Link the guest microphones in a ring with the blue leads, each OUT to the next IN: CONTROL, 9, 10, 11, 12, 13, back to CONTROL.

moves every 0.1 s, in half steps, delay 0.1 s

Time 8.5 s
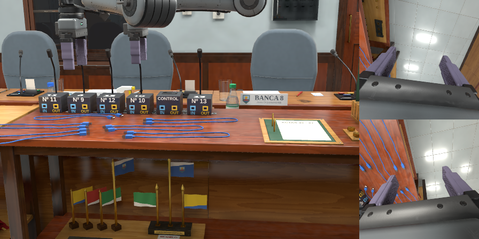C514 R467544608500600500489500401094e554496585 L428541554500600500489500401094e486499486

hold
R510506501
R527516504501502496500
R551528506503506494500
R571540509503508492500
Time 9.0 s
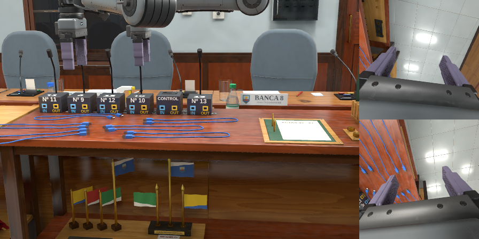C514 R471547609502600501488501401094e556495584 L428541554500600500489500401094e486499486

R586550510504508490500
R593554512506508489500
R593552512506508489500
R585548511504508490500
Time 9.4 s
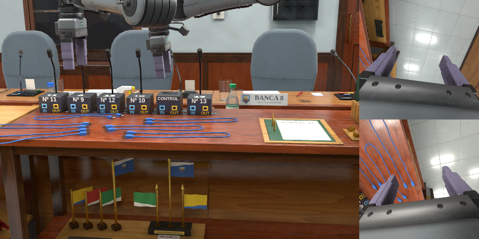C514 R491558611510599504482505402094e567488580 L428541554500600500489500401094e486499486

R568540509503508492500
R548528506503506494500
R527514504501502496500
R511506503
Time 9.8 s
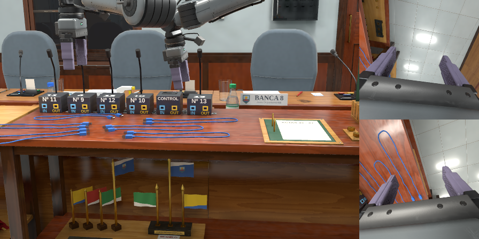C514 R504565613515599505477509403094e573483575 L428541554500600500489500401094e486499486

hold
hold
hold
L499502496500496500500
L496512476496484499500
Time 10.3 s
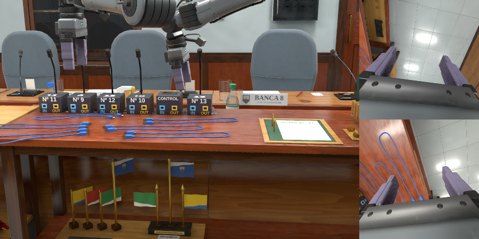C514 R504566613516599505477509403094e573483575 L428541554500600500489500401094e486499486

L492528443492464497500
L486542407489440497500
L483552370484418499500
L482554343479402501500
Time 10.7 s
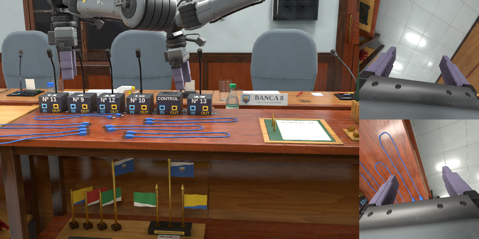C514 R504566613516599505477509403094e573483575 L426548539503600494524493403094e486501479

L483552325475392506500e495500404
L488542315475388511500e495494398
L492530313475388517500e497490398
L495518325476394518500e499484405
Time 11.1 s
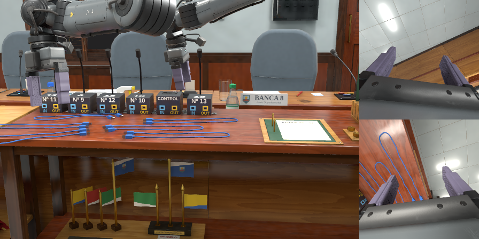C514 R504566613516599505477509403094e573483575 L423558500508598480587483454094e486501459

L496508346479406521500e499482417
L497500373482422521500e500480429
L500496407486442517500e500482449
L500496443490466510500e499488470
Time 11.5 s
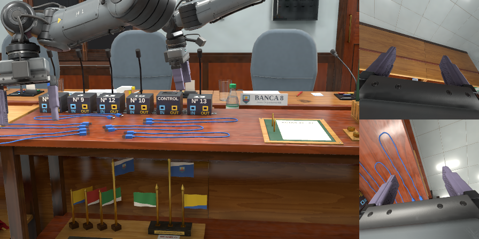C514 R504566613516599505477509403094e573483575 L422560468509596472598496520094e486497441

L500498477496486504500e499494487
Le499500496
hold
hold
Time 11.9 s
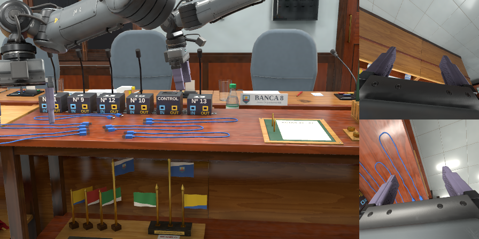C514 R504566613516599505477509403094e573483575 L422559463509595471595500531094e486496437

hold
B501500498
B502500493
B503499487
B504498480
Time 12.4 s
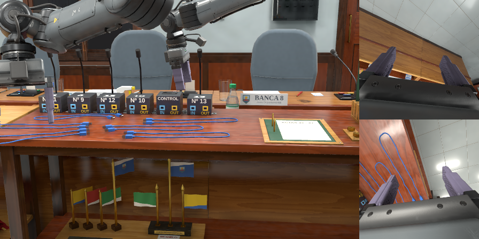C514 R505566613516599505476509403094e573483574 L421559464509595470595500530094e485496437

B505498474
B507498469
B508498464
B509497458
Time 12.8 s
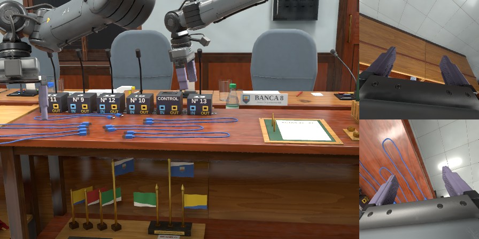C514 R509566615516599504469509405094e575483571 L415559473507595470597500522094e476496441

B510496453
B512496448
B513496443
B513496439
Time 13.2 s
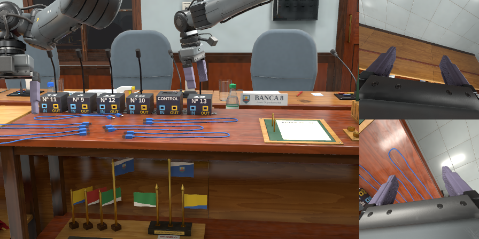C514 R516566618517599502458509410094e576483566 L405559488503595469599500511094e460496451

B514495435
B515495431
B516494428
B516494425
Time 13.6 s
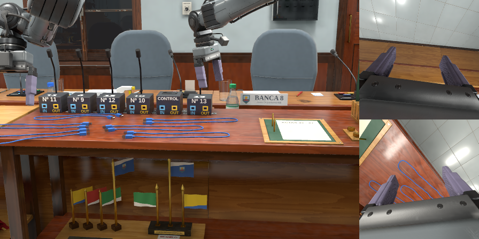C514 R530566620517599498439509421094e577483557 L393559518496595469599500489094e441496467

B517494422
B517494420
B518493418
B518493417
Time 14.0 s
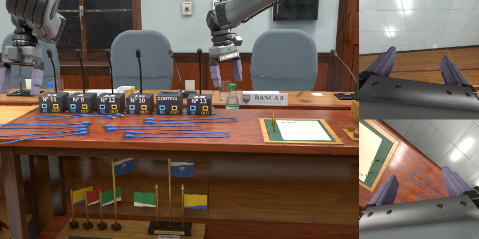C514 R543566620516599495424509435094e576483547 L388559548490595470595500469094e422496492

B517492416
B515490415
B514488415
B514488416
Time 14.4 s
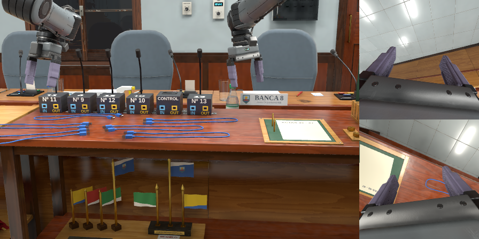C514 R561566615514599490409509459094e573483537 L392559590482595475582500443094e410496523

B515490417
B516491418
B517492419
B517493421
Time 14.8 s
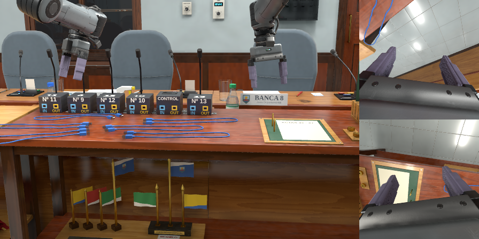C514 R577566606511599487402509484094e568483528 L407559625476595480565500424094e407496556

B517494424
B516494427
B515495430
B514495433
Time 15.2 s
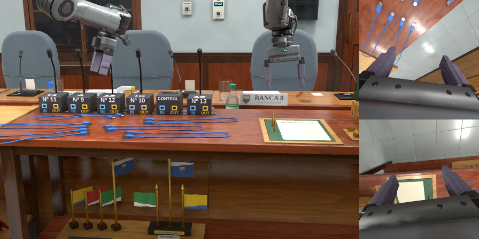C514 R588566596507599485401509507094e561483522 L427559654472595486545500411094e411496586

B514495438
B513496442
B512496446
B511496451
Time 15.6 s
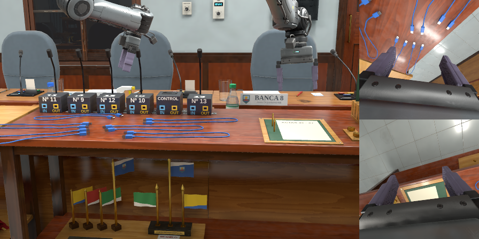C514 R595566586505599484404509526094e554483518 L448559673470595492527500404094e419496610

B509497456
B508497462
R499500499 B507498467
B506498473
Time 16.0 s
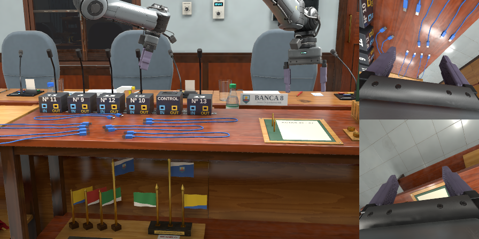C514 R598566577502599484408509539094e548483516 L465559684469595496514500401094e427496626

B505499478
B503499484
B501499490
hold
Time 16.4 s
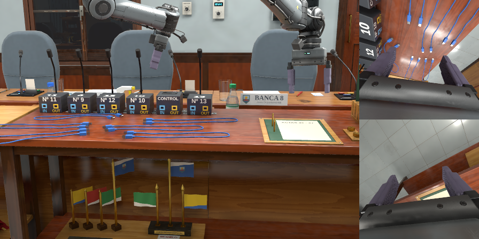C514 R599566573501599483411509545094e545483515 L474559689469595498507500400094e432496634

hold
hold
hold
hold
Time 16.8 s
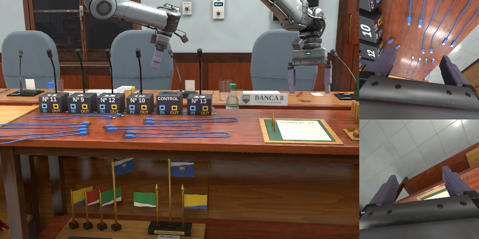C514 R599566572501599483412509546094e545483515 L475559689469595498506500400094e433496634

R500504500 L500504500
R500512500e500512500 L500512500e500512500
R500524500e500526500 L500524500e499526501
R500536500e500538500 L500536500e499538501
R500546500e499542501 L500546500e503544497
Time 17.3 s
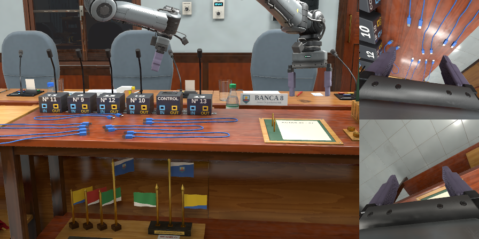C514 R599569572501599483412509546094e545486515 L475562689469595498506500400094e433499634

R500552500e499544504 L500554500e508546494
R500548500e500542503 L500548500e506542497
R500542500e499540501 L500540500e500540500
R500540500e500540500 L499538501e497540500
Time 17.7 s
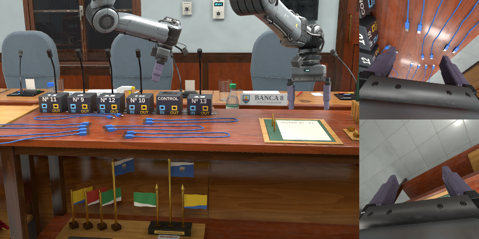C514 R599579572501599483412509546094e545495516 L475573689469595498506500400094e435509633

R500540500e500540500 L500540500e500540500
R500536500e501540499 L500538500e499540501
R500538500e500540500 L500540500e500540500
R499540501e500540500 L499540501e500540500
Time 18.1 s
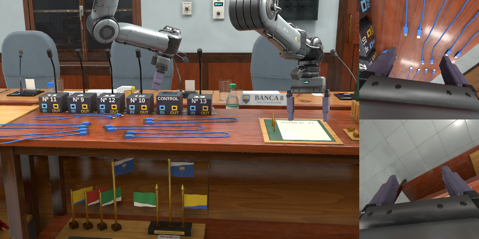C514 R599588572501599483412509546094e545504516 L475582689469595498506500400094e434517633

R500538500e500540500 L500538500e499540501
R501540499e500540500 L500538500e499540501
R500540500e500540500 L500538500e499540501
R500538500e501540499 L500538500e499540501
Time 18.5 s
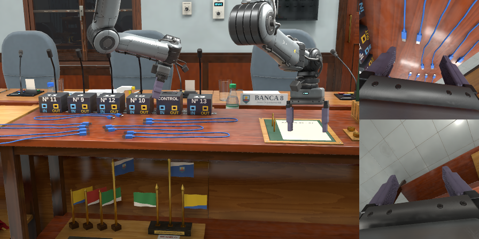C514 R599596572501599483412509546094e545513516 L475589689469595498506500400094e434526633

R500530500e501538496 L500532500e493538504
R500520500e500528494 L500520500e492526506
hold
hold
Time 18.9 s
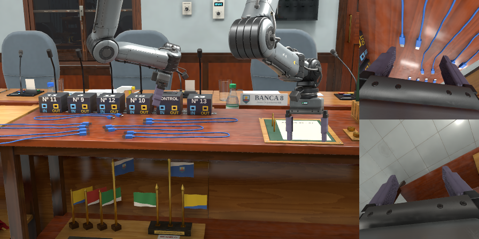C514 R599603572501599483412509546094e545521515 L474597689469595498506500400094e433534634

hold
hold
hold
L492522500500500500460
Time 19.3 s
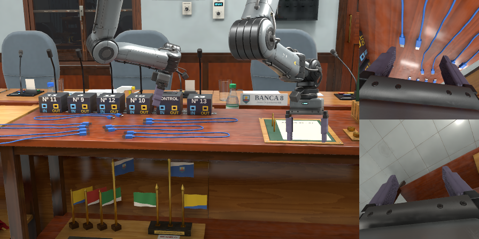C514 R599604572501599483412509546094e545521515 L475597689469595498506500400094e433534634

L482544501500500500460
L480550500500498500460
L482544499500498500460
L489526500500500500460
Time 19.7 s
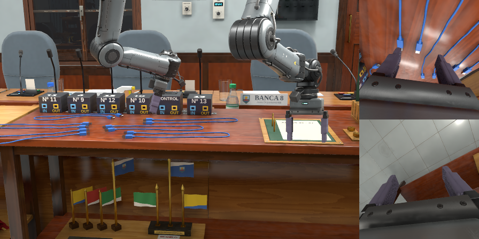C514 R599604572501599483412509546094e545521515 L471605689469595498507500400073e438537629

L497510500500500500471
L499500501
hold
hold
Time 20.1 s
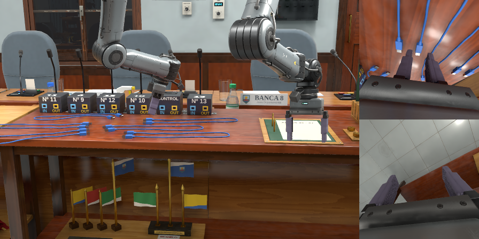C514 R599604572501599483412509546094e545521515 L470608689469595498507500400030e440538626

hold
L499514499
L494526500
L497536500
L497540500
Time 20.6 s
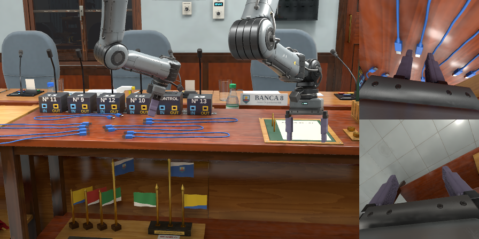C514 R599604572501599483412509546094e545521515 L469611689469595498507500400030e443539624

L497534500
L499524499
L500512500
hold
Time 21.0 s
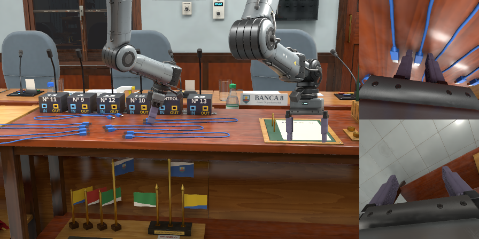C514 R599604572501599483412509546094e545521515 L469618689469595497507499400030e450540620

hold
L499498501500500500470
L500500500
hold
hold
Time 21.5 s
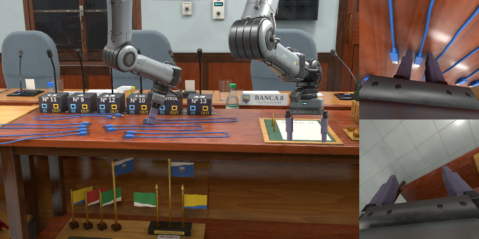C514 R599604572501599483412509546094e545521515 L469618689469595497507500400030e450540620

hold
hold
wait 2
L511478503501502501500
L524458507503510500500
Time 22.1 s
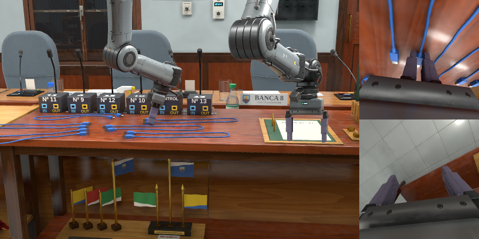C514 R599604572501599483412509546094e545521515 L469618689469595498507500400015e450541620

L535452510500528500500
L544454507497544500500
L554460509500552500500
L561470513500554500500
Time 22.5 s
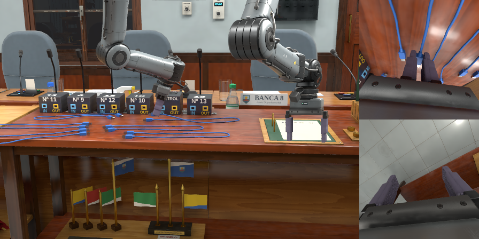C514 R599604572501599483412509546094e545521515 L476609691469595504487500401015e443538626

L566482513500556500500
L569490516500558500500
L568498514499556499500
L568502514499556499500
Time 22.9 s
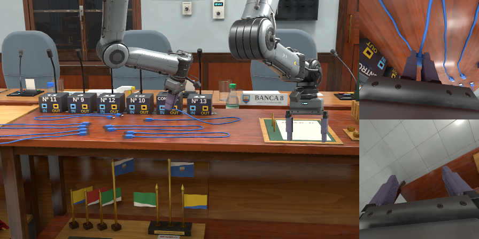C514 R599604572501599483412509546094e545521515 L490604694473595517447500415015e443538629

L568502517501556499500
L568500517501556499500
L568500517500556500500
L566502519500556500500
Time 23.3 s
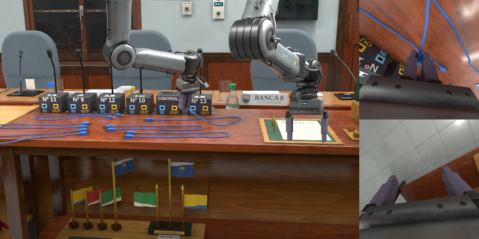C514 R599604572501599483412509546094e545521515 L505604697483595526417500445015e449539627

L565506523501556499500
L561510527501556499500
L551516534500554500500
L542520540500548500500
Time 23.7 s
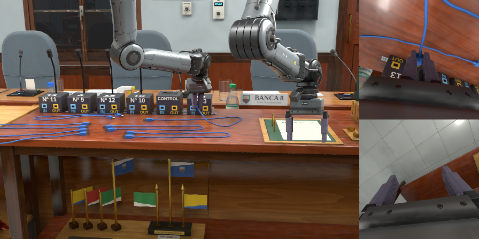C514 R599604572501599483412509546094e545521515 L518605701493595531402500479015e456540626

L530524541500532500500
L517524537501516499500
L507514521
hold
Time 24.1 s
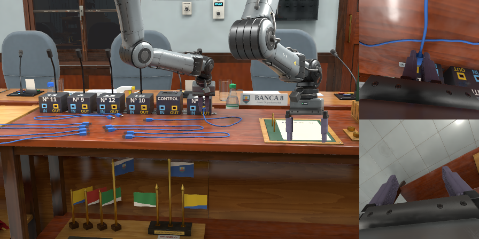C514 R599604572501599483412509546094e545521515 L526611711503595532401500510015e464539630

hold
hold
hold
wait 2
L500502506497500500500
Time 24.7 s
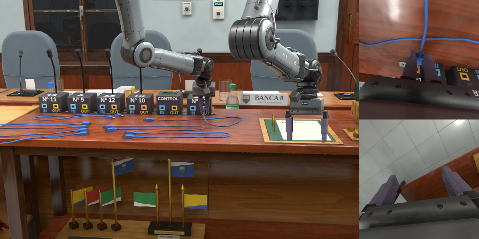C514 R599604572501599483412509546094e545521515 L527611712503595532401500511015e464538630

L503502511497502500500
L504500516
L503500514
L501500513
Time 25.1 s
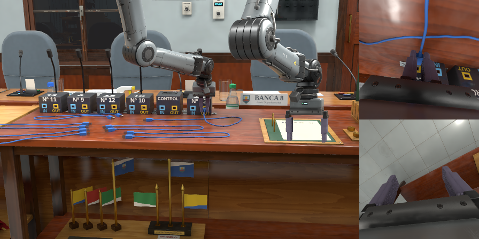C514 R599604572501599483412509546094e545521515 L527611713504595531401500512015e466538632

L501500513
L501500513
L503500511
L501498513
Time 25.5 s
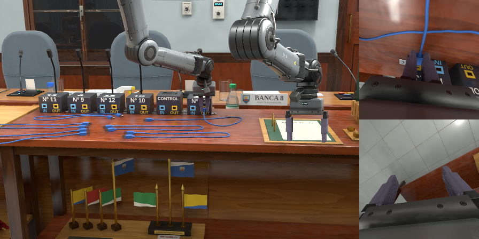C514 R599604572501599483412509546094e545521515 L527612716504595531401500511015e467537633

L501500513
L503498517500500500500
L501498518
L501496521
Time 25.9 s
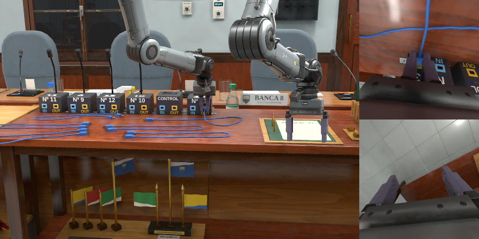C514 R599604572501599483412509546094e545521515 L528611718504595530401500512015e469536635

L503496525
L503496528
L503494531
L501494527
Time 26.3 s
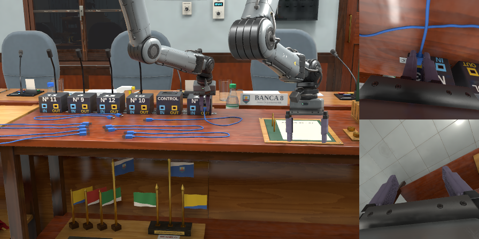C514 R599604571501599483412509546094e545521515 L528611719503596529401500512015e470536636

L503494525
hold
hold
L501496518
L501498510
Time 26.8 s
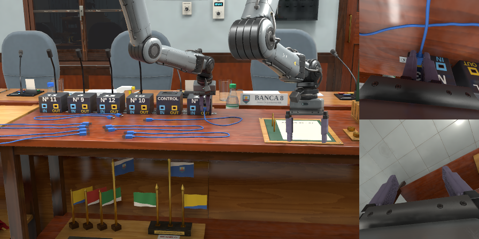C514 R599604571501599483412509546094e545521515 L528611719503596529401500512015e470536637

L500498506
L500500500
hold
L499500499
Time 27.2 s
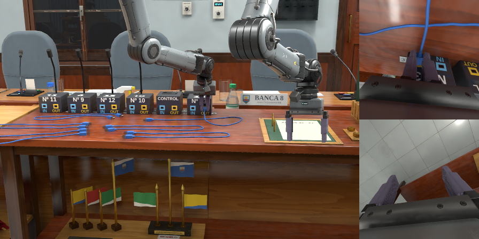C514 R599604572501599483412509546094e545521515 L528611719504595530401500512015e469536636

hold
hold
hold
L500500500500500500515
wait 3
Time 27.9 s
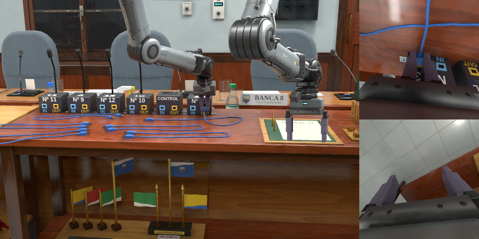C514 R599604572501599483412509546094e545521515 L528611719504595530401500512015e469536635

L500500503
L500496500
L496478490
L489460480500496500500
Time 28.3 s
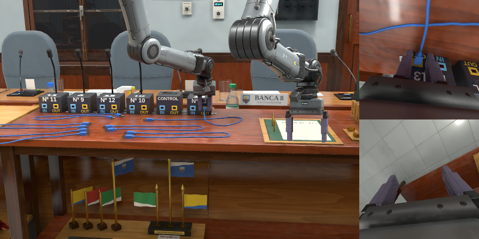C514 R599604572501599483412509546094e545521515 L528611719504595531401500512030e469536636

L473456473500478500500
L460460472499458501500
L449474472499448501500
L441486477500444500500
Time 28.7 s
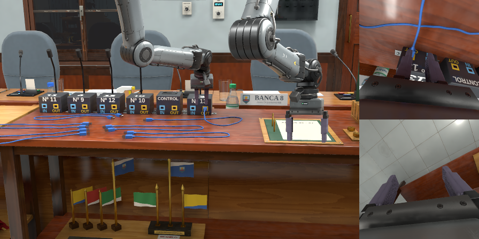C514 R599604572501599483412509546094e545521515 L524603715500595531400500500030e463538631

L435496480500442500500
L435498486501444501500
L436500490500444503500
L435502491499444501500
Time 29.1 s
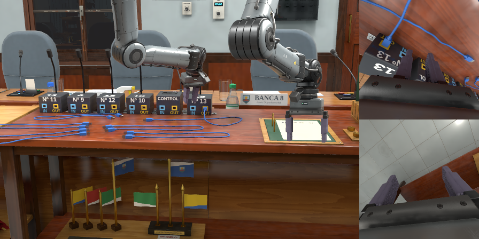C514 R599604572501599483412509546094e545521515 L511600710488595528409500459030e456538631

L434504493500444500500
L434506493500444500500
L434508490499444501500
L436510490499444501500
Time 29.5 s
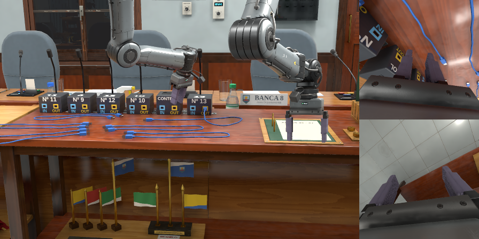C514 R599604572501599483412509546094e545521515 L496601708477595520434500425030e451538633

L435514489500444503500
L436516487501444501500
L441518486500446500500
L448518484500452500500
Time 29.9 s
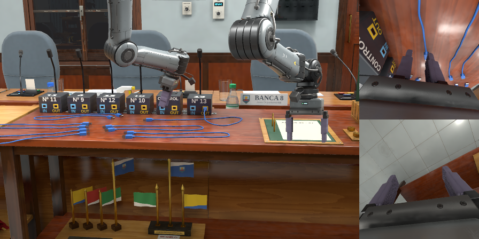C514 R599604572501599483412509546094e545521515 L480604705470595507477500403030e449537634

L456518487499464501500
L463514489499478501500
L479508493500490500500
hold
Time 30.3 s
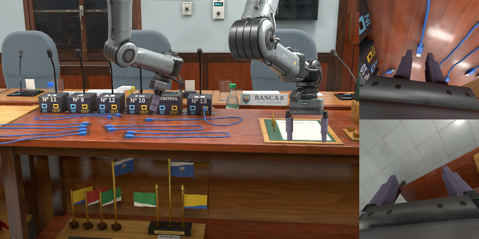C514 R599604572501599483412509546094e545521515 L470608702469595498505499400030e449538633

L501500501500500500500
hold
hold
hold
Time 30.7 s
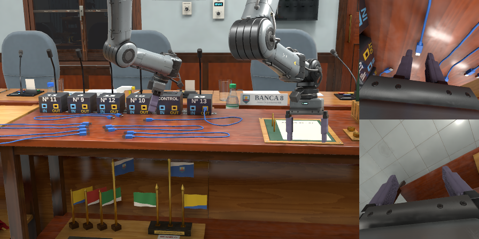C514 R599604572501599483412509546094e545521515 L469608702469595497506499400030e449538632

L497512500
L494526500500498500500
L493536499
L496540499503500500500
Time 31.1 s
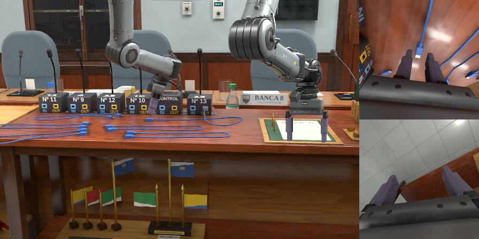C514 R599604572501599483412509546094e545521515 L468612702469595497507499400030e451538631

L497534500e520506486
L499524499500500500500
L499512501
hold
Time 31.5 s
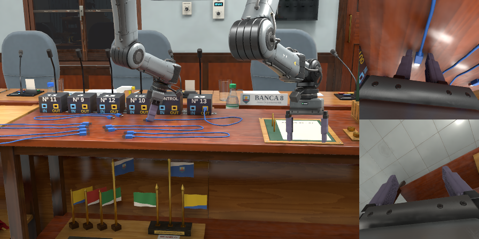C514 R599604572501599483412509546094e545521515 L468618702469595497507500400030e456539628

hold
L499500499500500500470
L499500499
hold
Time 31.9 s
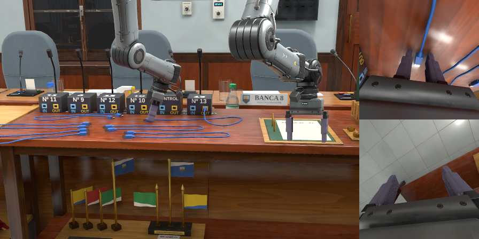C514 R599604572501599483412509546094e545521515 L468618702469595497507500400030e456539628

hold
hold
hold
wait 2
L504480504500504500500
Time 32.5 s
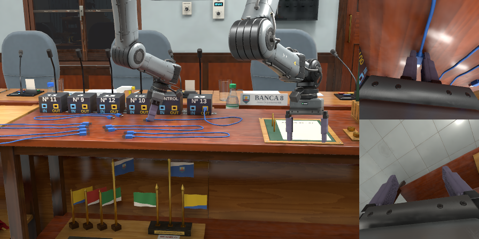C514 R599604572501599483412509546094e545521515 L468618702469595497507500400015e456539628

L510462507500510500500
L508462506500528500500
L507472504500544500500
L507476501500552500500
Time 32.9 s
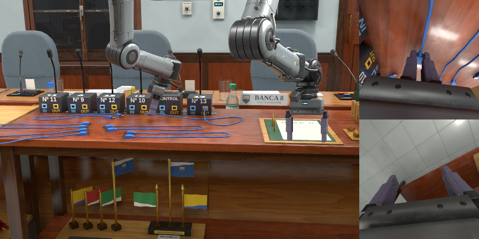C514 R599604573501599483412509546094e545521515 L469612703469595502492500400015e451539629

L508476506500556500500
L511478509500556500500
L511480509500556500500
L514482511500558500500
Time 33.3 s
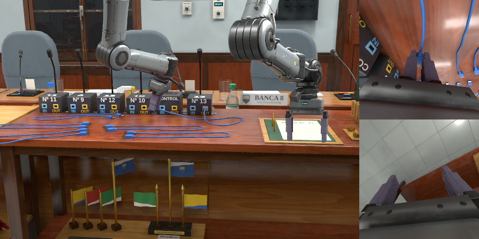C514 R599604572501599483412509546094e545521515 L472607704473595515452500412015e444539624

L514488514500558500500
L517496517500556500500
L517502517501556499500
L514508520501556499500
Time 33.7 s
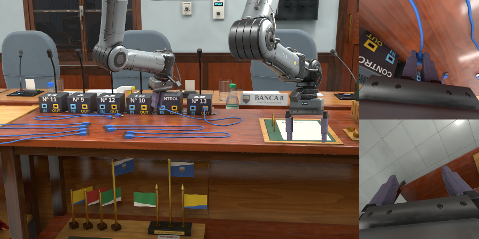C514 R599604572501599483412509546094e545521515 L475605708481595525419499441015e442540618

L511510520500556500500
L508510523500556500500
L506512523500556500500
L504514521500554500500e511500497
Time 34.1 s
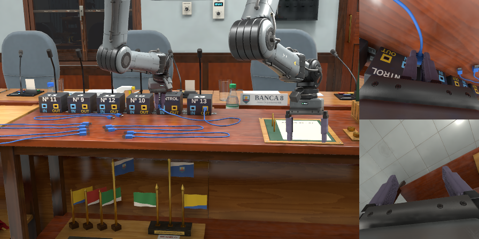C514 R599604572501599483412509546094e545521515 L477607712493595530402500480015e446541613

L504514521500548500500
L504516527501532499500
L507520530501516499500
L503514520
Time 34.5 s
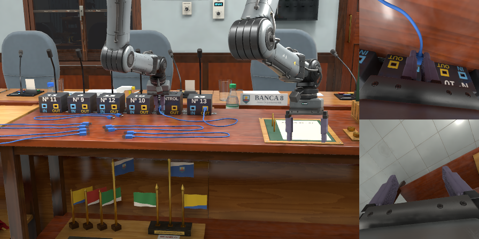C514 R599604572501599483412509546094e545521515 L478610718503595532401500510015e449541615

hold
L499500499
hold
hold
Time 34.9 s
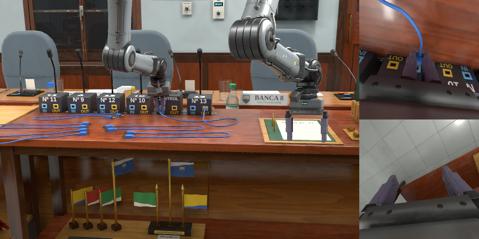C514 R599604572501599483412509546094e545521515 L478612719503595532401500511015e450541617

hold
hold
L500500506499502501500
L501498510500502503500
L501498513
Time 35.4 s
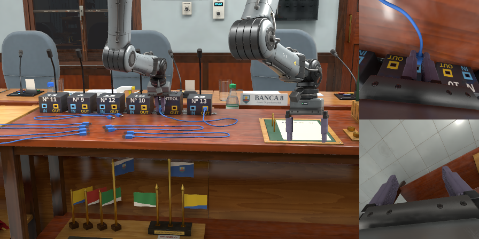C514 R599604572501599483412509546094e545521515 L478612719503595531401500512015e450541618

L501500513
L501500513
L500500511
L500498511
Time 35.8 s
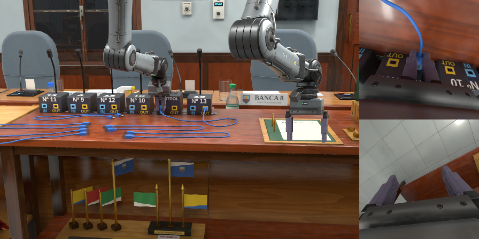C514 R599604572501599483412509546094e545521515 L479612722502595532401499512015e450540621

L501498513
L503498517
L501496518
L501496518
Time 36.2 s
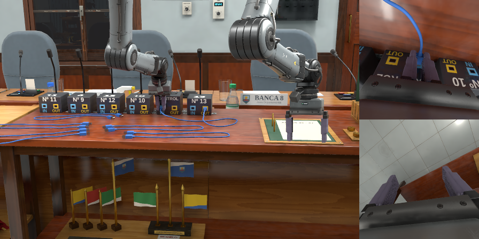C514 R599604572501599483412509546094e545521515 L479612724502595531401499512015e451540623

L503494523
L504494527
L503494525503500500500
hold
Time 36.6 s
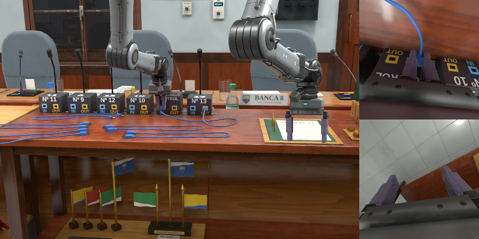C514 R599604572501599483412509546094e545521515 L479611725502595530401498512015e452540625

hold
hold
L503494517
L501496510
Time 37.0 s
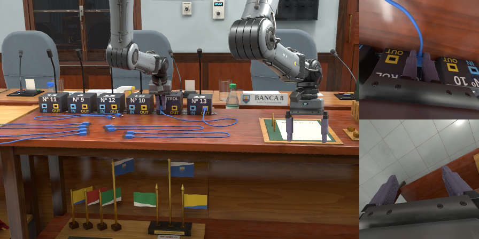C514 R599604571501599483412509546094e545521515 L479611725502595530401498512015e452540625

L500498503
L500498500
L500498497
hold
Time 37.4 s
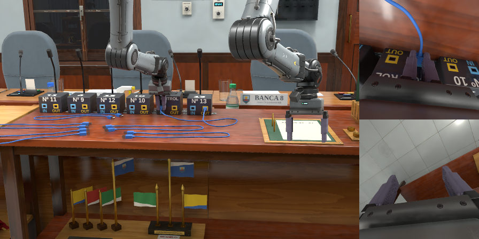C514 R599604572501599483412509546094e545521515 L479612725502595531401498512015e451540624

hold
hold
hold
L500498500500500500515
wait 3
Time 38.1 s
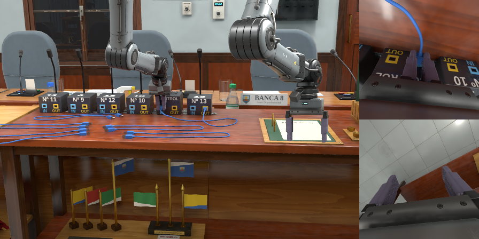C514 R599604572501599483412509546094e545521515 L479612725502595531401498512015e451540624

hold
L499498499
L496480490500502500500
L490462482500506500500
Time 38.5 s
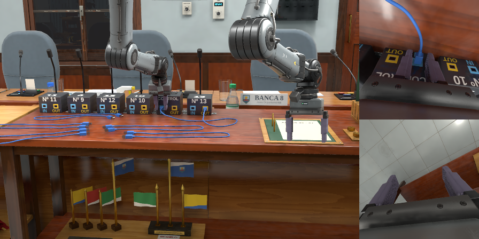C514 R599604572501599483412509546094e545521515 L479611725502595531401498512030e451540623

L480458475499522501500
L470462473497540503500
L459474476497552503500
L453486482499556501500
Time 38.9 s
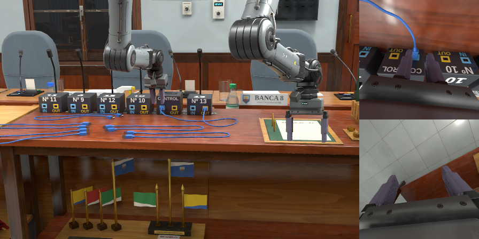C514 R599604572501599483412509546094e545521515 L475603720506595530404498528030e450541617

L451494484497556503500
L449496489499554504500
L449496494499556504500
L448500496497556503500
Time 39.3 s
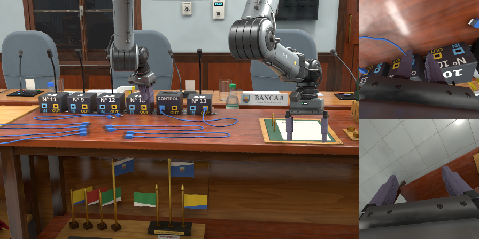C514 R599604572501599483412509546094e545521515 L466600717515596525421496561030e454541618

L448500501497556503500
L446502503497556503500e481484566
L446502506497556503500e489482565
L448504504497556503500e494480559
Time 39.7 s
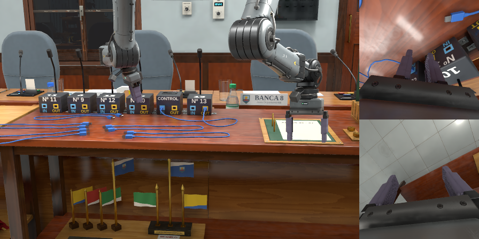C514 R599604572501599483412509546094e545521515 L452600716522596515458496591030e452539630

L449506503497556503500e489480551
L448508501497556503500e479480544
L448510501499556504500e472482537
L448512501499556504500e466484528
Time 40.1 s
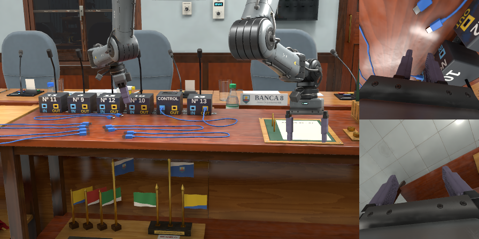C514 R599604572501599483412509546094e545521515 L441602717524597503500497600030e449534642

L448514498499556504500e465484521
L449514497499554504500e458480520
L453514498499552504500e448476521
L456514498499548504500e448474521
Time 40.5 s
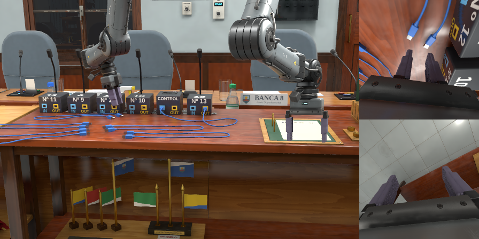C514 R599604572501599483412509546094e545521515 L430605717521597492541499591030e441530647

L460514497499536501500e458478514
L467514496500524500500e469482508
L480508497
hold
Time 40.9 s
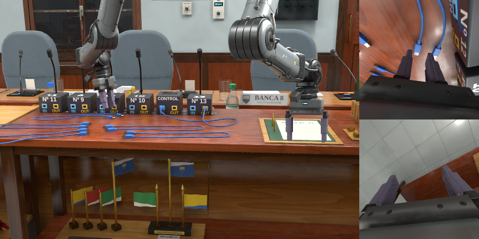C514 R599604572501599483412509546094e545521515 L421608716516598486565500576030e431525651

L500500500500500500500
hold
hold
L503512500501500501500
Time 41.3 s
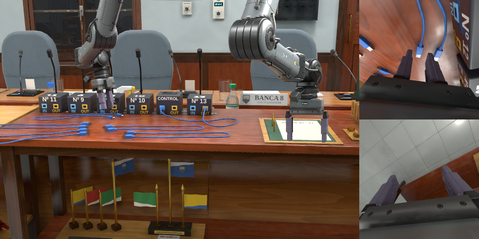C514 R599604572501599483412509546094e545521515 L420608716516598486566500575030e430525651

L507528499
L506538497
L504540499501500501500
L501532501
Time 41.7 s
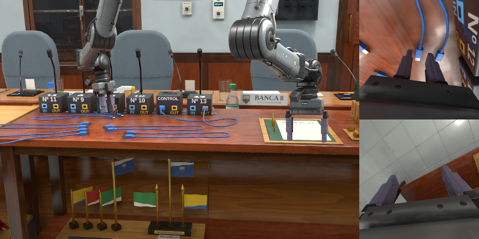C514 R599604572501599483412509546094e545521515 L421613716516598486566500575030e430525651

L500524500
hold
hold
L500500500
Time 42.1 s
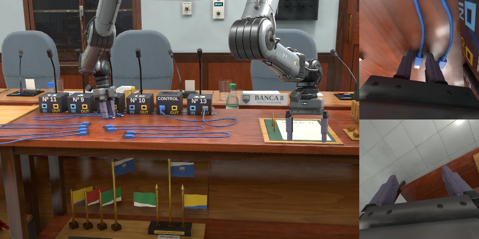C514 R599604572501599483412509546094e545521515 L421619716515598486566500575030e429524651

L500502500500500500470
hold
hold
hold
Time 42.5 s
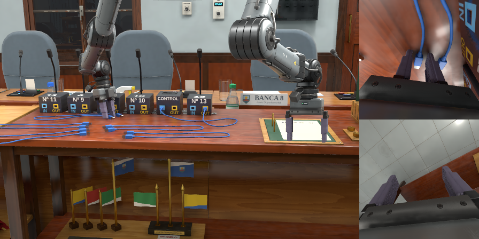C514 R599604572501599483412509546094e545521515 L421619716515598487566500575030e429524651

hold
hold
hold
hold
L490482501500496500500
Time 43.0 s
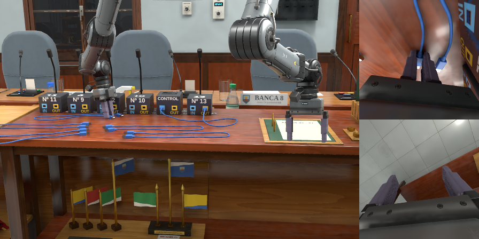C514 R599604572501599483412509546094e545521515 L421619716515598487566500575015e429524651

L480464503500488500500
L475462503500472500500
L476470499500456500500
L476474499499448501500
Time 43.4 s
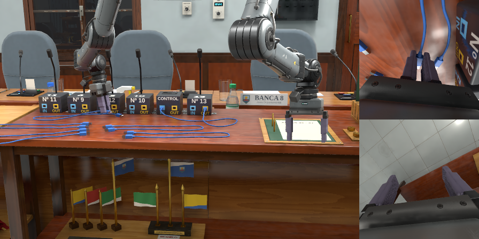C514 R599604572501599483412509546094e545521515 L418613717516598489557500582015e429525650

L475476500499446501500e516516484
L472478503500444500500e518516484
L469482500500444500500e516514484
L466486500499444501500e513512487
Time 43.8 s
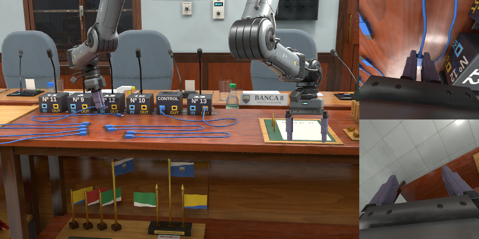C514 R599604572501599483412509546094e545521515 L411607717519598497514500599015e431528646

L467488501499444501500
L467490504500444500500
L467494504500444500500
L466498503500444503500
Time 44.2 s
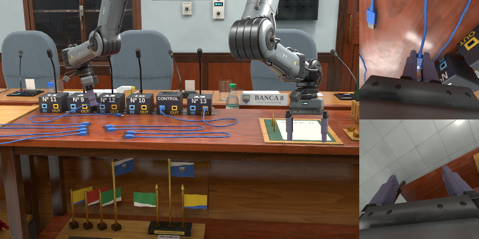C514 R599604572501599483412509546094e545521515 L404604717519598505471501596015e434530643

L467498504500446503500
L469502506500444500500
L467504507500444500500
L469504508500444503500
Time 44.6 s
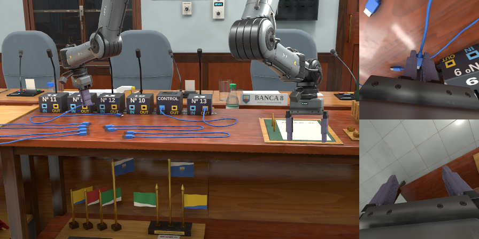C514 R599604572501599483412509546094e545521515 L397605718515598512434501575015e435532641

L472506511500444503500
L476510516500444500500
L477512520500446500500
L482512524500448503500
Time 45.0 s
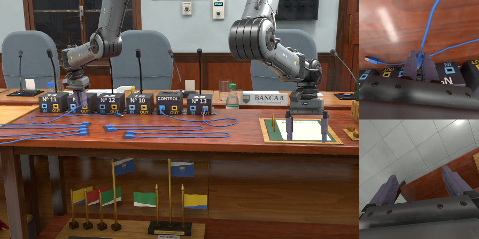C514 R599604572501599483412509546094e545521515 L391606721509598516409501541015e435532640

L489516525500452503500
L493520530500468500500
L496520530500484500500
L496510521
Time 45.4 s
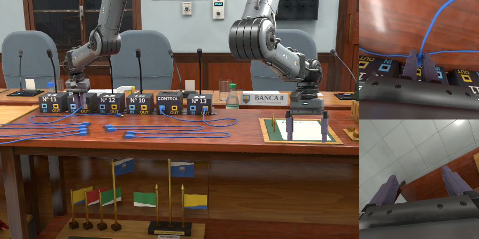C514 R599604572501599483412509546094e545521515 L388610727503598518401501512015e434530644

hold
hold
hold
hold
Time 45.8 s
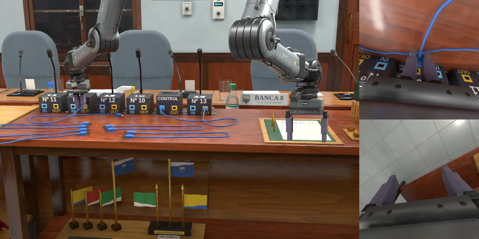C514 R599604572501599483412509546094e545521515 L388611728502598518401500511015e432528646

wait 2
L501502504
L501502510
L501500513
L501498513
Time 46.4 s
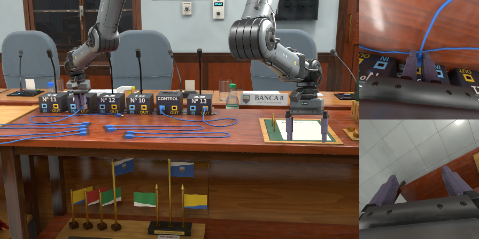C514 R599604572501599483412509546094e545521515 L388612730502598518401500511015e432528647

L500500511500498500500
L501500513
L501498513
L501498513
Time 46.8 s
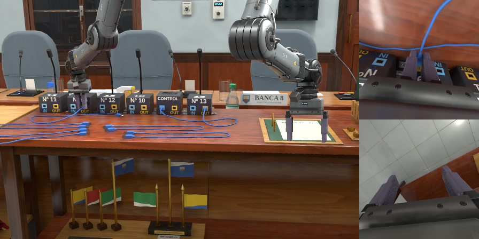C514 R599604572501599483412509546094e545521515 L388612732502598518401500510015e431526650

L503496514
L503496517
L501494518
L501494521
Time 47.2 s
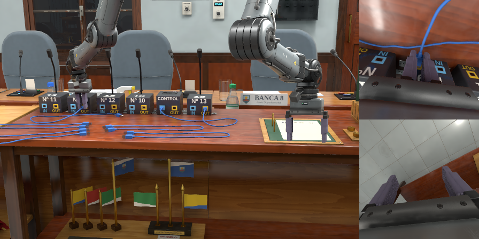C514 R599604572501599483412509546094e545521515 L389612734502599516401500510015e430524652

L503492525
L503492528
hold
L503492525
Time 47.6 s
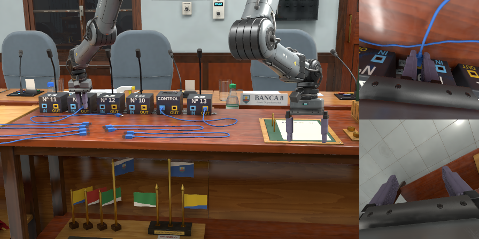C514 R599604571501599483412509546094e545521515 L389612734502599515401501510015e429522655

hold
hold
L501494516
L500496508
L500498503
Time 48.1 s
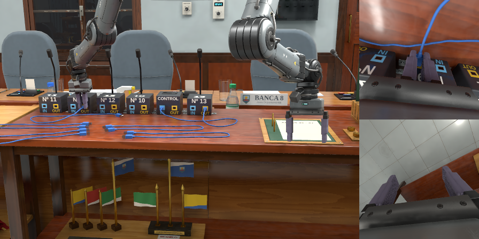C514 R599604572501599483412509546094e545521515 L389612735502599516401500510015e429522654

L501500499
L500500497
hold
hold
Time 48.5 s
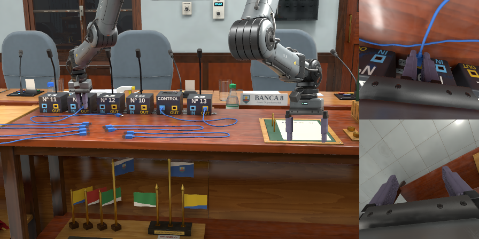C514 R599604572501599483412509546094e545521515 L389612735502598518401500510015e430524653

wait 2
L501498499500500500515
hold
L500498500
hold
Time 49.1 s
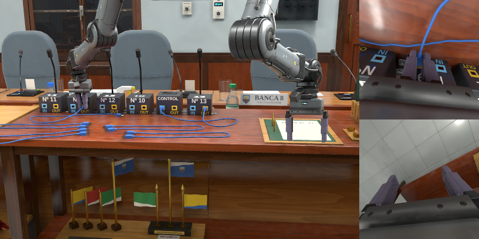C514 R599604572501599483412509546094e545521515 L389612735502598518401500510016e430524652

hold
L501498499
L504482490500502500500
L506464480500506500500
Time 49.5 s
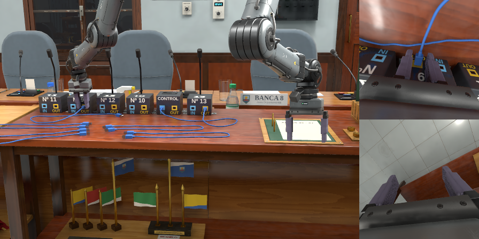C514 R599604572501599483412509546094e545521515 L389611734502598518401500511030e430524652

L510460473499522501500
L516466473499540501500
L521474476499550501500
L527482479499554501500
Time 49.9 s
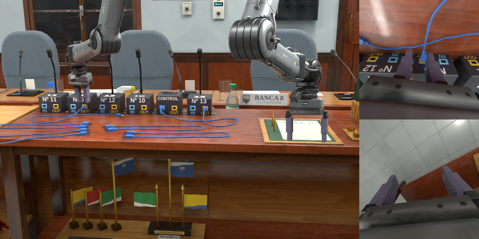C514 R599604572501599483412509546094e545521515 L391603730504598517404499527030e434529645

L533492479499556501500
L534496480499556501500
L534496483499556501500
L535498485499556501500
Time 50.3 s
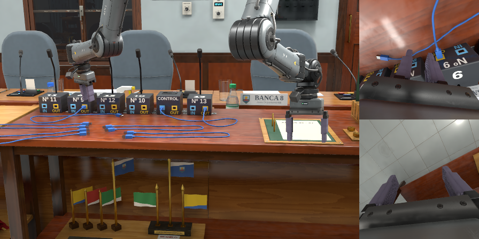C514 R599604572501599483412509546094e545521515 L399601724509599513426498568030e436531642

L537500486499556501500
L538502487499554501500e513502501
L538502493499554501500
L540504497499556501500
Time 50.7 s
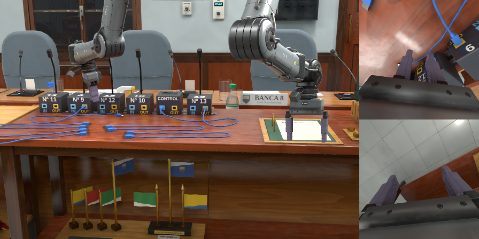C514 R599604572501599483412509546094e545521515 L406601722512599508456498590030e438532642

L537508500499556501500
L537510503499554501500
L537512506500554500500
L537514506500556500500
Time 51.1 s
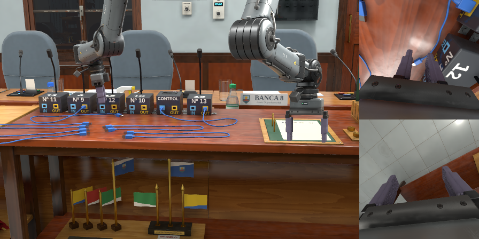C514 R599604572501599483412509546094e545521515 L415602722512599501502498600030e437531644

L535514507500556503500
L534514509500554503500
L534514509499552501500
L531512509499546501500
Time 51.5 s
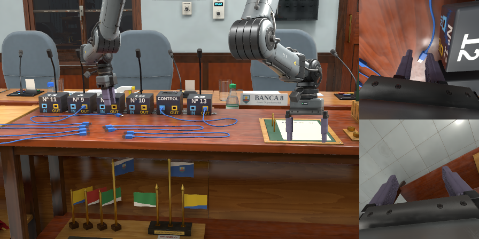C514 R599604572501599483412509546094e545521515 L422605723511599497539499592030e434528647

L530512507500536500500
L524512504500524500500
L514506503
L506502503500502500500
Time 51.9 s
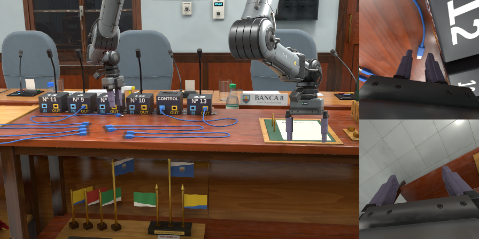C514 R599604572501599483412509546094e545521515 L428608724508599493563500578030e433526651

L500500500
hold
hold
hold
L503512503500500500493
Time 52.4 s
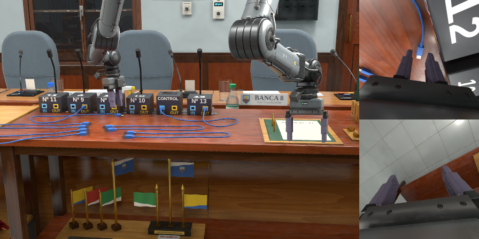C514 R599604572501599483412509546094e545521515 L429608725508599493564500577030e433526651

L504526504
L503536503
L501538501
L501534501
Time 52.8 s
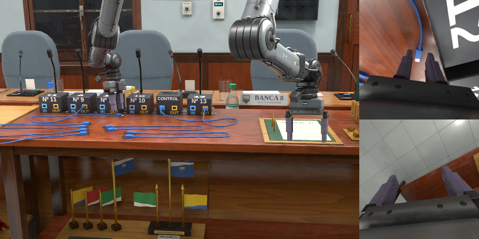C514 R599604572501599483412509546094e545521515 L429613725508599493564500577025e433525653

L501524501
L500512500
hold
hold
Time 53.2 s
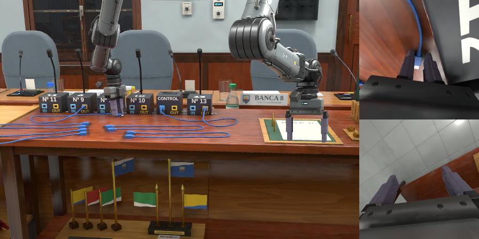C514 R599604572501599483412509546094e545521515 L430619725508599493564500577023e433523654

L500500500501500501477
hold
hold
hold
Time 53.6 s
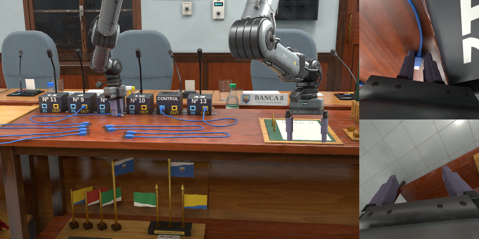C514 R599604572501599483412509546094e545521515 L430619725508600494564500577023e433524654

hold
hold
hold
hold
L504482493499496499500e506514483
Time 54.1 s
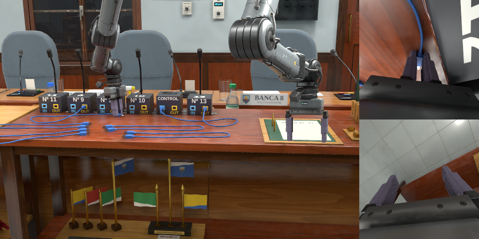C514 R599604572501599483412509546094e545521515 L430619725508600494564500577015e433524654

L507466487499490499500
L506470486500474500500
L504478490500458500500
L503482492500448500500
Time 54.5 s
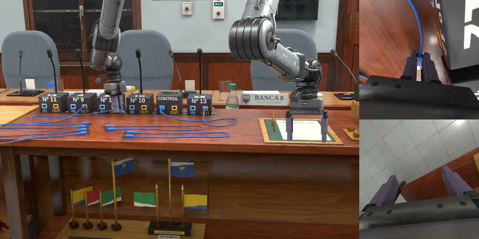C514 R599604572501599483412509546094e545521515 L430614724508599494559500581015e435528649

L504482490500444500500
L504484487500444500500
L506484489500444500500
L509484489497444500500
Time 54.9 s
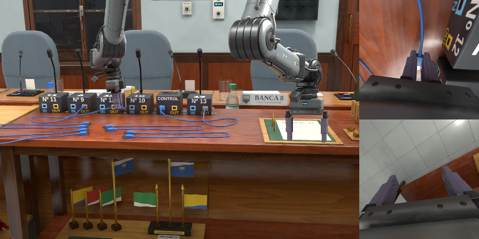C514 R599604572501599483412509546094e545521515 L431609721510599499518499598015e441533642

L510484490497446500500
L511486489500446500500
L513488487500446500500
L517492489500444500500
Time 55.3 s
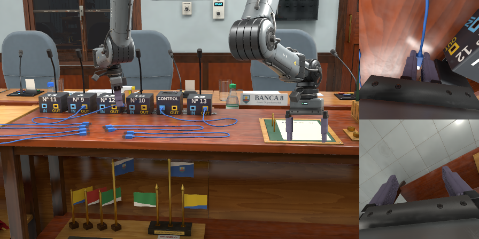C514 R599604572501599483412509546094e545521515 L433606719510599501481501598015e448537635

L520494489500444500500
L521500490499446501500
L521506493499446501500
L520508500500444500500
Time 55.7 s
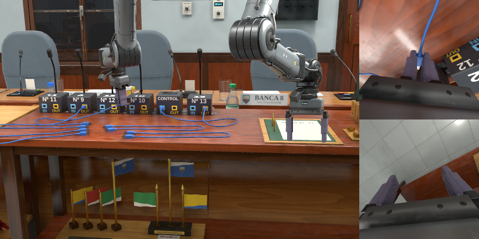C514 R599604572501599483412509546094e545521515 L437605717509599506442501581015e454539629

L516510504500444500500
L514512509500446500500
L513512513500446500500
L510512513500448500500
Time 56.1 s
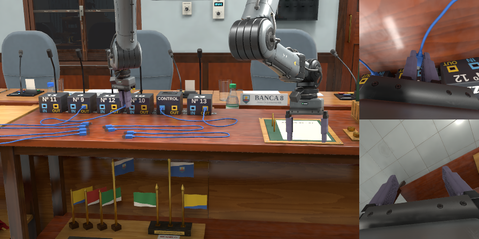C514 R599604572501599483412509546094e545521515 L441607717506600508414501550015e455540625

L508512514501454501500
L507516521501468501500
L506518525500484500500
L503510520
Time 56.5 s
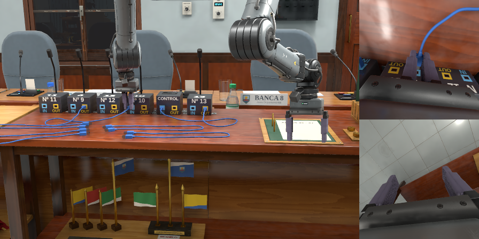C514 R599604572501599483412509546094e545521515 L443610720502599510401500516015e455540627

L501504507
hold
hold
hold
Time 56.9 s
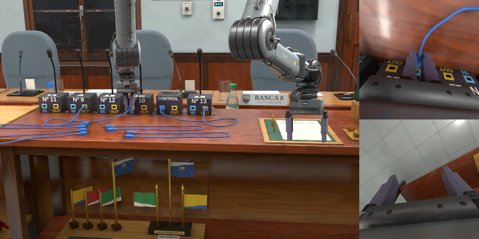C514 R599604572501599483412509546094e545521515 L444612723502600510401500512015e455539630

hold
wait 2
L501500504500498503500
L503500508
L503500511500498503500
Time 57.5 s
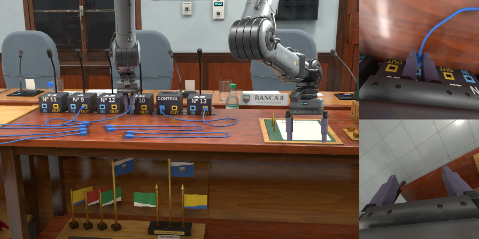C514 R599604572501599483412509546094e545521515 L444612723501600510401500511015e454539630

L503500511
L503500511
L501500513
L501498513
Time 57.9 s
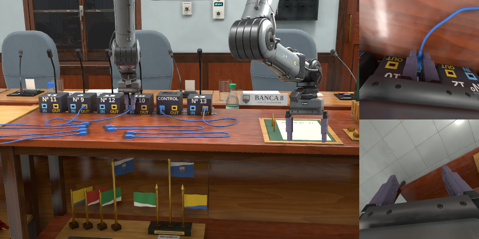C514 R599604572501599483412509546094e545521515 L444612726499600510401498510015e454538632

L501498513
L503498517501500499500
L503496520
L503496523
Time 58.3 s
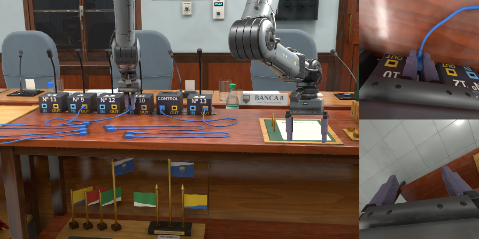C514 R599604572501599483412509546094e545521515 L444612727500600509401499510015e454537634

L503494525
L503494528
L504494533
hold
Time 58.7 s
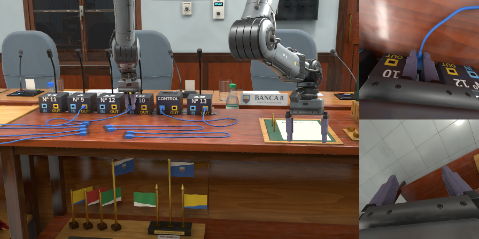C514 R599604571501599483412509546094e545521515 L444612728500600507401499510015e453537637

hold
hold
hold
hold
L503494517
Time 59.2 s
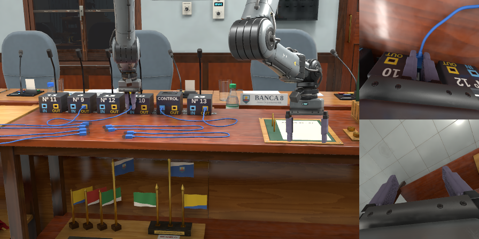C514 R599604571501599483412509546094e545521515 L444612729500600507401499510015e453536638

L501496510
L500498503
L500500497
hold
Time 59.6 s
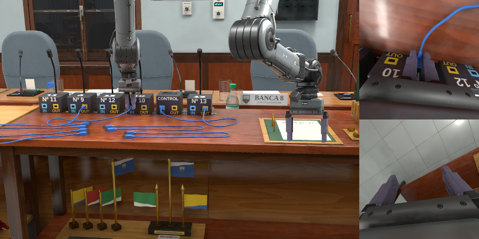C514 R599604572501599483412509546094e545521515 L444612729500600509401499510015e454537636

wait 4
L500498497500500500515
L501498499
hold
L500498500
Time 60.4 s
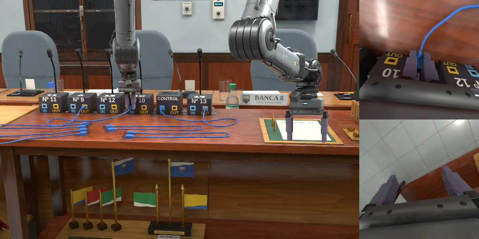C514 R599604572501599483412509546094e545521515 L444612729500600510401499510015e454537635

hold
L500498497
L499482487
L497468475500496500500
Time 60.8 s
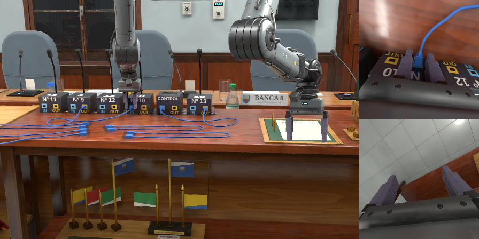C514 R599604572501599483412509546094e545521515 L444611728500600510401499510030e454537635

L494466460501480501500
L493470450503462503500
L492478446503452506500
L493484448503448506500
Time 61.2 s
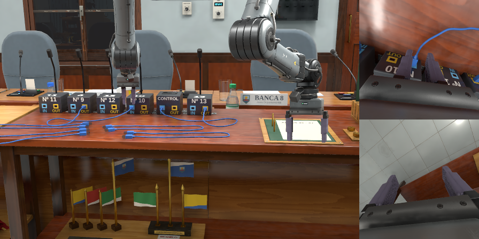C514 R599604572501599483412509546094e545521515 L443604719496599511400497491030e454540625

L492490449504448504500
L492496446504448504500
L492498443503448506500
L492498446503448506500
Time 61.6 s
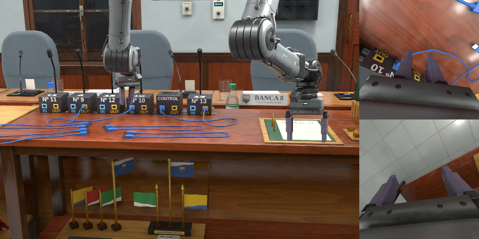C514 R599604572501599483412509546094e545521515 L441602707488599511412495452030e450541613

L490500448506446506500
L492500446506446506500
L490502445503448506500
L492504446503448506500
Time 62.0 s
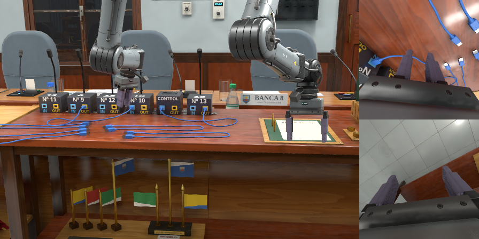C514 R599604572501599483412509546094e545521515 L440601695480598508439494421030e441540604

L492504446504448504500
L492506446504448504500
L492508446503446506500
L490510448503446506500
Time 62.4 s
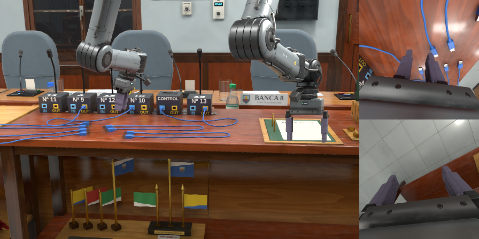C514 R599604572501599483412509546094e545521515 L438603683474597502475495403030e433538600

L492512449504448504500
L493514448504448504500
L493514450503452506500
L493514456501456504500
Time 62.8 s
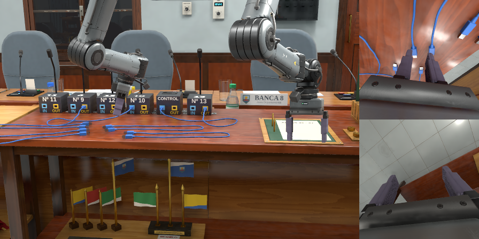C514 R599604572501599483412509546094e545521515 L436605672471596494515498401030e426536599

L493514462503466503500
L496512467501480501500
L497506480500490500500
hold
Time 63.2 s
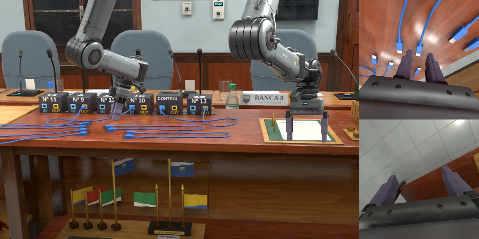C514 R599604572501599483412509546094e545521515 L435608665471595489535500406030e425535596

hold
hold
hold
L497514500
L493526501
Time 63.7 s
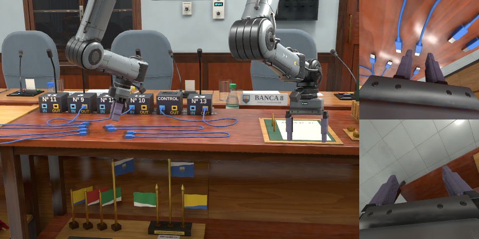C514 R599604572501599483412509546094e545521515 L435608664472595489536500407030e426535596

L494536500
L493540499500502503500e562516492
L497534497
L500524500
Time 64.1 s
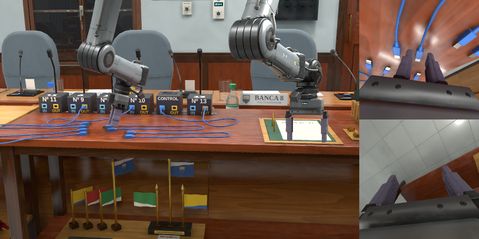C514 R599604572501599483412509546094e545521515 L433614664472595489536500407030e437538593

L499512501
hold
L500500500
L500500500501500499470
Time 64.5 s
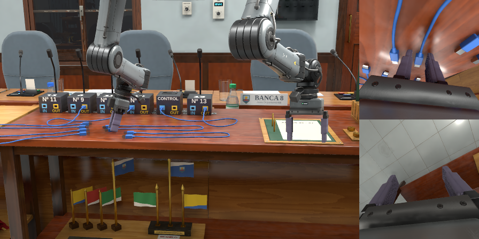C514 R599604572501599483412509546094e545521515 L433618664470595489536500407030e442539593

hold
hold
hold
hold
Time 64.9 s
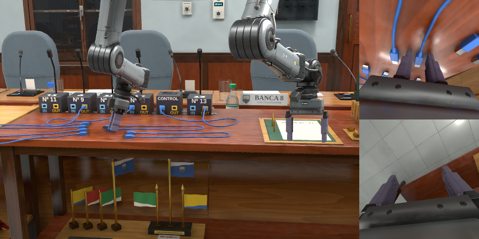C514 R599604572501599483412509546094e545521515 L433619664471595489536500407025e443539592

hold
hold
hold
L510480507500502500500
L520460514500508500500
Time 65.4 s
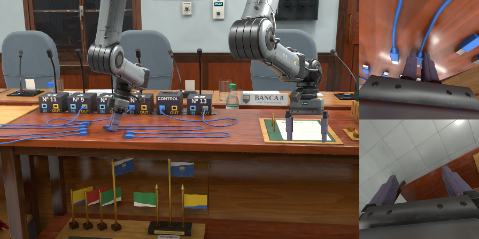C514 R599604572501599483412509546094e545521515 L433618664471595489536500407015e443539592

L525452523499524501500
L535454527497540500500
L547460533499548499500
L554468534499552499500
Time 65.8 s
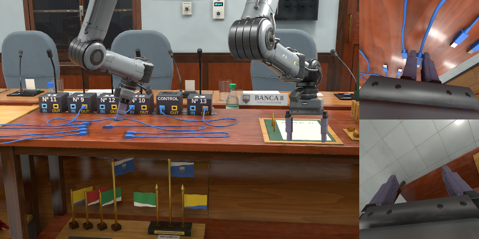C514 R599604572501599483412509546094e545521515 L439609668469595494519500402015e427536599

L556480540500554500500
L556490543500554500500
L559498543500554497500
L559500543500554497500
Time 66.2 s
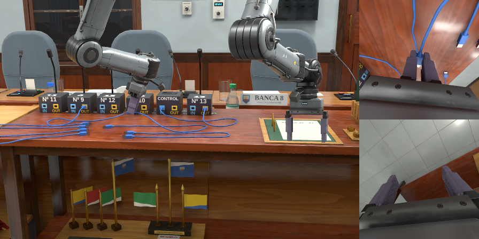C514 R599604572501599483412509546094e545521515 L451604677469595506479500402015e423534607

L559502543500554500500
L555502544500554500500
L555500544501554499500
L556502543501552499500
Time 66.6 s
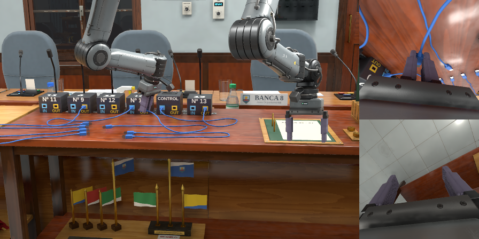C514 R599604572501599483412509546094e545521515 L463605686474595518441499419015e430537608

L556502543500552500500
L556500545500554500500
L556500545501554499500
L554502545500552497500
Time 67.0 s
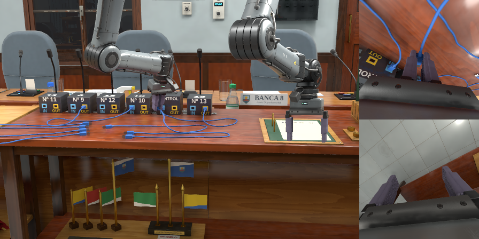C514 R599604572501599483412509546094e545521515 L477605697485595527411499454015e437539609

L551506545499554499500
L547510550500554500500
L538516555500550500500
L531522554500542500500
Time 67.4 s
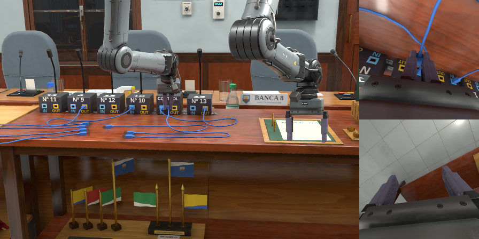C514 R599604572501599483412509546094e545521515 L487606706496595530401499488015e447541611

L521524547501528499500
L511522537501514499500
L506514520
hold
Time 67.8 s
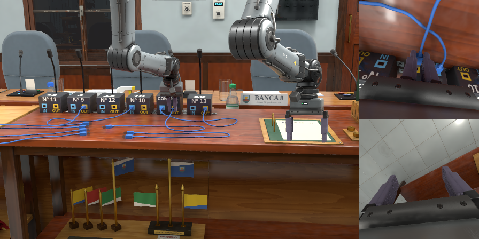C514 R599604572501599483412509546094e545521515 L492612717503595531401500511015e454541619

hold
hold
hold
hold
hold
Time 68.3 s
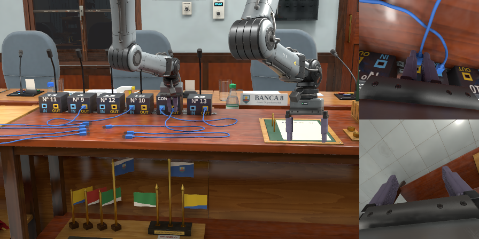C514 R599604572501599483412509546094e545521515 L492612718503595531401500511015e455541620

L500498506500502500500
L501496510
L503496511
L503498511
L501500510
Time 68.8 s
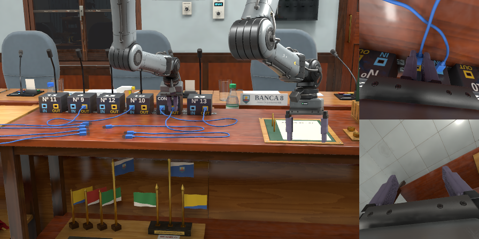C514 R599604572501599483412509546094e545521515 L492611719504595531401500512015e455541621

L501500513
L501500513
L503498514
L503496517
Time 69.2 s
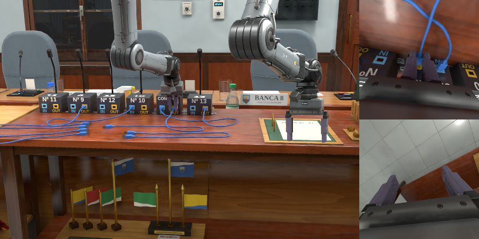C514 R599604572501599483412509546094e545521515 L493612721504595530401500512015e456540623

L501496521
L503496523
L503494525
L504494530
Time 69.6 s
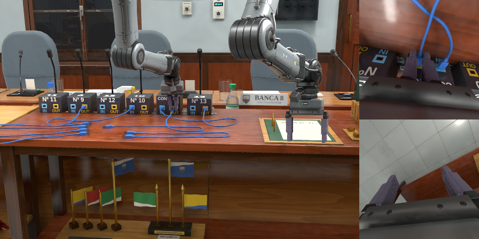C514 R599604572501599483412509546094e545521515 L493612722503596529401500512015e457540625

L504492533
L504492533
hold
hold
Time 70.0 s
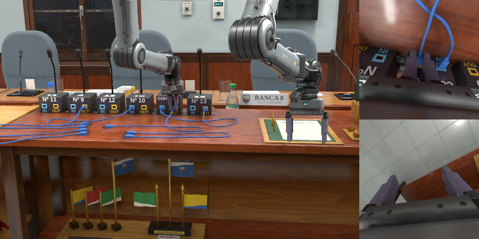C514 R599604571501599483412509546094e545521515 L493611723503596528401500512015e458540627

hold
L501494518
L501496510
L501496504
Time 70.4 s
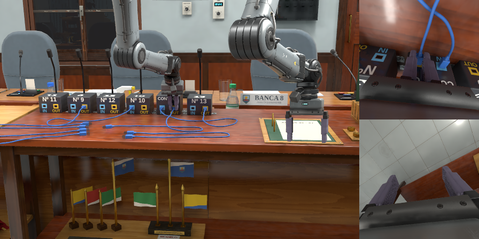C514 R599604572501599483412509546094e545521515 L493611723503596528401500512015e458540626

L500498500
L500498497
hold
hold
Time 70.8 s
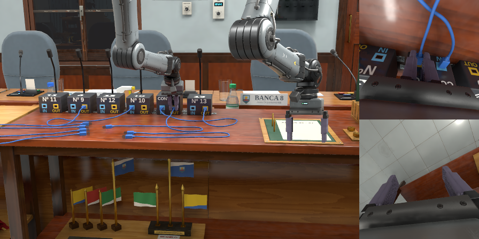C514 R599604572501599483412509546094e545521515 L493612723504595530401500512015e457540625

hold
hold
L500498500500500500515
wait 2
L500498500
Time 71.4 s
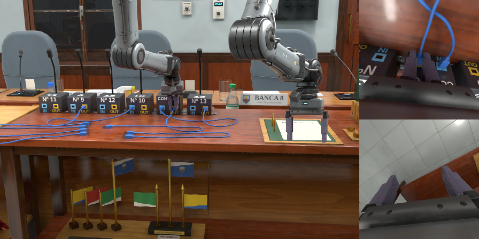C514 R599604572501599483412509546094e545521515 L493611723504595530401500512023e457540625

hold
L499498499
L494482489
L487466479500496500500
L473462467500480500500
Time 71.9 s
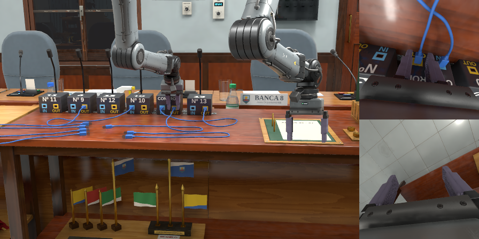C514 R599604573501599483412509546094e545521515 L493610723504595531401500512030e456540624

L462468459500462500500
L455478457500452500500
L452486460500448500500
L451492462499446501500
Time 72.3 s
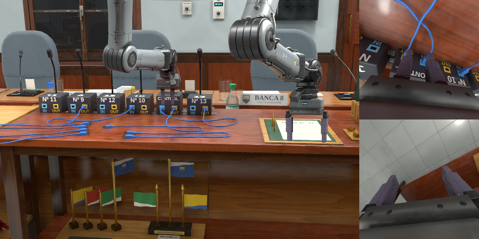C514 R599604572501599483412509546094e545521515 L485603714496595531401500487030e450541616

L448498462499446501500
L448500462500446500500
L448500462500446500500
L448498462500448500500
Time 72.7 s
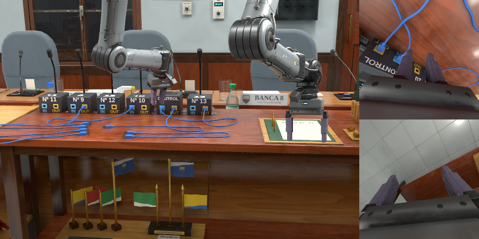C514 R599604572501599483412509546094e545521515 L474601706484595526414500448030e441540613

L446498463499448501500
L448500462499446501500
L448502462500446500500
L448502462500446500500
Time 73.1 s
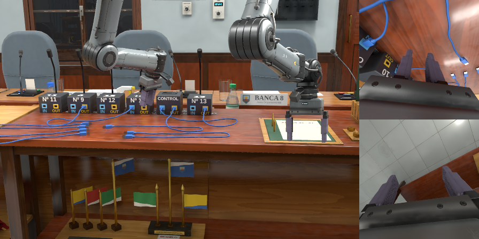C514 R599604572501599483412509546094e545521515 L464601698476595519438500422030e434538613

L448504462499446501500
L449506463499448501500
L449510460499448501500
L451512459500446500500
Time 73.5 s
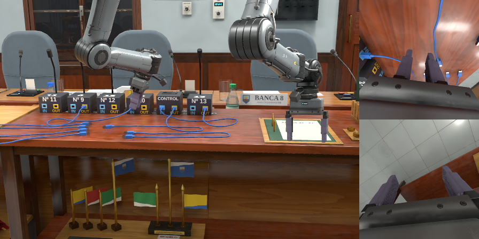C514 R599604572501599483412509546094e545521515 L451602689470595506479500402030e428536613

L451514462500446500500
L453516465500450500500
L458516469499456501500
L465516470499468501500
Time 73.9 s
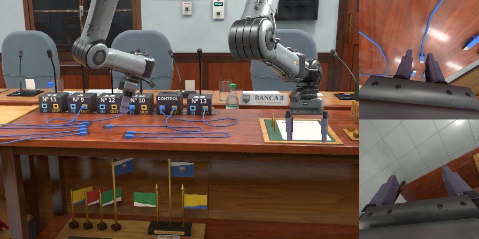C514 R599604572501599483412509546094e545521515 L440605681470595494519500402030e427536609

L470514476500480500500
L483510486500490500500
hold
hold
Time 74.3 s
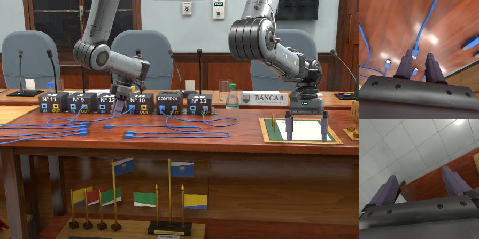C514 R599604572501599483412509546094e545521515 L434608675472595489536500407030e429537606

L500498500
hold
hold
B499506500
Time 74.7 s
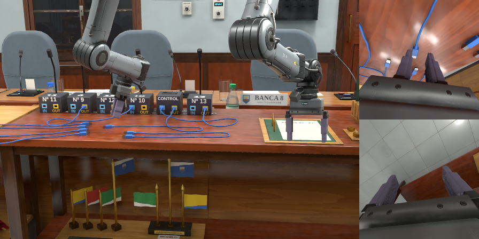C514 R599604572501599483412509546094e545521515 L434608675471595489536500407030e429537606

B497512500
B496513500
hold
hold
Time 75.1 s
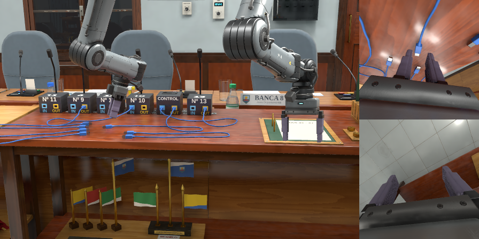C514 R596604573501599483412509546094e541521515 L431608676471595489536500407030e425537606

hold
hold
hold
hold
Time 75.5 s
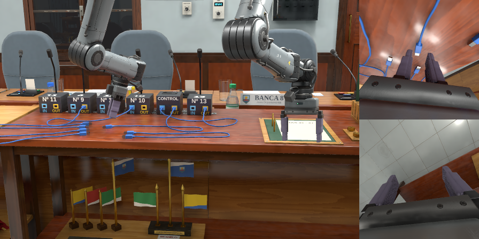C514 R595604573501599483412509546094e541521515 L430608676471595489536500407030e425537606

hold
L497514500
L494526500
L497536497
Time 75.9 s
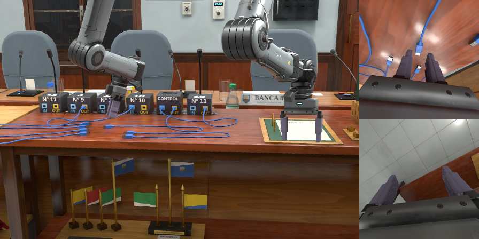C514 R595604573501599483412509546094e541521515 L430608676471595489536500407030e426537606

L499540499
L499534499
L499524499
L497514500
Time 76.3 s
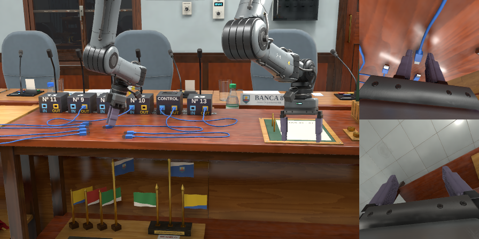C514 R595604573501599483412509546094e541521515 L429617675472595488536499407030e438540604

hold
hold
L501500501500500500470
hold
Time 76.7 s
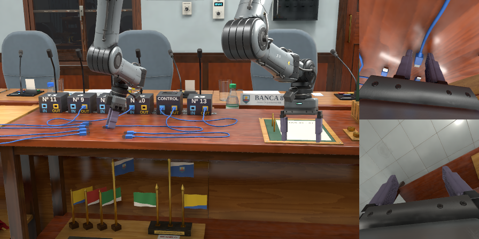C514 R595604573501599483412509546094e541521515 L429619676471595489536500407030e440541604

hold
hold
hold
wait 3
L492480506500502500500
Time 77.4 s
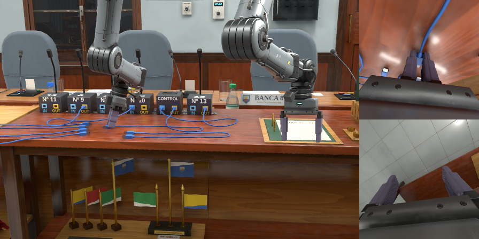C514 R595604573501599483412509546094e541521515 L429619676471595489536500407015e440541604

L483460514500508500500
L472452523500524500500
L466454525500540500500
L460460531500550500500
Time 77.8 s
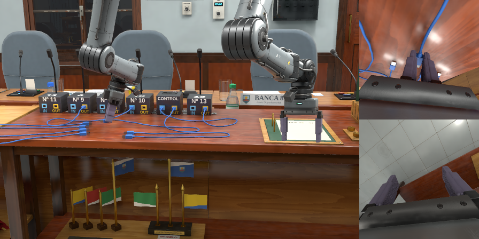C514 R595604573501599483412509546094e541521515 L426613678471595490531500405015e432539604

L455468537500554500500
L452478542500554500500
L449488542503552500500
L448496544503552500500
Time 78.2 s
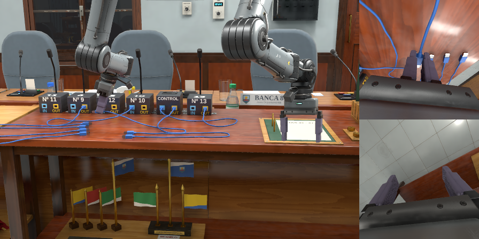C514 R595604573501599483412509546094e541521515 L416604686470595503488499401015e432539600

L448500544501554501500
L446500545501554501500
L445502544500554500500
L445502544500554500500
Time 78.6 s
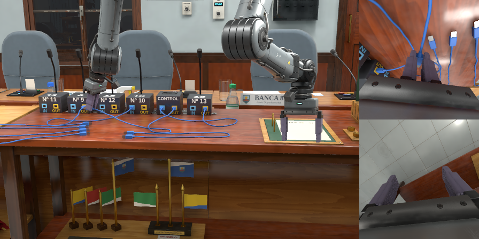C514 R595604573501599483412509546094e541521515 L406604695472595514454500411015e442541602

L446500545501554501500
L446500545501554501500
L445500544500554500500
L445500547500554500500
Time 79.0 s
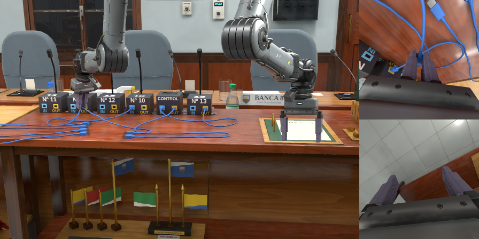C514 R595604573501599483412509546094e541521515 L392605706481595525419500441015e445541613

L446502548500552500500
L449506551500552500500
L453508552500554500500
L463514554501550499500
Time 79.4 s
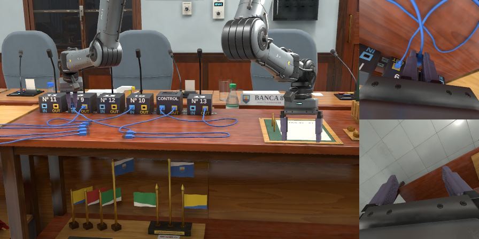C514 R595604573501599483412509546094e541521515 L380606716493595530403500477015e435537628

L473518555501544499500
L486522548500530500500
L494522537500514500500
L501516518
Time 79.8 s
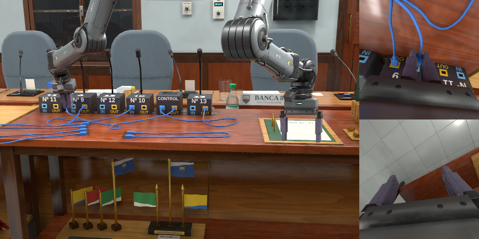C514 R595604573501599483412509546094e541521515 L374609727503595532400500508015e420527642

hold
hold
hold
hold
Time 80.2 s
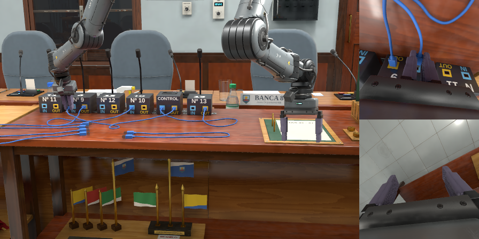C514 R595604573501599483412509546094e541521515 L374611730504595531401500511015e418524646

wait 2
L500502503500500503500
L500502506
L501502507500502503500
L501502510
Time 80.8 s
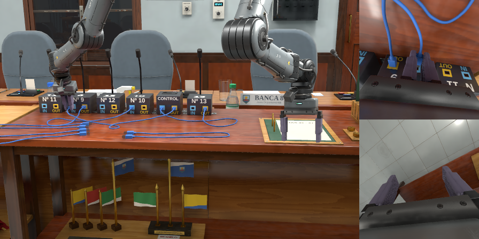C514 R595604573501599483412509546094e541521515 L374612731503595531401499511015e418524646

L501502510
L500500511
L501498513
L501498513
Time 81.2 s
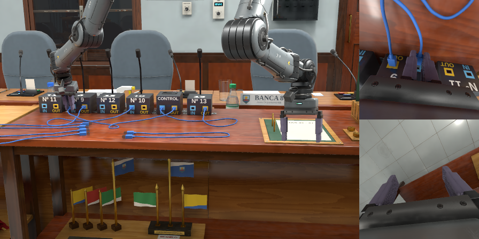C514 R595604573501599483412509546094e541521515 L374612733502595531401499512015e417523648

L501498513
L501498513
L501498516
L503496520
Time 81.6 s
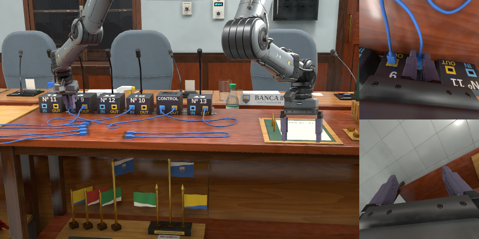C514 R595604572501599483412509546094e541521515 L374612734502595531401499512015e417521650

L501496521
L501496524
L501494527
L503494531
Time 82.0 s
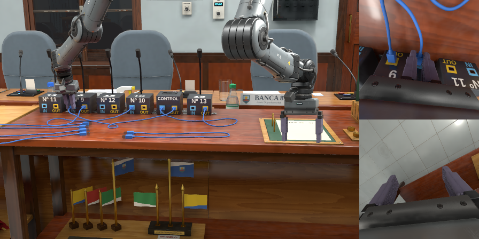C514 R595604572501599483412509546094e541521515 L375612736503595530401499512015e416519653

hold
hold
hold
L501494516
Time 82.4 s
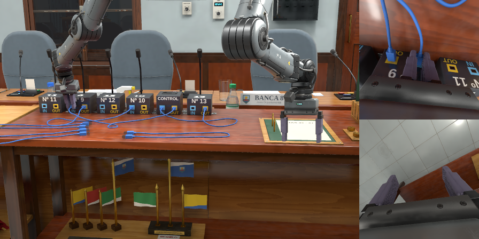C514 R595604572501599483412509546094e541521515 L375612737503596529401499512015e416517654

L500496508
L500498503
L499500499
hold
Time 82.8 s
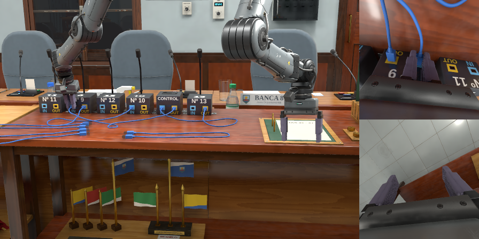C514 R595604573501599483412509546094e541521515 L375612737502595530401499512015e416519653

hold
hold
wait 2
L499498499501500501515
L500498500
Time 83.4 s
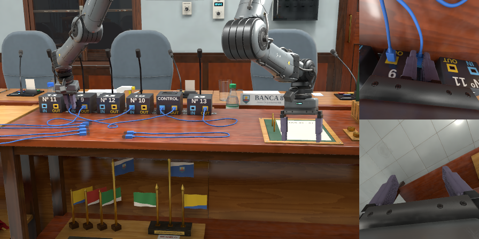C514 R595604573501599483412509546094e541521515 L375612737502595531401498512015e416519652

hold
hold
L500502500
L500498500
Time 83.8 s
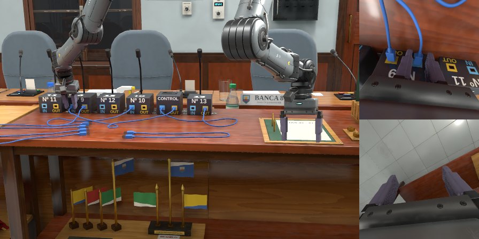C514 R595604573501599483412509546094e541521515 L375611737502595532401498512030e417520651

L503480492
L509466475499496499500
L526466452499486499500e537556427
L541466436500476500500e554564410
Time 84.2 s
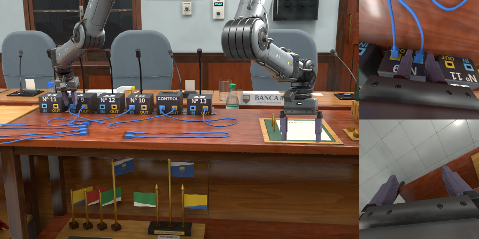C514 R595604573501599483412509546094e541521515 L376606733501595532400498509030e419524647

L557476421500464500500
L571488412501456499500
L581498405500450497500
L584502403499448499500
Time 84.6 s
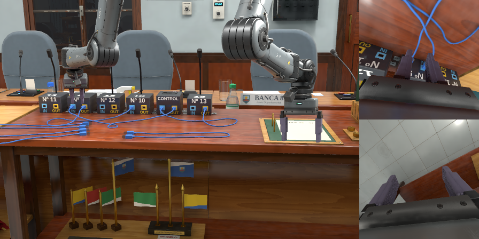C514 R595604573501599483412509546094e541521515 L389602716492595531402498481030e435538625

L584502405500448500500
L584500405500450500500
L584500405500450500500
L584500405501448499500
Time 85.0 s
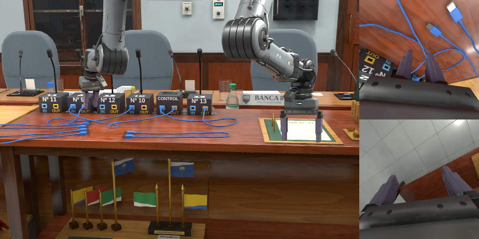C514 R595604573501599483412509546094e541521515 L407601695481595526416498445030e446541599

L581502405501448499500
L582500407499450499500
L581500408499450499500
L579502412501452499500
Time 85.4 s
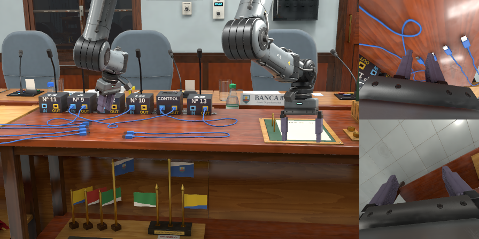C514 R595604573501599483412509546094e541521515 L423601677474595519440499420030e435534579

L581506411500452497500e371460561
L582510407499450499500e378462593
L572516408497450500500e419476603
L568524415497454500500e470496583
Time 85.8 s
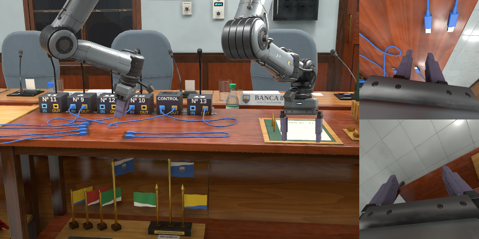C514 R595604573501599483412509546094e541521515 L443603654469595507477500403030e407526590

L562526429500464500500e501510555
L545520449500478500500e513510530
L526514472500490500500e511510511
Le507506501
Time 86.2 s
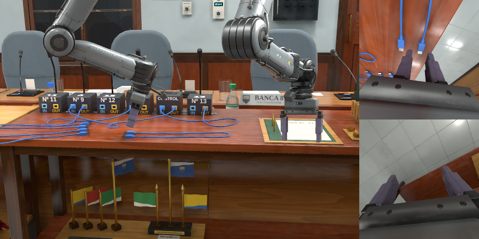C514 R595604573501599483412509546094e541520515 L454607640469595500499500400030e404526603

hold
hold
hold
L501500501
Le496498490
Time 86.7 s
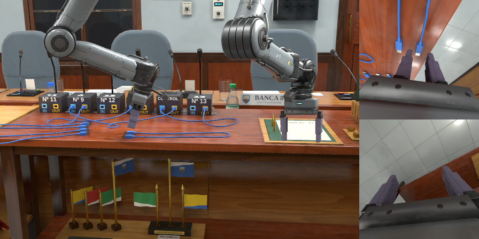C514 R595604573501599483412509546094e541520515 L455608639469595500501500400030e405526603

hold
Le493494482
hold
hold
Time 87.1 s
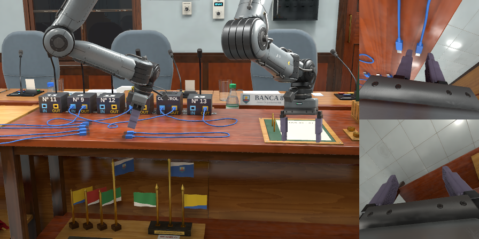C514 R595604573501599483412509546094e541521515 L455608639469595500500500400030e404525601

hold
L500502500
L497512500
L494524500500498497500
L493534499
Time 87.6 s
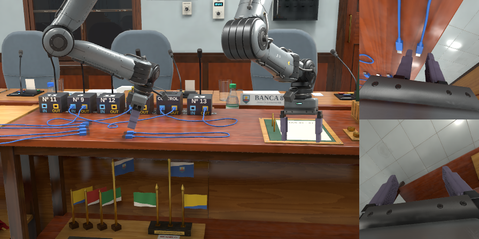C514 R595604573501599483412509546094e541521515 L455609639469595500500500400030e404526599

L494538497
L497534500
L499524501
L499512501
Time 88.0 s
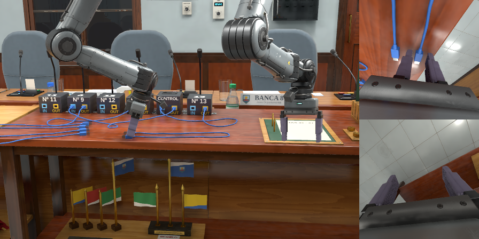C514 R595604573501599483412509546094e541521515 L454617639470595499501500400030e412528589

hold
hold
L500500500500500500470
hold
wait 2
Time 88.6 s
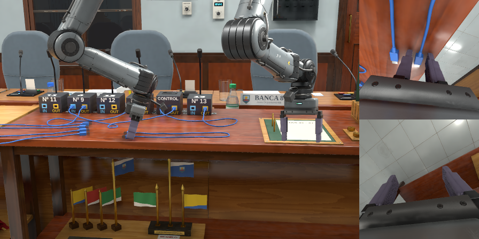C514 R595604573501599483412509546094e541521515 L454618639470595499501500400030e413529588

hold
hold
hold
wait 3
L510478510500504500500
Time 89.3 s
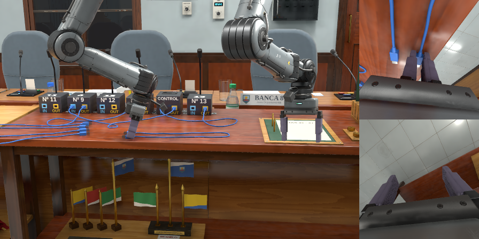C514 R595604573501599483412509546094e541521515 L454618639470595499501500400015e413529588

L521458521500510500500
L532444541500524500500
L547440552500540500500
L558454564500550500500
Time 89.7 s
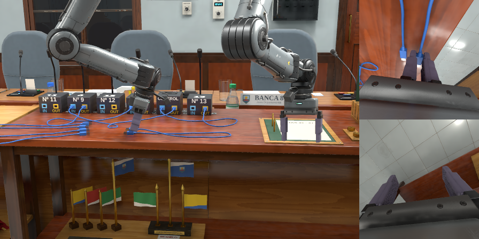C514 R595604573501599483412509546094e541521515 L458611643470595503492500400015e407528600

L568474574500554500500
L573490577499556499500
L573498579499556499500
L572502581500556500500
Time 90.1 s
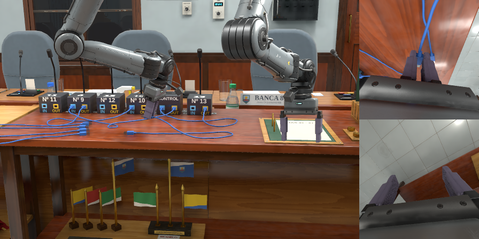C514 R595604573501599483412509546094e541521515 L472604659473595514453500412015e410530616

L572502581501556499500
L572500584501556499500
L572502581500556500500
L571502582500556500500
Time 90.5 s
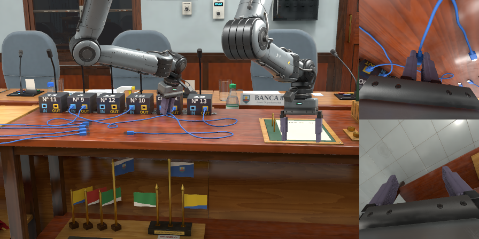C514 R595604573501599483412509546094e541521515 L488604677481595524421500439015e422535620

L571500582501556499500
L568502582501554499500
L565506582500554500500
L556516585499552499500
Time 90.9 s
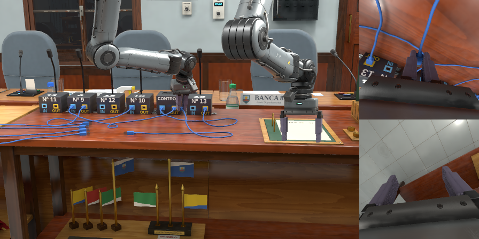C514 R595604573501599483412509546094e541520515 L503605695492595530403500477015e437539624

L544524584500546497500e552496544
L527526564501530499500e537492545
L511522545500514500500
L504514521500504500500
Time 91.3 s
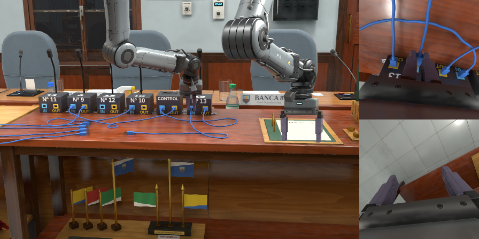C514 R595604573501599483412509546094e541521515 L513609712503595530400500510015e449538632

hold
L497502500
hold
hold
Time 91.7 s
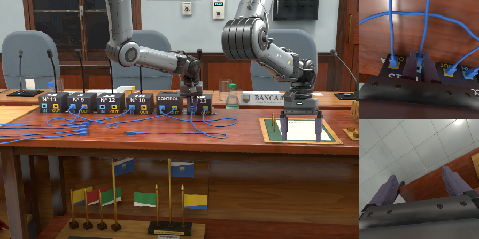C514 R595604573501599483412509546094e541521515 L514611715504595530401500512015e451537635

hold
hold
L499500507500500503500
L497500511
L500498514500500503500
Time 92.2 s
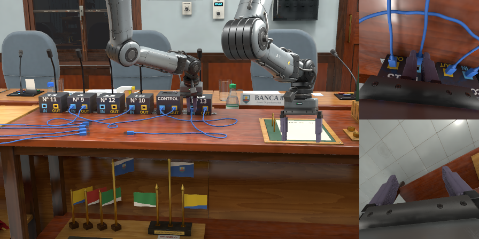C514 R595604573501599483412509546094e541521515 L513612715503595530401499512015e451537635

L503500511
L501500510
L500500511
L501500513
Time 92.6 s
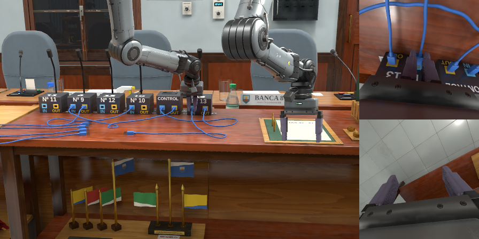C514 R595604573501599483412509546094e541521515 L514611718502595530401498512015e453537637

L501498516
L501496518
L501496521
L501496521
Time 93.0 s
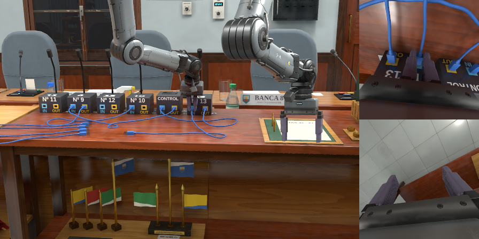C514 R595604572501599483412509546094e541521515 L514612719501596530401498512015e454536639

L503494525
L504494530504500499500
L503492534
hold
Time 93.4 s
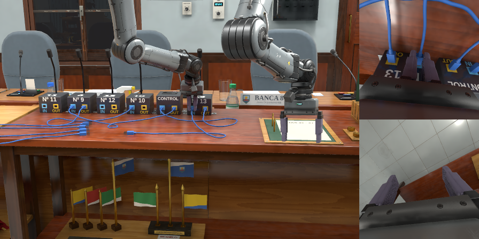C514 R595604572501599483412509546094e541521515 L514611720501596528401497512015e455535640

hold
hold
L504492535
L504490535
L504490538
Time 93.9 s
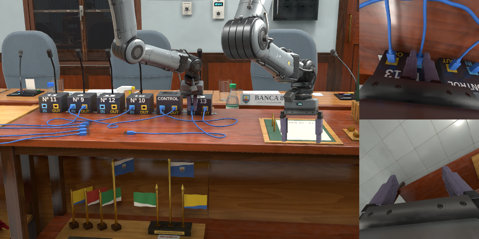C514 R595604571501599483412509546094e541521515 L514611720501596528401497512015e456535640

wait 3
L504488541
L504486544
hold
hold
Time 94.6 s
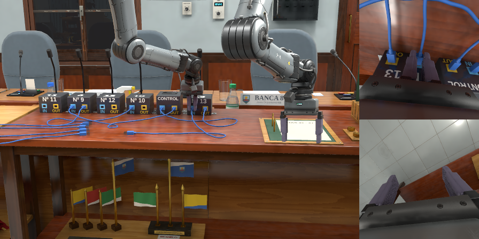C514 R595604571501599483412509546094e541521515 L514611720501596527401497512015e456535640

hold
L504488535
L501492524
L501496513
L500498506
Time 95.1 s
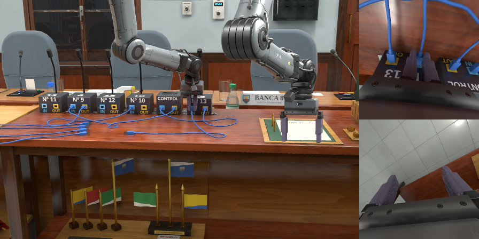C514 R595604572501599483412509546094e541521515 L514611720501596528401498512015e455536640

L500498503
hold
hold
hold
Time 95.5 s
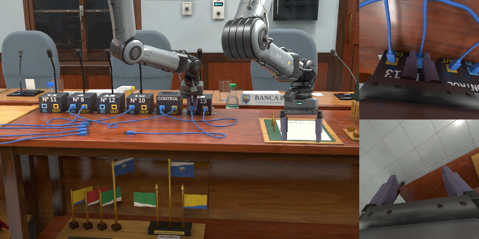C514 R595604573501599483412509546094e541521515 L514612720502595530401498512015e454536639

hold
L500498506
L500498511
L501498516
L501498521
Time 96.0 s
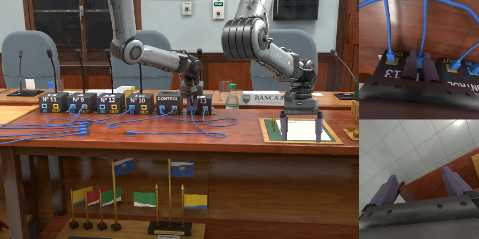C514 R595604572501599483412509546094e541521515 L514612720502595530401498512015e454536639

L501498524
L501496527
L503496528
L501494530
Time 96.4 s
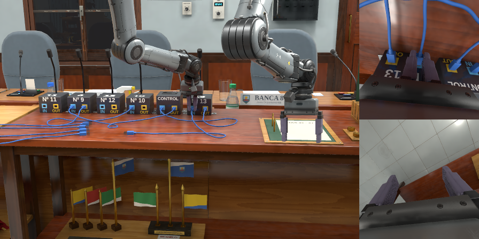C514 R595604571501599483412509546094e541521515 L514611720501596529401498512015e455536640

hold
L503492525
L501492527
L501492530504500499500
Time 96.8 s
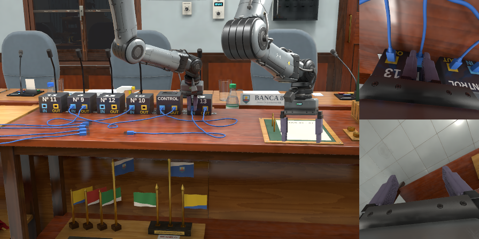C514 R595604572501599483412509546094e541521515 L514611721501596529401498512015e456535640

L503492531
L501492533504500499500
hold
hold
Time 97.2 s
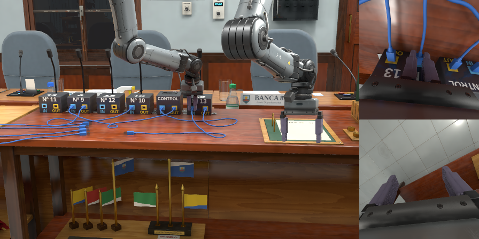C514 R595604571501599483412509546094e541521515 L514611721501596528401498512015e456535641

L501494513504500499500
L500494514
L501496510504500499500
L500496506
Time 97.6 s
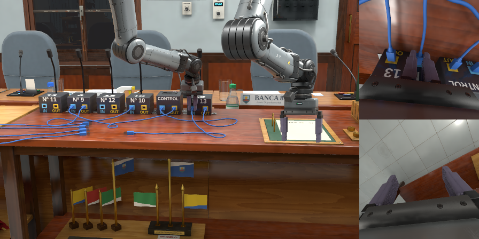C514 R595604572501599483412509546094e541521515 L514611721501596528401498512015e456536640

L499496504
hold
hold
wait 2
L499500501500500500500
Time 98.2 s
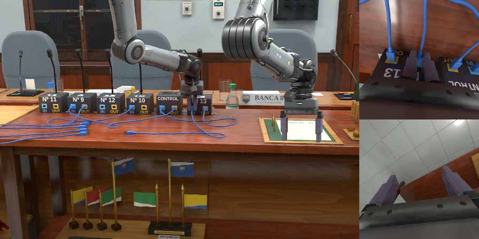C514 R595604573501599483412509546094e541521515 L514612721502596529401499512015e455536639

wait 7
L500500500500500500515
hold
hold
hold
hold
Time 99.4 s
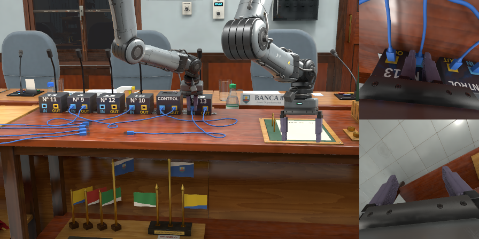C514 R595604573501599483412509546094e541521515 L514612721502596529401499512026e455536639

L500500500
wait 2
L496480490503498500500
L489460475503494500500
L470458450501478501500
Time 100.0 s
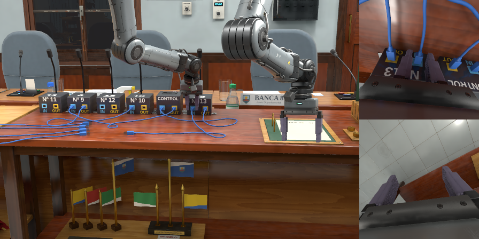C514 R595604573501599483412509546094e541521515 L514610721502595530401499511030e454536638

L455464435500462500500
L444478426500452500500
L437490425500446500500
L435498426501444499500
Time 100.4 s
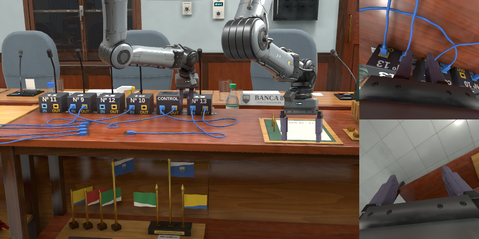C514 R595604573501599483412509546094e541521515 L505602708495595530401499487030e443539628

L435500426501444499500
L434500425500444500500
L435500426500444503500
L435502426501444501500
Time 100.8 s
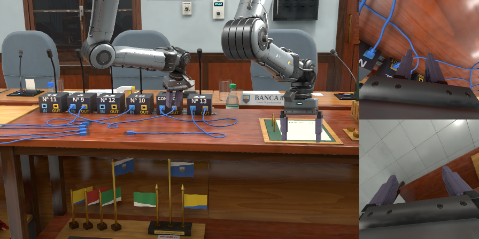C514 R595604573501599483412509546094e541521515 L492601693485595527413500451030e430537622

L434502428500444500500
L432504426500444500500
L437506428500444500500
L437510428500444500500
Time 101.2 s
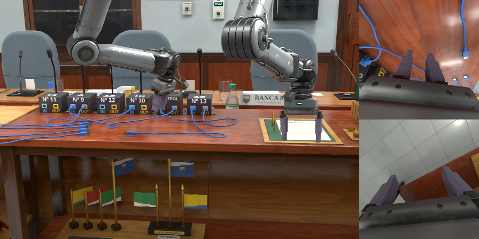C514 R595604573501599483412509546094e541521515 L478601677475595519441500419030e418533618

L438516426500446500500
L441520432501450501500
L446522438501454501500
L458520452500466500500
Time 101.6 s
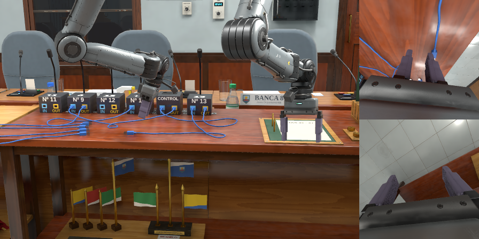C514 R595604573501599483412509546094e541521515 L462605659470595506483501401030e410530610

L469518463500480500500
L483510480
L494504494
hold
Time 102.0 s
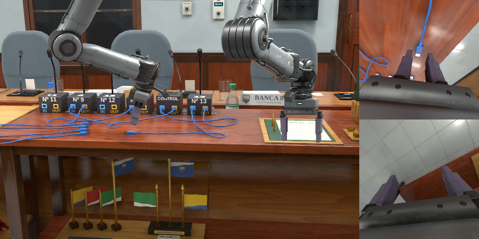C514 R595604573501599483412509546094e541521515 L455608651469595501501501400030e409529601

hold
hold
hold
L496510501499500499500
L493524501
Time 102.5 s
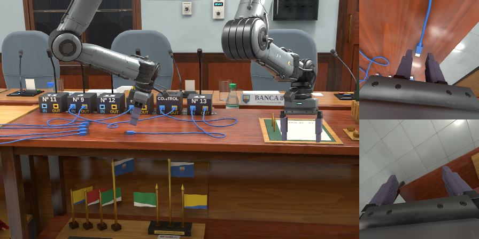C514 R595604573501599483412509546094e541521515 L455608651469595501500501400030e409529601

L493534499497500500500
L494538500
L496532501
L499522499
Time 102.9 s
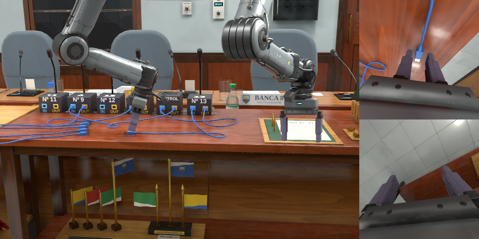C514 R595604573501599483412509546094e541521515 L454615651469595499500500400030e416532594

L499512499
hold
hold
L500500500500500500470
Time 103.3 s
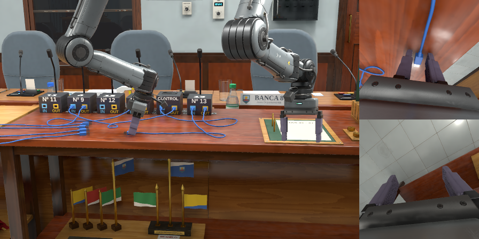C514 R595604573501599483412509546094e541521515 L454618651469595500500500400030e418533592

hold
hold
hold
hold
hold
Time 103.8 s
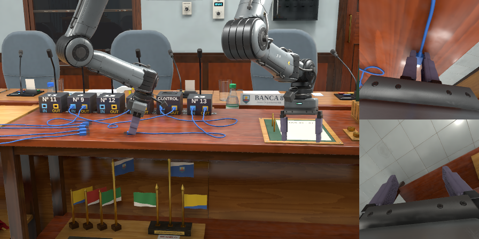C514 R595604573501599483412509546094e541521515 L454618651469595500500500400015e418533592

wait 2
L494480511500502500500
L490458524500508500500
L482446541500524500500
L474448551500542500500
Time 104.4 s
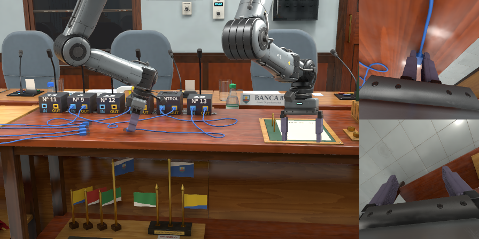C514 R595604573501599483412509546094e541521515 L453614654469595501498500400015e415531595

L469458562500550500500
L466470571500554500500
L464484578500556500500
L463496579500556500500e551516461
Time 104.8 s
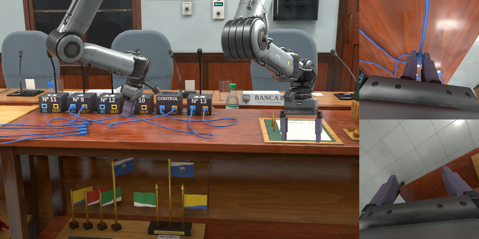C514 R595604573501599483412509546094e541521515 L446605667472595511463500407015e412529593

L460502579501556499500e559520472
L457502579503556500500e566524487
L460502579503554500500
L463502579500554500500
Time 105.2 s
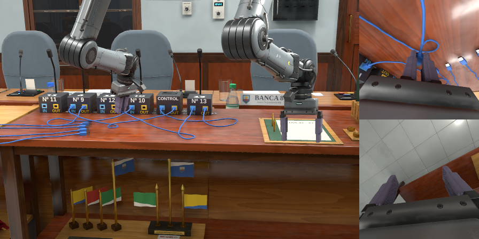C514 R595604573501599483412509546094e541521515 L437604684479595522428500431015e425534587

L460500582500556500500
L460500582500556500500
L464504581500554500500
L467510581500554500500
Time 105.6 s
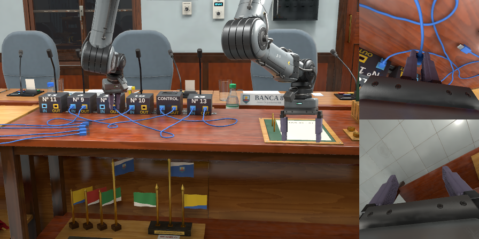C514 R595604573501599483412509546094e541521515 L429605702490595529406500466015e436539597

L473516581500552500500
L480522576500546500500
L489524562501530499500
L498522544501514499500
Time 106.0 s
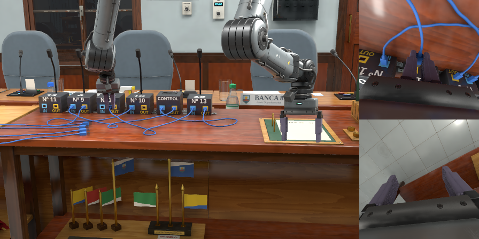C514 R595604573501599483412509546094e541521515 L423608717500595530400500500015e433539618

L501514521
hold
hold
hold
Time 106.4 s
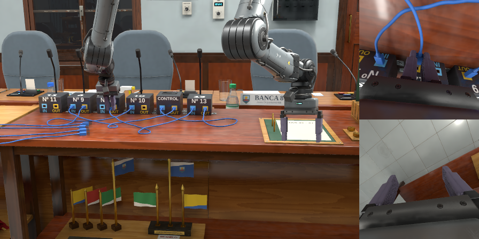C514 R595604573501599483412509546094e541521515 L423611726504595531401501511015e431537625

hold
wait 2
L500500503500502503500
L501500504
L503500506500502503500
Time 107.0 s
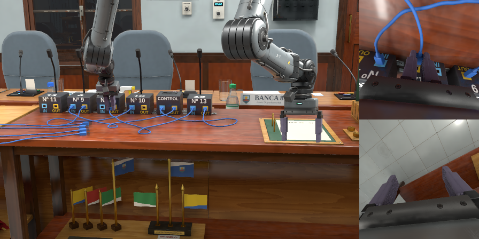C514 R595604573501599483412509546094e541521515 L422611726503595531401500511015e431537624

L503500506
L503500508
L501498510
L501498513
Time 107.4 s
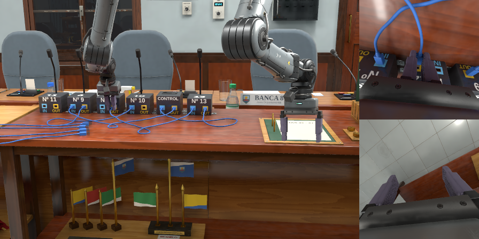C514 R595604573501599483412509546094e541521515 L423612727502595531401499512015e430537626

L501500513
L501500513
L501498513
L503498517
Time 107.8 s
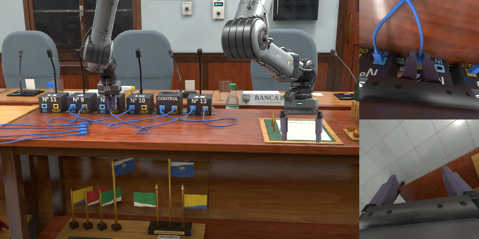C514 R595604573501599483412509546094e541521515 L423611729502595530401499512015e430536628

L503496520
L503496520
L503494525
L503494528
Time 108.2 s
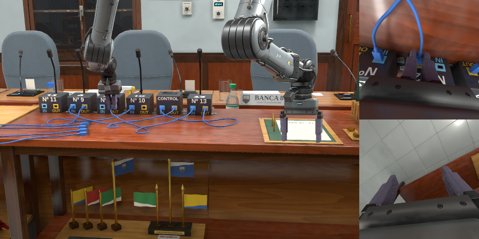C514 R595604572501599483412509546094e541521515 L423611730502596529401499512015e431536630

L503492531
L503492531
hold
hold
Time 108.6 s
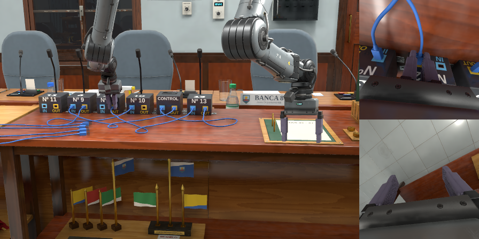C514 R595604572501599483412509546094e541521515 L423611731502596528401499512015e431535632

hold
hold
L503494517
L501496510
L500496503506500500500
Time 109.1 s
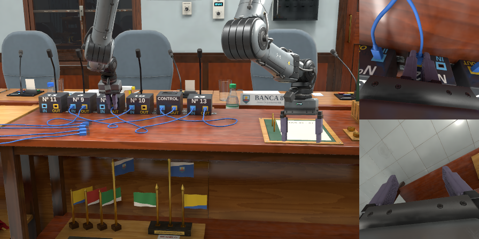C514 R595604572501599483412509546094e541521515 L423611731502596529401499512015e431535632

L500498500
L500498497
hold
hold
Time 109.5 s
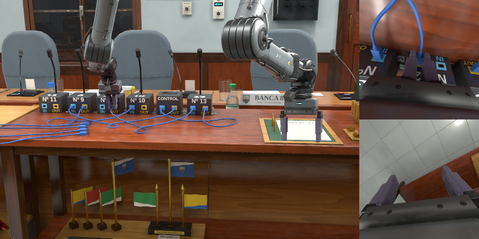C514 R595604573501599483412509546094e541521515 L423611731502595531401498512015e430536630

hold
hold
L499498499500500500512
L500498500
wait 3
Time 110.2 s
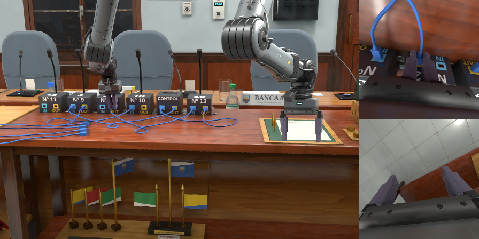C514 R595604573501599483412509546094e541521515 L423611731502595531401498512015e430536630

L500498497
L496482493
L486466483
L460458474
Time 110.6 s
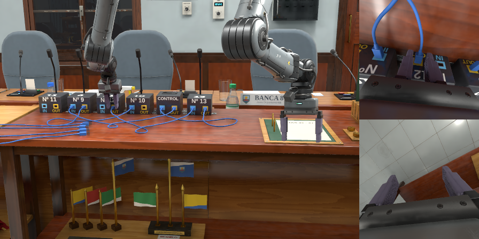C514 R595604573501599483412509546094e541521515 L423609731502595531401498512027e431536629

L431460470
L405476479
L393494497
L398506520500500497500
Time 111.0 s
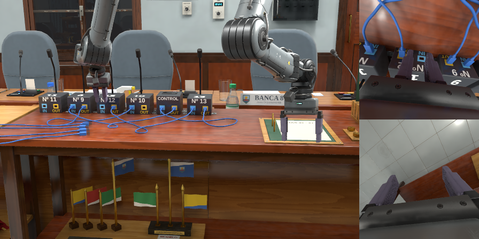C514 R595604573501599483412509546094e541521515 L409602725502595531401498512027e428536626

L414512535
L439512535
L462510527
L482506513
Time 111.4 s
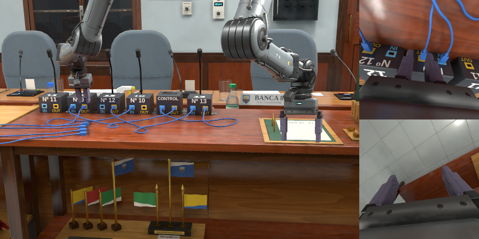C514 R595604573501599483412509546094e541521515 L391604731504595531401500512027e418529637

hold
hold
hold
hold
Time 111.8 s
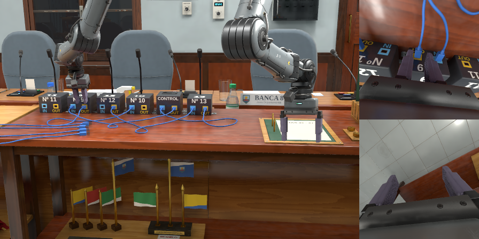C514 R595604573501599483412509546094e541521515 L388605733503595531401500512027e417527639

hold
L501510504
L501520507500498500500
L503526508
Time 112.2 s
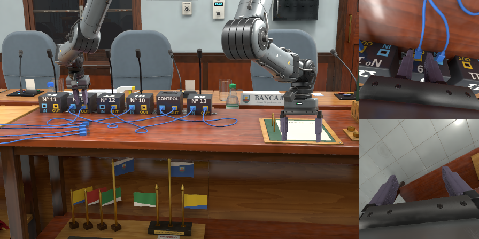C514 R595604573501599483412509546094e541521515 L388606733503595531401499512027e417527640

L503528508
L501524507
L500518506
hold
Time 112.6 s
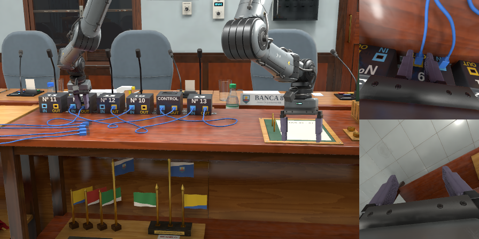C514 R595604573501599483412509546094e541521515 L389612735503595531401500511027e417525643

hold
L500500500
L500500500500500500473
hold
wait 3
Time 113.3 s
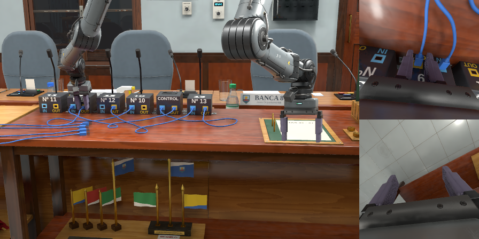C514 R595604573501599483412509546094e541521515 L389612735503595531401499511027e417525644

hold
hold
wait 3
L501500507
L503500511
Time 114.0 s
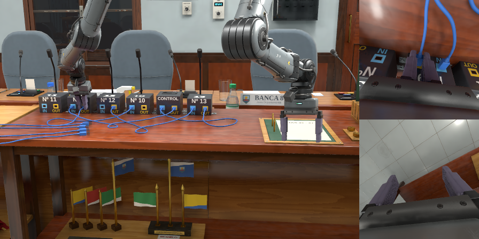C514 R595604573501599483412509546094e541521515 L389612735503595531401499511015e417525644

L501500516
L503500520
L503498523501498499500
L504498527
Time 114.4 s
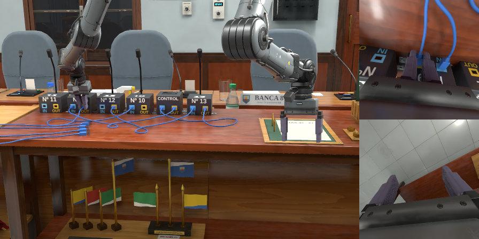C514 R595604572501599483412509546094e541521515 L389612735503595530401500511015e417524645

hold
hold
hold
L503498520
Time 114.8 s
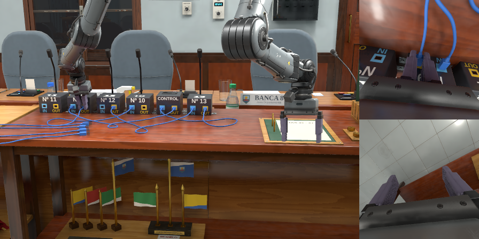C514 R595604572501599483412509546094e541521515 L389612735504596529401500511015e417523647

L501498513
L500500506
L500500500
hold
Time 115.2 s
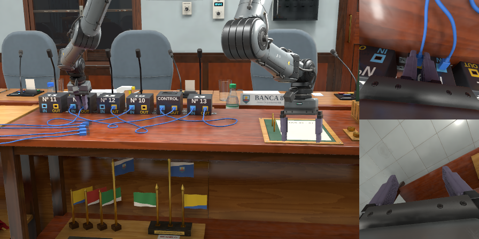C514 R595604572501599483412509546094e541521515 L389612735503595530401500511015e417524646

hold
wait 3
L500500500500500500515
L501500501
hold
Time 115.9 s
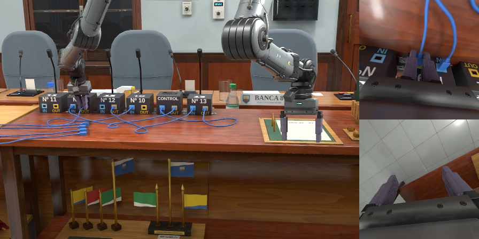C514 R595604573501599483412509546094e541521515 L389613735503595530401500511015e417524645

hold
L499500501
L499496499
L500480489
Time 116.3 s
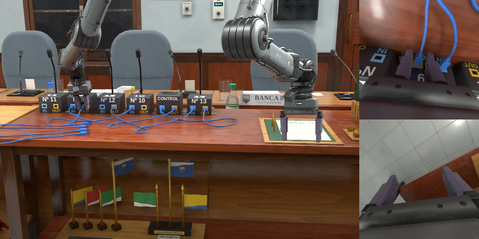C514 R595604573501599483412509546094e541521515 L389612736503595530401500511030e417524645

L501466473500504500500
L503460455500522500500
L506462441500540500500
L507472434500550500500
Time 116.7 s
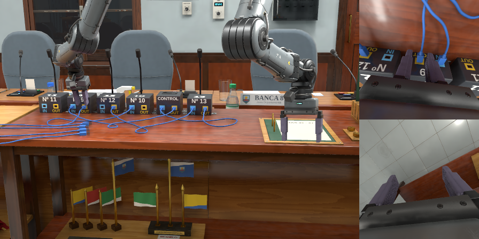C514 R595604573501599483412509546094e541521515 L389605728506595530402500522030e416527638

L510484428500554497500
L511492426500556497500
L513496428499558499500
L513500428499558499500
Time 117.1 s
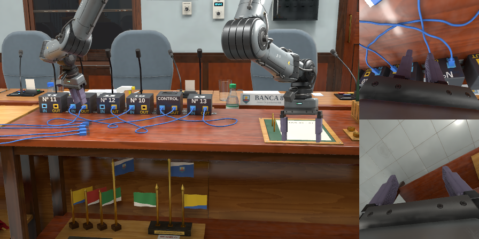C514 R595604573501599483412509546094e541521515 L391602715517595527416500554030e411527628

L513502428500556500500e468486467
L513506428500556500500e453476462
L513508428500556497500e444464463
L510510428500556497500e442458467
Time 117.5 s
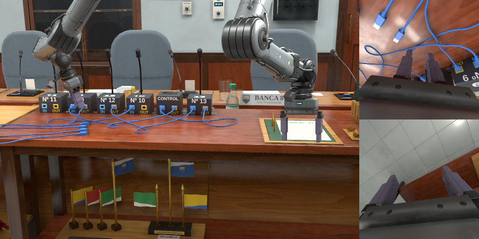C514 R595604573501599483412509546094e541521515 L394602697527595516450500587030e403524621

L511514429499556499500e445454470
L511518432499552499500e452456480
L510518439500546500500e460460486
L509516449500534500500e470466487
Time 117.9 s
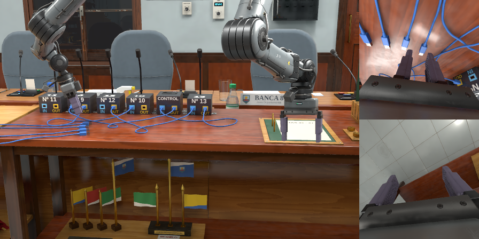C514 R595604573501599483412509546094e541521515 L396605684531595505484500599030e392515614

L507514462500522497500e479476490
L504508479e489486494
L500502494500504500500e497496497
hold
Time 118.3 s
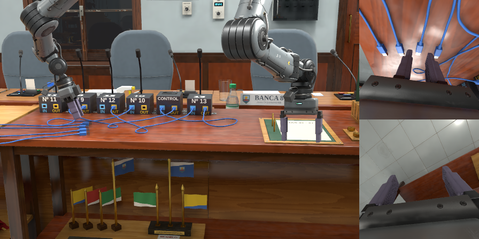C514 R595604573501599483412509546094e541521515 L398608675532595499503500600030e387509612

L500500500
hold
L500500500e483478506
Le469456517
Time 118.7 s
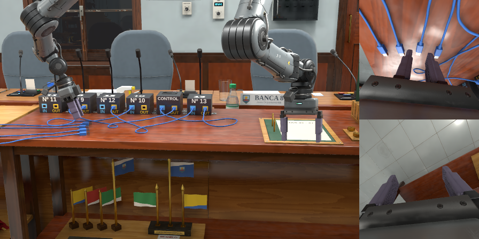C514 R595604573501599483412509546094e541521515 L398608675532595499503500600030e387509612

Le466446523
Le470446524
Le473448527
Le477448531
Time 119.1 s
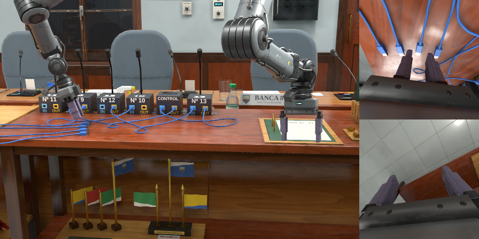C514 R595604573501599483412509546094e541521515 L398608675532595499503500600030e380499617

Le482450535
Le486452537
Le490454538
L500500500e493458538
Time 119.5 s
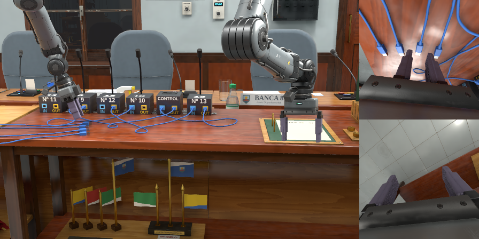C514 R595604573501599483412509546094e541521515 L398608675532595499503500600030e376488624

Le497462537
Le500466534
Le501472530
Le503476528
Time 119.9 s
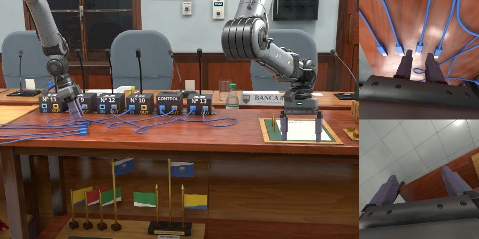C514 R595604573501599483412509546094e541520515 L398608675532595499503500600030e375480632

Le504478527
hold
Le504488518
hold
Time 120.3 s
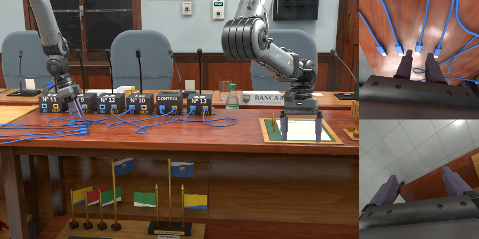C514 R595604573501599483412509546094e541521515 L398608675532595499503500600030e376476637

Le504486516
hold
Le503492511
hold
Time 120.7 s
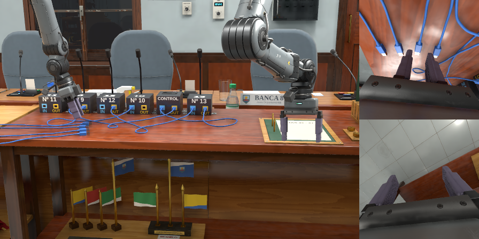C514 R595604573501599483412509546094e541521515 L398608676532595499503500600030e377474641

Le504494513
hold
hold
hold
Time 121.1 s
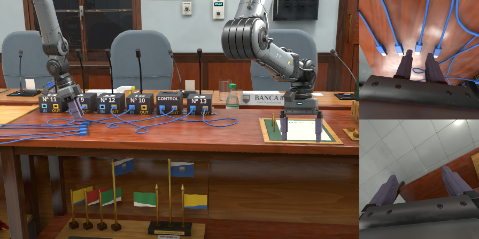C514 R595604573501599483412509546094e541520515 L398608675532595499503500600030e377472643

hold
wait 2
R500502500
R500506500e500506500 Le499498499
R500510500e500512500 L500498500
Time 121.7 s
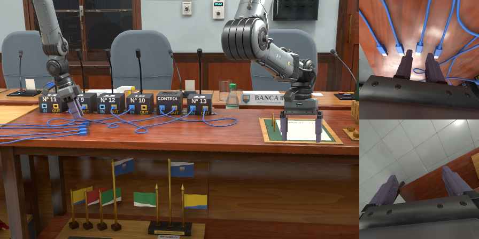C514 R595604573501599483412509546094e541521515 L398608675532595499503500600030e377472643

R500514500e500516500 Le494498497
R500518500e500518500 Le494500497
R500522500e500522500 Le494500497
R500526500e500526500 Le494500497
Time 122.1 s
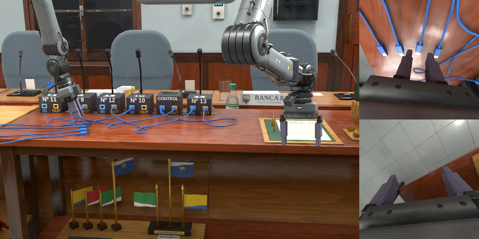C514 R595608573501599483412509546094e541524515 L398608675532595499503500600030e376472642

R500530500e500530500 Le494502494
R500532500e500534500 Le493502493
R500534500e501536499 Le494502494
R499538501e501538499 L500498500e496502493
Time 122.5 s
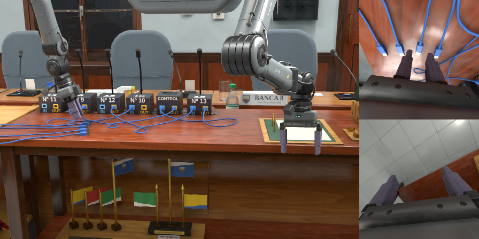C514 R595615573501599483412509546094e541530516 L398608675532595499503500600030e375473642

R500540500e500540500 Le494502492
R500540500e500540500 Le496504490
R500542500e499540501 Le497504492
R500544500e499540501 Le497504492
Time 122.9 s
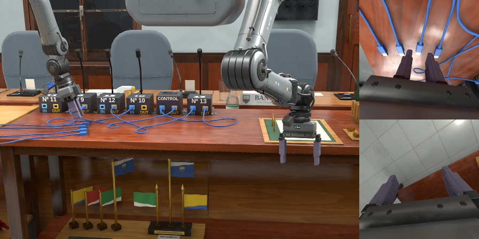C514 R595622573501599483412509546094e541539516 L398608675532595499503500600030e374474640

R500544500e499542501 Le499504490
R500544500e499542501 Le499506490
R500544500e499542501 Le500506489
R500544500e500542500 Le500506489
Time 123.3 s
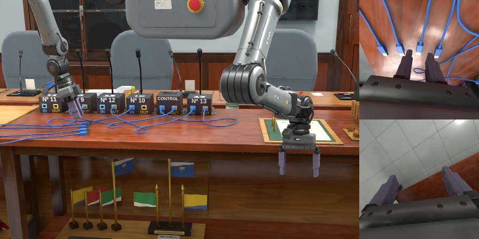C514 R595633573501599483412509546094e541548516 L398608675532595499503500600030e374475638

R500542500e500542500 Le503506489
R500540500e500542500 Le503506489
R500538500e500542500 Le503508486
R500536500e501540499 Le503510486
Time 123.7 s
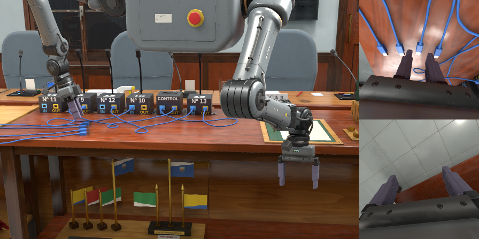C514 R595642573501599483412509546094e541557516 L398608675532595499503500600030e374476635

R500534500e501538496 Le504508487
R500530500e501536496 L500502500e504508487
R500526500e501530499 Le504508490
R500524500e500524500 Le503506492
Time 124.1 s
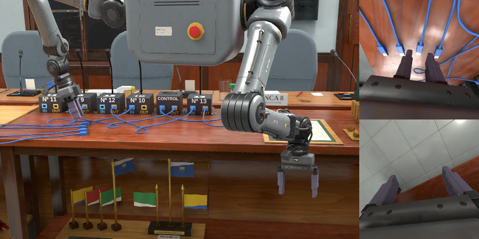C514 R595650573501599483412509546094e541566515 L398608675532595499503500600030e375478632

R500520500e499520501 Le501506493
R500516500e499516501
R500512500e500512500 L500502500
R500508500
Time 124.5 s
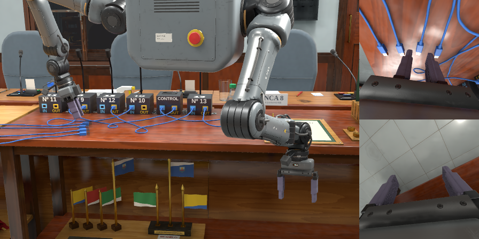C514 R595654573501599483412509546094e541570515 L398608675532595499503500600030e376479630

hold
hold
hold
L503514500
L504528501500500503500
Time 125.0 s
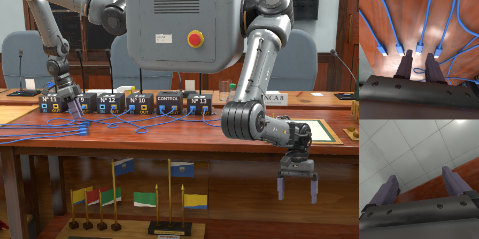C514 R595654573501599483412509546094e541571515 L398608675532595499503500600030e376479630

L504538501
L504540501
L503534500
L500524500
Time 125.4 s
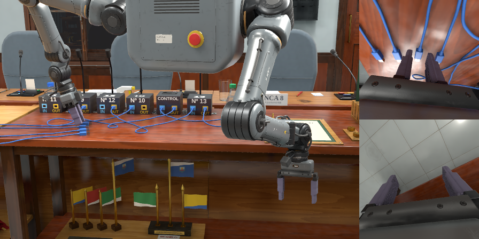C514 R595654573501599483412509546094e541571515 L399614675531595499503500600030e375485633

L500514500
hold
hold
L500500500500500500470
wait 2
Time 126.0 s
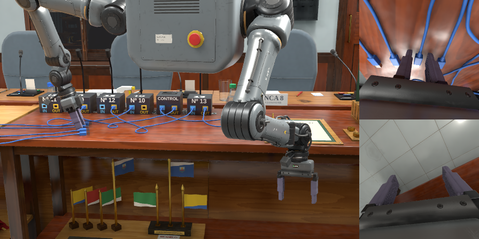C514 R595654573501599483412509546094e541571515 L399619675531595499503500600030e375488634

hold
hold
hold
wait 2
L493480507500498500500
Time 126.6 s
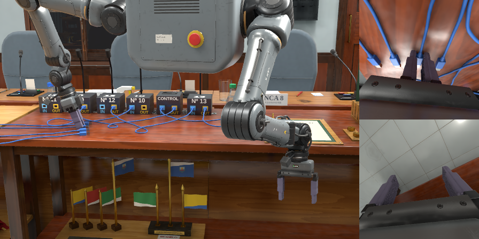C514 R595654573501599483412509546094e541571515 L399619675531595499503500600015e375488634

L482458518500492500500
L467446532500474500500
L456446544500458500500
L446456554500448500500
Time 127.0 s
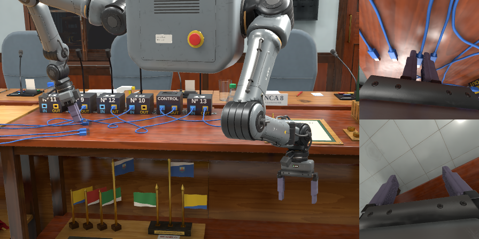C514 R595654573501599483412509546094e541571515 L395611679531595502494500600015e375483632

L439472561500444500500
L438488565501444501500
L436496566501444501500
L435502568500444500500
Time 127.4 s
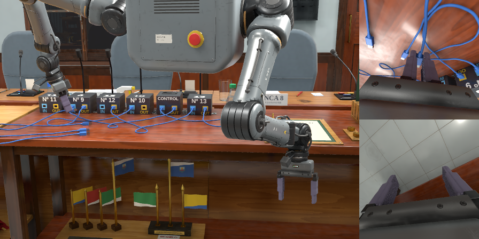C514 R595654573501599483412509546094e541571515 L384604690528595512460500591015e375483629

L435502568500444500500
L435502568501444501500
L436502569501446501500
L438506571500446500500
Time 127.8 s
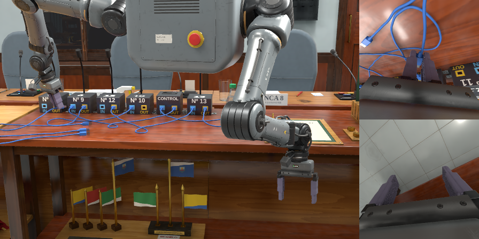C514 R595654573501599483412509546094e541571515 L368604707519595524422500562015e373490632

L442508575501444501500
L455516576501446501500
L467524575501454501500
L483528559500470503500
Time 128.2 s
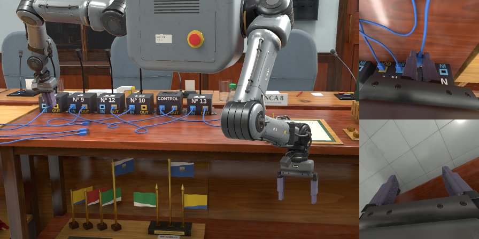C514 R595654573501599483412509546094e541571515 L357606721509595530405500530015e374503640

L496524544499486501500
L499514524
hold
hold
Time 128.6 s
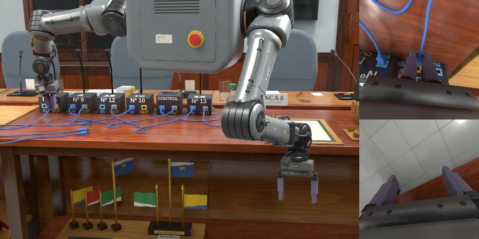C514 R595654573501599483412509546094e541571515 L354611733504595531401500511015e379516648

L500500500
hold
hold
hold
L499500504
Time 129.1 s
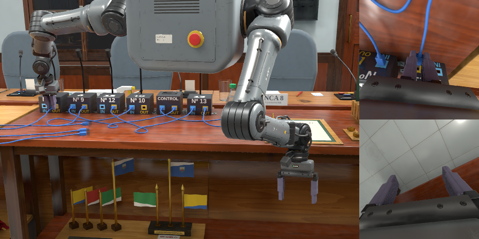C514 R595654573501599483412509546094e541571515 L353611733503595531401500511015e379516648

L500500508500498500500
L503500511
L503500511
L501500513
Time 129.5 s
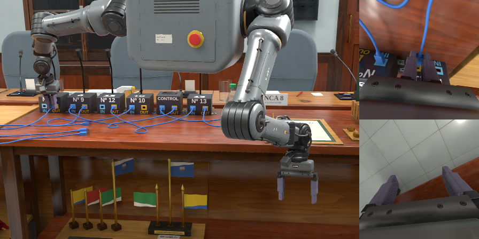C514 R595654573501599483412509546094e541571515 L354612735503595531401500511015e380517649

L500500511
L500500511
L500496514
L501496518
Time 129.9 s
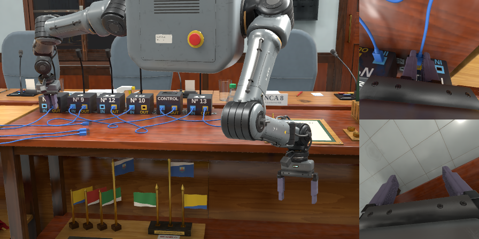C514 R595654572501599483412509546094e541571515 L354612737503595530401500510015e382520652

L503496523503500500500
L503494525
L503494525
L503492531
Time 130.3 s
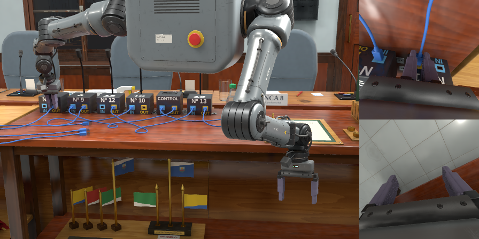C514 R595654572501599483412509546094e541571515 L354611738503596529401500511015e384522655

L503492534
L503492534
L503492534
hold
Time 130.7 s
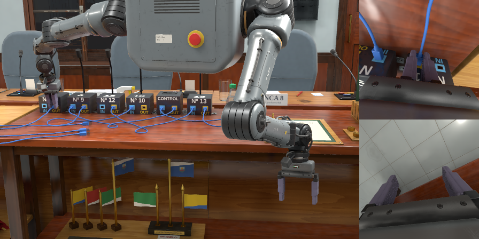C514 R595654571501599483412509546094e541571515 L354611738503596527401500511015e386523658

hold
hold
hold
L501494518
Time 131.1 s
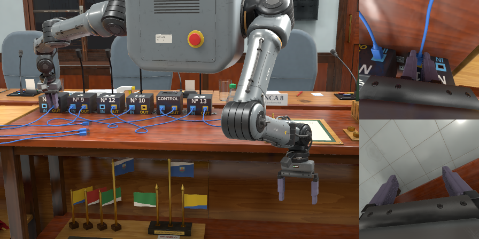C514 R595654572501599483412509546094e541571515 L354611739503596528401500511015e387523659

L500496511
L500496503
L500498500
L500498497
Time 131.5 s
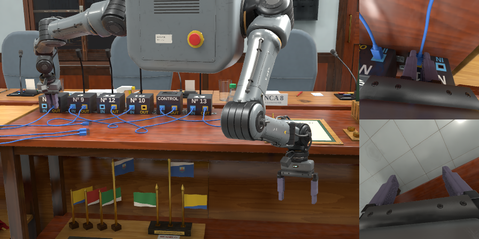C514 R595654573501599483412509546094e541571515 L354612739503595530401500510015e384522656

hold
hold
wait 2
L499496499500500500515
L500496500
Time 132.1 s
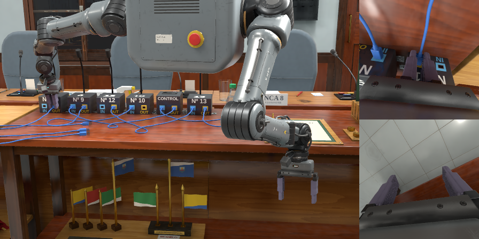C514 R595654573501599483412509546094e541571515 L354612739503595531401500510015e383521654

hold
hold
hold
L500498497
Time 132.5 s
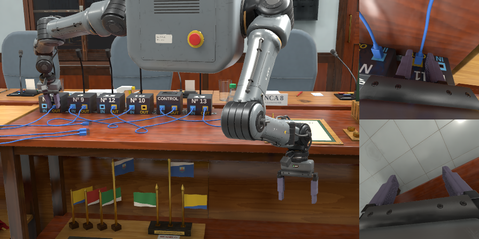C514 R595654573501599483412509546094e541571515 L354611739503595531401499510030e383521654

L503484489
L506468477500504500500
L517460460500518500500
L535464445500536500500
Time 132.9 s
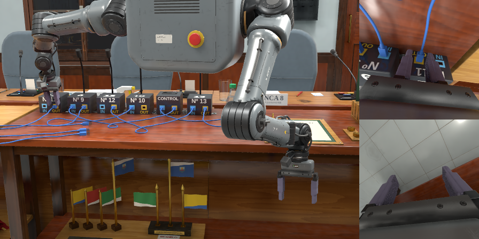C514 R595654573501599483412509546094e541571515 L355606736503595531401499513030e380517650

L548476438500546500500
L555488436500550497500
L558494436500552497500
L558498436500554500500
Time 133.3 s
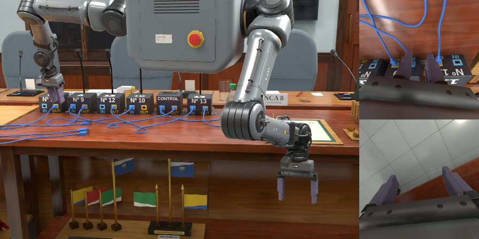C514 R595654573501599483412509546094e541571515 L366602722514595528411500546030e374501639

L560500438500554500500
L558500439499552499500
L558504439499552499500
L557508441500552500500
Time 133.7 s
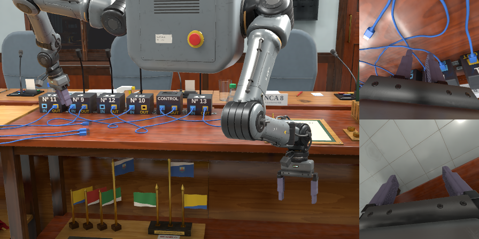C514 R595654573501599483412509546094e541571515 L379602709524595520436500577030e374491634

L555512439500552500500e500486489
L554514438499552499500
L551518444499548499500
L545520449500544500500
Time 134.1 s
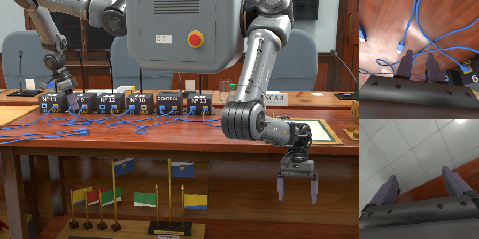C514 R595654573501599483412509546094e541571515 L391604695530595509471500596030e374487631

L535518459500532500500
L526514469500518500500
L514508483
hold
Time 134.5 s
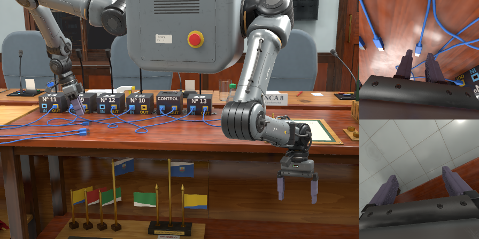C514 R595654573501599483412509546094e541571515 L398608687531595503492499600030e374486632

hold
hold
hold
L504514501499502499500
L508526503
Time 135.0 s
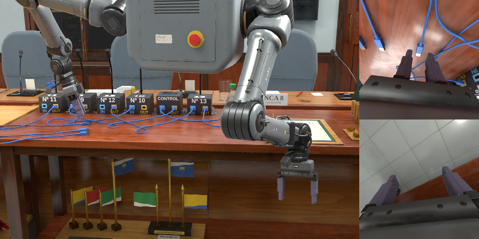C514 R595654573501599483412509546094e541571515 L398608687531595503491500600030e374486632

L508536503
L507538501
L504534501
L501524501
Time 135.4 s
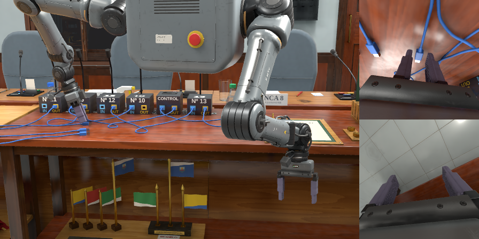C514 R595654573501599483412509546094e541571515 L400616687532595502492500600030e374492635

L500512500
hold
hold
L500500500500500500470
hold
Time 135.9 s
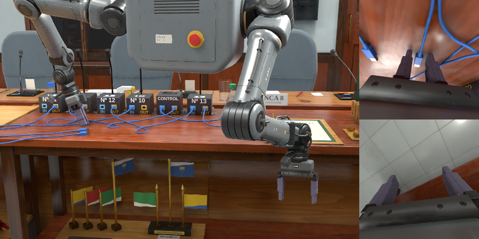C514 R595654573501599483412509546094e541571515 L400618687532595502492500600030e374494636

hold
hold
hold
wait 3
L501482510500498500500
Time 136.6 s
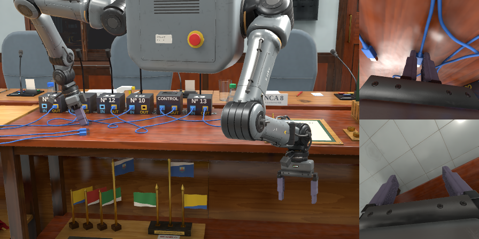C514 R595654573501599483412509546094e541571515 L400619687532595502492500600015e374494636

L504464521500492500500
L506458528500478500500
L507462527500462500500
L508464531500452500500
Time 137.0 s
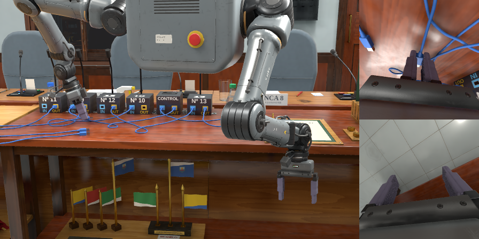C514 R595654573501599483412509546094e541571515 L401613691531595505484500599015e374491635

L510470535500450500500
L511476542500448500500
L513482547500448500500
L511492548500448500500
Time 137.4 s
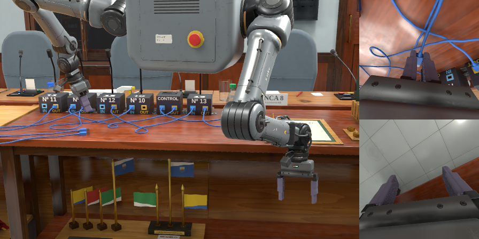C514 R595654573501599483412509546094e541571515 L402606698528595515453500588015e374489632

L511498548500448500500
L513502550500448500500
L513506550503448500500
L511510548501448501500
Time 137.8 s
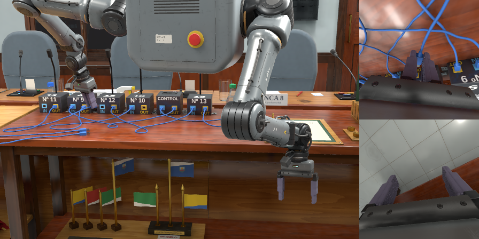C514 R595654573501599483412509546094e541571515 L405605708520595524423500563015e373494634

L511514548500448500500
L511516545500450500500
L508518542500456500500
L507520538500472500500
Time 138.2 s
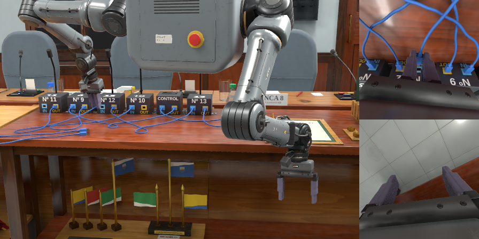C514 R595654573501599483412509546094e541571515 L408608720508595531403500524015e375504641

L506520534500488500500
L504512521
L501504507
hold
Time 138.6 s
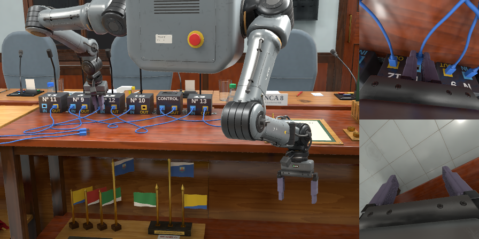C514 R595654573501599483412509546094e541571515 L409611727504595531401500511015e377512646

hold
hold
hold
hold
L500500506
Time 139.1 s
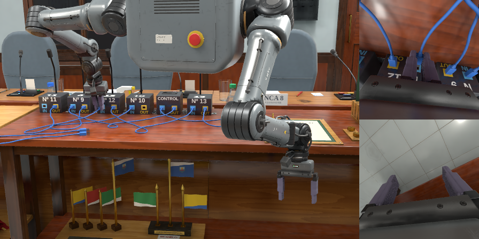C514 R595654573501599483412509546094e541571515 L409611727504595531401500511015e377512646

L501500510
L503500511
L503500511
L500500511
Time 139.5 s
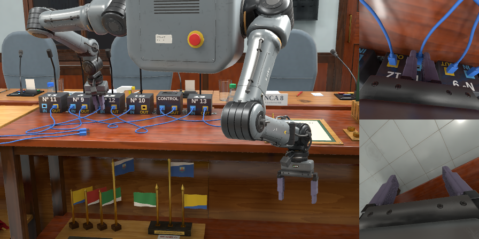C514 R595654573501599483412509546094e541571515 L409612729504595531401500511015e378513647

L500500511
L501500513
L503498514501498501500
L503496517
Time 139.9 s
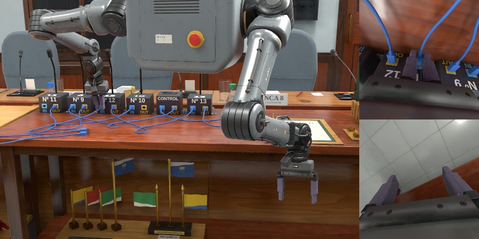C514 R595654573501599483412509546094e541571515 L409612731503595531401500511015e378515648

L503496520
L503494523
L503494525
L504494530504500499500
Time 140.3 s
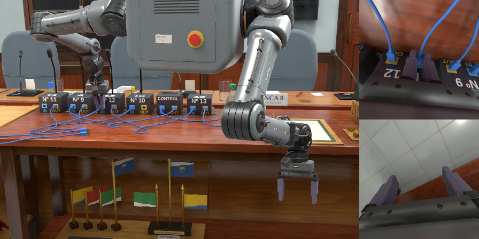C514 R595654572501599483412509546094e541571515 L409612732503595530401499511015e379517649

L503492531
hold
L503492528
hold
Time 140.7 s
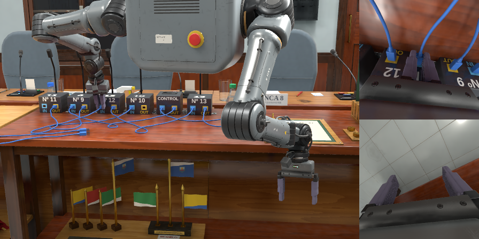C514 R595654571501599483412509546094e541571515 L410612733503596529401500511015e380518650

hold
L503494520
L500496511
L500498506
L500498500
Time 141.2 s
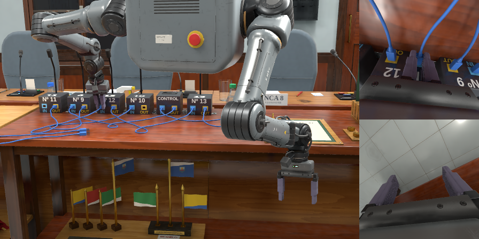C514 R595654572501599483412509546094e541571515 L410612733503595530401500511015e380517650

L500498500
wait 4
L500498500500500500515
hold
hold
L499498501
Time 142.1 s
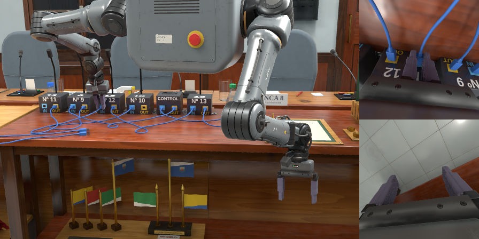C514 R595654573501599483412509546094e541571515 L410612733503595531401500511015e379516649

hold
L500496497
L500482486
L497466469500504500500
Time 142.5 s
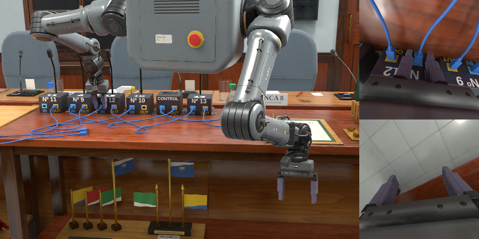C514 R595654573501599483412509546094e541571515 L409611733503595531401500511030e379516649

L493460439500520500500
L490462411500536500500
L490476391500548500500
L492488381500554500500e489408429
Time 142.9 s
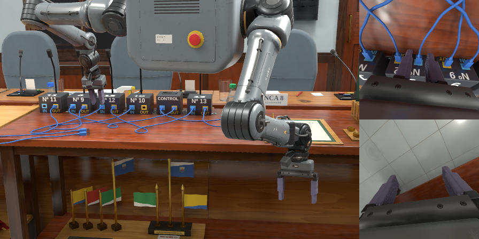C514 R595654573501599483412509546094e541571515 L408603721507595531403499525030e374502640

L492496378499556499500
L492498378499556499500
L492500378499556499500
L492502378499556499500
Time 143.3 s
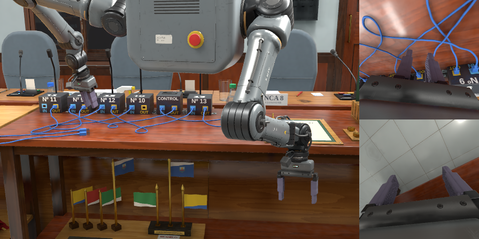C514 R595654573501599483412509546094e541571515 L407601698517595526418499557030e374483626

L490506380500556500500
L492512384500556500500
L492520390499552499500
L493526400499548499500
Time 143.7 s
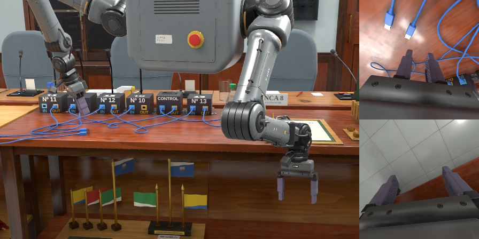C514 R595654573501599483412509546094e541571515 L405602671527595517449499586030e377472618

L494522424500534500500
L496518448500518500500
L497510475
L500504492500502500500
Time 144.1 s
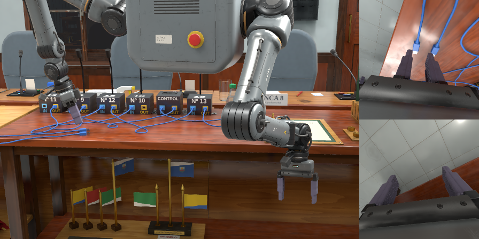C514 R595654573501599483412509546094e541571515 L403607651531595507478500597030e378470619

hold
L500500500
Le497504492
Le492510477
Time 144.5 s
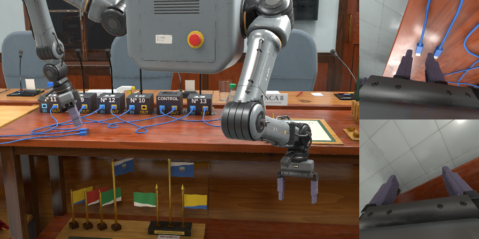C514 R595654573501599483412509546094e541571515 L403608650531595507479500598030e378470619

Le487518462
Le486524455
Le487526456
Le489528458
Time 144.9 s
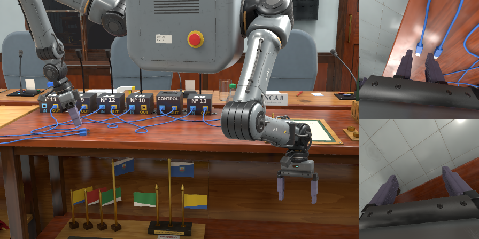C514 R595654573501599483412509546094e541571515 L403608650531595507478500598030e375473611

Le490530456
Le492532458
Le492534458
Le493538459
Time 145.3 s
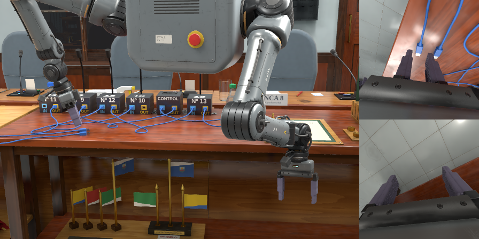C514 R595654573501599483412509546094e541571515 L403608650531595507478500598030e373480602

Le494540460
Le496542459
Le497544460
Le500546466
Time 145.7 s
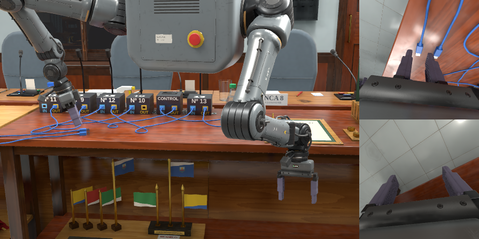C514 R595654573501599483412509546094e541571515 L403608650531595507478500598030e372488593

Le501550467
Le503550469
Le504550470
Le506554469
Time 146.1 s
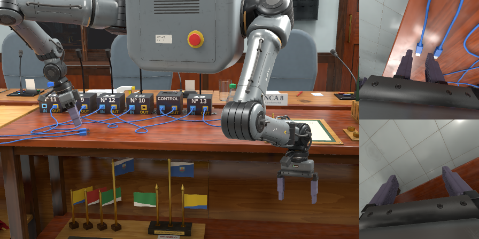C514 R595654573501599483412509546094e541571515 L403608650531595507478500598030e372499585

Le506558472
Le504540484
hold
hold
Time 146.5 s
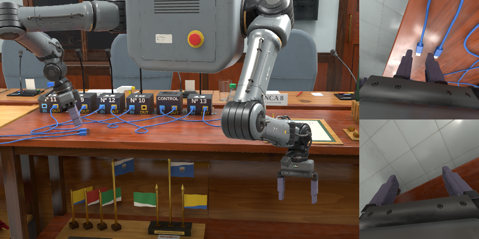C514 R595654573501599483412509546094e541571515 L403608650531595507478500598030e373509579

hold
hold
L501502499
L504512501
L508524503499500501500
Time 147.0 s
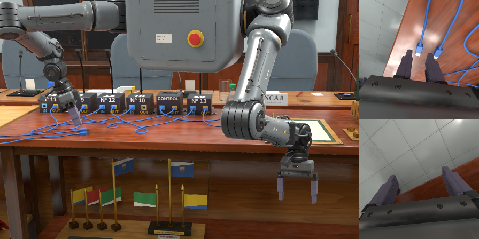C514 R595654573501599483412509546094e541571516 L403608650531595507478500598030e373509579

L510534504e496522516
L507540501
L503534500500498500500
L500524500
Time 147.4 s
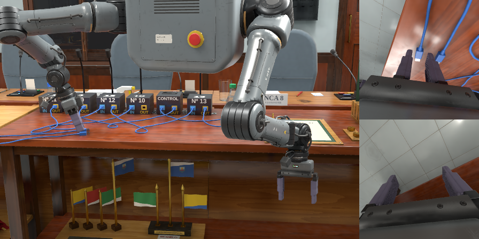C514 R595654573501599483412509546094e541571515 L405615650530595506479500598030e372513582

L500512500
hold
hold
L500500500500500500470
hold
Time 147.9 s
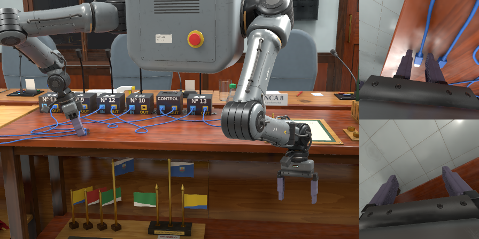C514 R595654573501599483412509546094e541571515 L405618650530595507478500597030e372514583

hold
hold
hold
hold
hold
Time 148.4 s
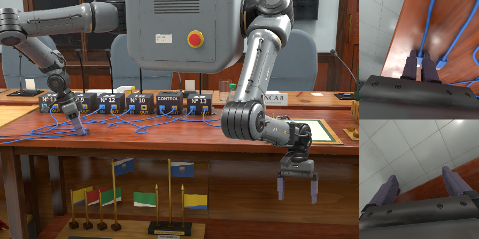C514 R595654573501599483412509546094e541571515 L405618650530595507478500597015e372514583

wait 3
L493482507
L482462518500496500500
L466444537500484500500
L450438555500472500500e499498504
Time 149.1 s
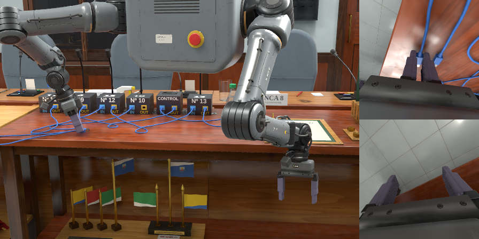C514 R595654573501599483412509546094e541571515 L403614652530595507477500597015e372512583

L435454573500464500500e493506524
L426474588500458500500e490508541
L421488593500458500500e489510554
L418498596501458501500e489510562
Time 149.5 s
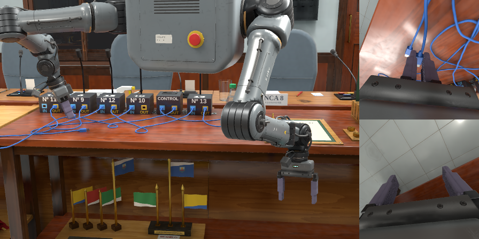C514 R595654573501599483412509546094e541571515 L390604667528595514452501588015e371513588

L416502595500458503500e491510568
L416502595500458503500e494508574
L416502595501458501500e497504576
L416502595501458501500e498502586
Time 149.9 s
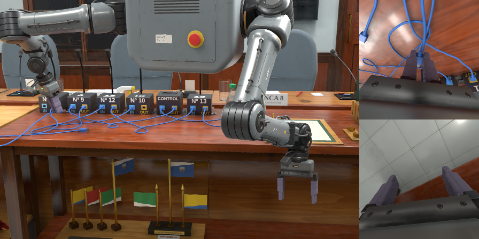C514 R595654573501599483412509546094e541571515 L372604688521595522427500568015e369515603

L418502593500458500500e507496589
L419502595500458500500e513492600
L419506597500458503500e522488610
L422508597500458503500e534482622
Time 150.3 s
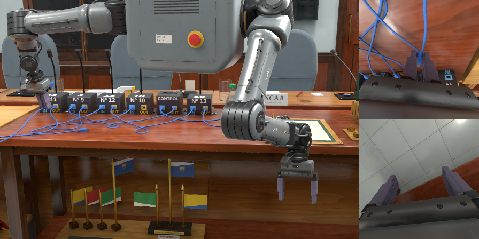C514 R595654573501599483412509546094e541571515 L356604706515595527411501546015e370514624

L438516596500462503500
L456526589500470503500
L479530569500482503500e554524588
Re499500501 L496528544501492501500e538534552
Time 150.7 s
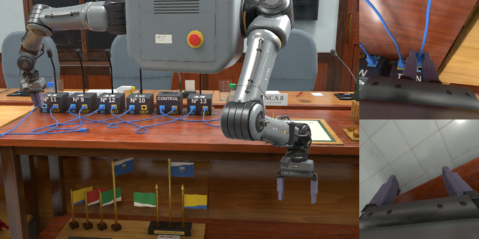C514 R595654573501599483412509546094e541571515 L340607729505595530401501515015e380512651

L499518518
hold
hold
hold
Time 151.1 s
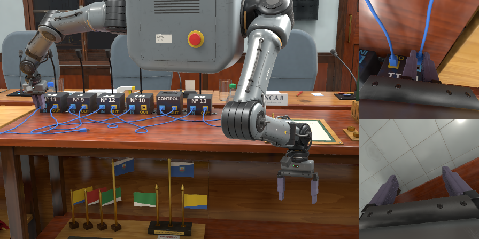C514 R595654573501599483412509546094e541571515 L340611735504595531401500512015e385516658

L501502499
hold
hold
hold
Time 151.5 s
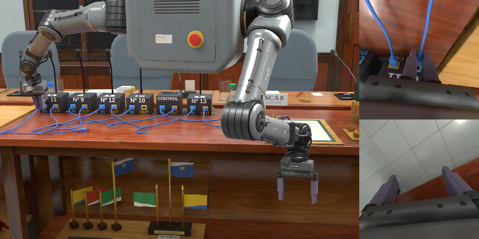C514 R595654573501599483412509546094e541571515 L340611735504595531401500512015e385516658

L499500504500498500500
L499500510
L501500513500498500500
L500500511
L500500511
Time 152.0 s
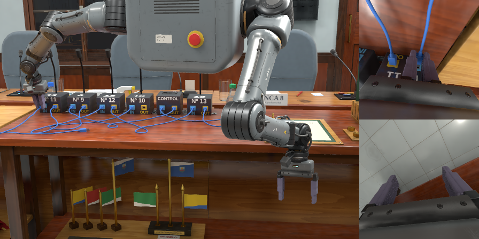C514 R595654573501599483412509546094e541571515 L340611737504595531401500511015e387517660

L501500510
L500498511
L501498516
L501496518501500501500
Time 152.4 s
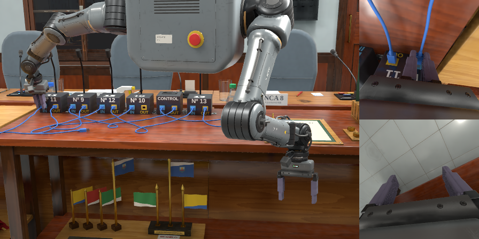C514 R595654573501599483412509546094e541571515 L340611738503595531401500510015e389519663

L501496521
L501494524
L500494525
L501494530
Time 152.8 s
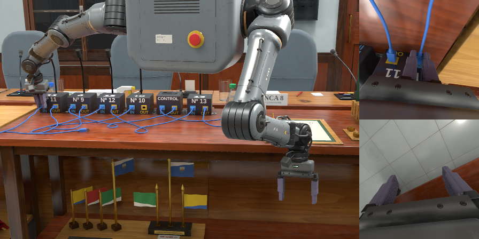C514 R595654572501599483412509546094e541571515 L340611740503596529401500511015e392521666

L503492534
L503492534
hold
hold
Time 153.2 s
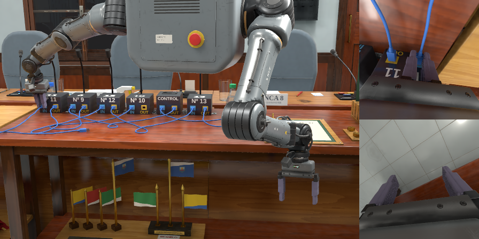C514 R595654571501599483412509546094e541571515 L340611740503596528401500511015e395524668

hold
L500494520
L500496511
L499498504
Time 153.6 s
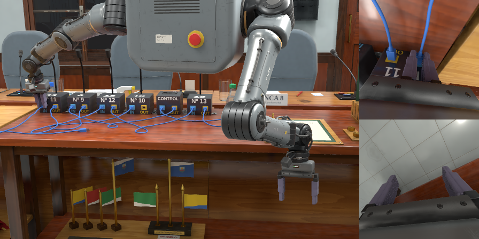C514 R595654572501599483412509546094e541571515 L340611741503596529401500511015e395524668

L500498500
L500498500
L500498500
hold
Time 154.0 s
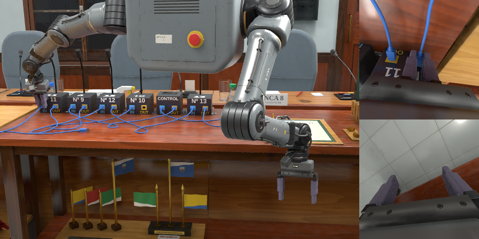C514 R595654573501599483412509546094e541571515 L340611741503595531401499510015e392521665

hold
hold
L499498499500500500515
L499498501
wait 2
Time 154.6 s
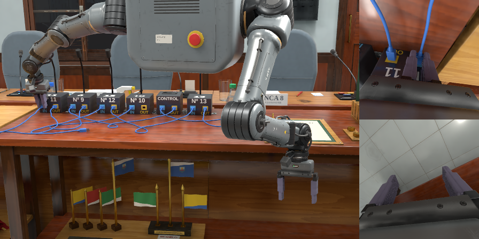C514 R595654573501599483412509546094e541571515 L340611741503595531401499510015e392521665

hold
L499496499
L503482489
L509468475501502499500
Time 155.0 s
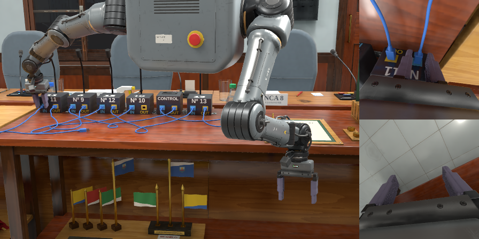C514 R595654573501599483412509546094e541571515 L340611741503595531401499510030e392521665

L524462448500514500500
L544462425499528499500
L564474411499540499500
L577490404499548499500
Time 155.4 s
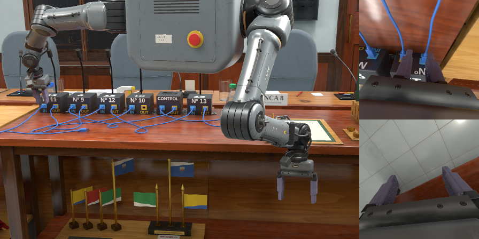C514 R595654573501599483412509546094e541571515 L345603731506595531402499521030e378511648

L582498401499550499500e465494391
L584498400499550499500e476490400
L582498401499548499500e485492408
L582500401500548497500e489494415
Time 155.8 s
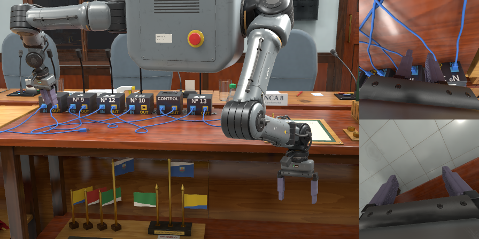C514 R595654573501599483412509546094e541571515 L360601712515595527413499550030e370510624

L584502400500550497500e493492422
L584502400499550499500e499488431
L581508400499548499500e500484438
L579514401499548499500e502484445
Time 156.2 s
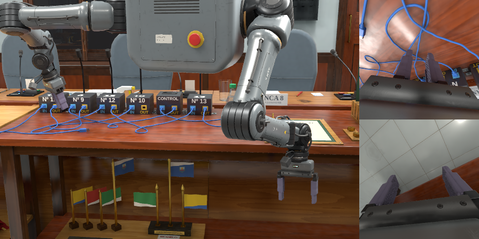C514 R595654573501599483412509546094e541571515 L380601688524595519441499581030e368508606

L574522407497546497500e501488459
L565526415497540497500e503490469
L551524435499528499500e503492477
L534520455499516499500e501496484
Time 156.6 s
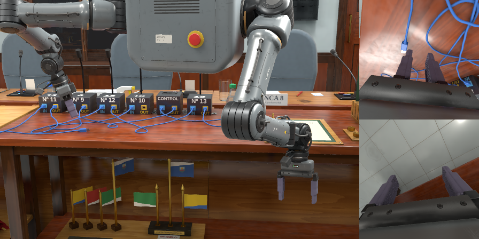C514 R595654573501599483412509546094e541571515 L396605668530595509471500596030e369505596

L517510477
hold
L500500500
hold
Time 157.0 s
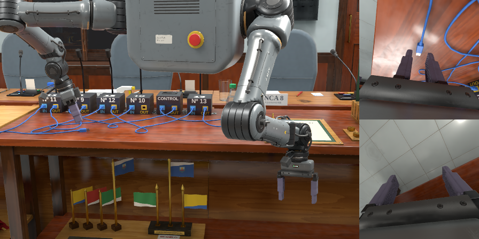C514 R595654573501599483412509546094e541571515 L401608662531595507478500598030e369505594

hold
L501514501501500501500
L506526503
L507536504
L506540503
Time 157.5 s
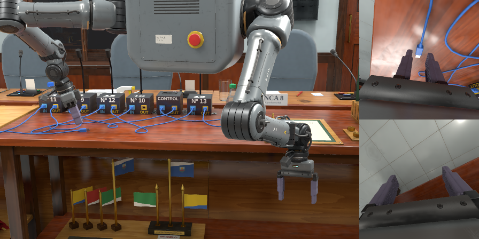C514 R595654573501599483412509546094e541571515 L401611662530595507478500598030e369506595

L501532501
L500522500
L500512500
hold
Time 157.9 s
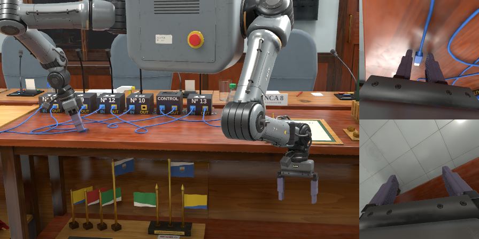C514 R595654573501599483412509546094e541571515 L402617663530595507478500598030e369507599

hold
L499500501501500501470
hold
hold
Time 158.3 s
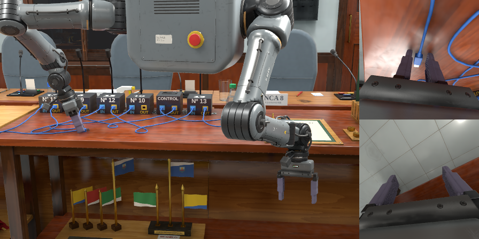C514 R595654573501599483412509546094e541571515 L402618663530595507478499598030e369507599

hold
hold
hold
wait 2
L510480507500498500500e499502493
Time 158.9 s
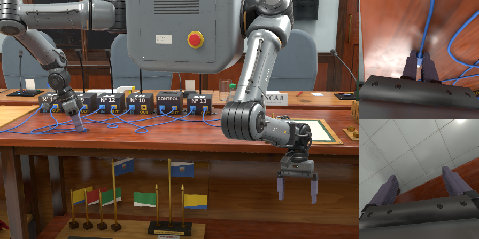C514 R595654573501599483412509546094e541571515 L402618663530595508478499598015e369507599

L521458518500492500500e499500490
Re499500501 L538444535499476499500e500504497
L556440551499460499500e497512511
L575456567500450500500e497520540
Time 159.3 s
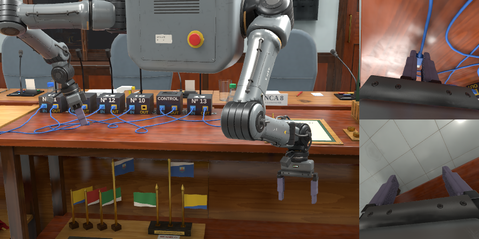C514 R595654573501599483412509546094e541571515 L407611667529595510469499595015e369508598

L586478578500448500500e496518575
L590492582500446500500e501514606
L590498585500444500500e508508624
L590500582501444499500e522502636
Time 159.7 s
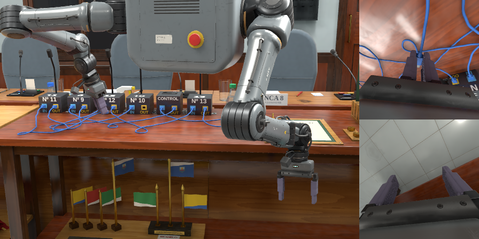C514 R595655573501599483412509546094e541571515 L422605681524595519440500580015e368511613

L590502582500444497500
L590504585499444499500
L586508586500444500500
L575516586500448500500
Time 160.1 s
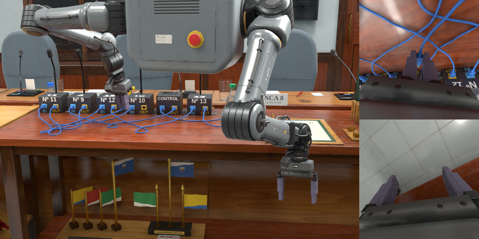C514 R595654573501599483412509546094e541571515 L444605701513595527410500543015e377510645

L561526581500454500500e587496613
L538528564500470500500e566498575
L517524545501488499500
L501516521
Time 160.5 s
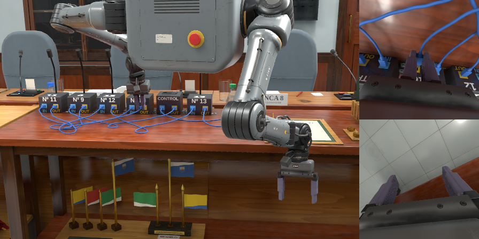C514 R595654573501599483412509546094e541571515 L457610719503595530401500513015e394510670

L499506504
hold
hold
hold
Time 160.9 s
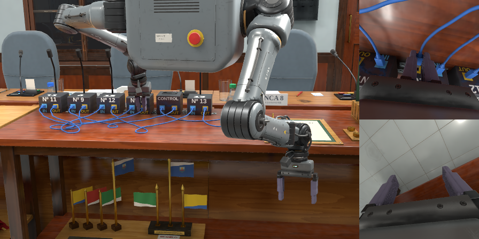C514 R595654573501599483412509546094e541571516 L458612721504595531401500512015e396510671

hold
hold
L500498506500498500500
L501496510
L500496511
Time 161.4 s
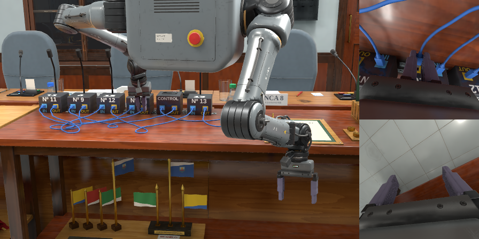C514 R595654573501599483412509546094e541571516 L458612721504595531401500511015e396510671

L500498511
L501500510
L503500511
L501500513
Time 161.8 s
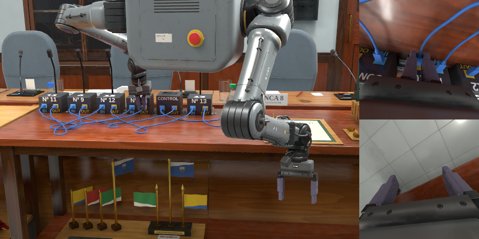C514 R595654573501599483412509546094e541571516 L458611724504595531401500511015e397510672

L501498516
L501496516
L501496518
L501494521
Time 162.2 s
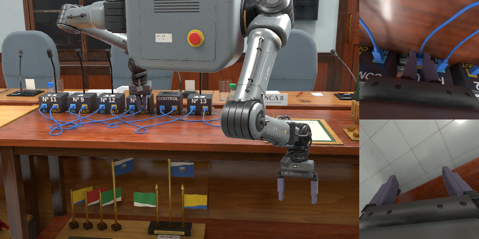C514 R595654572501599483412509546094e541571516 L458611726504595530401500511015e398510673

L503494525503498500500
L503494531
L503492534
hold
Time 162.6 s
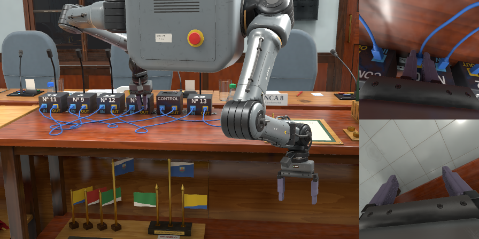C514 R595654572501599483412509546094e541571516 L458611727503596528401500511015e400510674

hold
hold
L501494518
L500494511
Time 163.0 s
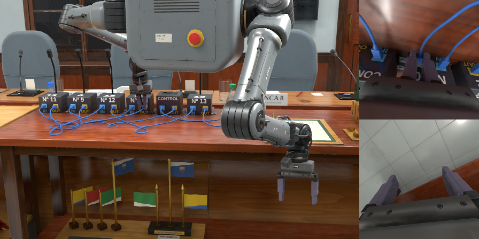C514 R595654572501599483412509546094e541571516 L458611727503596528401500511015e400510674

L499496504
L499498499
hold
hold
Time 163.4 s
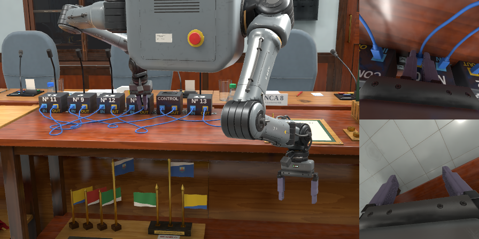C514 R595654573501599483412509546094e541571516 L458612727503595530401500511015e399511673

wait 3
L499498499500500500515
hold
L499498501
hold
hold
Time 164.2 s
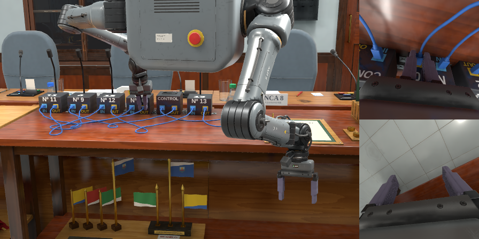C514 R595654573501599483412509546094e541571516 L458612727503595530401500511016e399511673

L500498497
L500484492
L497464483
L496444467e476476482
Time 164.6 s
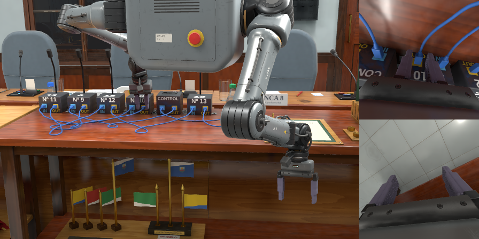C514 R595654573501599483412509546094e541571516 L458610726503595530401500511030e398510673

L496430453
L493424436
L492424426500500500530
L492434424
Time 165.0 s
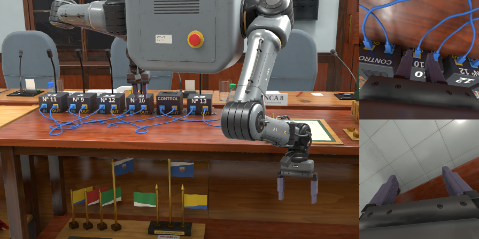C514 R595654573501599483412509546094e541571515 L457595717504595531401500511030e391506666

L493444431
L494458449
L497472466
L499486482
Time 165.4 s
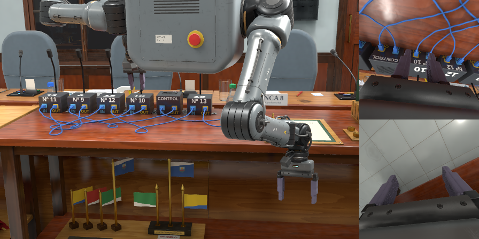C514 R595654573501599483412509546094e541571515 L455583702504595531401500511042e385504659

hold
hold
hold
hold
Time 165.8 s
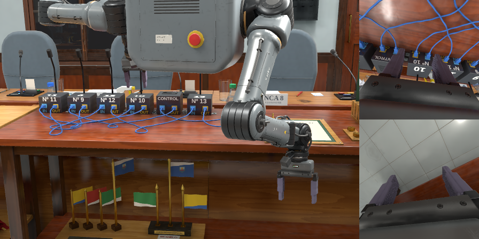C514 R595654573501599483412509546094e541571515 L455581700504595531401500511060e384504658

hold
hold
hold
hold
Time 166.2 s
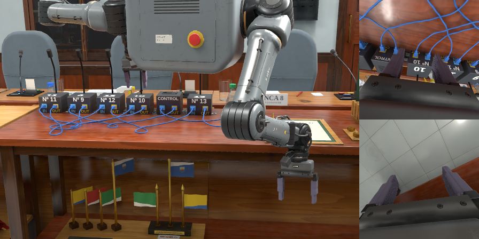C514 R595654573501599483412509546094e541571515 L455581700503595531401500511060e384504658

hold
hold
hold
hold
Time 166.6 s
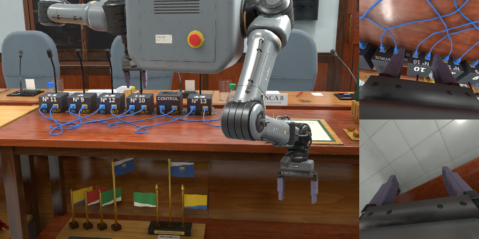C514 R595654573501599483412509546094e541571515 L455581700503595531401500511060e384504658

done
